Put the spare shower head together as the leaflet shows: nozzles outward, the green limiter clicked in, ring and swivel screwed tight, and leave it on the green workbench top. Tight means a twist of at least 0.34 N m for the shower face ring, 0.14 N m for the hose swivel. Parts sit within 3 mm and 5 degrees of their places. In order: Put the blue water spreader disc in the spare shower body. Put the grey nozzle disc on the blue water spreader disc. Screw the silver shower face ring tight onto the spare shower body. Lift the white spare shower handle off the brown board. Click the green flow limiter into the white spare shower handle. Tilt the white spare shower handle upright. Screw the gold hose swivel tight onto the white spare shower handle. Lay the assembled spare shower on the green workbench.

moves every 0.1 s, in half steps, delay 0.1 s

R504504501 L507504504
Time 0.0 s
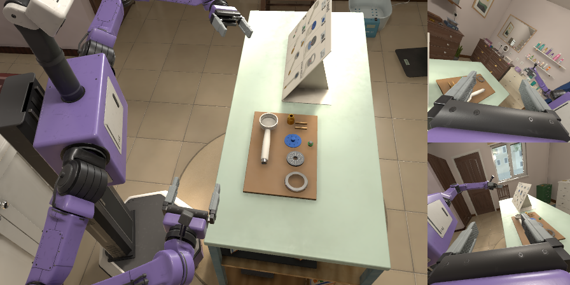C553 R470693364522508597597505477094e382711302 L504686501538506408417459463094e405672560

B501500495
B505500483
B510500466
L513506499 B516499449
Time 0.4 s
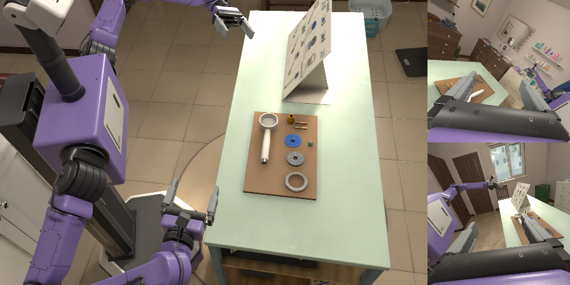C553 R469693362525508597597505475094e381711302 L506686498536506407416459465094e407672559

B519499436
R507504497 B522499428
R503502496 L508504500 B522499426
B523498424
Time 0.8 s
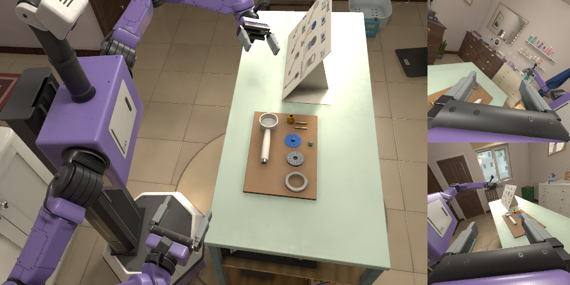C553 R465693348540508591591505459094e368712303 L524687475519506402411459480094e435672553

B522498428
B518499444
B512499461
R500498512 L501500515 B506500478
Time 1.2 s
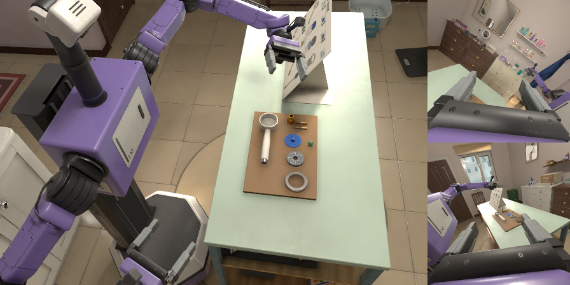C553 R458694331556507582582506443094e352712308 L539687445501507400409458496094e466672540

hold
R491486543 L489496545
R497486544
L504504521
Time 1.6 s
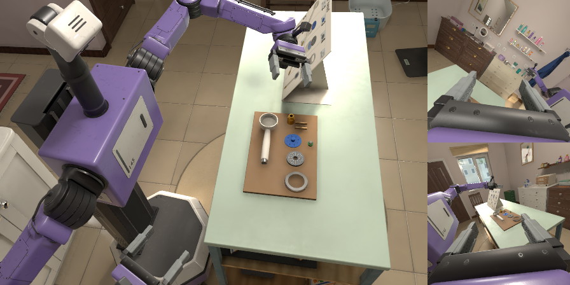C553 R454693330559507581581505441094e347713311 L539686443499507400409459498094e468676541

hold
hold
hold
L510506480
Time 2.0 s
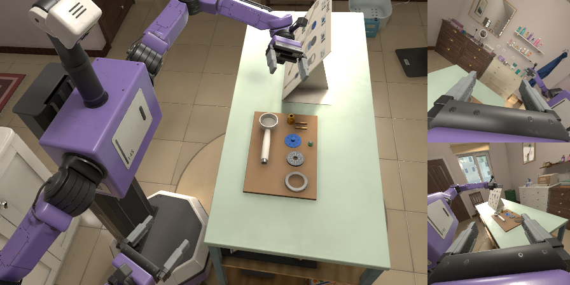C553 R455692333558508581581504441094e349712310 L538686447499506400409459499094e468675540

hold
hold
hold
hold
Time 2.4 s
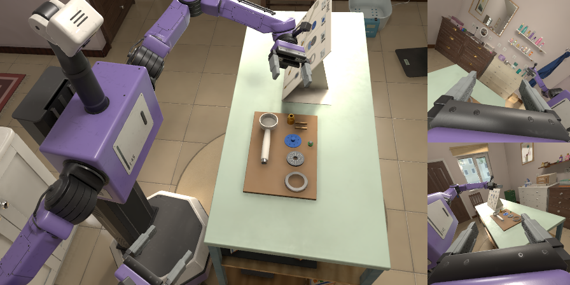C553 R456694328558507581581506441094e348712310 L540687441499508400409458498094e469675540

R496492528 L498500528
L507502518498498500500
R507502506 L519504498498494500500
R509506494 L532504476498488500500
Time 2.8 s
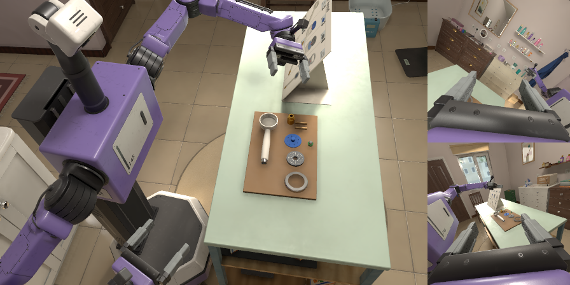C553 R455692332558508581581504441094e347713311 L539686445500506400409459498094e467677542

L540504465498482500500
L551504462496476501500e515486487
L558508465496468501500e515488487
L565516473498464502500e520490484
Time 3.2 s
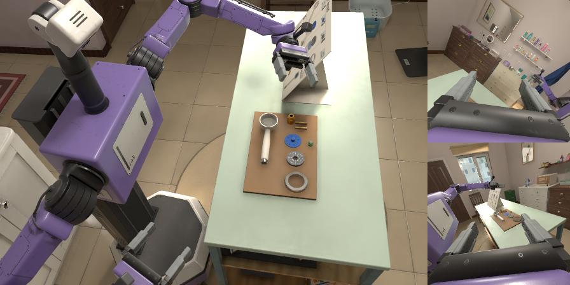C553 R455693330558507581581505441094e348712311 L546687439511505401410459488094e469675540

L569522482500458500500e523486480
L575534485504454501500e530490476
L575548481509450504500e532490474
L574562479515448507500
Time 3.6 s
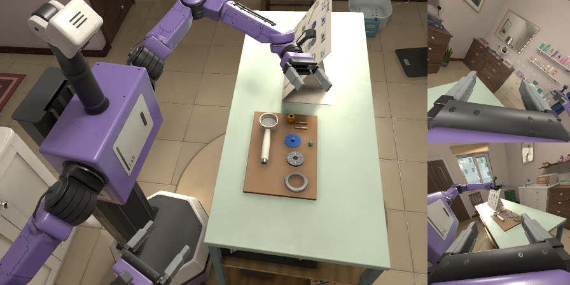C553 R455693331558508581581504441094e347712311 L557690434534505406415459467094e471676538

L568576479522450511500
R504504499 L558590488528450514500
L543604499533452517500e540502465
L527614510539454520500e540510465
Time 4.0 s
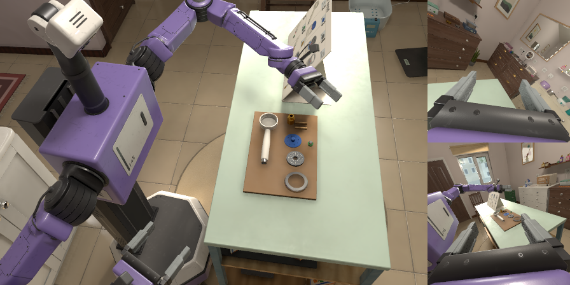C553 R455693330558507581581505441094e347712311 L568703430559520422432460438094e476677535

L508620518544460525500e540512463
L491622523545464530500e541510461
L472622525546470532500e541512460
L460618526546476534500e542512458
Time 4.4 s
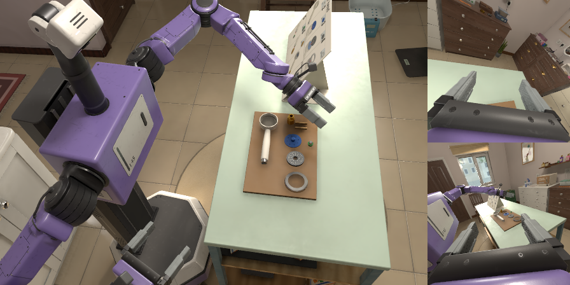C553 R455693331558507581581505441094e347712311 L568723433570546446455471416094e480681532

L448608524546482534500e542514456
L440600522542486535500e540510457
L438586522538490534500e537510459
L438574522532494531500e535508458
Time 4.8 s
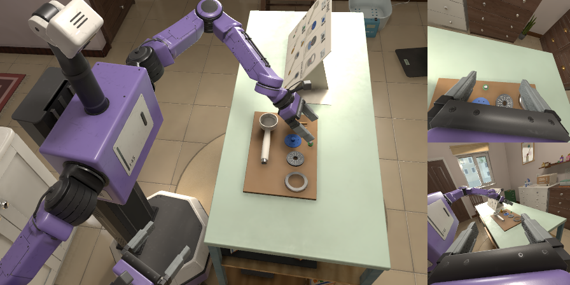C553 R455693331558507581581505441094e347713311 L559741437564571469469487406094e483685530

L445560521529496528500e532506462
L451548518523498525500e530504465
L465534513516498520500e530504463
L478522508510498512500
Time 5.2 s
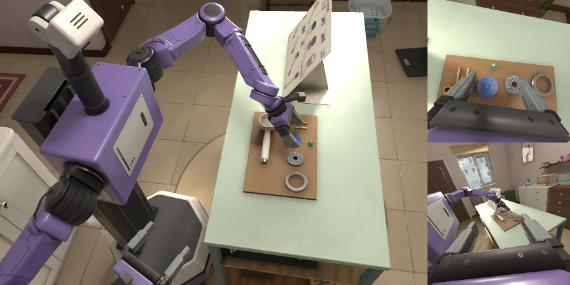C553 R455693331558507581581505441094e348713311 L549751440552584483472498404094e485688528

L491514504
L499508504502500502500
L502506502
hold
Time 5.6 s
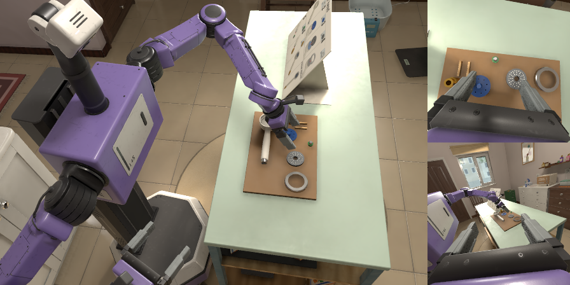C553 R455693331558507581581505441094e347712311 L546753441549586486473500404094e485689528

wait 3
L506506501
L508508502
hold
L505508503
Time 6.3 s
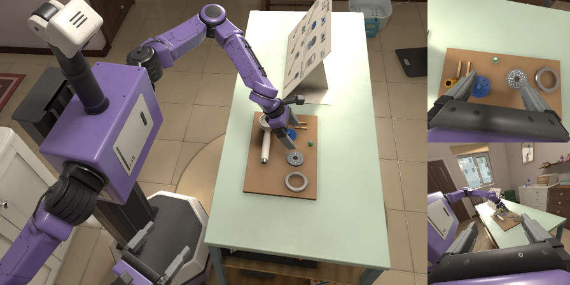C553 R455693331558507581581505441094e347712311 L547753441549586486473500404094e485689528

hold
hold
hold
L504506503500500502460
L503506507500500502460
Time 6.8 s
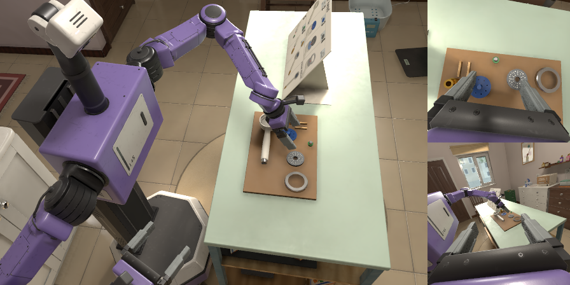C553 R455693331558507581581505441094e347712311 L547753441548586486473500404089e485689528

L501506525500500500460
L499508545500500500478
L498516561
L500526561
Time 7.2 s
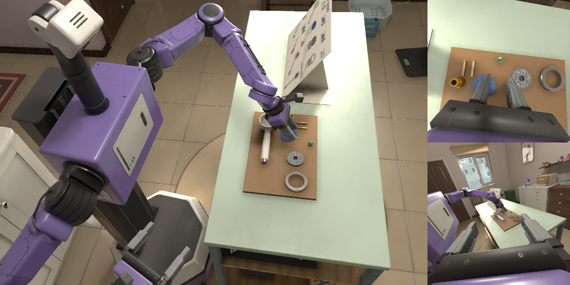C553 R455693330558507581581505441094e347712311 L546754445549586487473500404036e483690530

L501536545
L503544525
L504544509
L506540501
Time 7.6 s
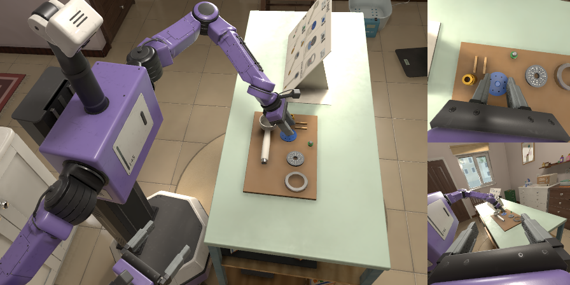C553 R455693331558507581581505441094e348712311 L546759453549586486473500404036e478691535

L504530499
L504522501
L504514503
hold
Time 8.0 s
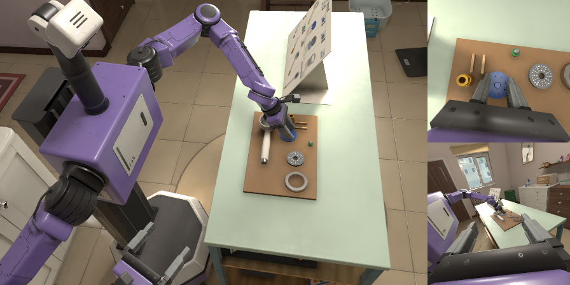C553 R455693330558507581581505441094e347712311 L546763452548586487473500404036e479692534

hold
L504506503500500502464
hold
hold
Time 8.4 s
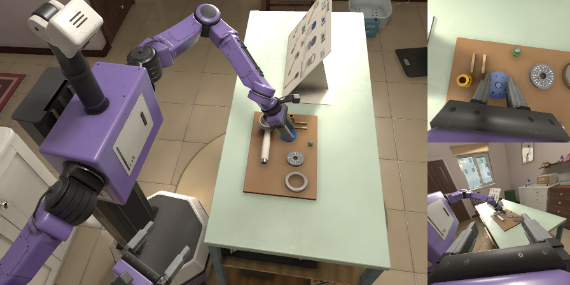C553 R455693331558507581581505441094e347712311 L546764453548587486473500404018e479692534

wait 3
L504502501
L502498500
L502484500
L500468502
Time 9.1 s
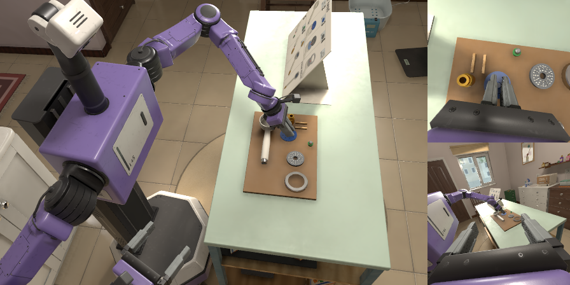C553 R455693331558507581581505441094e347712311 L546764453548587486473500404012e479692534

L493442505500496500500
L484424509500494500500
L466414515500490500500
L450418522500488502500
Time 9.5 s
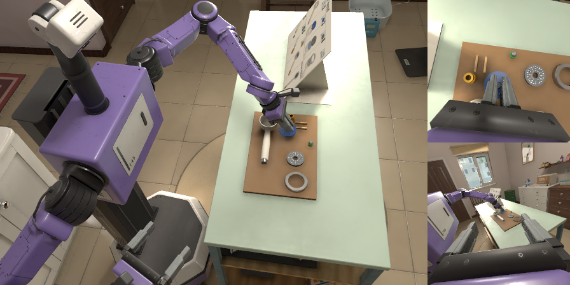C553 R455693331558507581581505441094e347712311 L544755453549586487475500403012e477690536

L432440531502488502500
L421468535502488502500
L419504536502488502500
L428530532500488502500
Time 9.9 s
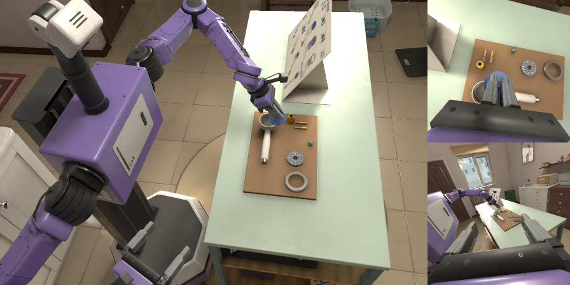C553 R455693331558507581581505441094e347712311 L534742457550586491481500402012e468688542

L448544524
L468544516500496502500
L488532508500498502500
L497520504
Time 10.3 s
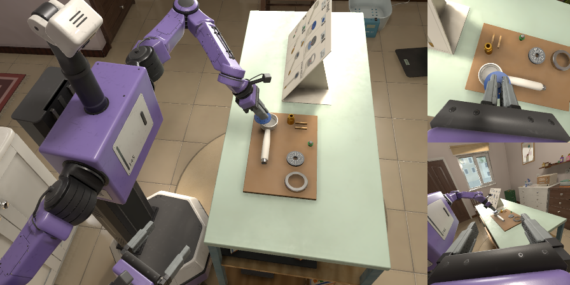C553 R455693331558507581581505441094e348712311 L522748462550587493487500401012e461691546

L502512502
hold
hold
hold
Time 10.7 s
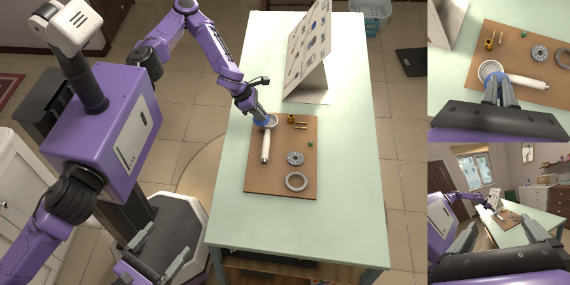C553 R455693331558507581581505441094e347712311 L522749462549587494488500401012e461691546

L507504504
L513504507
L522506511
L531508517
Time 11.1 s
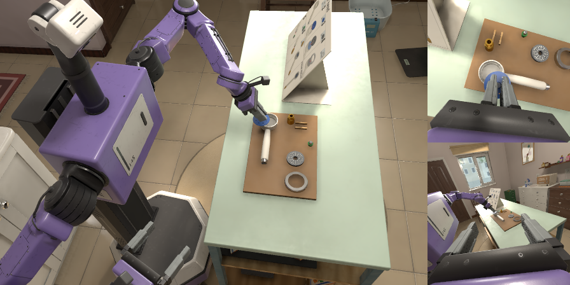C553 R455693331558507581581505441094e347712311 L522749462549587494488500401012e461691546

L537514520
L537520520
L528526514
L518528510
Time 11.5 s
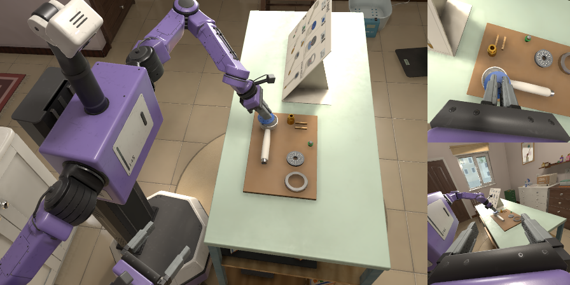C553 R455693331558507581581505441094e347712311 L527751465549587493488500401012e461691546

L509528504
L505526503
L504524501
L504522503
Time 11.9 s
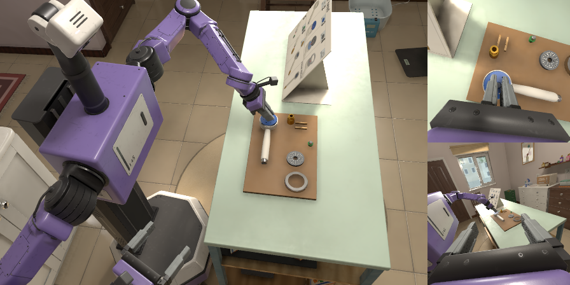C553 R455693331558507581581505441094e347712311 L529755466549587493487500401012e462691546

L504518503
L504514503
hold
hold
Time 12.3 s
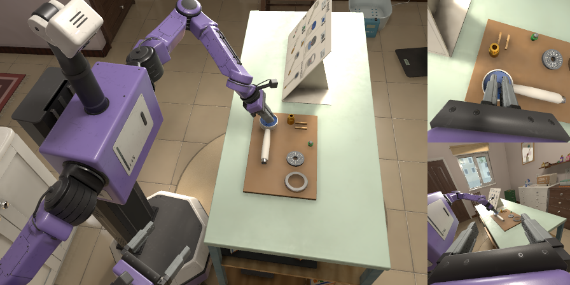C553 R455693331558507581581505441094e347712311 L529757466549587493487500401012e462692545

hold
L504504501500500500514
hold
hold
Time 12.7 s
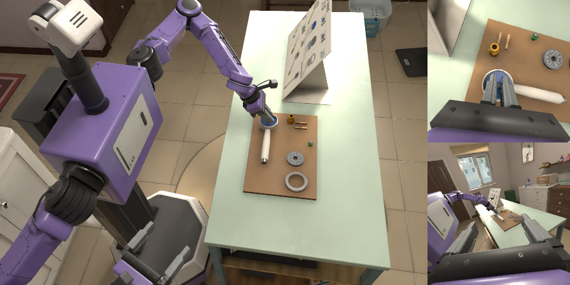C553 R455693331558507581581505441094e347712311 L529758466550587494488500401026e463692545

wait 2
L504502503
L504498501
L505490495500502502500
L510482484500504502500
L518474461500508502500e567486461
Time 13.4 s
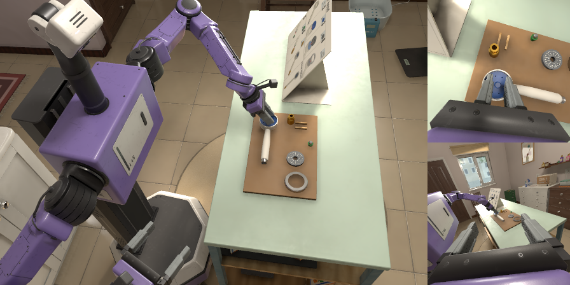C553 R455693331558507581581505441094e347712311 L529757466550587493488500401026e463691545

L530472437500514500540e587484445
L539478410500518500540
L547486391500522500540
L549496382500524500518
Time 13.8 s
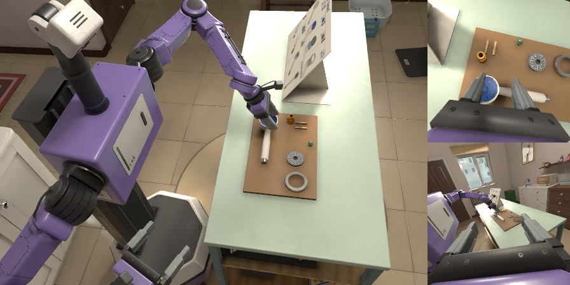C553 R455693331558507581581505441094e348713311 L533752456549587490481500402066e470690541

L550500380500524498500
L547506383498522498500
L543510392498520498500
L534512413498516500500
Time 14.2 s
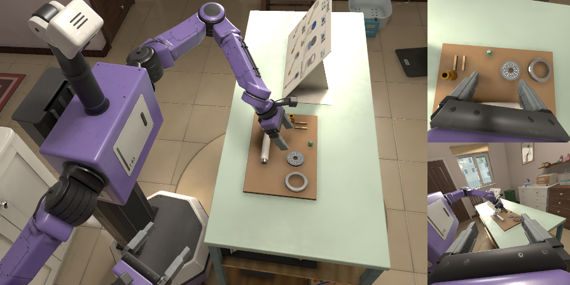C553 R455693330559507581581505441094e347713311 L541751435548587484468501405084e486688526

R505500507 L527514440498512500500
L517514469
L509512488
L505510497
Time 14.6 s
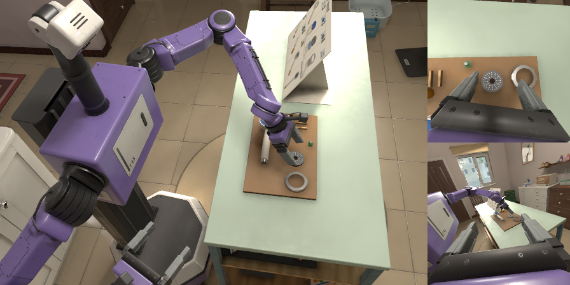C553 R455693331558507581581505441094e347712311 L546753422546586480460500408084e493688516

hold
hold
L502504500500502500500
hold
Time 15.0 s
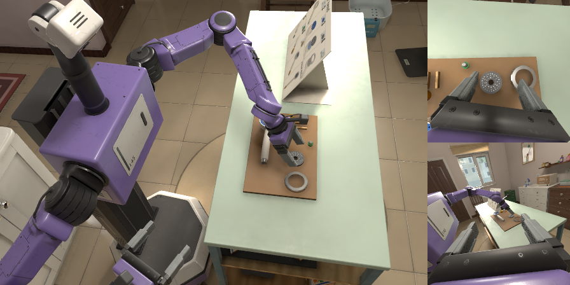C553 R455693331558507581581505441094e348712311 L546753422547586480460500408084e493689515

hold
hold
L507510508500500500494
R505502503 L510514512
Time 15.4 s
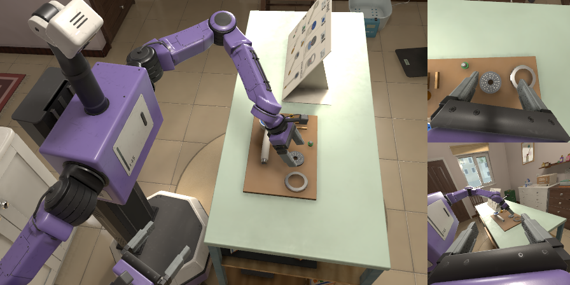C553 R455693331558507581581505441094e348712311 L546753422547586479459500409084e493689515

L512526519
L514536521
L513542517
L510542510
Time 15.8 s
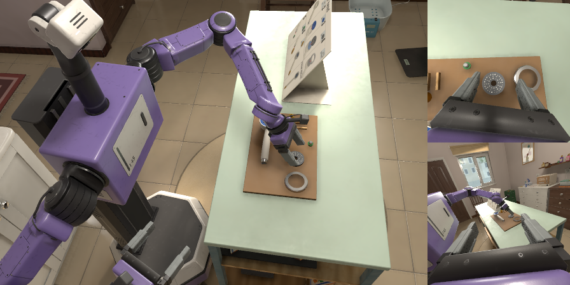C553 R455693331558507581581505441094e347712311 L547756424547586480460500409078e493690517

L505538503
L504534501
L504524501
L504518501
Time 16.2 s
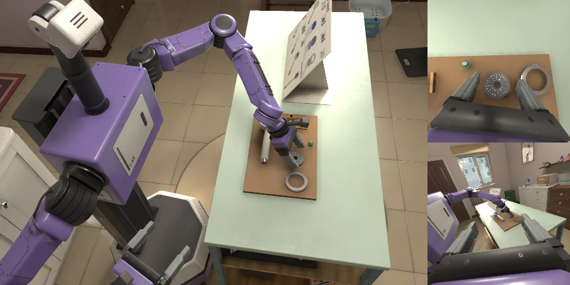C553 R455693331558507581581505441094e347712311 L548762425547586480460500409078e493692516

hold
hold
hold
L504504503500500500467
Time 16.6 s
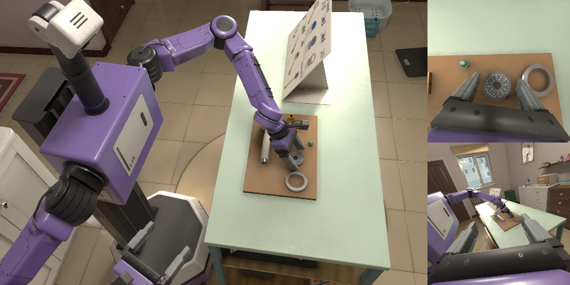C553 R455693331558507581581505441094e347712311 L548764425547586480459500409078e493693516

hold
hold
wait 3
L502502500
L502498502
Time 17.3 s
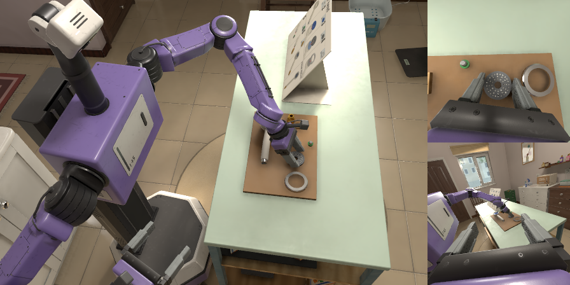C553 R455693331558507581581505441094e347712311 L548764425547586480460501409058e493693516

L499488506500498502500
L495474513500494502500e510484482
L484458527500486502500e503478495
L472450545500478502500
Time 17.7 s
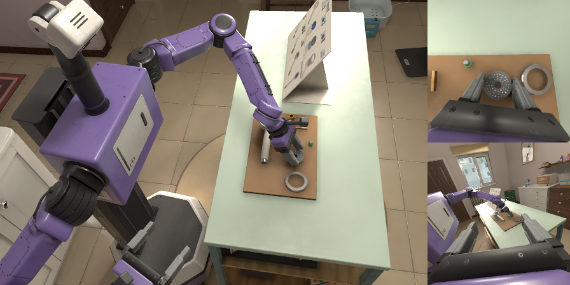C553 R455693331558507581581505441094e347712311 L548761426547586480461500408058e493692517

L458448565502470502500
L448454583501462504500
L440464594502458502500
L436474599502456502500
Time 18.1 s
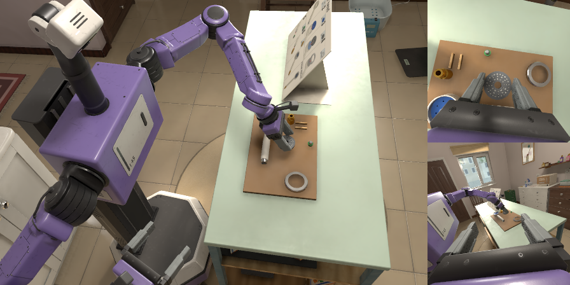C553 R455693331558507581581505441094e347712311 L540751437549586489479500402058e487689525

L436484601502456500500
L436492601502456500500
L443498596502460500500
L449504585502466500500
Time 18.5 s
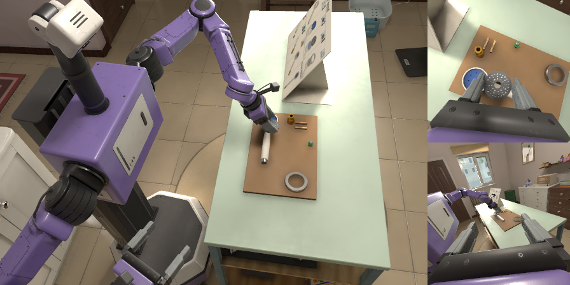C553 R455693331558507581581505441094e348712311 L528748454551586502505500400058e477688536

L466510564502478500500
L478514545500486500500
L493514525
L500512512
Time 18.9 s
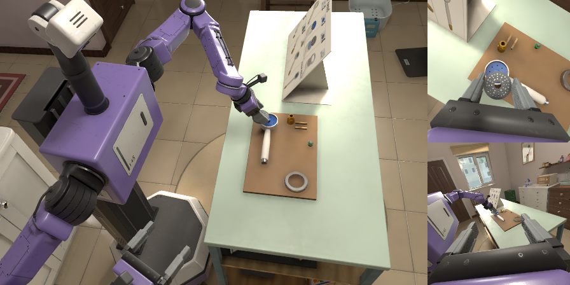C553 R455693331558507581581505441094e348712311 L521748465550586509518500402058e467689543

hold
L504508501
L504506501500500500500
L504506503
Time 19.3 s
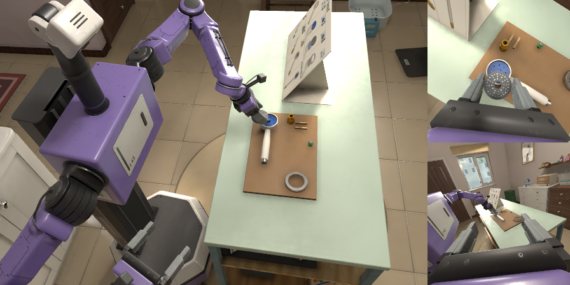C553 R455693331558507581581505441094e347712311 L521749465550586510518500402058e466690543

hold
hold
hold
L507504504
L514504503
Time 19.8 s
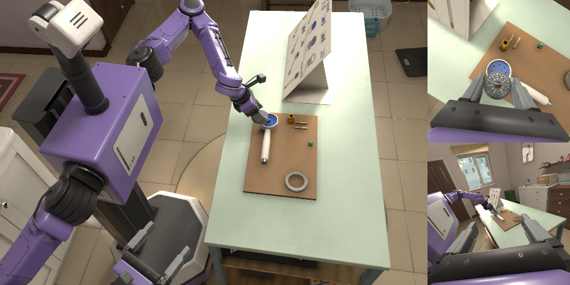C553 R455693331558507581581505441094e347712311 L521749465550586510519500402058e466690543

L527506506
L539508508
L543514511
L541520511
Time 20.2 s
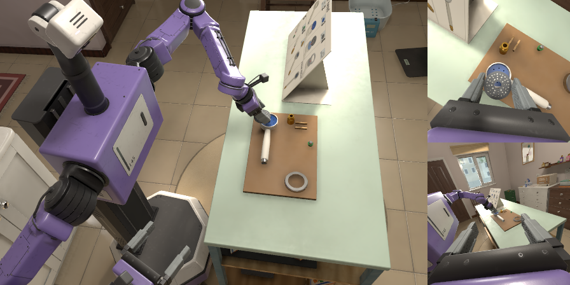C553 R455693331558507581581505441094e347712311 L525750466550586510519500402058e467690542

L529526508
L520528504
L508528502
L505526503
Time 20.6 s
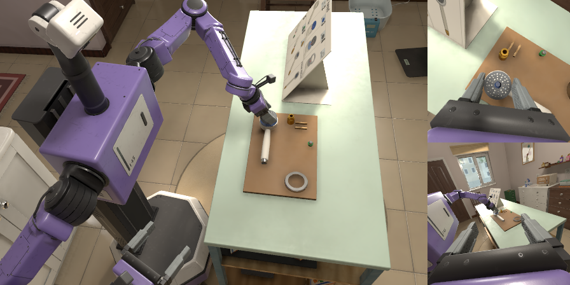C553 R455693331558507581581505441094e347712311 L529753467550586510518500402058e469690542

L504520503
L504514503
hold
hold
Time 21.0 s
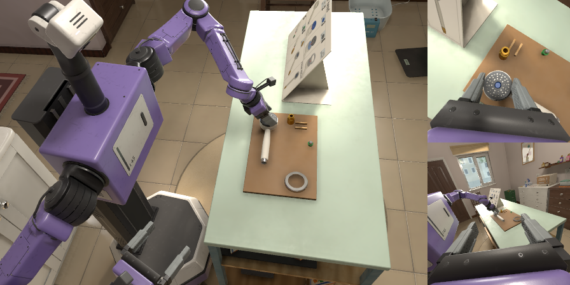C553 R455693331558507581581505441094e347712311 L529756467551586510518500402058e469690541

L504508503500500502514
hold
L504504501
hold
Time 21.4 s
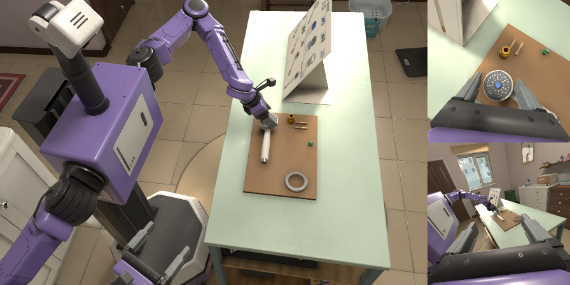C553 R455693331558507581581505441094e347712311 L529756467550586510518500402072e469690541

L504502501500500500500
L504502501
L505498495498496502500
L508492483495492503500
L514486460488482508522
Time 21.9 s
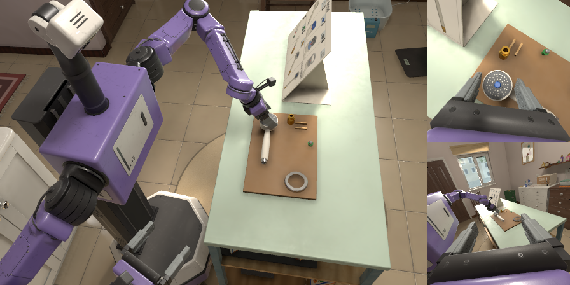C553 R455693331558507581581505441094e348712311 L529756466550586510520500402072e470690541

L520484435483472513500
L525486411476460517500e607484398
L527492391473450521500
L527496381470446524500
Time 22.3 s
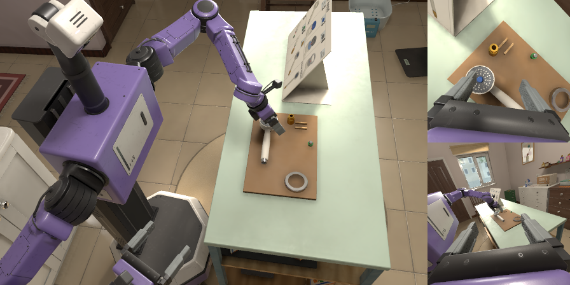C553 R455693331558507581581505441094e348712311 L532752455542590509537492408094e479688534

L528500377472442525500
L527500379474442525500
L527502379479440524500
L529504381481440525500
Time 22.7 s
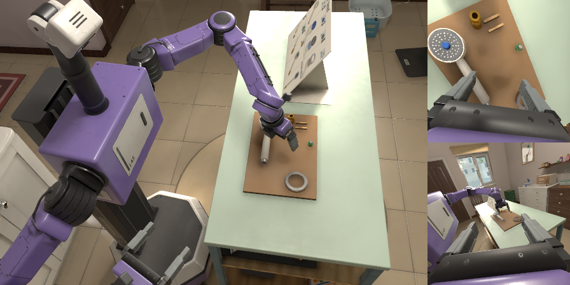C553 R455693330559507581581505441094e347712311 L537752433525597506568487428094e493689516

R505502505 L529506379483440525500
L528508383485442523500
L526510387487446522500
L522512403490456518500
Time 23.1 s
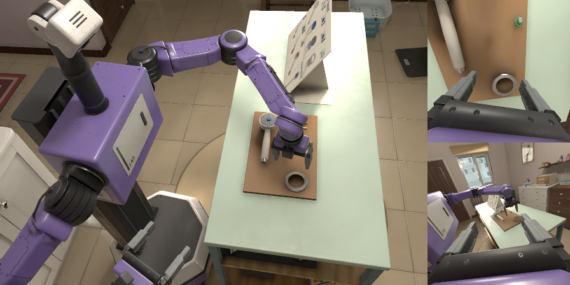C553 R455693331559507581581505441094e347712311 L541752412508600503591494459094e501693495

L517514426493468513500
L514514454496482507500
L510512480498492502500
L507510495
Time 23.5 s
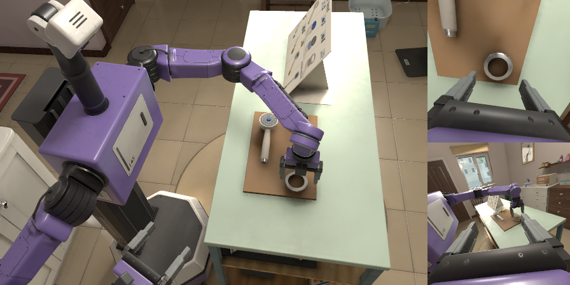C553 R455693331558507581581505441094e347712311 L544754398499600500597501477094e502695476

L504508501
hold
L502504500
R504502503
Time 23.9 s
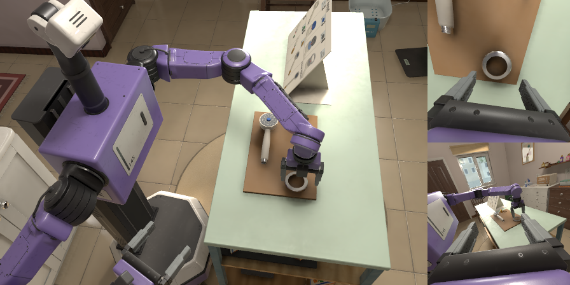C553 R455693331558507581581505441094e347712311 L544755398500600500597500477094e502696476

hold
hold
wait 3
L499504506
hold
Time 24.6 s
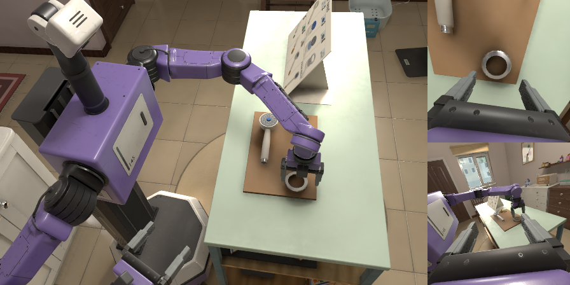C553 R455693331558507581581505441094e347712311 L544755398500600500597500477094e502696476

hold
hold
L498508510
L497516516
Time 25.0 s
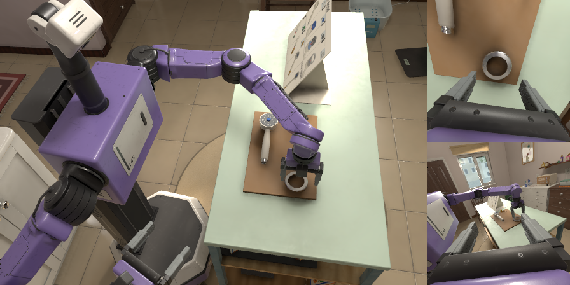C553 R455693331558507581581505441094e347712311 L544755398500600500597500477094e502696476

L494528527
L493540531
L497544526
L499544514
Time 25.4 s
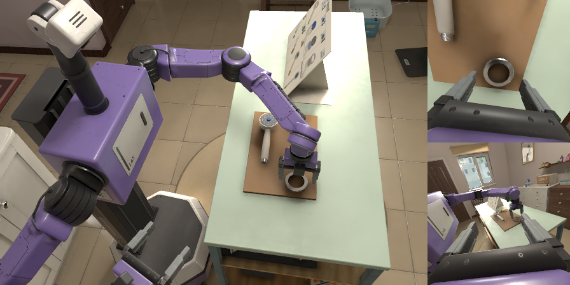C553 R455693331558507581581505441094e347712311 L543760403500600500597500477094e502698481

L501538506
L500534502
L500528502
L502520502
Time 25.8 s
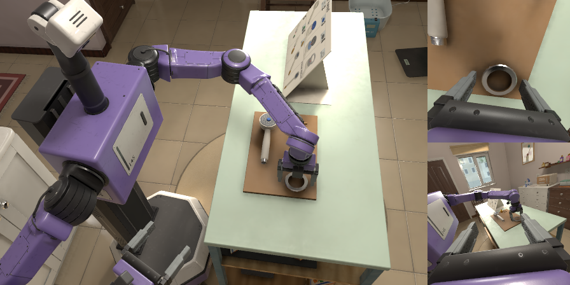C553 R455693331558507581581505441094e347712311 L543765403500600500597500477094e502701481

hold
L502506502
hold
L500504502500500500461
hold
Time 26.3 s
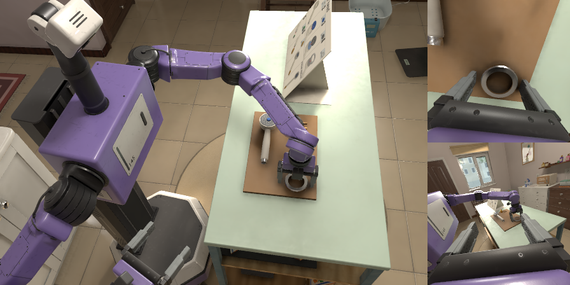C553 R455693331558507581581505441094e347712311 L543766403500600500597500477094e502702481

hold
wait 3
L502500502
L502496502
L500486508500498500500
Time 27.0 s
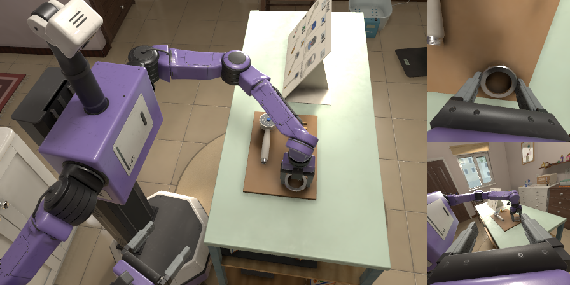C553 R455693331558507581581505441094e347712311 L543766403500600500597500477074e502702481

L498474518500494500500
L494460538500484502500
L490452559500472502500
L485452583500460502500
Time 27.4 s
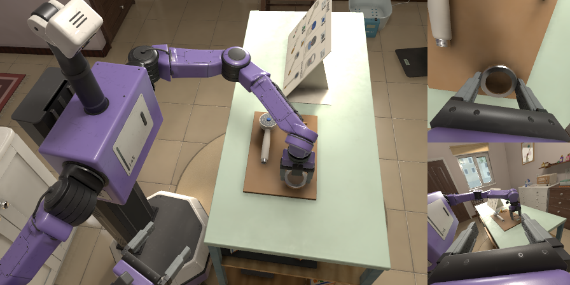C553 R455693330558507581581505441094e347712311 L542761406501600500598499482074e502698487

L483458601500452502500
L481468612500446502500
L479476618502442502500
L477484618502442502500
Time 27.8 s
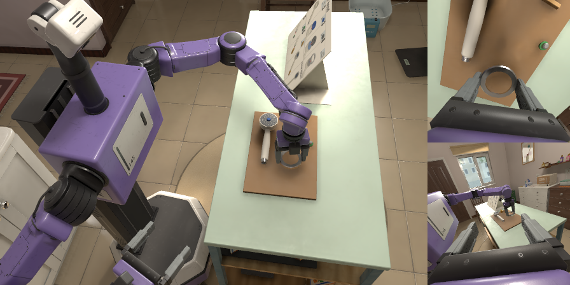C553 R455693331558507581581505441094e347712311 L539753421501600499600499507074e499696500

L477488618502442502500
L477494618500442502500e463500572
L477500618500444502500
L479504612500450502500
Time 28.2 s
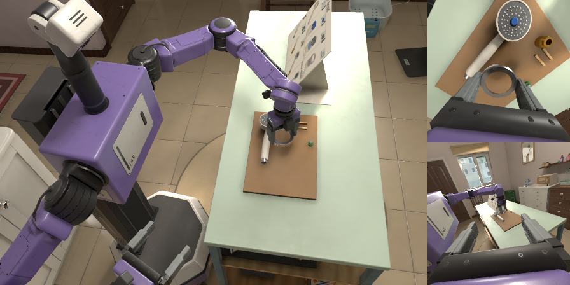C553 R455693331558507581581505441094e348712311 L535750441501600500591499540074e492695518

L483508603502458502500
L488512577502470502500
L493516554502480502500
L499516526
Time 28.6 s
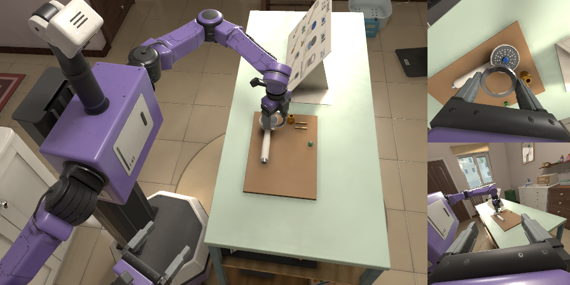C553 R455693331558507581581505441094e348712311 L531750459501600500578499563074e481696531

hold
L504510503
hold
hold
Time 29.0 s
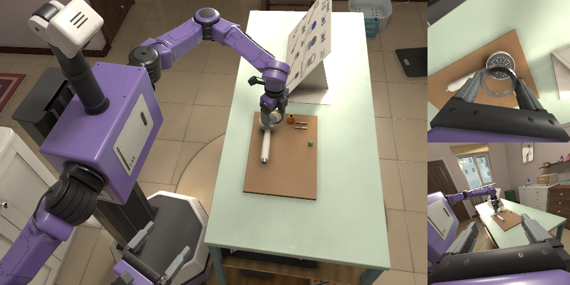C553 R455693331558507581581505441094e347712311 L531752462501600500575499566074e480696533

hold
hold
R507502504
R512504502499500504500
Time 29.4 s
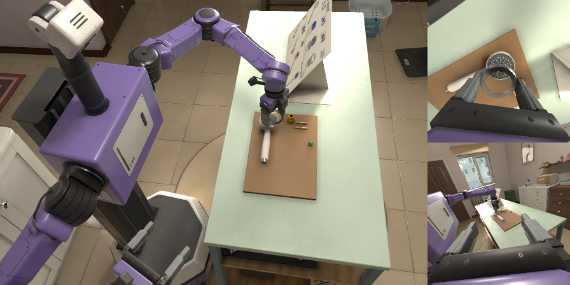C553 R455693331558507581581505441094e347712311 L531752462501600500575499566074e479696533

R520508502497498505500
R528512504496498509500
R538516504493498513500
R548518506490496516500
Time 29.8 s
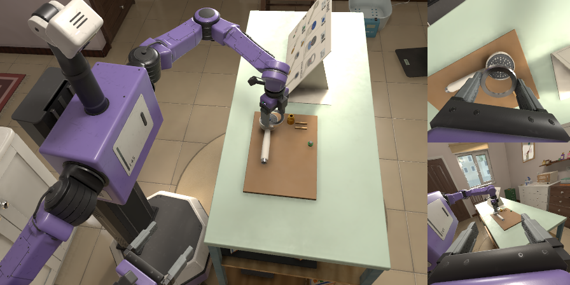C553 R457694331557510581581506442094e349711309 L531752462501600500575499566074e479696533

R556522508488496518500
R565526510486496519500
R573532513483496521500
R582536519481494523500
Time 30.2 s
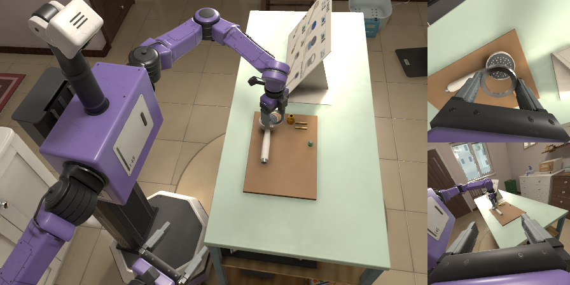C553 R465697331554520582582510443094e357704301 L531752462501600501575499566074e480696533

R586542526479494522500
R593546536479494522500
R597550545477492522500
R601554554475492521500
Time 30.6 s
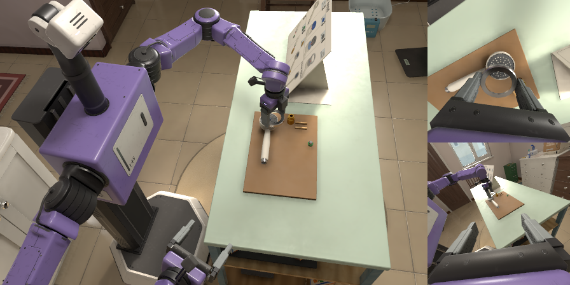C553 R479703335547536581583515446094e373693293 L531752462501600501575499566074e479696533

R603558564472490519500
R603564575472490517500e623462499
R600568586470488514500
R596572600471488512500
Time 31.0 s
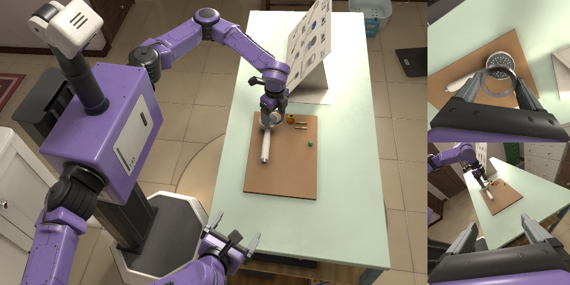C553 R496713345536553577584516449094e397681290 L531752462501600501575499566074e479696533

R589574611472488508500
R581574621474486507500e615488544
R573574630475486503500e608500551 L502504500498500502500
R562574635477484501500e600508558
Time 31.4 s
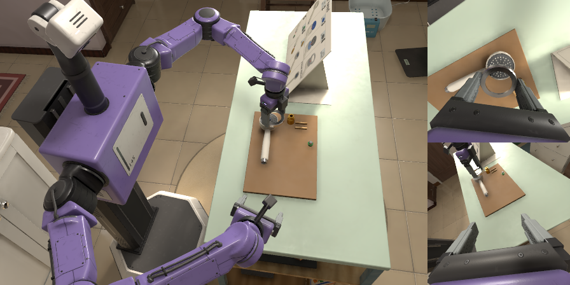C553 R512725363526567569588514454094e424675298 L531752462501600501575499566074e479695533

R553572640480484500500e589510562
R540570643482482498500e580514566
R529566643485482495500e568516565
R520562641487482493500e556518563
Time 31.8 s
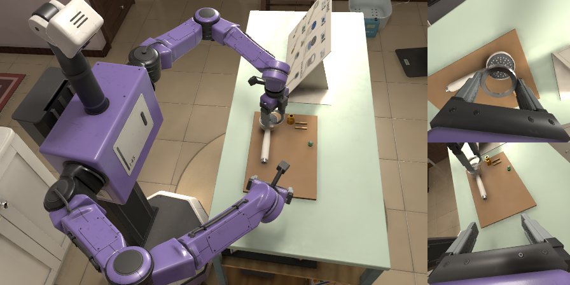C553 R521737387518576563592510462094e445675313 L531752462500600500575500566074e479696533

R511556633489484494500e545522556
R503550625493486494500
R496544616495486495500
R495540603495488495500
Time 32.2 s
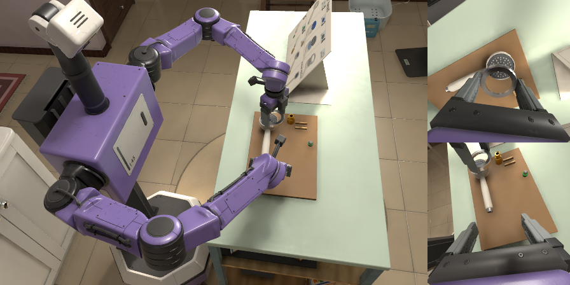C553 R522748413514580559596504473094e460679334 L531752462500600500575500566074e479696533

R494534587497488495500e512512523
R494526570497492495500e505510507
R495520554498494498500
R499512536498496498500 L504504501
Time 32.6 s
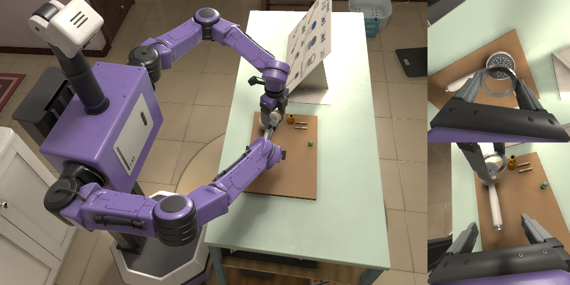C553 R520752427512581558598501479094e463681342 L531752462500600500575500566074e480696533

R502510519
hold
hold
hold
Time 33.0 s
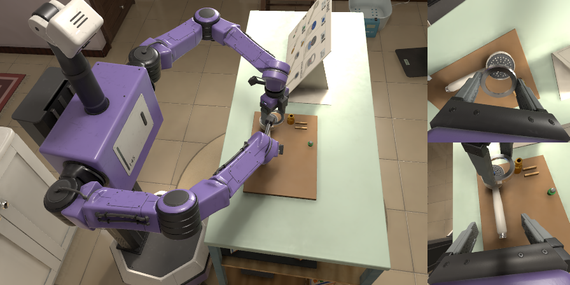C553 R520753431512581557598500480094e464681345 L531752462500600500575500566074e480696533

hold
hold
R507506504
R509508504
hold
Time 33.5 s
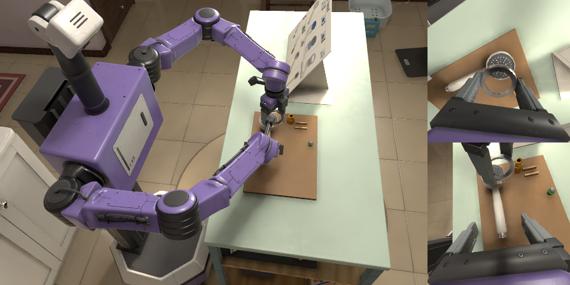C553 R520753431512581558598500480094e464681345 L531752462500600500575500566074e479696533

hold
hold
R505506503500500500460
R505510503500500500460
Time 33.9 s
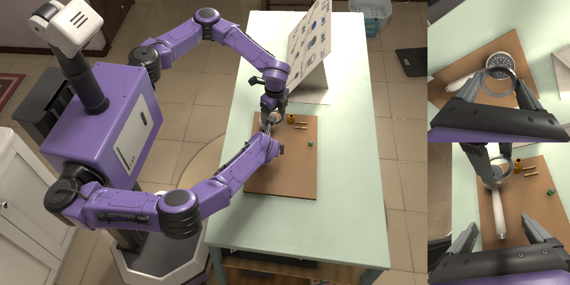C553 R520754431512581558598500480094e464682346 L531752462500600500575500566074e479696533

R508520510500500500460
R509532516500498502490
R510542519
R511546517
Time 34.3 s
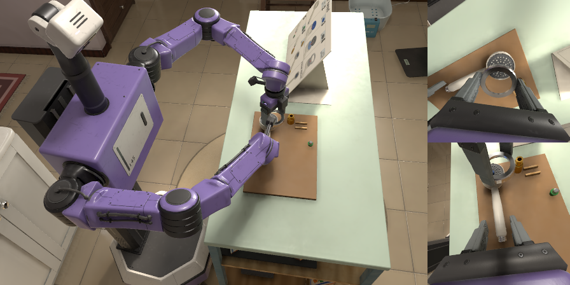C553 R521757433511581558598500481048e465683347 L531752462500600500575500566074e479696533

R508544512
R507538506
R505528503
R506520501
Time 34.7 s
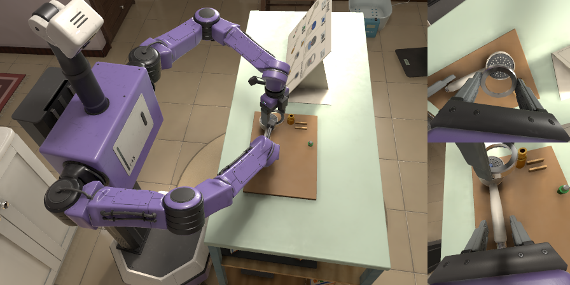C553 R521764435511581558598500481048e466688351 L531752462500600500575500566074e479696533

R505512503
Re492502458
hold
R506506501500500500462
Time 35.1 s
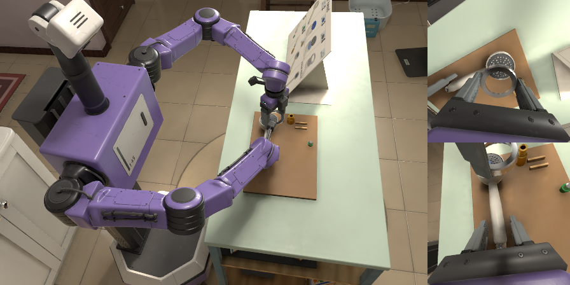C553 R521765435511581558598500481048e466689351 L531752462500600500575500566074e479696533

hold
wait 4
L502504502
L499506506
L491508512
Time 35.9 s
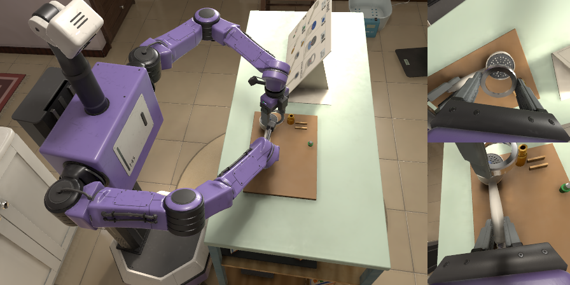C553 R521765435511581558598500481025e466690350 L531752462500600500575500566074e479696533

L486512519
L481516523
L483522521
L489526514
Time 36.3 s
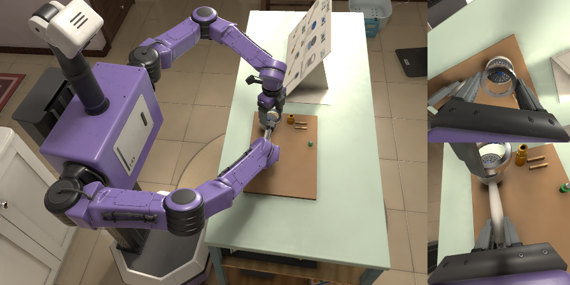C553 R521765435511581558598500481025e466690350 L528753465501600500575500566074e477696536

L496528509
L501526504
L504522501
L504518501
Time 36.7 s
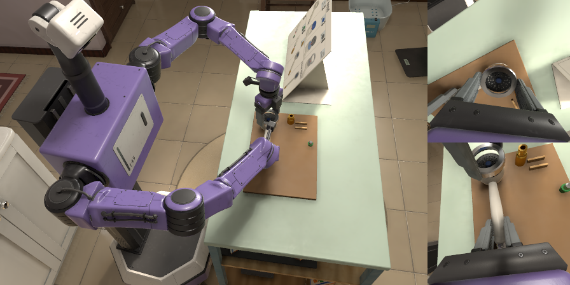C553 R521765435511581558598500481025e466690350 L527757467500600500575500566074e475696537

hold
L502510502500500500500
hold
hold
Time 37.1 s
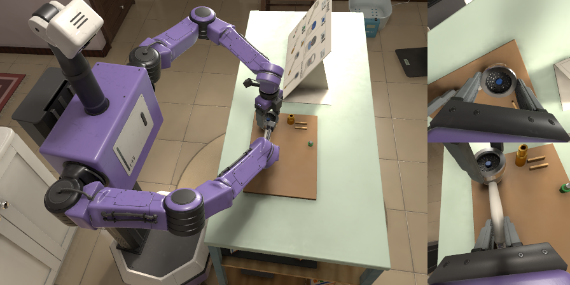C553 R521765435511581558598500481025e466690350 L527758467501600500575500566074e475696537

L504508503500536502500
L504508503500574502500
L504508503500612500500
L504508503500626500500
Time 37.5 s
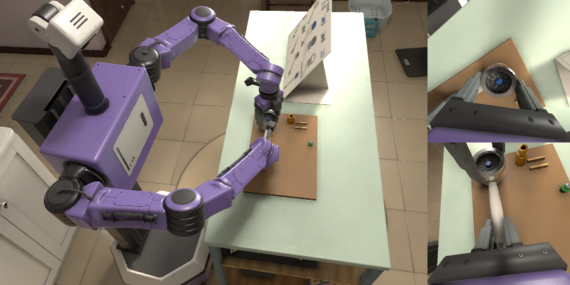C553 R521765435511581558598500481025e466690351 L527758467500600500585500552074e475696537

L504508503500634500500
L504508501502638500500
L504508501500640500500e523498480
L506508501500640500500
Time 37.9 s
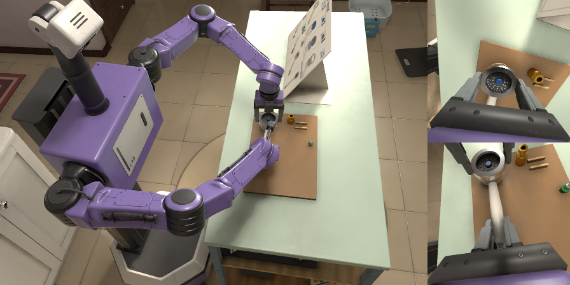C553 R521765435511581558598500481025e466690350 L527758467500600500598500478074e476694537

L506508501500638500500
L504508501500638500500
L504508501500638500500
L504506501500638500500
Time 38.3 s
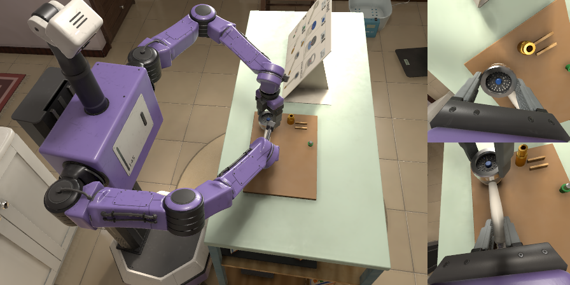C553 R521765435511581558598500481025e466690350 L527758466500600500550500413074e476694536

L504506501500638500500
L504506501500640500500
L504506501500640500500
L504506501500638500500e518490481
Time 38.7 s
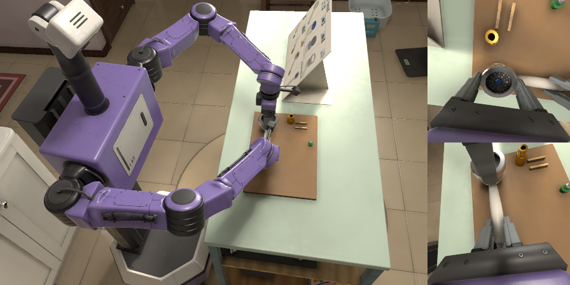C553 R521765435511581558598500481025e466690350 L527758466500600500469500405074e477692536

L504506501498636500500
L504506501498636500500
L504506501500638500500
L502506500500638500500
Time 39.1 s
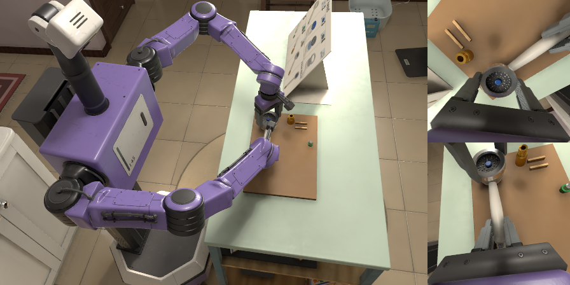C553 R521765435511581558598500481025e466690351 L527758466500600500409500458074e477691536

L502506500500638500500e523490480
L502506500500638502500
L502506500500638502500
L502506502500636502500
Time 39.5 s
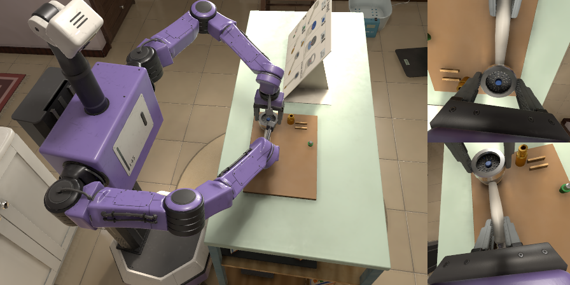C553 R521765435511581558598500481025e466690350 L527758466500600501408500539074e477690536

L502506502500626500500
L502506502500610500500
L504506503500574502500
L504506501500538502500
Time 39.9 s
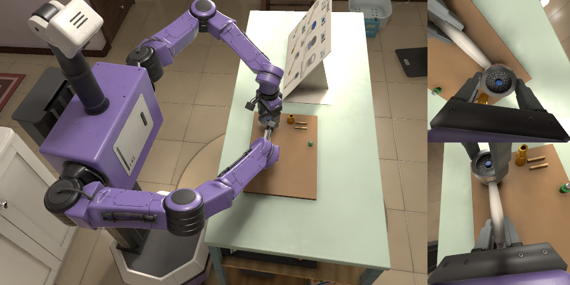C553 R521765435511581558598500482025e466690350 L527759466501600500461500592074e477688536

hold
hold
hold
L504506501500460500510e520502484
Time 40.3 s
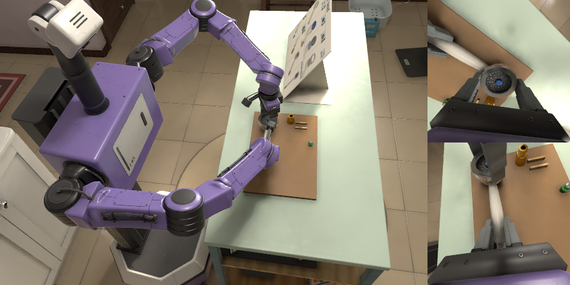C553 R521765435511581558598500481025e466690350 L527759466500600500477500597074e477688536

L504506501500420500509
L504506501500380500500
L504504499498364500500
L504504499498356500500
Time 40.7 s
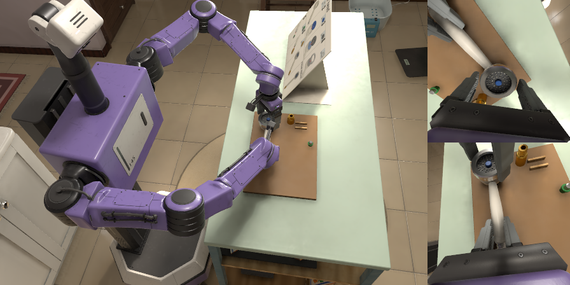C553 R521765435511581558598500481025e466690350 L527759466500600501443499582083e477689536

L506504501498352500500
L506504501500352500500
L506504501500352502500e522506484
L504504501500352502500
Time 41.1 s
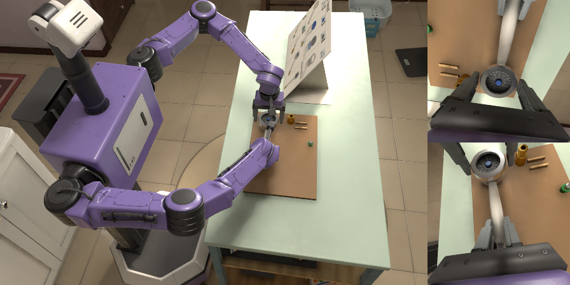C553 R521765435511581558598500481025e466690350 L527759466500600500400500497083e477690536

L504504501500352500500
L506504501500352500500
L504504503500354500500
L504504503500354500500
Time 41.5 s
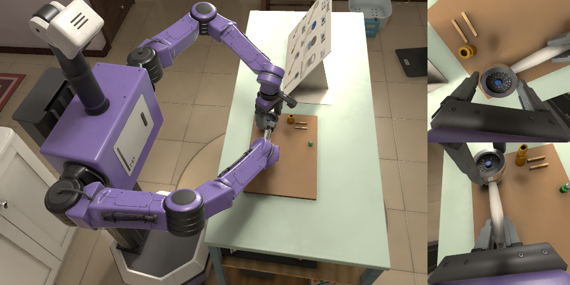C553 R521765435511581558598500481025e466690350 L527759466500600500440500420083e477692536

L504506503500352500500e516508483
L504506503500352500500
L504506503500352500500
L502504502500352500500
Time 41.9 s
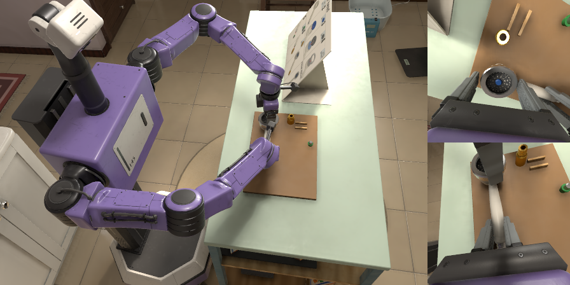C553 R521765435511581558598500481025e466690350 L527759466500600500513500401083e476693536

L502504502500352500500
L502504502500352500500
L502506502500354500500
L502504500500364500500e518514483
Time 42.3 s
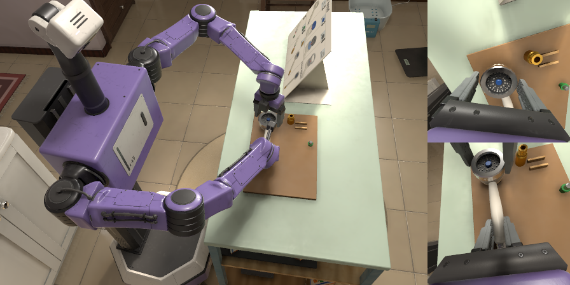C553 R521765435511581558598500481025e466690350 L527759467501600500585500448083e476694537

L502504500498380500500
L502506500498420502500
L502506500500466502472
L502506500500526502500
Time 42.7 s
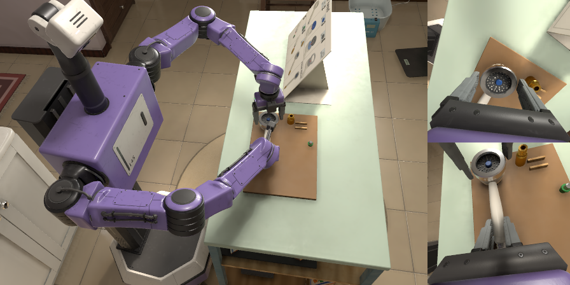C553 R521765435511581558598500481025e466690350 L527759467501600500598499519083e475696537

L504506501500572500500
L504506501500608500500
L504506501500626500500
L504506501500634502500
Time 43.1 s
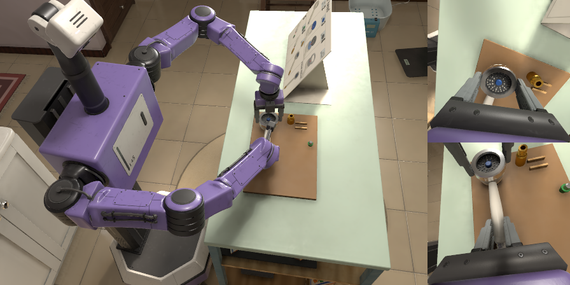C553 R521765435511581558598500481025e466690350 L527759467501600500599499489074e475695537

L504506501500638500500
L504506501500638500500
L502506500500638500500
L502506500500636500500
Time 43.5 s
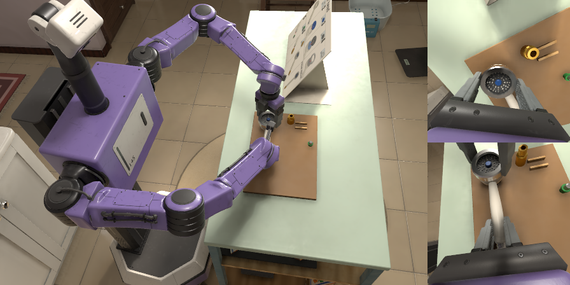C553 R521765435511581558598500482025e466690350 L527759467500600500560500420074e476694536

L502506500500636500500e523494480
L502506500500636500500
L502506500500638500500
L502506500500638500500
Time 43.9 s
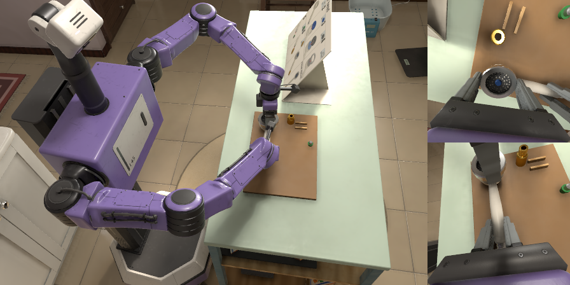C553 R521765435511581558598500482025e466690350 L527759466500600500472500404074e476692536

L502506500500638500500
L502506500500638500500
L504506503500638500500e522490482
L504506503500636500500
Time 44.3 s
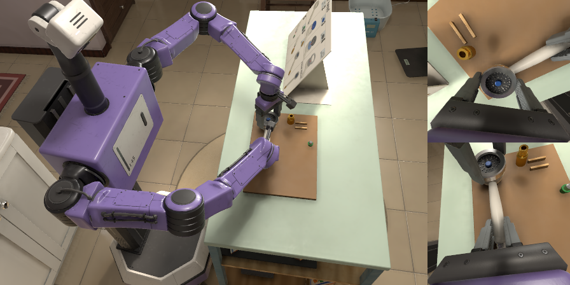C553 R521765435511581558598500482025e466690350 L527759466500600500415500447074e477691536

L504506503500636500500
L504506503500636500500
L504506503500638500500
L504506503500638500500e520492484
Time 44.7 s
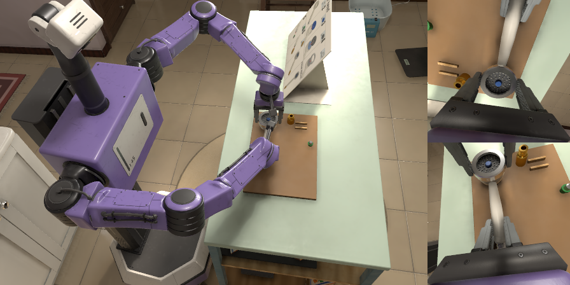C553 R521765435511581558598500482025e466690351 L527759466500600500403500526074e477690536

L504506503500636500500
L505506503500626500500
L505506503500612500500
L505506503500574500500
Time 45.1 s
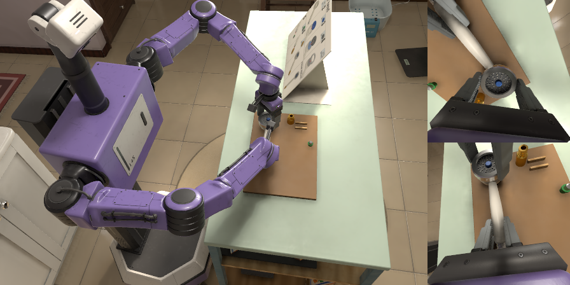C553 R521765435511581558598500481025e466690351 L526759466500600501452500588074e477689536

L506504501500538500500
hold
hold
hold
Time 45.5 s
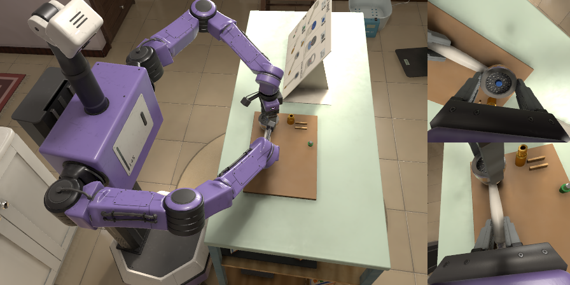C553 R521765435511581558598500481025e466690350 L527759466500600501484499599074e477689536

L504504501498460500510
L504504501498420500509
L504504501500380500500
L504506501500364502500
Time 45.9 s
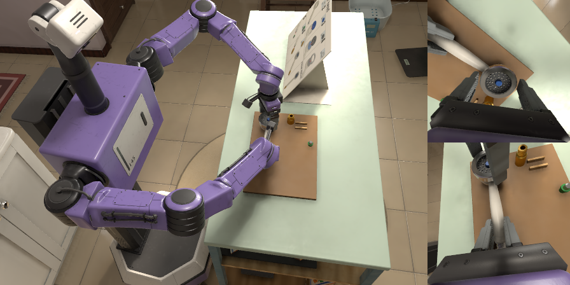C553 R521765435511581558598500481025e466690350 L527759466501600500465500594083e477689536

L504506499500356500500
L506504499498354500500e520506484
L504504501500352500500
L504504501500352500500
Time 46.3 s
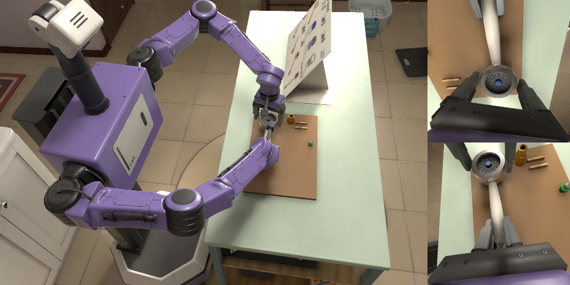C553 R521765435511581558598500481025e466690350 L527759466500600501407500537083e477690536

L504504501500352500500
L506504501500352500500
L505504503498352500500
Re492494458 L504504503498352500500e517508485
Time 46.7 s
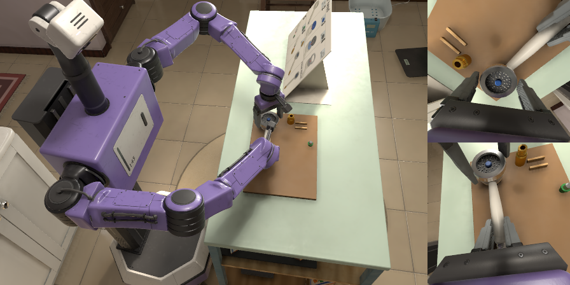C553 R521765435511581558598500481025e466690350 L527759466500600500413500451083e477691536

L502504502500354500500
L504504503500354500500
L504504503500352500500
L504504503500352500500
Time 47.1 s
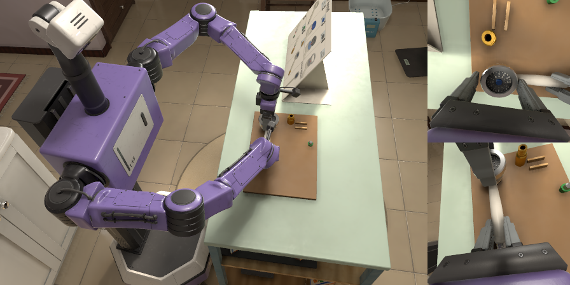C553 R521765435511581558598500481025e466690350 L527759466500600500484500401083e476693536

L502506502500352502500
L502506502500352502500e518508483
L502504502500352500500
L502504500500354500500
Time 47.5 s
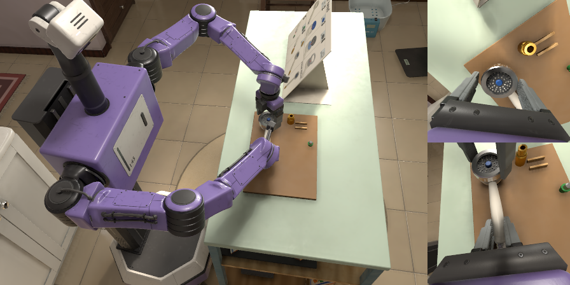C553 R521765435511581558598500481025e466690350 L527759467500600500567500426083e476694536

L502504500500364500500
L502506500500380500500
L502506500500420500500
L502506500500468500472
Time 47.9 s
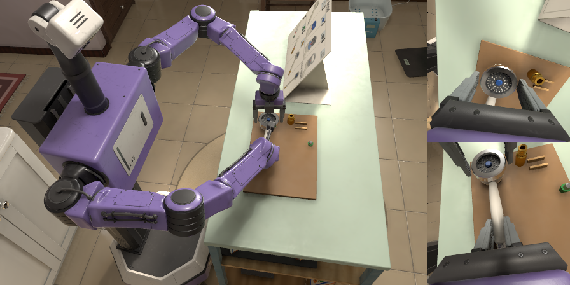C553 R521765435511581558598500481025e466690350 L527759467501600500600499499083e476695537

L504504501498528502500
L504504501500578502500
L504504501500616502500e520498484
L504504501500636500500
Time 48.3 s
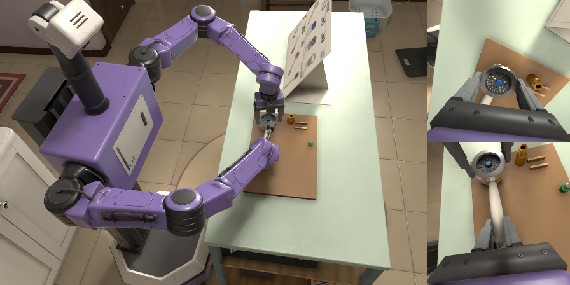C553 R521765435511581558598500481025e466690350 L527759467500600500600500498074e476695537

L504506501500644502500
L504504501500648500500
L504504501500648500500
L502504500500648500500
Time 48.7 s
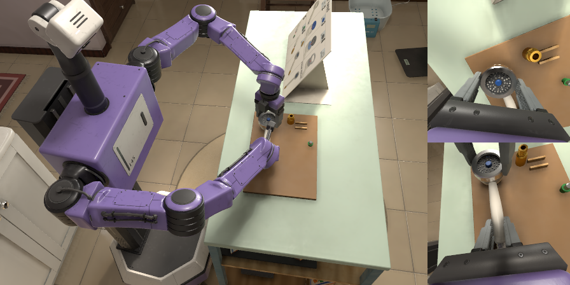C553 R521765435511581558598500481025e466690350 L527759467500600500565500424074e476694536

L504504501500648500500
L502504498500648500500e523492480
L502504498500648500500
L502504500500648500500
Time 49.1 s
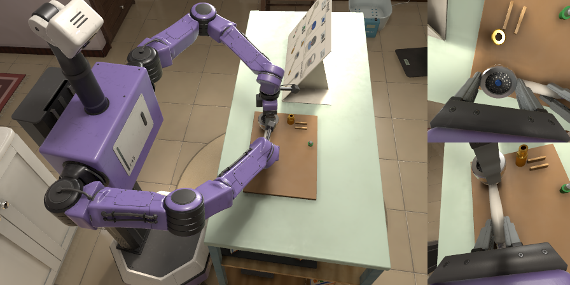C553 R521765435511581558598500482025e466690350 L527759466500600500482500402074e476692536

L502504500500648500500
L502506500500648500500
L502504500502648500500
L502504500502648500500e524490481
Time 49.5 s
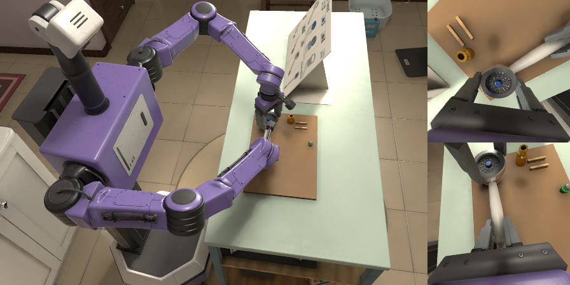C553 R521765435511581558598500482025e466690350 L527759466500600500412500452074e477691536

L502504502500648500500
L502506502500648500500
L502504502500648500500
L504504503500648500500
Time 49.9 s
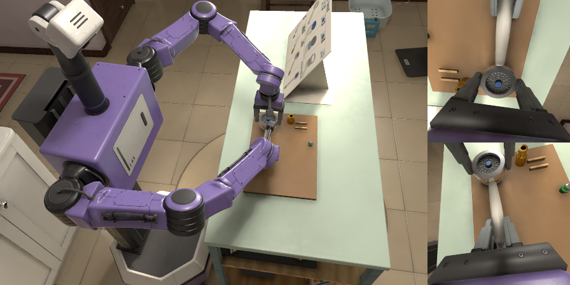C553 R521765435511581558598500482025e466690350 L527759466500600500408500538074e477690536

L504504503500638500500
L504504503500620500500
L504504503500580500500
hold
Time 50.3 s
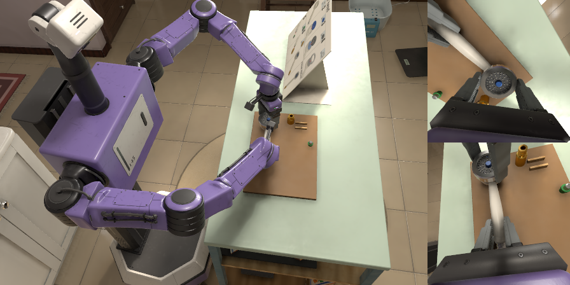C553 R521765435511581558598500481025e466690350 L527760466500600501466499594074e477688535

hold
hold
hold
L504504501498462500510e517500485
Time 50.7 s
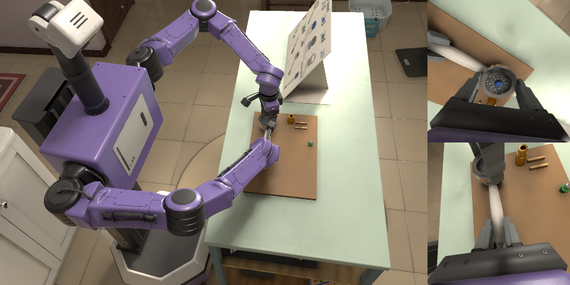C553 R521765435511581558598500481025e466690350 L527760466500600501483499599074e477688535

L504504501498422500509
L504504499498382500500
L504504499500364502500
L504504499500356502500
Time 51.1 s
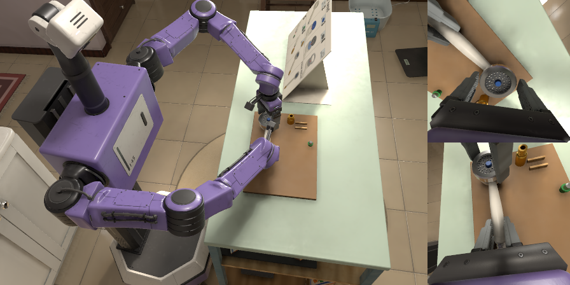C553 R521765435511581558598500481025e466690350 L527759466501600500449500586083e477689536

L504504499500352502500e522504482
L506504501500352500500
L506506501500352500500
L506504501500352500500
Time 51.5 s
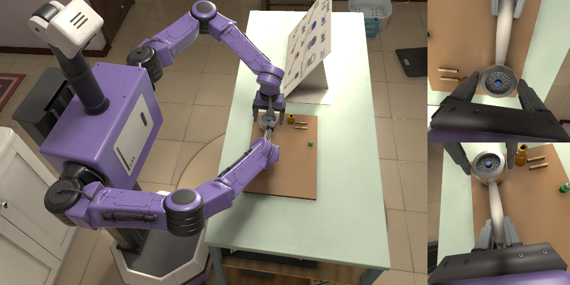C553 R521765435511581558598500481025e466690350 L527760466500600500400500504083e477691536

L504504501500352500500
L504504503500352500500
Re491494455 L504504503500352500500e515508485
L504504503500352500500
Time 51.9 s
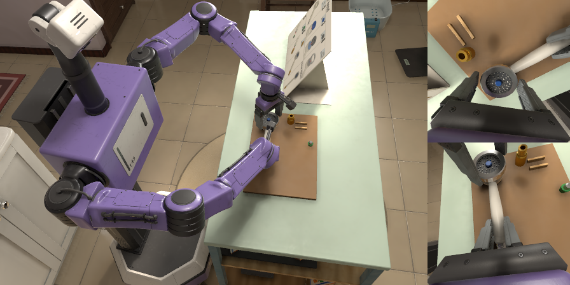C553 R521765435511581558598500481025e466690350 L527759466500600500426500433083e477691536

L504504503500352500500
L502506502500354500500
L502506502500354500500
L502506502500354500500
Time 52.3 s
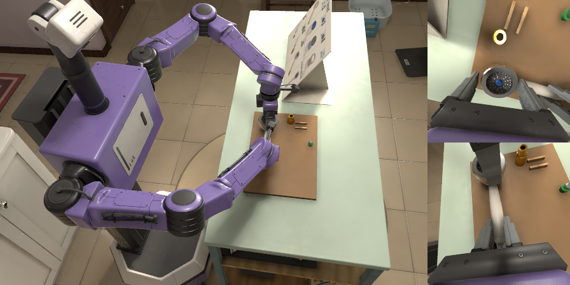C553 R521765435511581558598500481025e466690350 L527759467500600500506500400083e476693536

L502504502500352500500
L502504500500352500500e518514483
L502504500500354500500
L502506502500362502500
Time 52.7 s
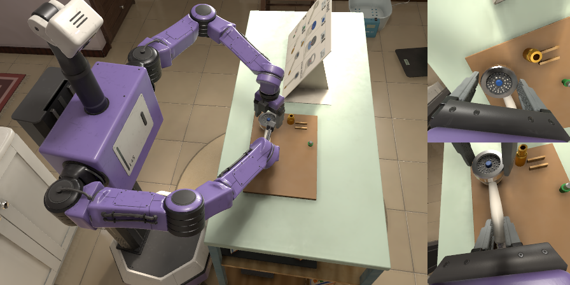C553 R521765435511581558598500481025e466690350 L527759467501600500581500442083e476694536

L502504502500380500500
L502504500500420500500
L502504500500468500472
L504506501498528502500
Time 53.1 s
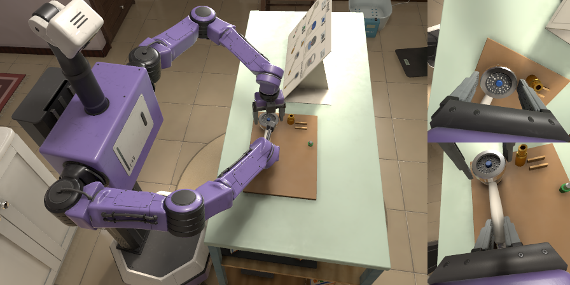C553 R521765435511581558598500481025e466690350 L527759467501600501599499515082e475696537

L504506501500576502500
L504506501500614502500
L504506501500632500500
L504506501500642502500
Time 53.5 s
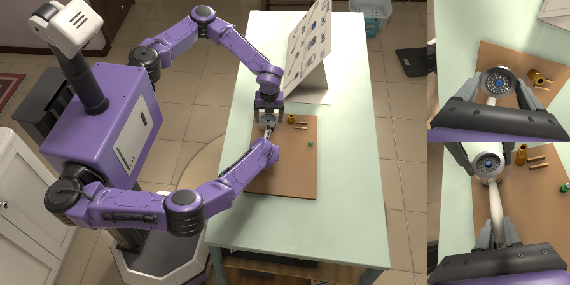C553 R521765435511581558598500481025e466690350 L527759467501600500598499480074e476695537

L504506501500644502500
L504506501500644502500e523496480
L504506501500644500500
L502506500500644500500
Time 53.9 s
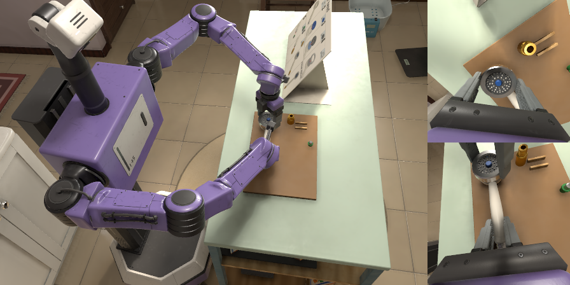C553 R521765435511581558598500481025e466690350 L527759467500600500549500413074e476694536

L502506500500646500500
L502506500500646500500
L502506500500644500500
L502506500500644500500
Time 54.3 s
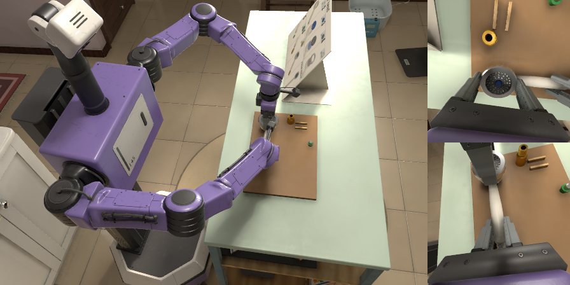C553 R521765435511581558598500482025e466690350 L527760466500600500465500406074e476693536

L502506500500644500500
L502506502500646500500e524490481
L502506502500646500500
L504506503500644500500
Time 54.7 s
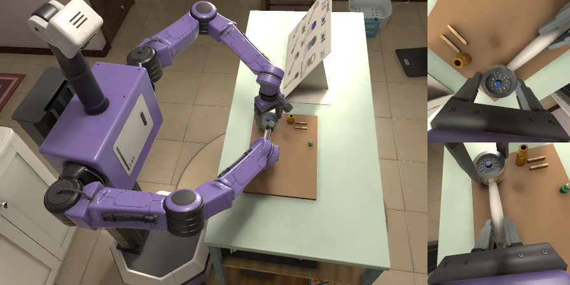C553 R521765435511581558598500482025e466690350 L527760466500600500406500467074e477691536

L504506503500644500500
L504506503500644500500
L504506503500644500500e520490484
L504506503500634500500
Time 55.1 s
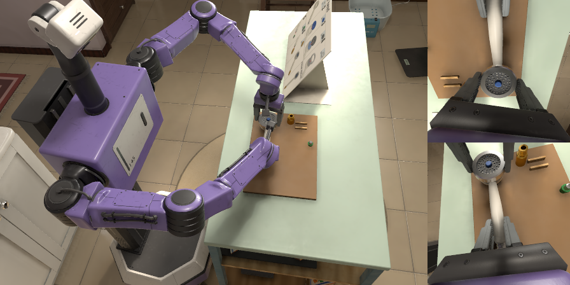C553 R521765435511581558598500481025e466690350 L527760466500600500414500551074e477690536

L504506503500620500500
L504506503500592500500
L502506500500564500500
L502506500500540502500
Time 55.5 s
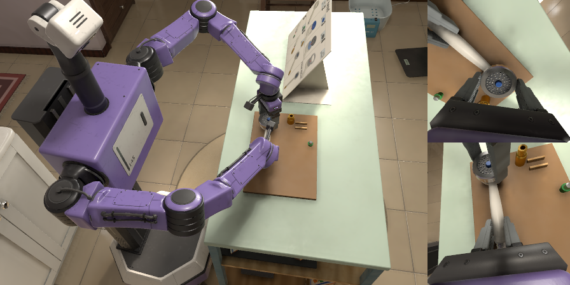C553 R521765435512581558598500480025e466690350 L527760466501600501467500594075e477689536

R504504503500500500500 L504504503500498500500
L503504505
R503504505
hold
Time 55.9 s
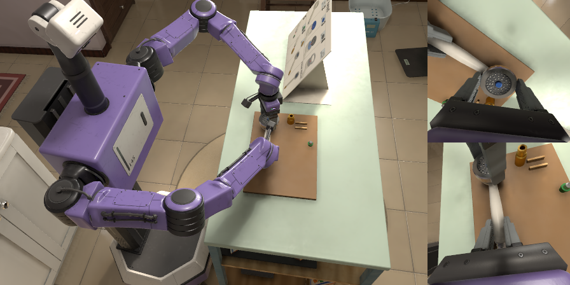C553 R521765435512581558598500480025e466690350 L527760466501600500476500597075e477689536

hold
L506504501500500500500
L506504501500506500500
L506504501500512500500
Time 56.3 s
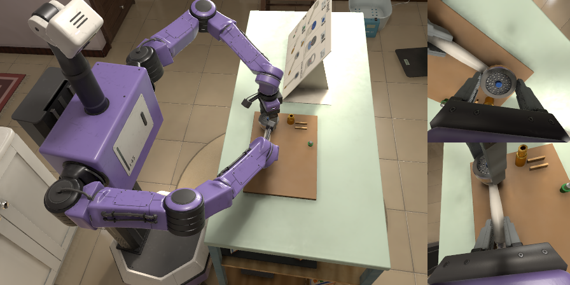C553 R521765435512581558598500480025e466690350 L527760467501600501476500597075e477689536

L504504501500514500500
hold
hold
hold
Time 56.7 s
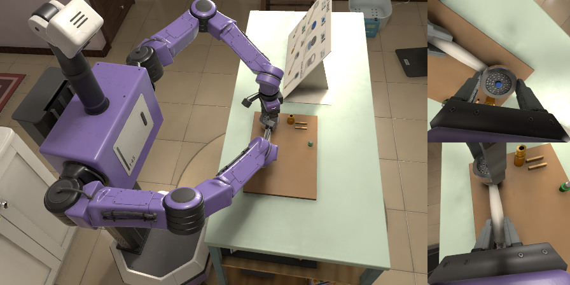C553 R521765436513581558597500478025e466688351 L527760467501600501479500598075e477688536

L502504502500500500500
hold
hold
hold
L504504503500502500511
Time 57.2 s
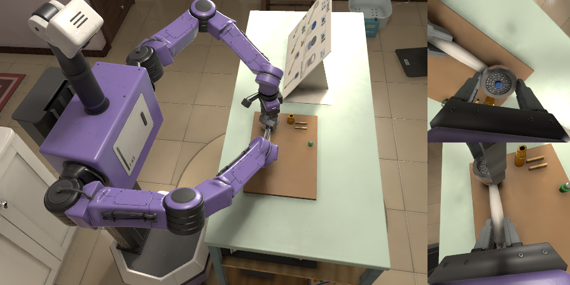C553 R521765436513581558598500479025e466689351 L527760467502600500478500597075e476689536

L504504503500506500500
L502504500500510502500
L502502498500510502500
hold
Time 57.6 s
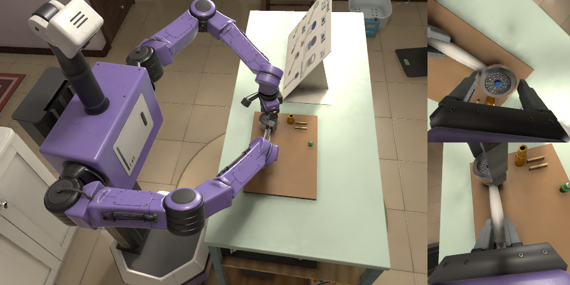C553 R521765435512581558598500479025e466689350 L527760467501600500481500598086e476689536

hold
R506504501500500500513 L502502500
L502494500500496500500
L504484501498490498500
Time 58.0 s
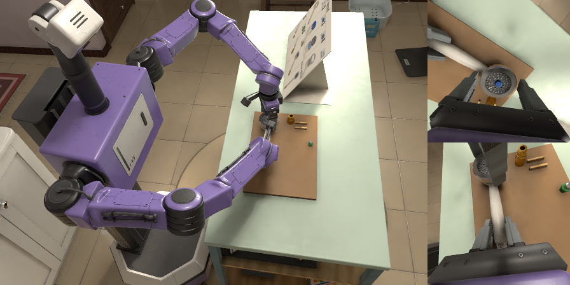C553 R521765435512581558598500479038e466689350 L527759467501600500483500598086e477688536

R504504503 L505474503497474495500
R504502503 L507468506495454493466
R505496507498500502500 L508466510492430488500
R508488512496500501500 L511468515489414485500
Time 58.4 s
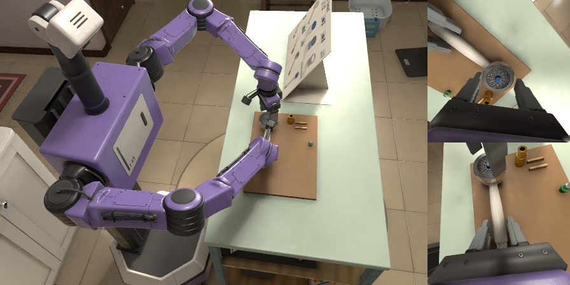C553 R521764435512580558598500479038e466689350 L527754467505600499465502594056e475688537

R511486525491498502500 L514476523483404484500
R515490538489498502500 L514484530481400484500
R515502546487498503500 L515490536477400485500
R515512544487498503500 L515496536476402487500
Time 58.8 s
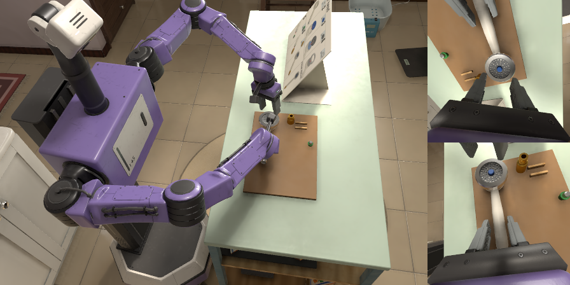C553 R522761440511583554598500480038e466687355 L529749471516599496421516559052e468688542

R513522533489498502500 L515496534476414489500
R512526519 L513498525479428492500
R511524506 L511498517485452493500
R511516498498500502472 L509500506491472496500
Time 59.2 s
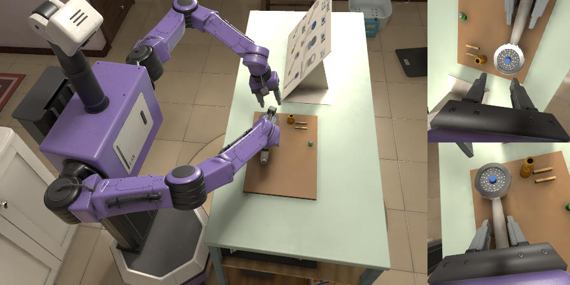C553 R523764446510586550598500481038e467688365 L531748477526596493404527511052e461690546

R509510496 L508502500496488499500
R509508494
hold
L506504491
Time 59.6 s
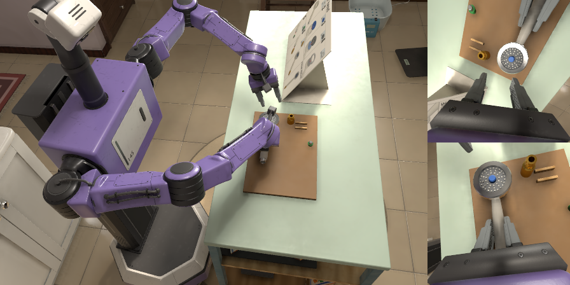C553 R523764446509587549598500481025e467690364 L531748478528596492404528501052e462690546

hold
hold
R509508494500500500500
hold
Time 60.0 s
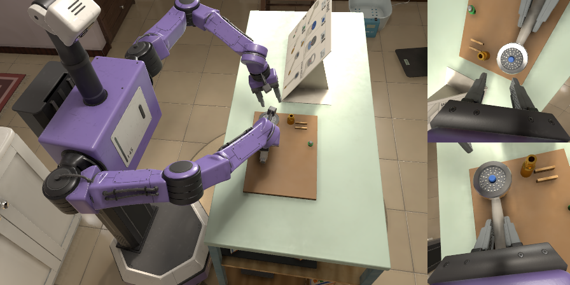C553 R523764446509587549598500481025e467690362 L531748478528596492404528502052e464689544

L508504491
L508504489
R508508502 L508504489
hold
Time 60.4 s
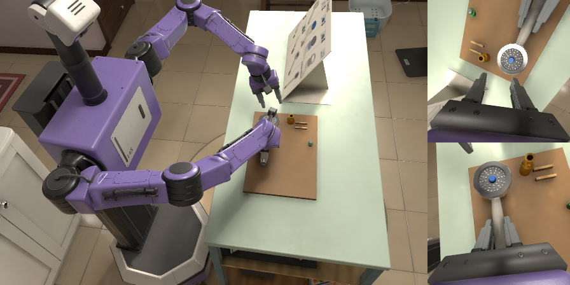C553 R523764445509587549598500481025e467690361 L531748476528596493404528502052e466689543

hold
hold
R507504506500500500500 L508500500498496500500
R507498506 L511494494496490499500
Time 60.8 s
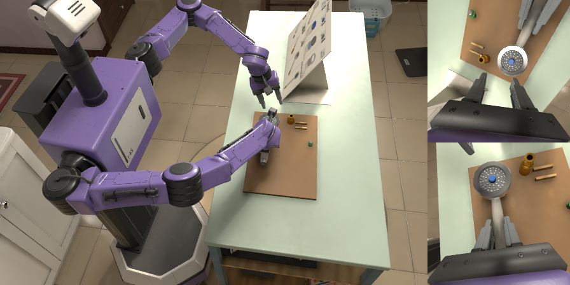C553 R523764445509586549598500481025e467690361 L531748476528596493404528502052e466689543

R507484504e499470484 L523478478490476498500
R505464503501496496500 L535464460482460496500
R505442497500486488500 L550456437475442493500
R501430486501470476500 L562458419469428492500e545488469
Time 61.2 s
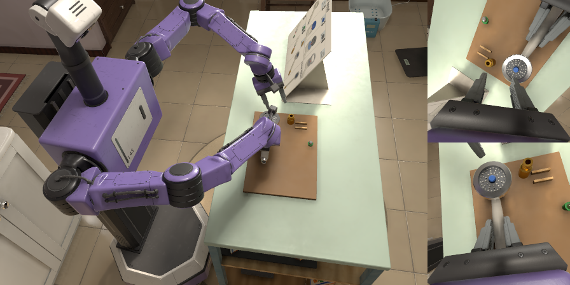C553 R523761445510586549598499482025e467689360 L535743471531595491406529484052e469688542

R498426469499448457500 L573472405463422492500e556492457
R496430450496428440500 L578488398459420491500e562500446
R493438433493412427500 L579510396457422493500e561510441
R490444422490406418500 L576528399455422493500e558514437
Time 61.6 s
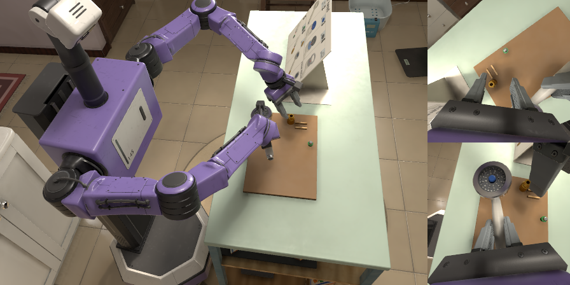C553 R522748438517584552595472514025e465682350 L547738455540591487425525438052e480686533

R485452417487404414500 L570548410454428495500e551524441
R482456419484406411500 L561558425457434493500
R482460421480410410500e426518366 L545558450464450495500
R481462426474412407500e415532368 L530552476474466497500
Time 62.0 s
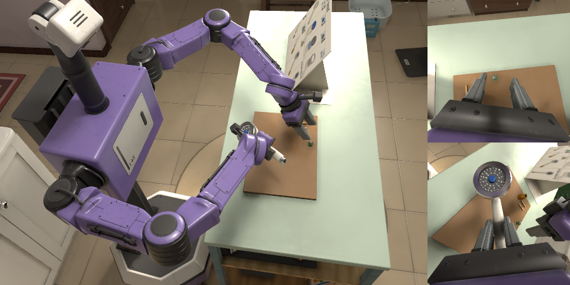C553 R519739420527576559548436560025e459681331 L560745436549586485460507409052e489691522

R478464430471416406500e401542367 L514536501482482496500
R479464424467416403500e390546373 L506524509
R482472410467420403500e382552381
R484474401465422403500e371556391 L503510495
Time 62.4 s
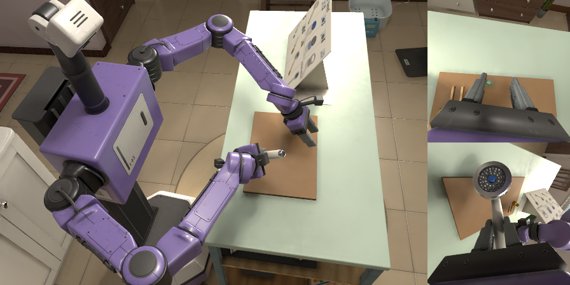C553 R515732407538568563474443578025e448685314 L562751436553583482471498404052e490695520

R484478399461428402500e365550402
R483482405459432404500e362550416
R482488421461442412500
R486492438466452428500 L502504509500500502500
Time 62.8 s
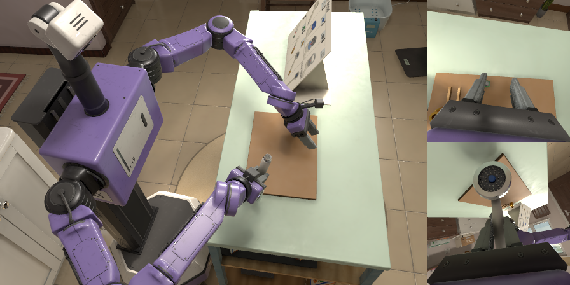C553 R512728389547558567422492562025e432692300 L562751434553583483470499405052e490696520

R490500459476468450500
R497502477486482470500
R499504494494492489500
hold
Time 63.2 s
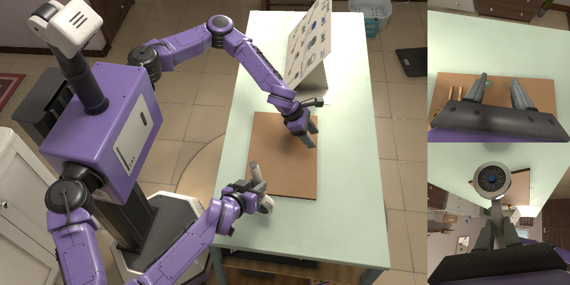C553 R510727381551552568414525545025e421696295 L562751434552583483471499404052e490695520

hold
hold
hold
R501504506
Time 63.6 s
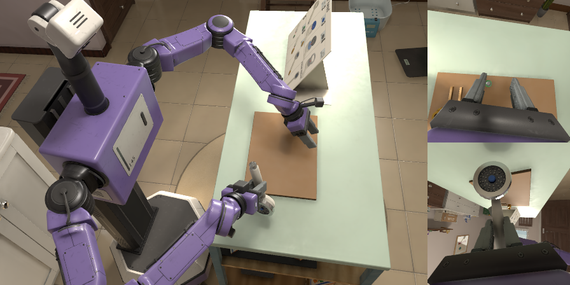C553 R511727381551552568414525545025e421696295 L562751435552583483471499404052e490695520

hold
L502504502
L499504506
L498504508
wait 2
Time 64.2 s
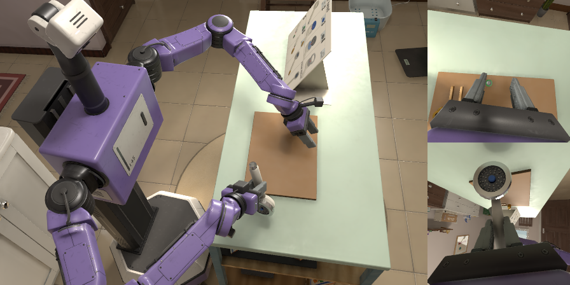C553 R510727381551552568414525545025e421696295 L562751435552583483471499404052e490695521

hold
L504508509500500500480
L507512516
L511524525
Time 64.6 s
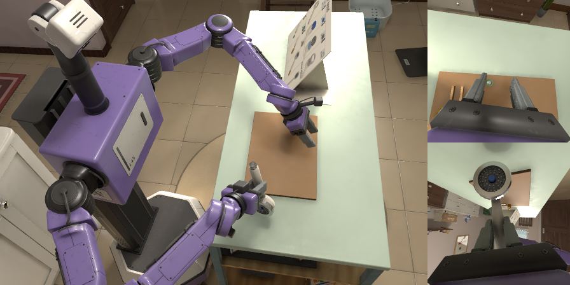C553 R510727381551552568414525545025e421696295 L562752436553583483471499404032e489695521

L515534528
L514542523
L509542514
L505538505
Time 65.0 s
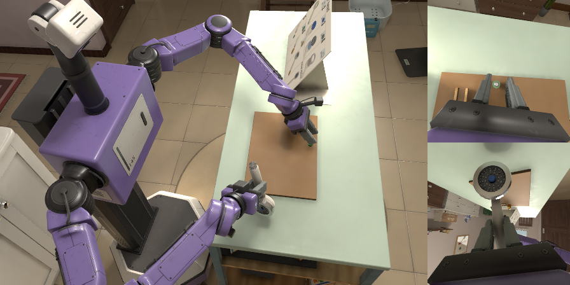C553 R510727381551552568414525545025e421696295 L563756440552583483471499404032e489697522

L502534500
L502526498
L504520501
hold
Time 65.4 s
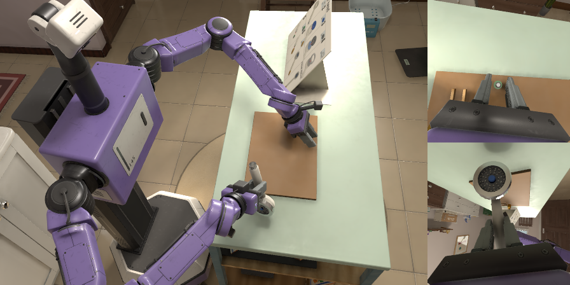C553 R510727381551552568414525545025e421696295 L564761440553583483471499404032e489698522

hold
hold
L502504502500500502468
hold
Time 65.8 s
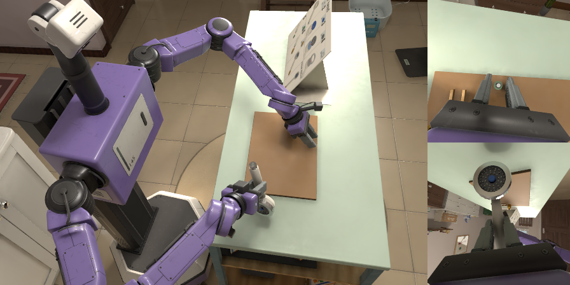C553 R510727381551552568414525545025e421696295 L564762440553583483471499404027e489699521

hold
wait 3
L502502500
L502496500
L500480500
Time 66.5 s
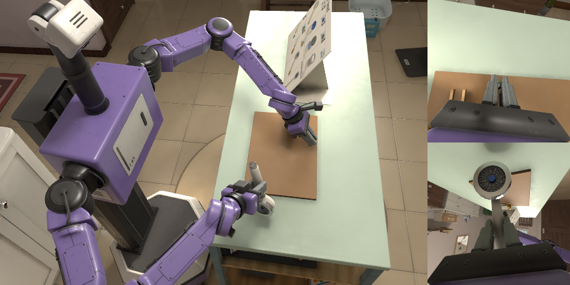C553 R510727381551552568414525545025e421696295 L564762440552584483471499404011e489699521

L500460500500502500500
L495432495498506498500
L488410491498510498500e508468493
L477394483496514497500
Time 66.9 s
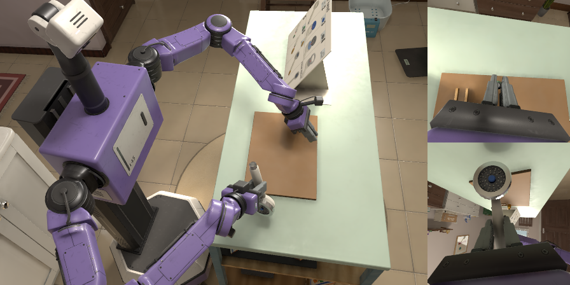C553 R510727381551552568414525545025e421696295 L563753439553583481469498405011e489696523

R500502508 L466390479497518495500
L455392470495520495500
L446396464495522495500
L437402458495522495500
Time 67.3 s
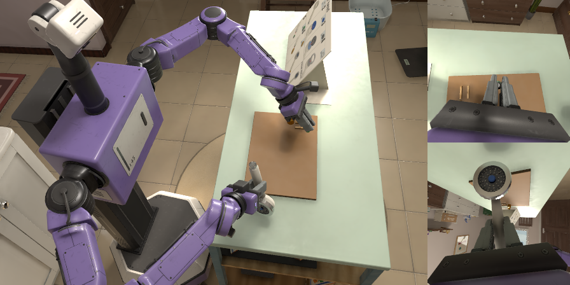C553 R510727381551552568414525545025e421696295 L556734435553581474459498409011e486691527

L430408453497522493500
L423416449497522493500
L419420446495520493500
L414428443495520493500
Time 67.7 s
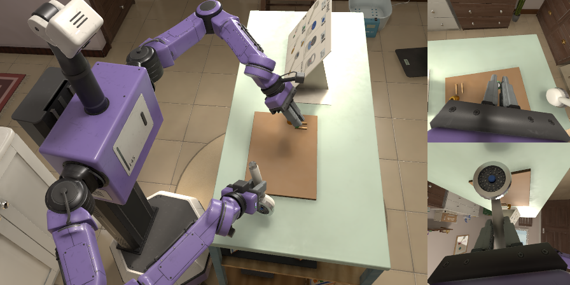C553 R510727381551552568414525545025e421696295 L544717426553578466448498415011e484686529

L410434440495520493500e537464449
L409440436495522493500e544464438
L408446434495522493500e548462428
L406454429496522491500
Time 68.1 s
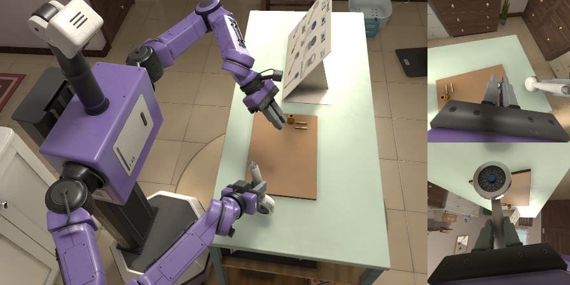C553 R510727381551552568414525545025e421696295 L528705415552574458438499422011e485682527

L406460429496520491500
L407468426496520491500
L410476424496518491500
L419486426495514493500
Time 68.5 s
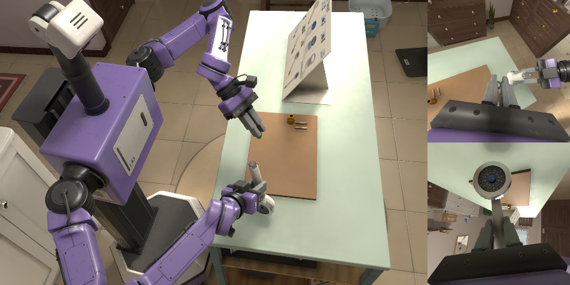C553 R510727381551552568414525545025e421697295 L511697402551570450429502429011e489677521

L432494435495510493500
L455502452496508497500
L475506472
L494508491
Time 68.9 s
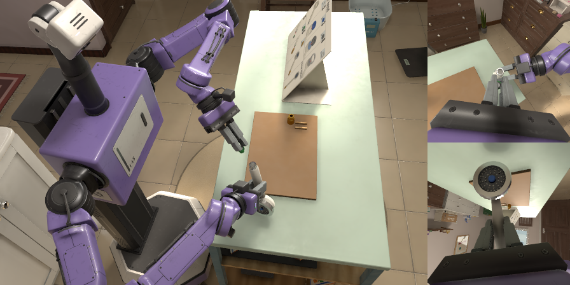C553 R510727381551552568414525545025e421697295 L499696391551567446425503434011e494672509

L502508500
L505506503
hold
hold
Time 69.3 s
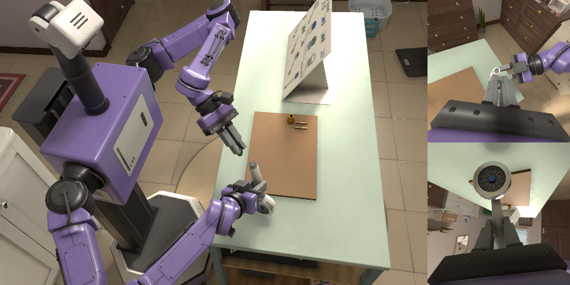C553 R510727381551552568414525545025e421697295 L499697390550567445425503434011e495672508

hold
L506502501500500500500
L511500498502500498500
L519498488505498497500
L527494479507498497500
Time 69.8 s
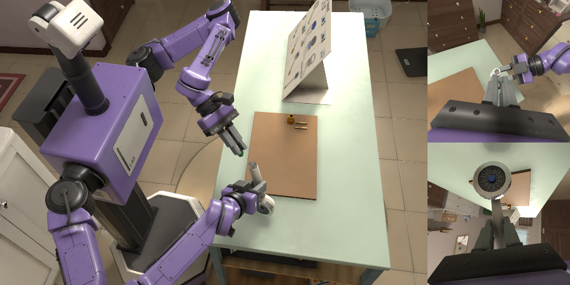C553 R510727381551552568414525545024e421697295 L499697389551567446425504434011e495672507

L532496474507498495500
L534500474507498495500
L528510481507498495500
L522516490
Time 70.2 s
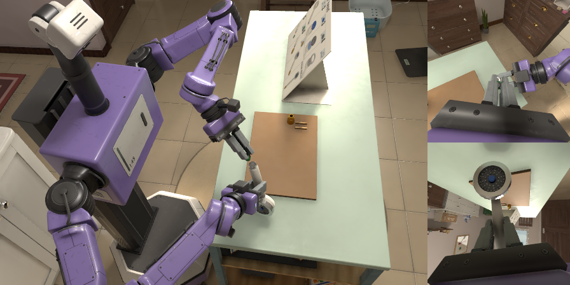C553 R510727381551552568414525545024e421697295 L504696384553568450426509433011e496669501

L515520499
L510520502
L507516504
L505512503
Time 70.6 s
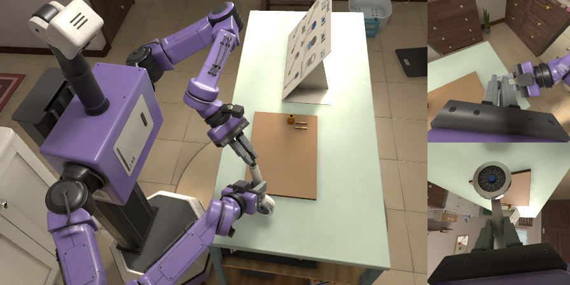C553 R510727381551552568414525545024e421697295 L506699383554569451426510433011e497669498

hold
hold
hold
L505506503
L505512503
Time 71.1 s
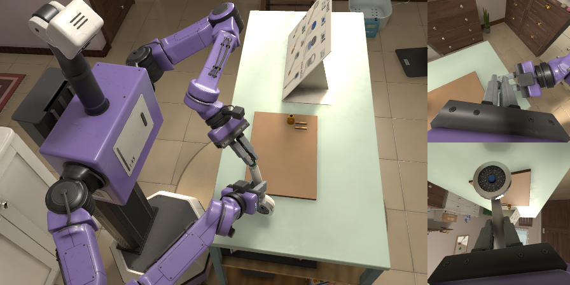C553 R510727381551552568414525545024e421697295 L506700383554569451426510433011e497670498

L508518502
L508522502
L510524502e513498439
L510528502
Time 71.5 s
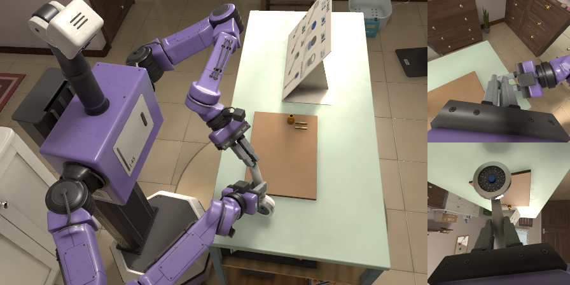C553 R511728381551553568414525545024e421697295 L507702382554568451426510433011e497671498

L509526504
hold
L505512503
L503502505
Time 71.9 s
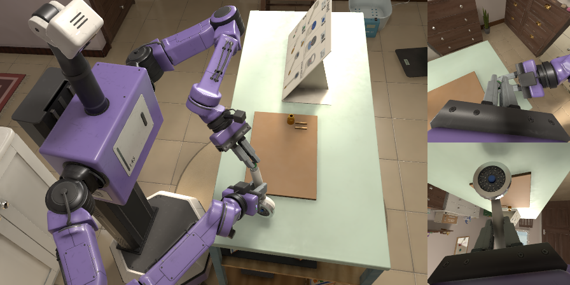C553 R511729380551554567414525545024e421697295 L507703382554568450426510433011e498672499

R500488510502498498500 L501494504
L499488506
L499486506
L499488504
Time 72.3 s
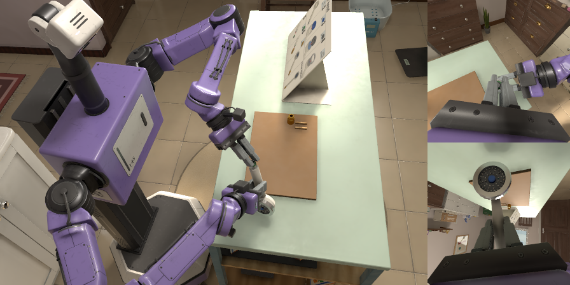C553 R511727381551552569414525544024e421697295 L507701383554568451427510433011e498671498

R501506504 L501490504
hold
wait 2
L499502504
hold
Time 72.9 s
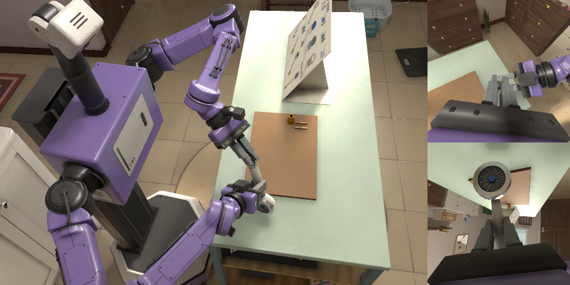C553 R510726381551551569414526544024e421696295 L506701382554569451426510433011e498671498

hold
L501500504
hold
L499502504500500500500
hold
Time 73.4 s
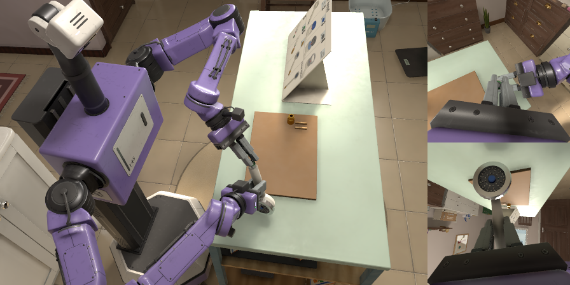C553 R510727381551551569414526544024e420697295 L506701382554569451427510433011e498671498

L499502504
hold
hold
L501500506500500502519
L503494507
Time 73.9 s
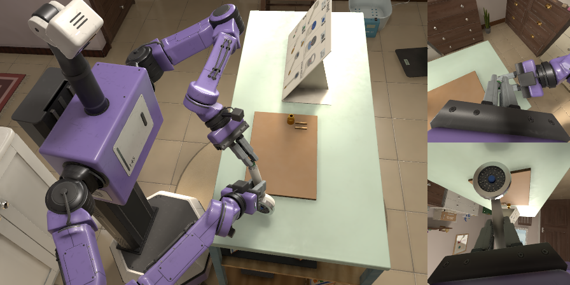C553 R510727381551551569414526544024e420697295 L506701382555568452427511433011e498671498

L505492507500502502500
L507494506
hold
L504498503
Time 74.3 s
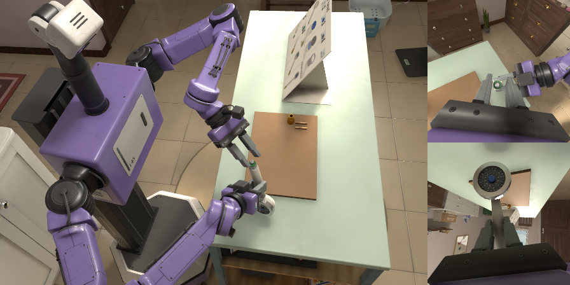C553 R510727381551552568414525544024e421696295 L506700383554569451426510433030e497670498

L503494507500498502500
R501502506 L503486513499496504500
L508486528496488511500
L520494549491476525500
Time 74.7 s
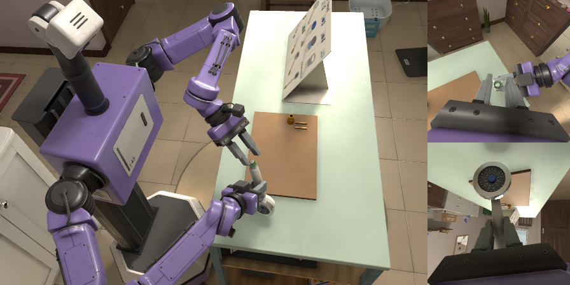C553 R510727381551552568414525544024e421696295 L506698383554569452427509432030e497670499

L534514572486462538534
L548536592482450547500
L556558602481440553500
L558570604480434555500
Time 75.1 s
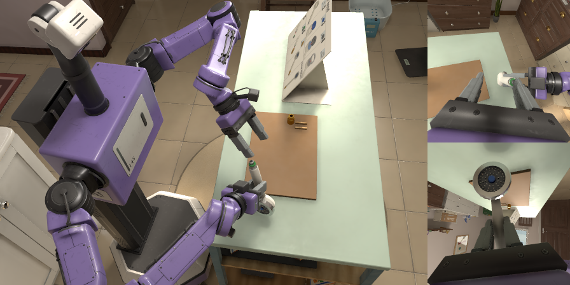C553 R510727381551552568414525544024e421696295 L511700395548577457445489417064e495674507

L558578604484430556500
L556582602487428552500
L557584600489426551500
L557586600492424547500
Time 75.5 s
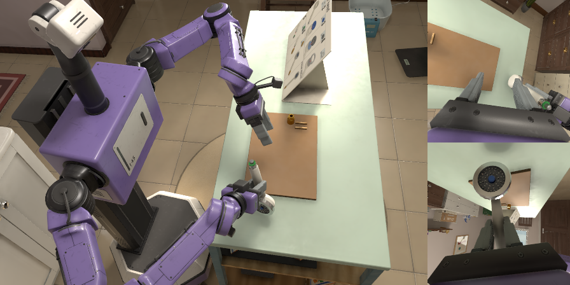C553 R510727381551552568414525544024e421696295 L521713413537587467491468406064e491682518

L557584600495422546500
L555584599497420544500
L555584599498420540500e511524488
L554584601500418539500
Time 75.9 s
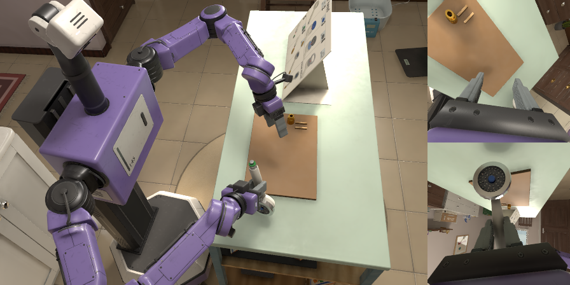C553 R510727381551552568414525544024e421696295 L530727430525594479543469415064e487688525

L554582601505418536500
L556578602507416534500
L555576599510420531500
L555570597513424525500
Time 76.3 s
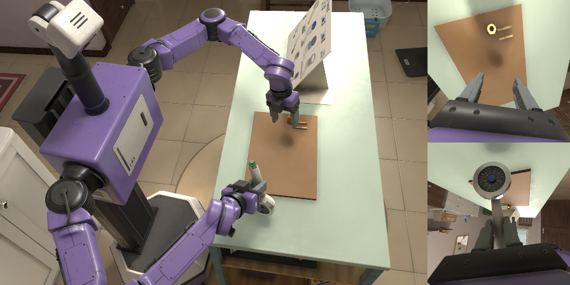C553 R510727381551552568414525544024e421696295 L540741447511599490584485448064e486692527

L551560590512434521500
L544548574511450515500
L532534552506468509500
L519524526
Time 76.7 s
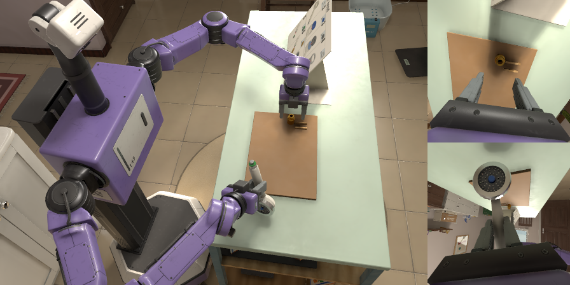C553 R510727381551552568414525544024e421696295 L548750462501600499598499482064e487694525

L510514510
L504510503
hold
L502506500500500500500
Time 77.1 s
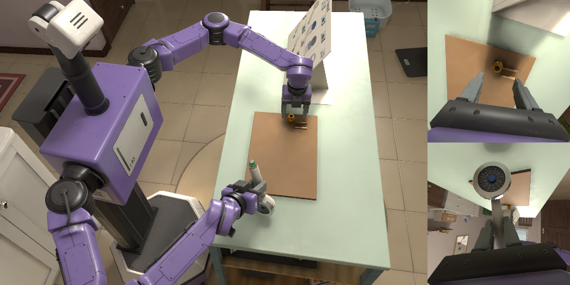C553 R510727381551552568414525544024e421696295 L549752464500600500599500486064e487695525

hold
hold
L501508506500500500478
L499514514
L497526524
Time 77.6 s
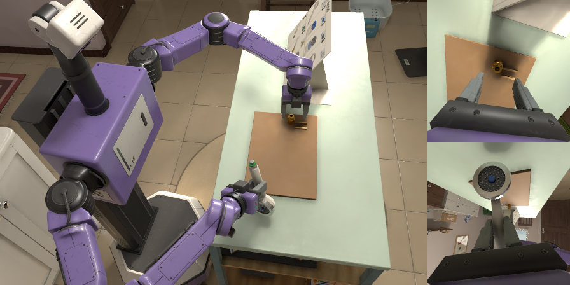C553 R510727381551552568414525544024e421696295 L549753465500600500599500486049e487695525

L496538530
L497544524
L499544514
L503540505
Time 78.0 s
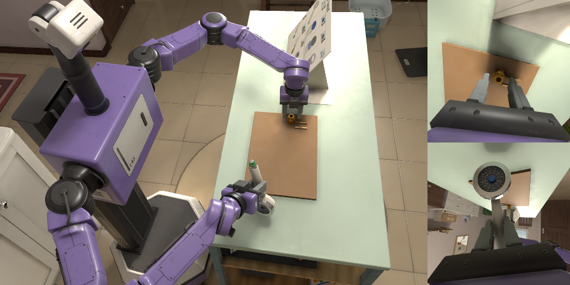C553 R510727381551552568414525544024e421696295 L548759469500600500599500486042e485696527

L502536500
L502528500
L502520500
hold
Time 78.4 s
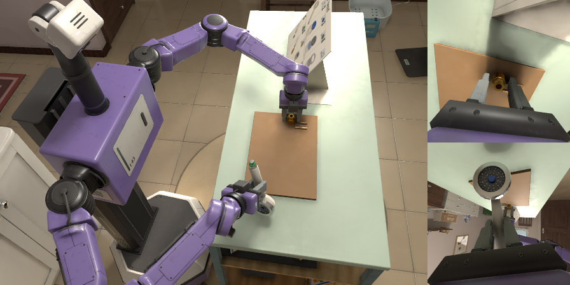C553 R510727381551552568414525544024e421696295 L548764469500600500599500487042e485698527

hold
hold
L502504500500500500467
hold
hold
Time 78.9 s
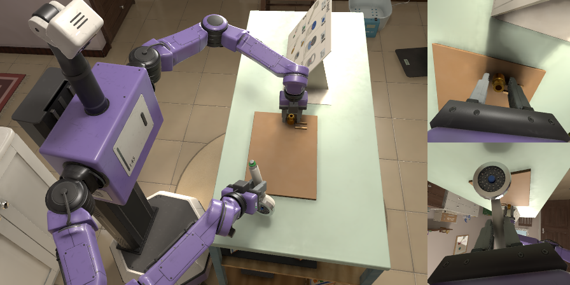C553 R510727381551552568414525544024e421696295 L548764469500600500599500487042e485699527

hold
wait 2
L502502500
L502496500
L502482500
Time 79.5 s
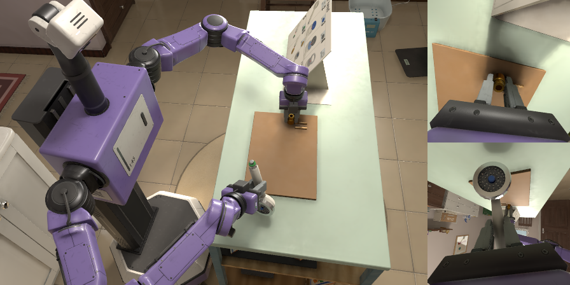C553 R510727381551552568414525544024e421696295 L548764469501600500599499487026e485699527

L500464498
L499436494498498500500
L497414487498496498500
L491398476498492498500e516468483
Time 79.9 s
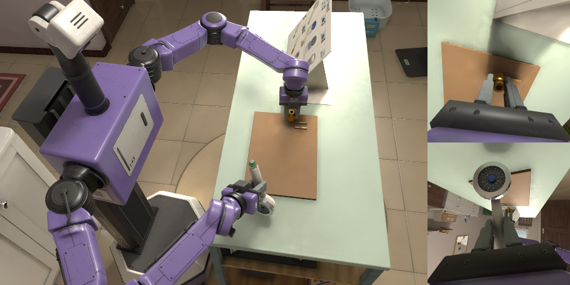C553 R511727381551552568414525544024e421696295 L548756468501600500599499487026e485696527

L485394464499490496500
L481394453497490495500
L478398446497490495500
L472402437497488495500
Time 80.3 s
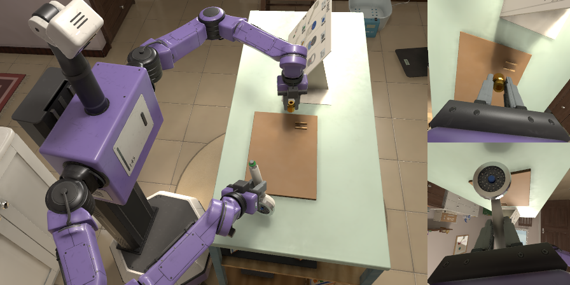C553 R510727381551552568414525544024e421696295 L545737462505600499600495493026e485692528

L470408430495488493500
L465414423495488493500
L463420421495488493500
L460424416497488495500
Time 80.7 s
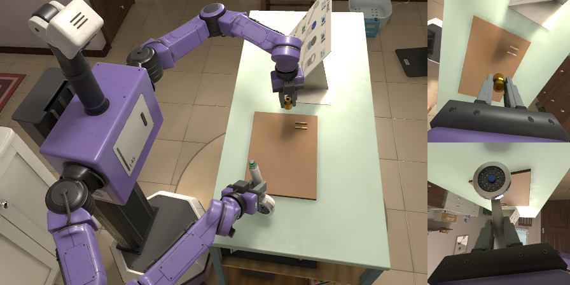C553 R510727381551552568414525544024e421696295 L539721449509600497600491500026e487686525

L459428412495488495500
L458434409495490495500
L456440407495490493500
L454444405495490493500
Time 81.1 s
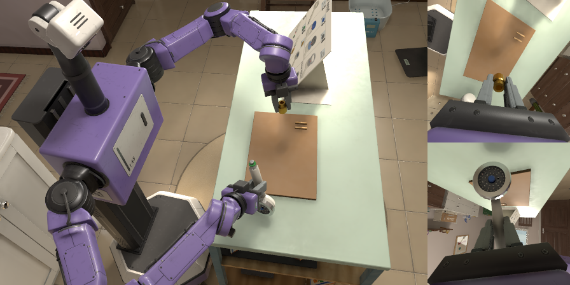C553 R510727381551552568414525544024e421696295 L532708434513599496599487508026e492681517

L453448402495488493500
L451454400495488495500
L449458400493488494500
L448464397493490494500
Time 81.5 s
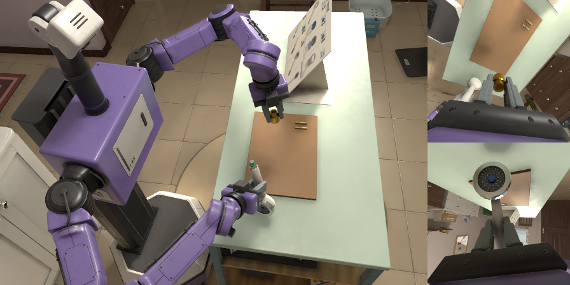C553 R510727381551552568414525544024e421696295 L523698416518598495597483515026e496675505

L448470397493490494500
L446478397493490494500
L446484397493490494500
L447496403495490495500
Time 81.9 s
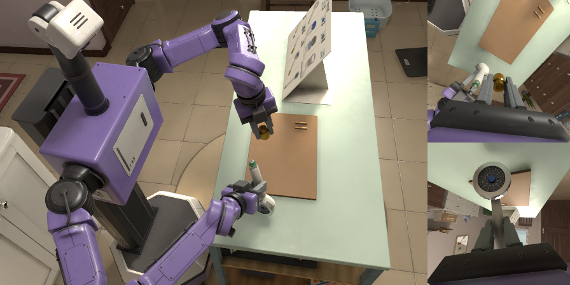C553 R510727381551552568414525544024e421696295 L514693397521597493596480522026e499670490

L451504412497492495500
L461512431496496497500
L475514452
L489514475
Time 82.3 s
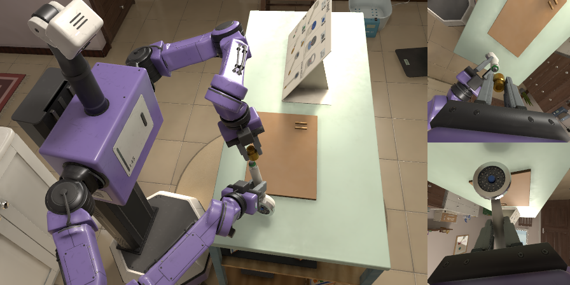C553 R510727381551552568414525545024e421696295 L506693382525597493594478527026e499668474

L498512491
hold
hold
hold
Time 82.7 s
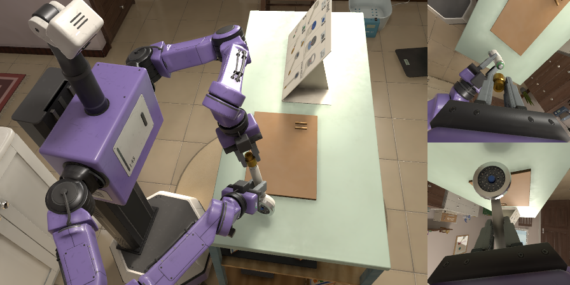C553 R510727381551552568414525544024e421696295 L505694379524597492594478527026e499669471

hold
hold
L503502507
hold
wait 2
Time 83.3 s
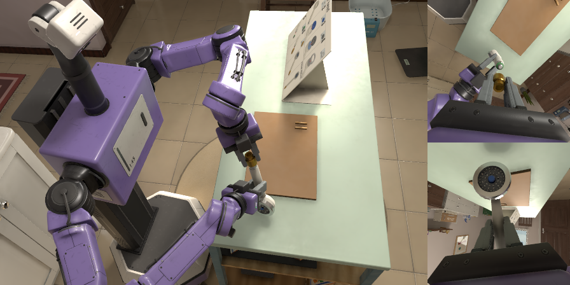C553 R510727381551552568414525544024e421696295 L505694380524597492594478527026e499669471

L500502508
L500504512
L498508520
L498514528
L500520531e497506467
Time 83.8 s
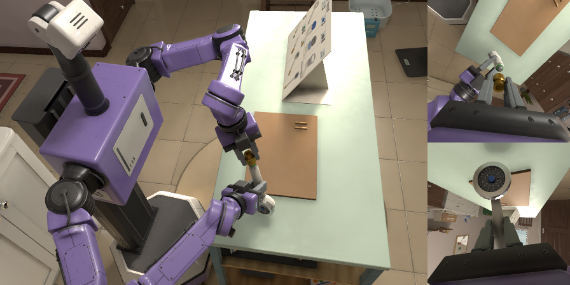C553 R510727381551552568414525544024e421696295 L504695381525597492594478527026e499670472

L501524527
L505526517
L506526509
L507524504
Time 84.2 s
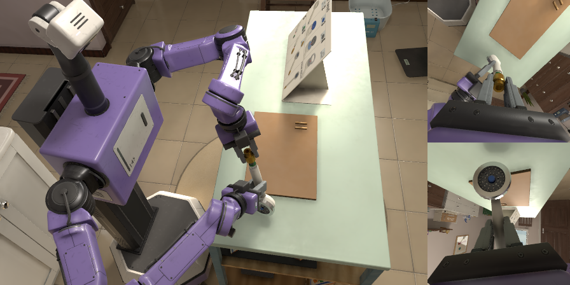C553 R511727381551552568414525544024e421697295 L504698385524597492594478527026e500673476

L506524501
L506522501
L505520503
L505516503
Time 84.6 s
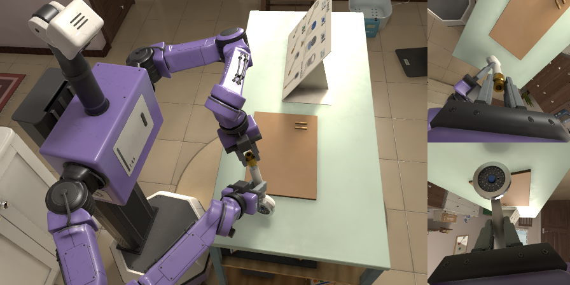C553 R511728381551552568414525544024e421697295 L505702385525597492594478527026e501676476

hold
L504512503
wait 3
L503508505
L501502504
L499494504
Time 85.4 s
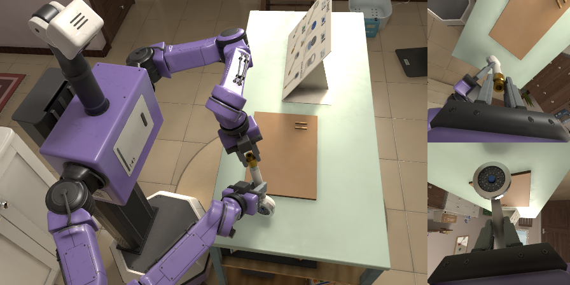C553 R511728381551553568414525545024e421697295 L505702385524597492594479527026e501676476

L497484504
L496476501
L497470495
L498472489
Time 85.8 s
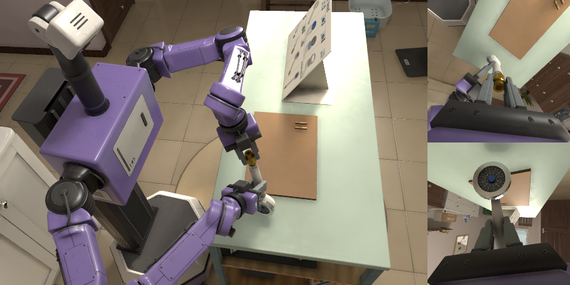C553 R510727381551552568414525544024e421697295 L505698384524597492594478527026e500673476

L502478482
L504484480
L505492485
L504496493
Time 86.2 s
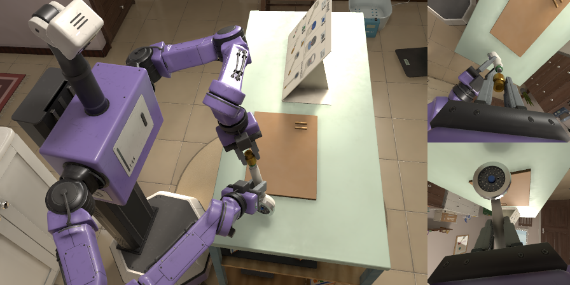C553 R510727381551552568414525544024e421697295 L505694381524597492594479527026e499670472

hold
hold
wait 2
L500504508
L499506514
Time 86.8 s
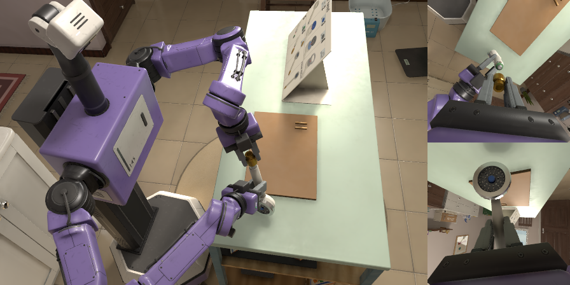C553 R510727381551552568414525544024e421697295 L505694380525597492594478527026e499670471

L497512524
L496518530
L499526526
L503528517
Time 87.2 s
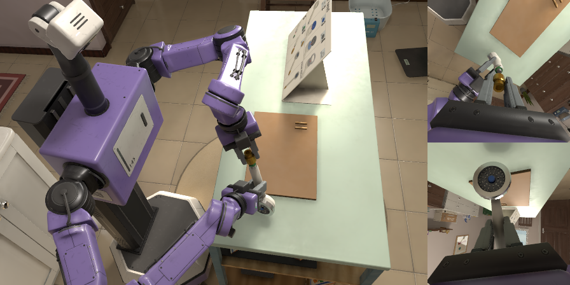C553 R510727381551552568414525544024e421697295 L504696383525597492594478527026e500672474

L507528508
L507526504
L508526502
L506524501
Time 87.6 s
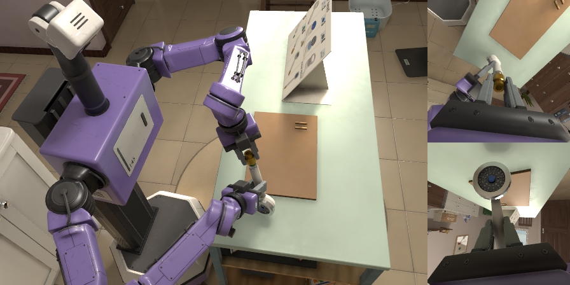C553 R510727381551552568414525544024e421697295 L505700384524597492594478527026e501675476

L505518503
L504512503
L503508505
hold
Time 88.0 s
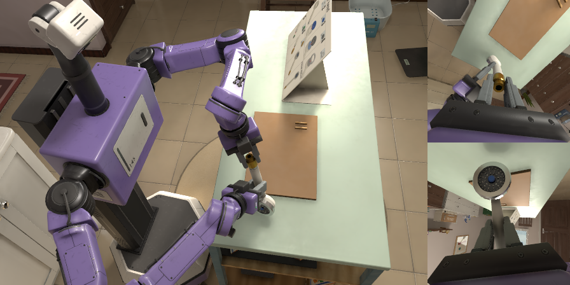C553 R511727381551553568414525544024e421696295 L505703384524597492594478527026e501676476

hold
L503504505
L503506505
L504508503
L504510503
hold
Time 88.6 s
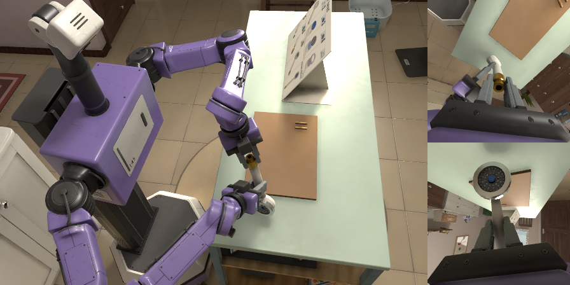C553 R511728381551553568414525544024e421696295 L505703384524597492594479527026e501677476

L503510505
hold
hold
hold
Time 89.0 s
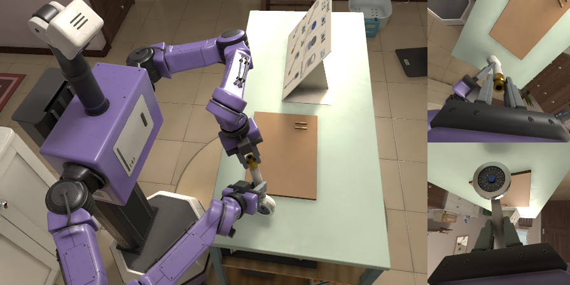C553 R511728381551553568414525544024e421697295 L506704384524597492594479527026e501677476

L504508503509534498500
L504508503518570493500
L504508503528606492500
L503508505531622488500
L503508505533630489500
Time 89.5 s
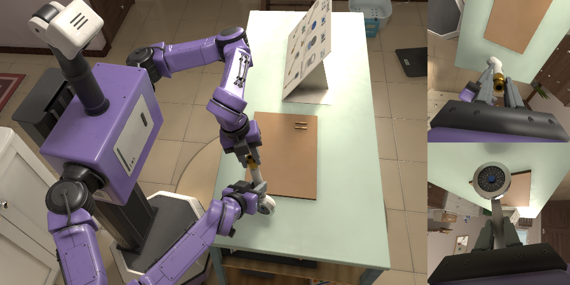C553 R511728381551553568414525544024e421697295 L506704384524597491597475494026e501675477

L503506505533634489500
L503506505533634489500
L504506503533634489500
L502506502533634489500
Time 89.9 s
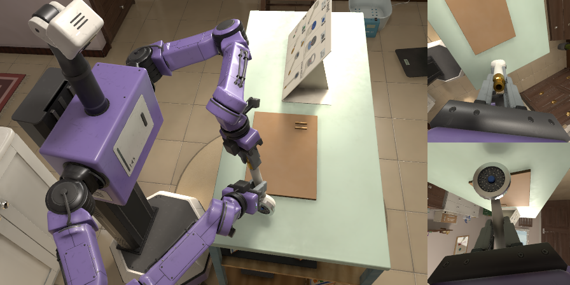C553 R511728381551553568414525545024e421696295 L506704384525596491552479417026e499668479

L501504504535634489500
L501504504535634489500
L503504505535634489500
L503504505535632487500
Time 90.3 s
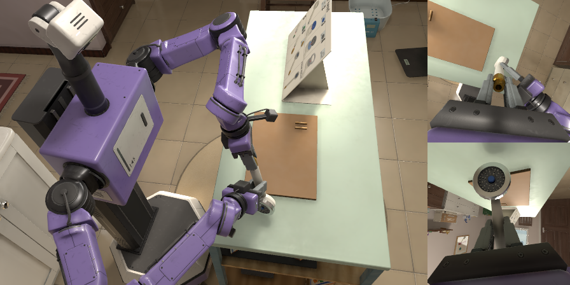C553 R511727381550552569414524545024e421697295 L506704384524596490485493401026e498665480

L503504505535632487500
L503504505535632487500
L501504504535634487500
L503504505533634487500
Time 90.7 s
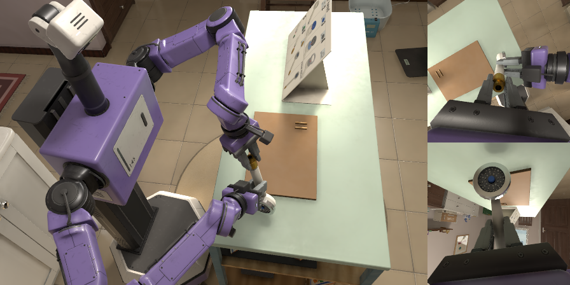C553 R511727381551552569414525545024e421697295 L506704384523597490419513442026e496661480

L503504505533634487500
L503502505533632487500
L501502504533632487500
L501502504533632489500
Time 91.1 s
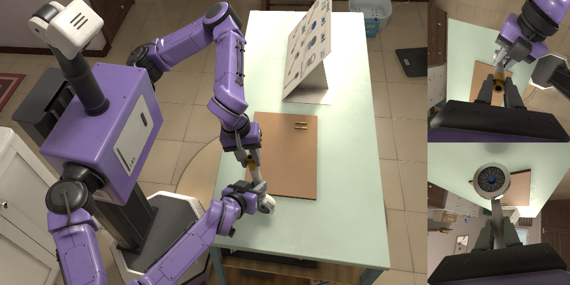C553 R511727381551552568414525545024e421697295 L506704384523597491406525521026e494657480

L501502504533632489500
L501502506533632490500
L501502506533630490500
L501500506532622492500
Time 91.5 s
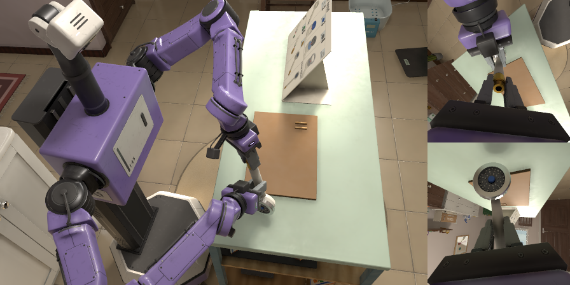C553 R510727381551552569414525545024e421697295 L505704384524597491453520586026e493654480

L501500506530608492500
L501502506521572496500
hold
hold
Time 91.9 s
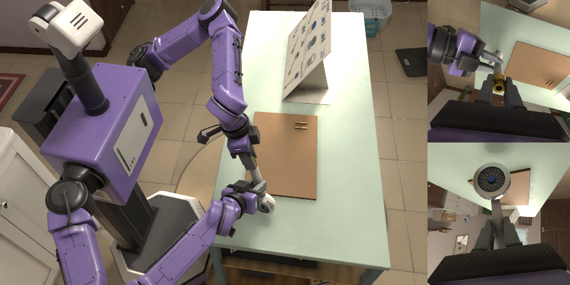C553 R510727381551552569414525544024e421697295 L505704384523597491519505598026e492652480

hold
hold
L503502507493462503510e496498440
L503500507485424505500
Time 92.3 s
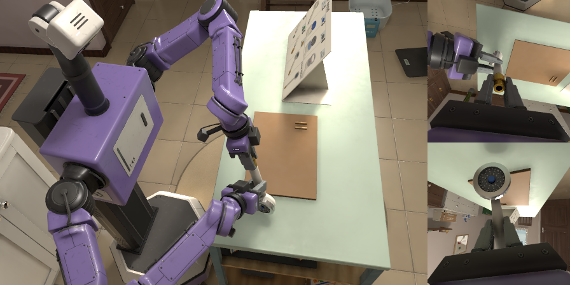C553 R510727381551552569414525544024e421697295 L505704384523597491521504598028e492652480

L503502505474384509500
L504502503469368512500
L502504502465360513500
L504502503465358513500
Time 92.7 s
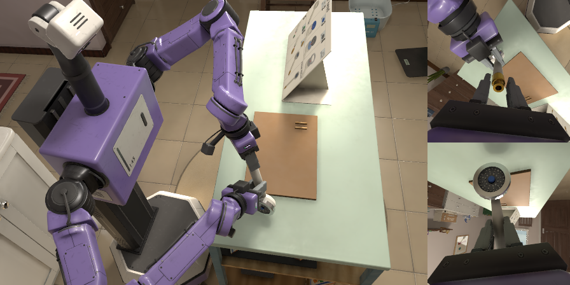C553 R511727381551552568414525544024e421696295 L505703384523597492455518588036e493654480

L503502505465358513500
L503502505465356513500
L503502505465356513500e504512444
L503502505465356513500
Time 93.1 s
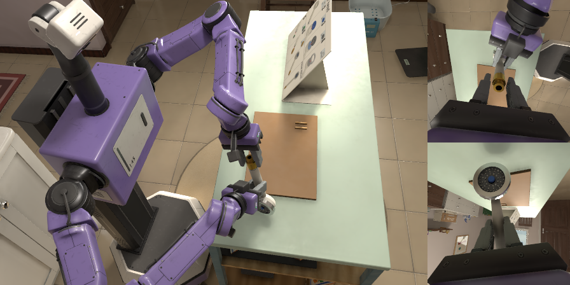C553 R511727381551552568414525544024e421696295 L505703384523597491405525518036e494656480

L503502505465358513500
L503502505465358511500
L503504505465358511500
L501504504465356513500
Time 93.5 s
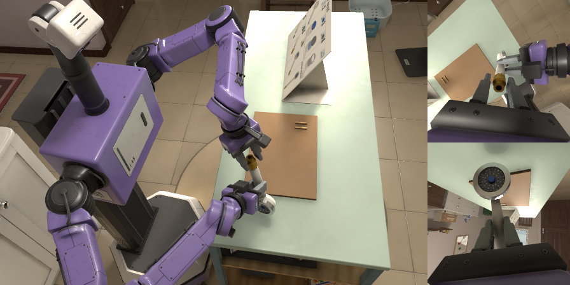C553 R511727381551552568414525544024e421696295 L506703384524597491425513435036e496660480

L501502504465356513500
L503502505465356513500
L503502505465358513500e503518437
L501504506465358513500
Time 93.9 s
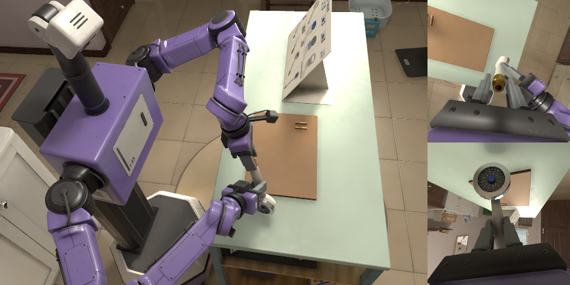C553 R511727381551552568414525544024e421696295 L506703384524597491501491400036e497664479

L501504506465358513500
L501504504465358513500
L501504504467368511500
L501502504471384510500
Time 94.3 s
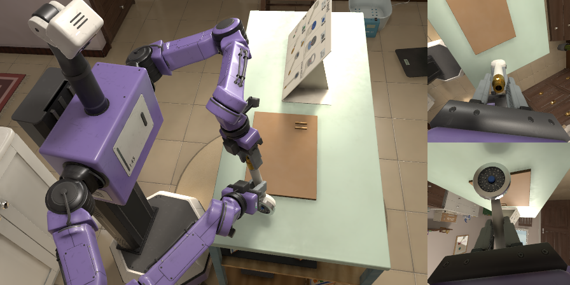C553 R511727381551552568414525544024e421696295 L506703384525597491576475440036e499669479

L501502504482422507500
L501502504493468505473
L502504502506526499500
L504502503517572495500
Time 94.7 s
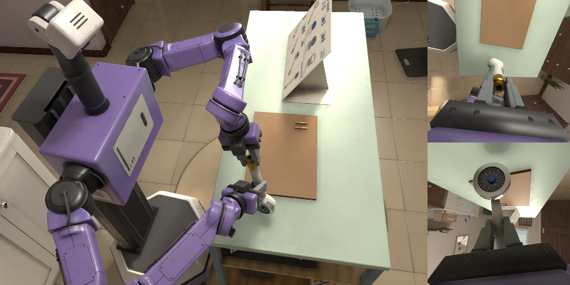C553 R511727381551552568414525545024e421696295 L506703384524597492593474475026e500672477

L504502503526608491500
L501502504531626488500
L501502504533634489500
L501504504533636489500
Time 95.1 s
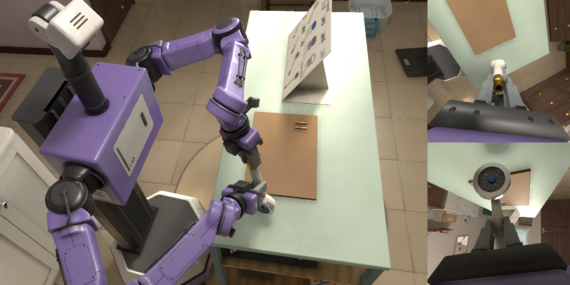C553 R510727381551552569414525544024e421696295 L506703384525596491553478418026e499667479

L501504504535636489500
L501504504535636489500
L501504504537636489500
R501502504498500500500 L501502504537638489500
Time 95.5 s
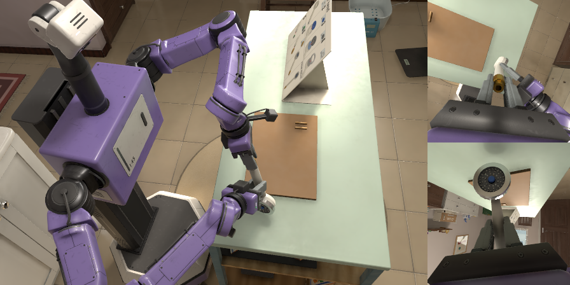C553 R510727381551552569414525544024e421697295 L506703384525596490484494402026e498664480

L501504504537638487500
L501504506537638487500
L503504507536636485500
L503502507535636487500e484474439
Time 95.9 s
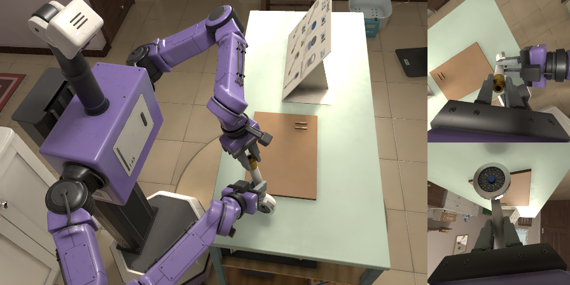C553 R511727381551552569414526544024e421697295 L505704383523597490417515447026e496660480

L503502507535636487500
L503502507535636487500
L503502507535636487500
L503502507535636487500
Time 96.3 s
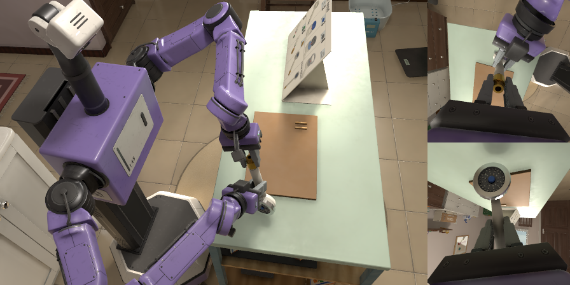C553 R511727381551553568414525544024e421696295 L505704383523597491407525528026e495657480

L503502507535636487500
L503502507535636489500
L503502507537638489500
L503502507537636489500
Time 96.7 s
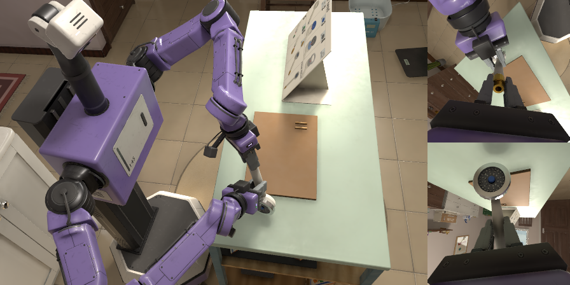C553 R511727381550553569414525545024e421696295 L505704383524597491461518590026e493654480

L505502507535626489500
L505504507531610490500
L505502507522574492500
L505502507
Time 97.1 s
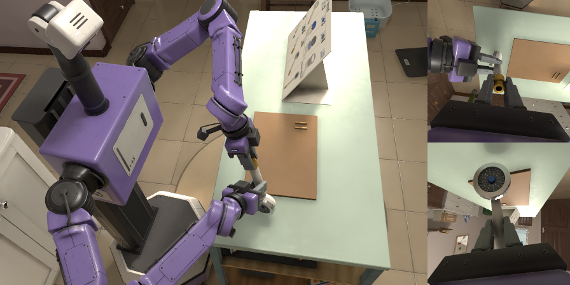C553 R511727381551552569414525545024e421697295 L505704384523597491534501594026e492652480

hold
hold
hold
L505502505493462503510
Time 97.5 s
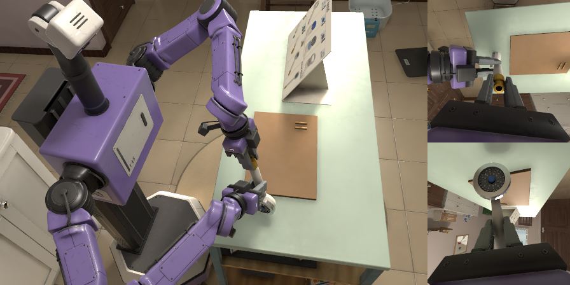C553 R511727381551552569414525544024e421697295 L505704384523597491543498590026e491651480

L505502505482422507500
L505502505473382511500
L501502504469366512500
L501502504467360511500e502508441
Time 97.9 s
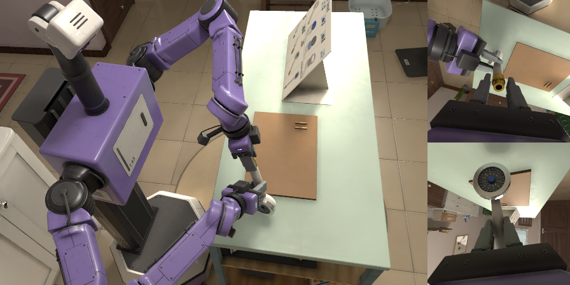C553 R510727381551552568414526544024e421696295 L506704384523597491498509600036e492652480

L501504504465358511500
L503504505465356513500
L504502503465356513500
L504502503465356513500
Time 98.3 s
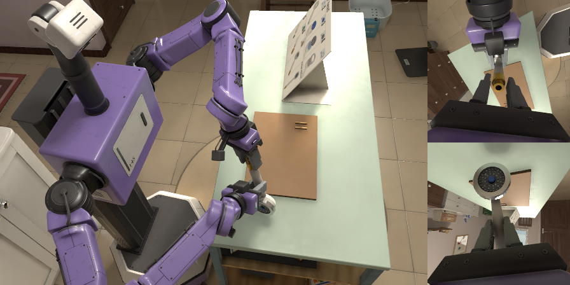C553 R510727381551552568414526544024e421696295 L505704384523597491423524560036e494655480

L504502503465358513500
L503502505465358513500
L503502505465358513500
L503502507465356511500
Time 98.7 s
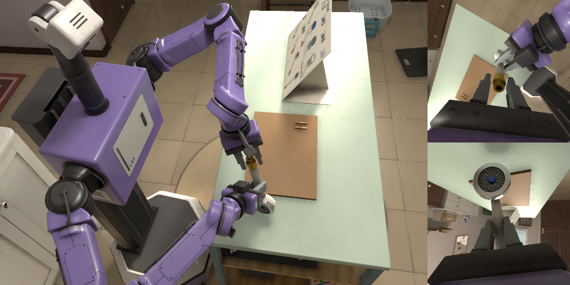C553 R510727381551552568414526544024e421696295 L506704384523597491405520476036e495658480

L503502505465356511500
L503502505465356511500e502516441
L503504505465358513500
L501504504465358513500
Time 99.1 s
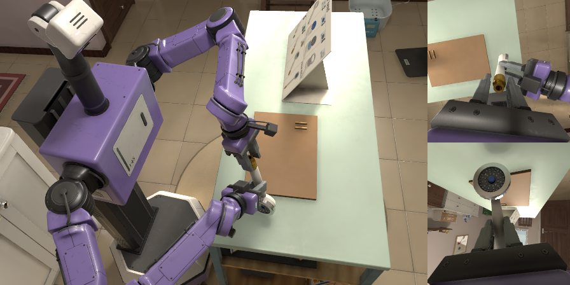C553 R510727381551552568414526544024e421696295 L506703384525597491458502409036e496661480

L503502505465358513500
L501502504465356513500
L501502506465358513500
L501504506467366511500
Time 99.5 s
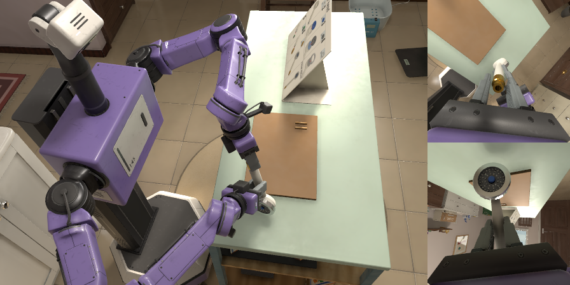C553 R510727381551552568414526544024e421697295 L506704384524597491542482411036e498666479

L501504504471384510500
L501504504480422506500
L502502502491468502473
L501502504507528497500
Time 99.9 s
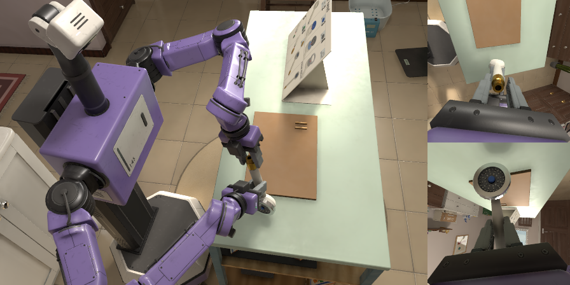C553 R511727381551552568414526544024e421697295 L506704384525597492586474457036e500670478

L501502504520576494500
L503502505528612492500
L502502502533632490500
L502504502535640489500
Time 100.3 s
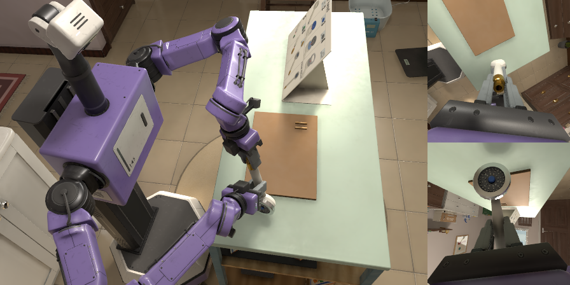C553 R510727381550552569414525544024e421697295 L506704384525596491558478422026e499668479

L501504504535642489500
L501504504537642487500
L501504506537642487500
L501504504537644487500
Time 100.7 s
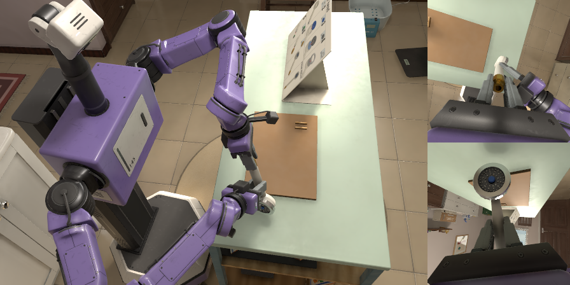C553 R510727381551552569414525544024e421697295 L506704384524596490477496403026e497664480

L501504506537642487500
L503504507538642485500e484470439
L503502507538642485500
L503504507538644485500
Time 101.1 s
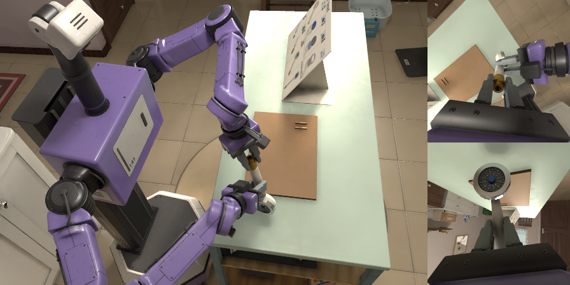C553 R511727381551552568414526544024e421697295 L506704383524597490412517456026e496660480

L503504507538644485500
L503504507537642487500
L503502507537642487500
L503502507537642487500
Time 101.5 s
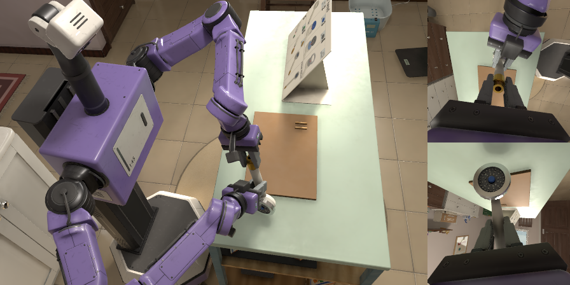C553 R511728381551553568414525544024e421696295 L505704383524597491413525542026e494656480

L503502507537642487500
L502502509537642487500
L502502509537640487500
L505502507535632489500
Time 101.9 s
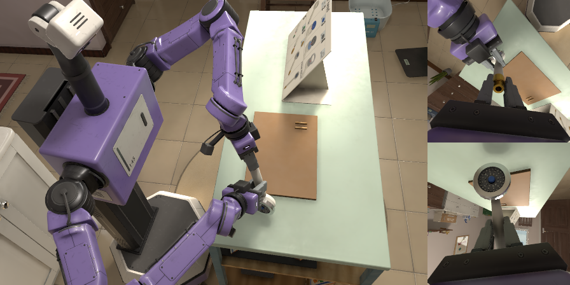C553 R511727381550552569414525545024e421696295 L505704383524597491479515597026e492653480

L505504507533616490500
L505504507524578493500
hold
hold
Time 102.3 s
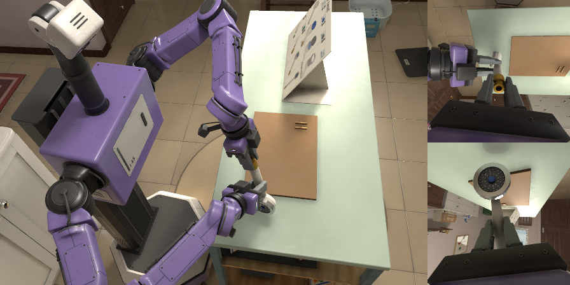C553 R511727381551552569414525545024e421697295 L505704384523597491541499591026e491651480

hold
hold
L505502505493462503510
L505502505484424507500
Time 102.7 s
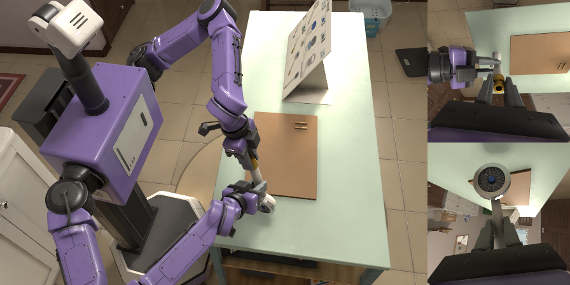C553 R511727381551552569414525544024e421697295 L505704384523597491540499592026e491651480

L505502505474384509500e500506439
L503502505469370510500
L501502504467362511500
L503504505465360513500
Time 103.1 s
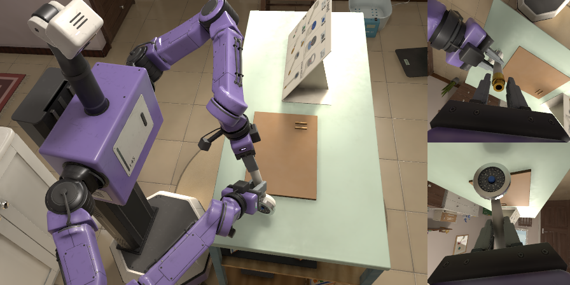C553 R510727381551552568414526544024e421696295 L505704384524597492478514597036e492653480

L504502503465358513500
L504502503465358513500
L504502503465360513500
L503502505465360511500
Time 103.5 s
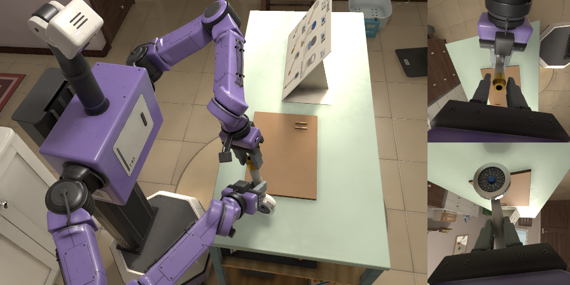C553 R511727381551552568414526544024e421696295 L506704384523597491413525543036e494656480

L503504505465360511500
L503502505465360513500
L501502504465360513500
L503502505465360513500
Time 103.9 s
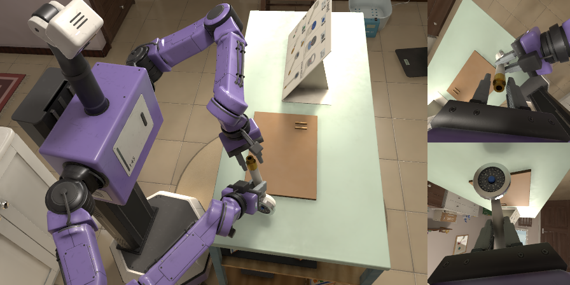C553 R510727381551552568414526544024e421696295 L506704384524597491411518459036e495658480

L503502505467360513500e502514439
L503504507465360513500
L501502506465360513500
L501504506467360511500
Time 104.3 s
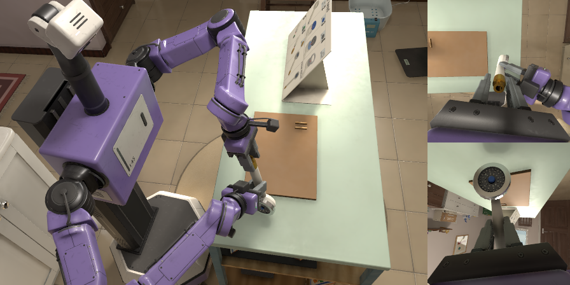C553 R510727381551552568414526544024e421696295 L506704384524597491472498404036e497662480

L501502504469370512500
L501504504473386511500
L501504504480424506500
L501504504491468502473
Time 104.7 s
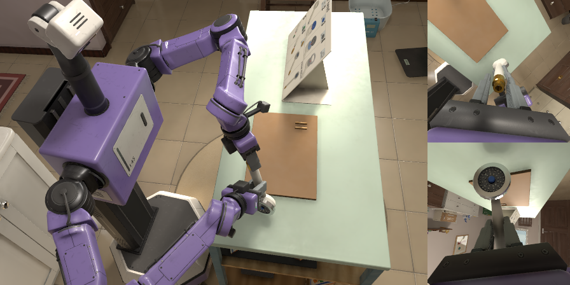C553 R510727381551552568414526544024e421696295 L506704384524597492546481413036e498666479

L503502505507526497500
L504502503517572495500
L502502502526608491500
L501502504531626490500
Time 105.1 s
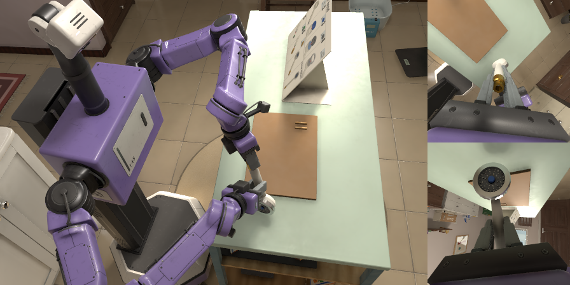C553 R510727381551552569414525544024e421697295 L506704384525596491531483407026e498666479

L501502504535634489500
L501502506535636487500
L501504504537636487500
L501504504535638487500
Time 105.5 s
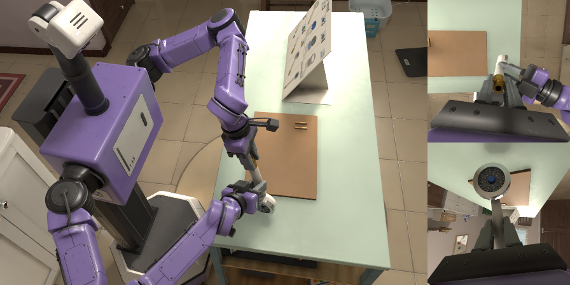C553 R511727381551552569414526544024e421697295 L506704383524597490453502412026e497662480

L503504507537636487500
L503502507535638487500
L503502507535636487500
L503502507535638487500e484476441
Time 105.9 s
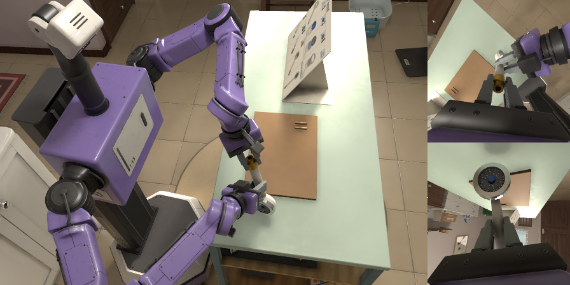C553 R511727381551553568414526544024e421696295 L506704383523597490405521477026e495658480

R501500504502500500500 L503502507535636487500
L503502507535638487500
R501502506 L503502507535636489500
R499502506 L502502509535636489500
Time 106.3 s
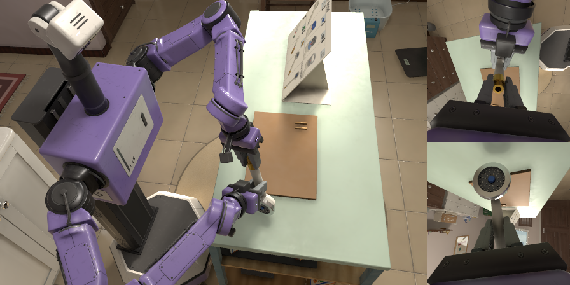C553 R511727381551553568414525545024e421696295 L506704383524597491422525558026e494656480

R499502506 L502502509535636489500
L503502507535636489500
L503502507535628489500
L503502507531614490500
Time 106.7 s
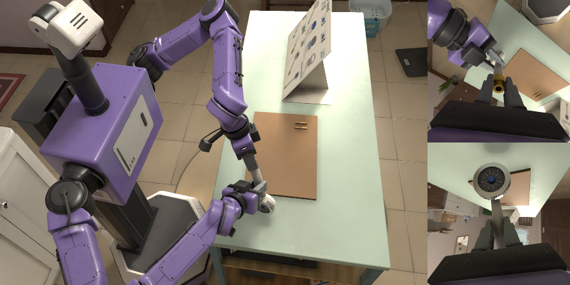C553 R511727381550552569414524545024e421696295 L505704384523597490492512599026e492653481

L505502507524584491500
L505502507518556493500
L505502507511528496500
hold
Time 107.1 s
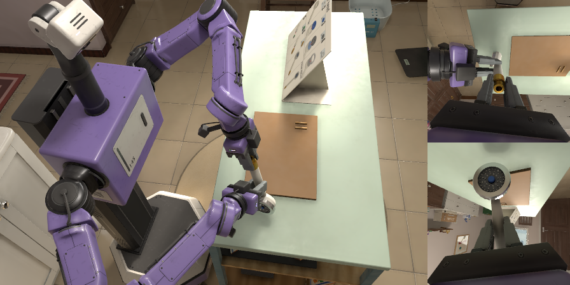C553 R511727381551551569414524545024e421697295 L505704384523597491541499591026e491652481

hold
hold
L505504507507518497500
L505504507511536494500
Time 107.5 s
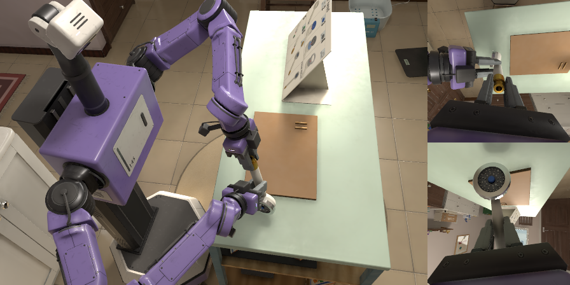C553 R511727381551551569414524545024e421697295 L505704384523597491544498590026e491652480

L505504507513548495500
L505502507513542495500
L503502505511528496500
hold
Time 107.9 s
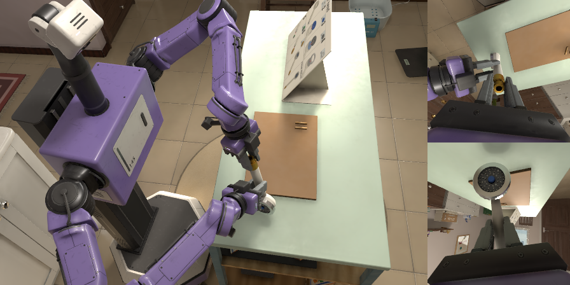C553 R511727381551552569414525545024e421697295 L505704384523597491565492576026e491651481

hold
hold
hold
L505502507502500498518
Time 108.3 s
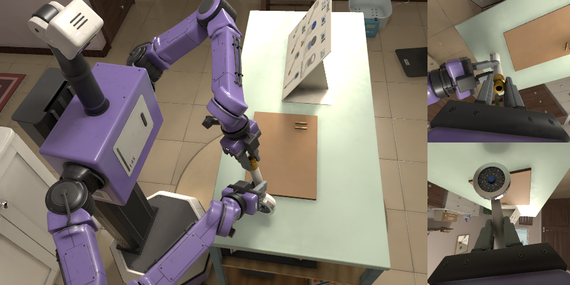C553 R511727381551551569414525545024e421697295 L505704384523597491567490573026e491651480

hold
hold
hold
hold
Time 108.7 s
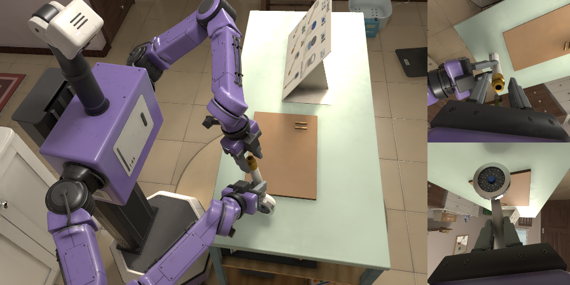C553 R510727381551552569414525544024e421696295 L506704384524597492567489573044e491651480

hold
L501498504
L499490506
L496480507
R501502506498498500500 L493468513498500500500
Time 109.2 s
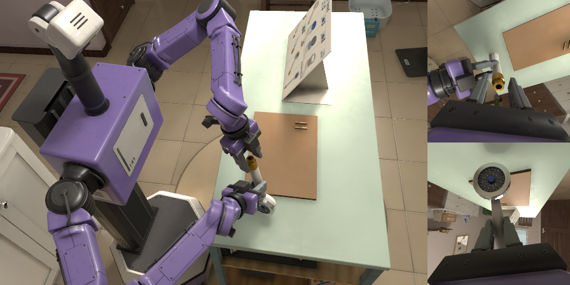C553 R511727381551552569414525544024e421696295 L505703384524597493567489573044e490650480

R500502502493498496500 L492462521496502499500
R499506496482492488500 L488462538492502498500
R499514487466486479500 L488468559488502498516
R498526481446474466500 L487482583482504496500
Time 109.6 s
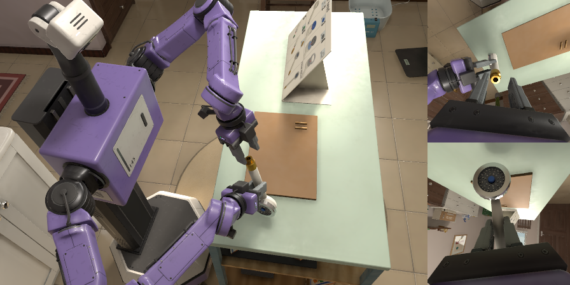C553 R510728379552555566414535538024e421696295 L503696389525596488568491573055e489648487

R500536480429464457500 L487492601477506495500
R501546484418456454500 L489506612475506495500
R504552491413450455500e483504494 L491512613475504495500
R505556495410448461500e491506496 L494516599480504496500
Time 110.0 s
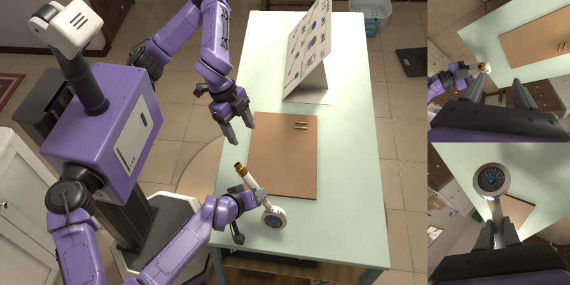C553 R510734375554566552422563502024e421695295 L500695404527593475570498572060e487653505

R504558499409444465500 L495516581486504497500e489526545
R504558499408440471500 L499514555492502498500
R506558501409438475500 L501510535
R506558501410436481500
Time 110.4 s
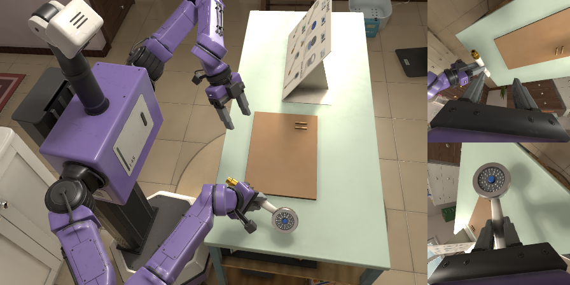C553 R511743375555577531446562443024e428695298 L499697416529590467571503570060e481663524

R504558501411436488500 L504504509
R504556501416438493500e518492512
R504552501425444497500e511502508
R504552503445458501500
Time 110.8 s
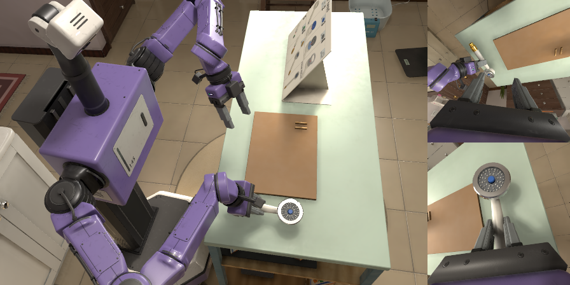C553 R511753374554584509481523405024e438693305 L499698417529590467571503570060e480664526

R502548502463472500500
R502546502
R502538502492494500500
R502534502
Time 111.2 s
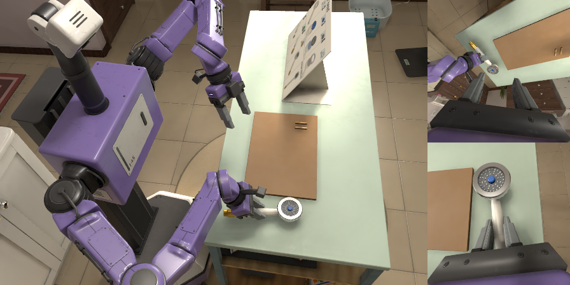C553 R512761374553585500497502400024e444695310 L499698417529590467571503570060e480663526

R502528502500500500500
R501524504
R502518502
R502512502
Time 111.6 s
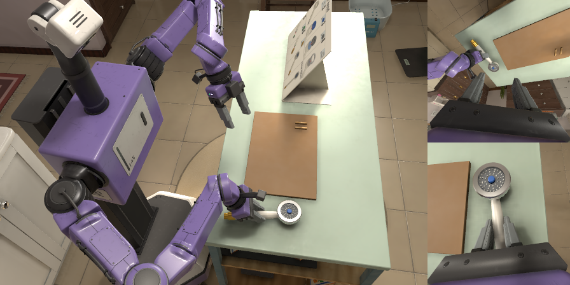C553 R512766374553585500497501400024e444697310 L499698417529590467571503570060e480663526

R502508502
hold
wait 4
L505500507
hold
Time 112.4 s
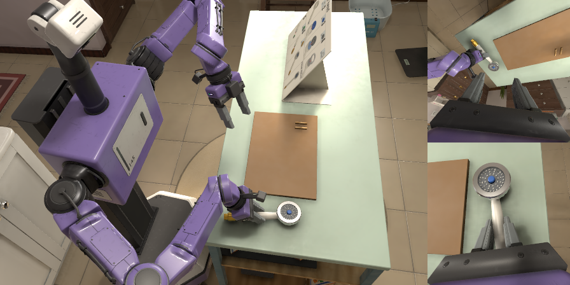C553 R511767374553585500497501400024e444697310 L499698417529590467571503570060e480663526

hold
hold
R504504503500500500526
hold
hold
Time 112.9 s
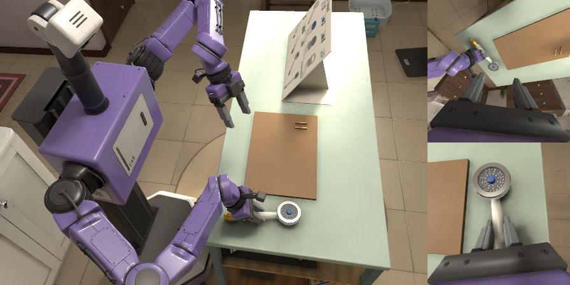C553 R511767374552585500497501400029e444697310 L499698417529590467571503570060e480663526

hold
hold
R502500502
R502494502
R502480502e461494463
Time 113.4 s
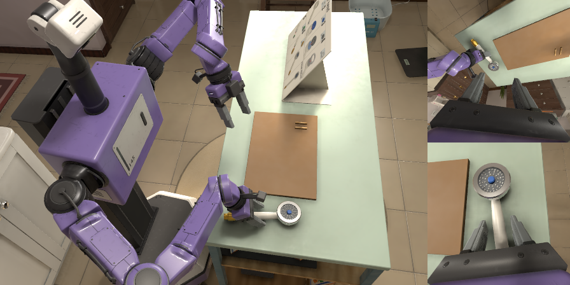C553 R512767374553585500497502400050e444697310 L499697417529590467571503570060e480663526

R500464502e457490460
R495440503502498500500
R489416504504498501500
R483396505508496502500
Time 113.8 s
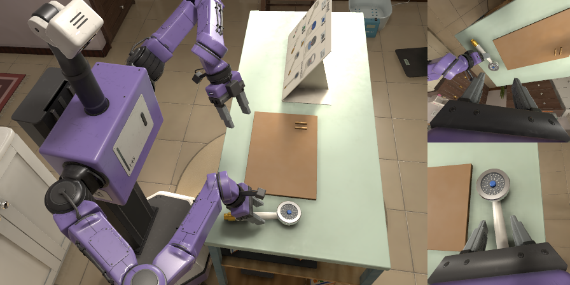C553 R511761374553585500498502400050e443695309 L499697417529590467571503570060e480664526

R476388507509494504500e428450444
R474396507509494504500e426460446
R476414507e431472451
R485442505504498503500
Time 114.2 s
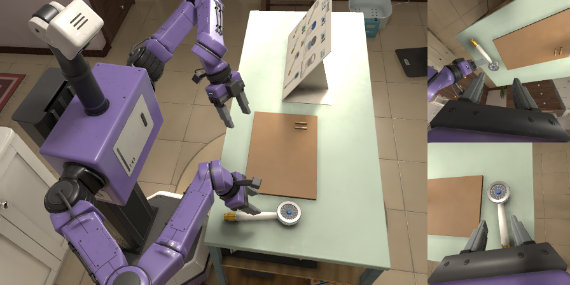C553 R507742375552585506501507400050e439686305 L499698417529590467571503570060e480664526

R491468504
hold
hold
hold
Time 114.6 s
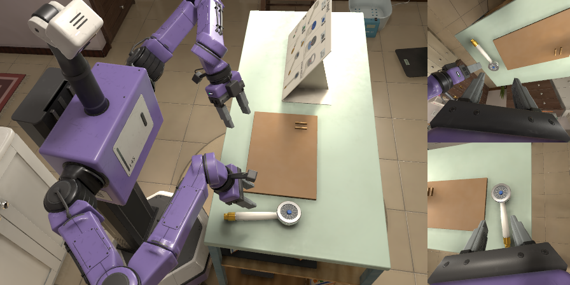C553 R504734375551586508502509400050e437682304 L499698417529590467571503570060e480664526

hold
hold
R503502505
R501500504
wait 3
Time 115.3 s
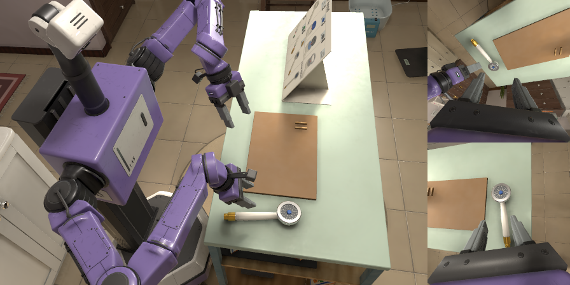C553 R504734375551586508501508400050e437681304 L499697417529590467571503570060e480664526

hold
hold
hold
hold
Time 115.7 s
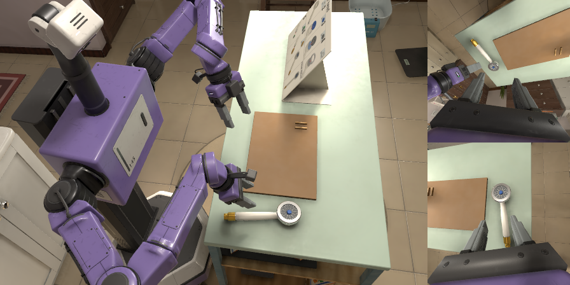C553 R504734375551586508501509400050e437681304 L499697417529590467571503570060e480664526

hold
hold
hold
hold
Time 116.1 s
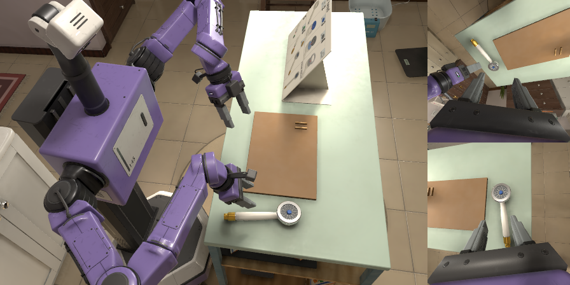C553 R504734375551586508501509400050e437681304 L499697417529590467571503570060e480664526

done
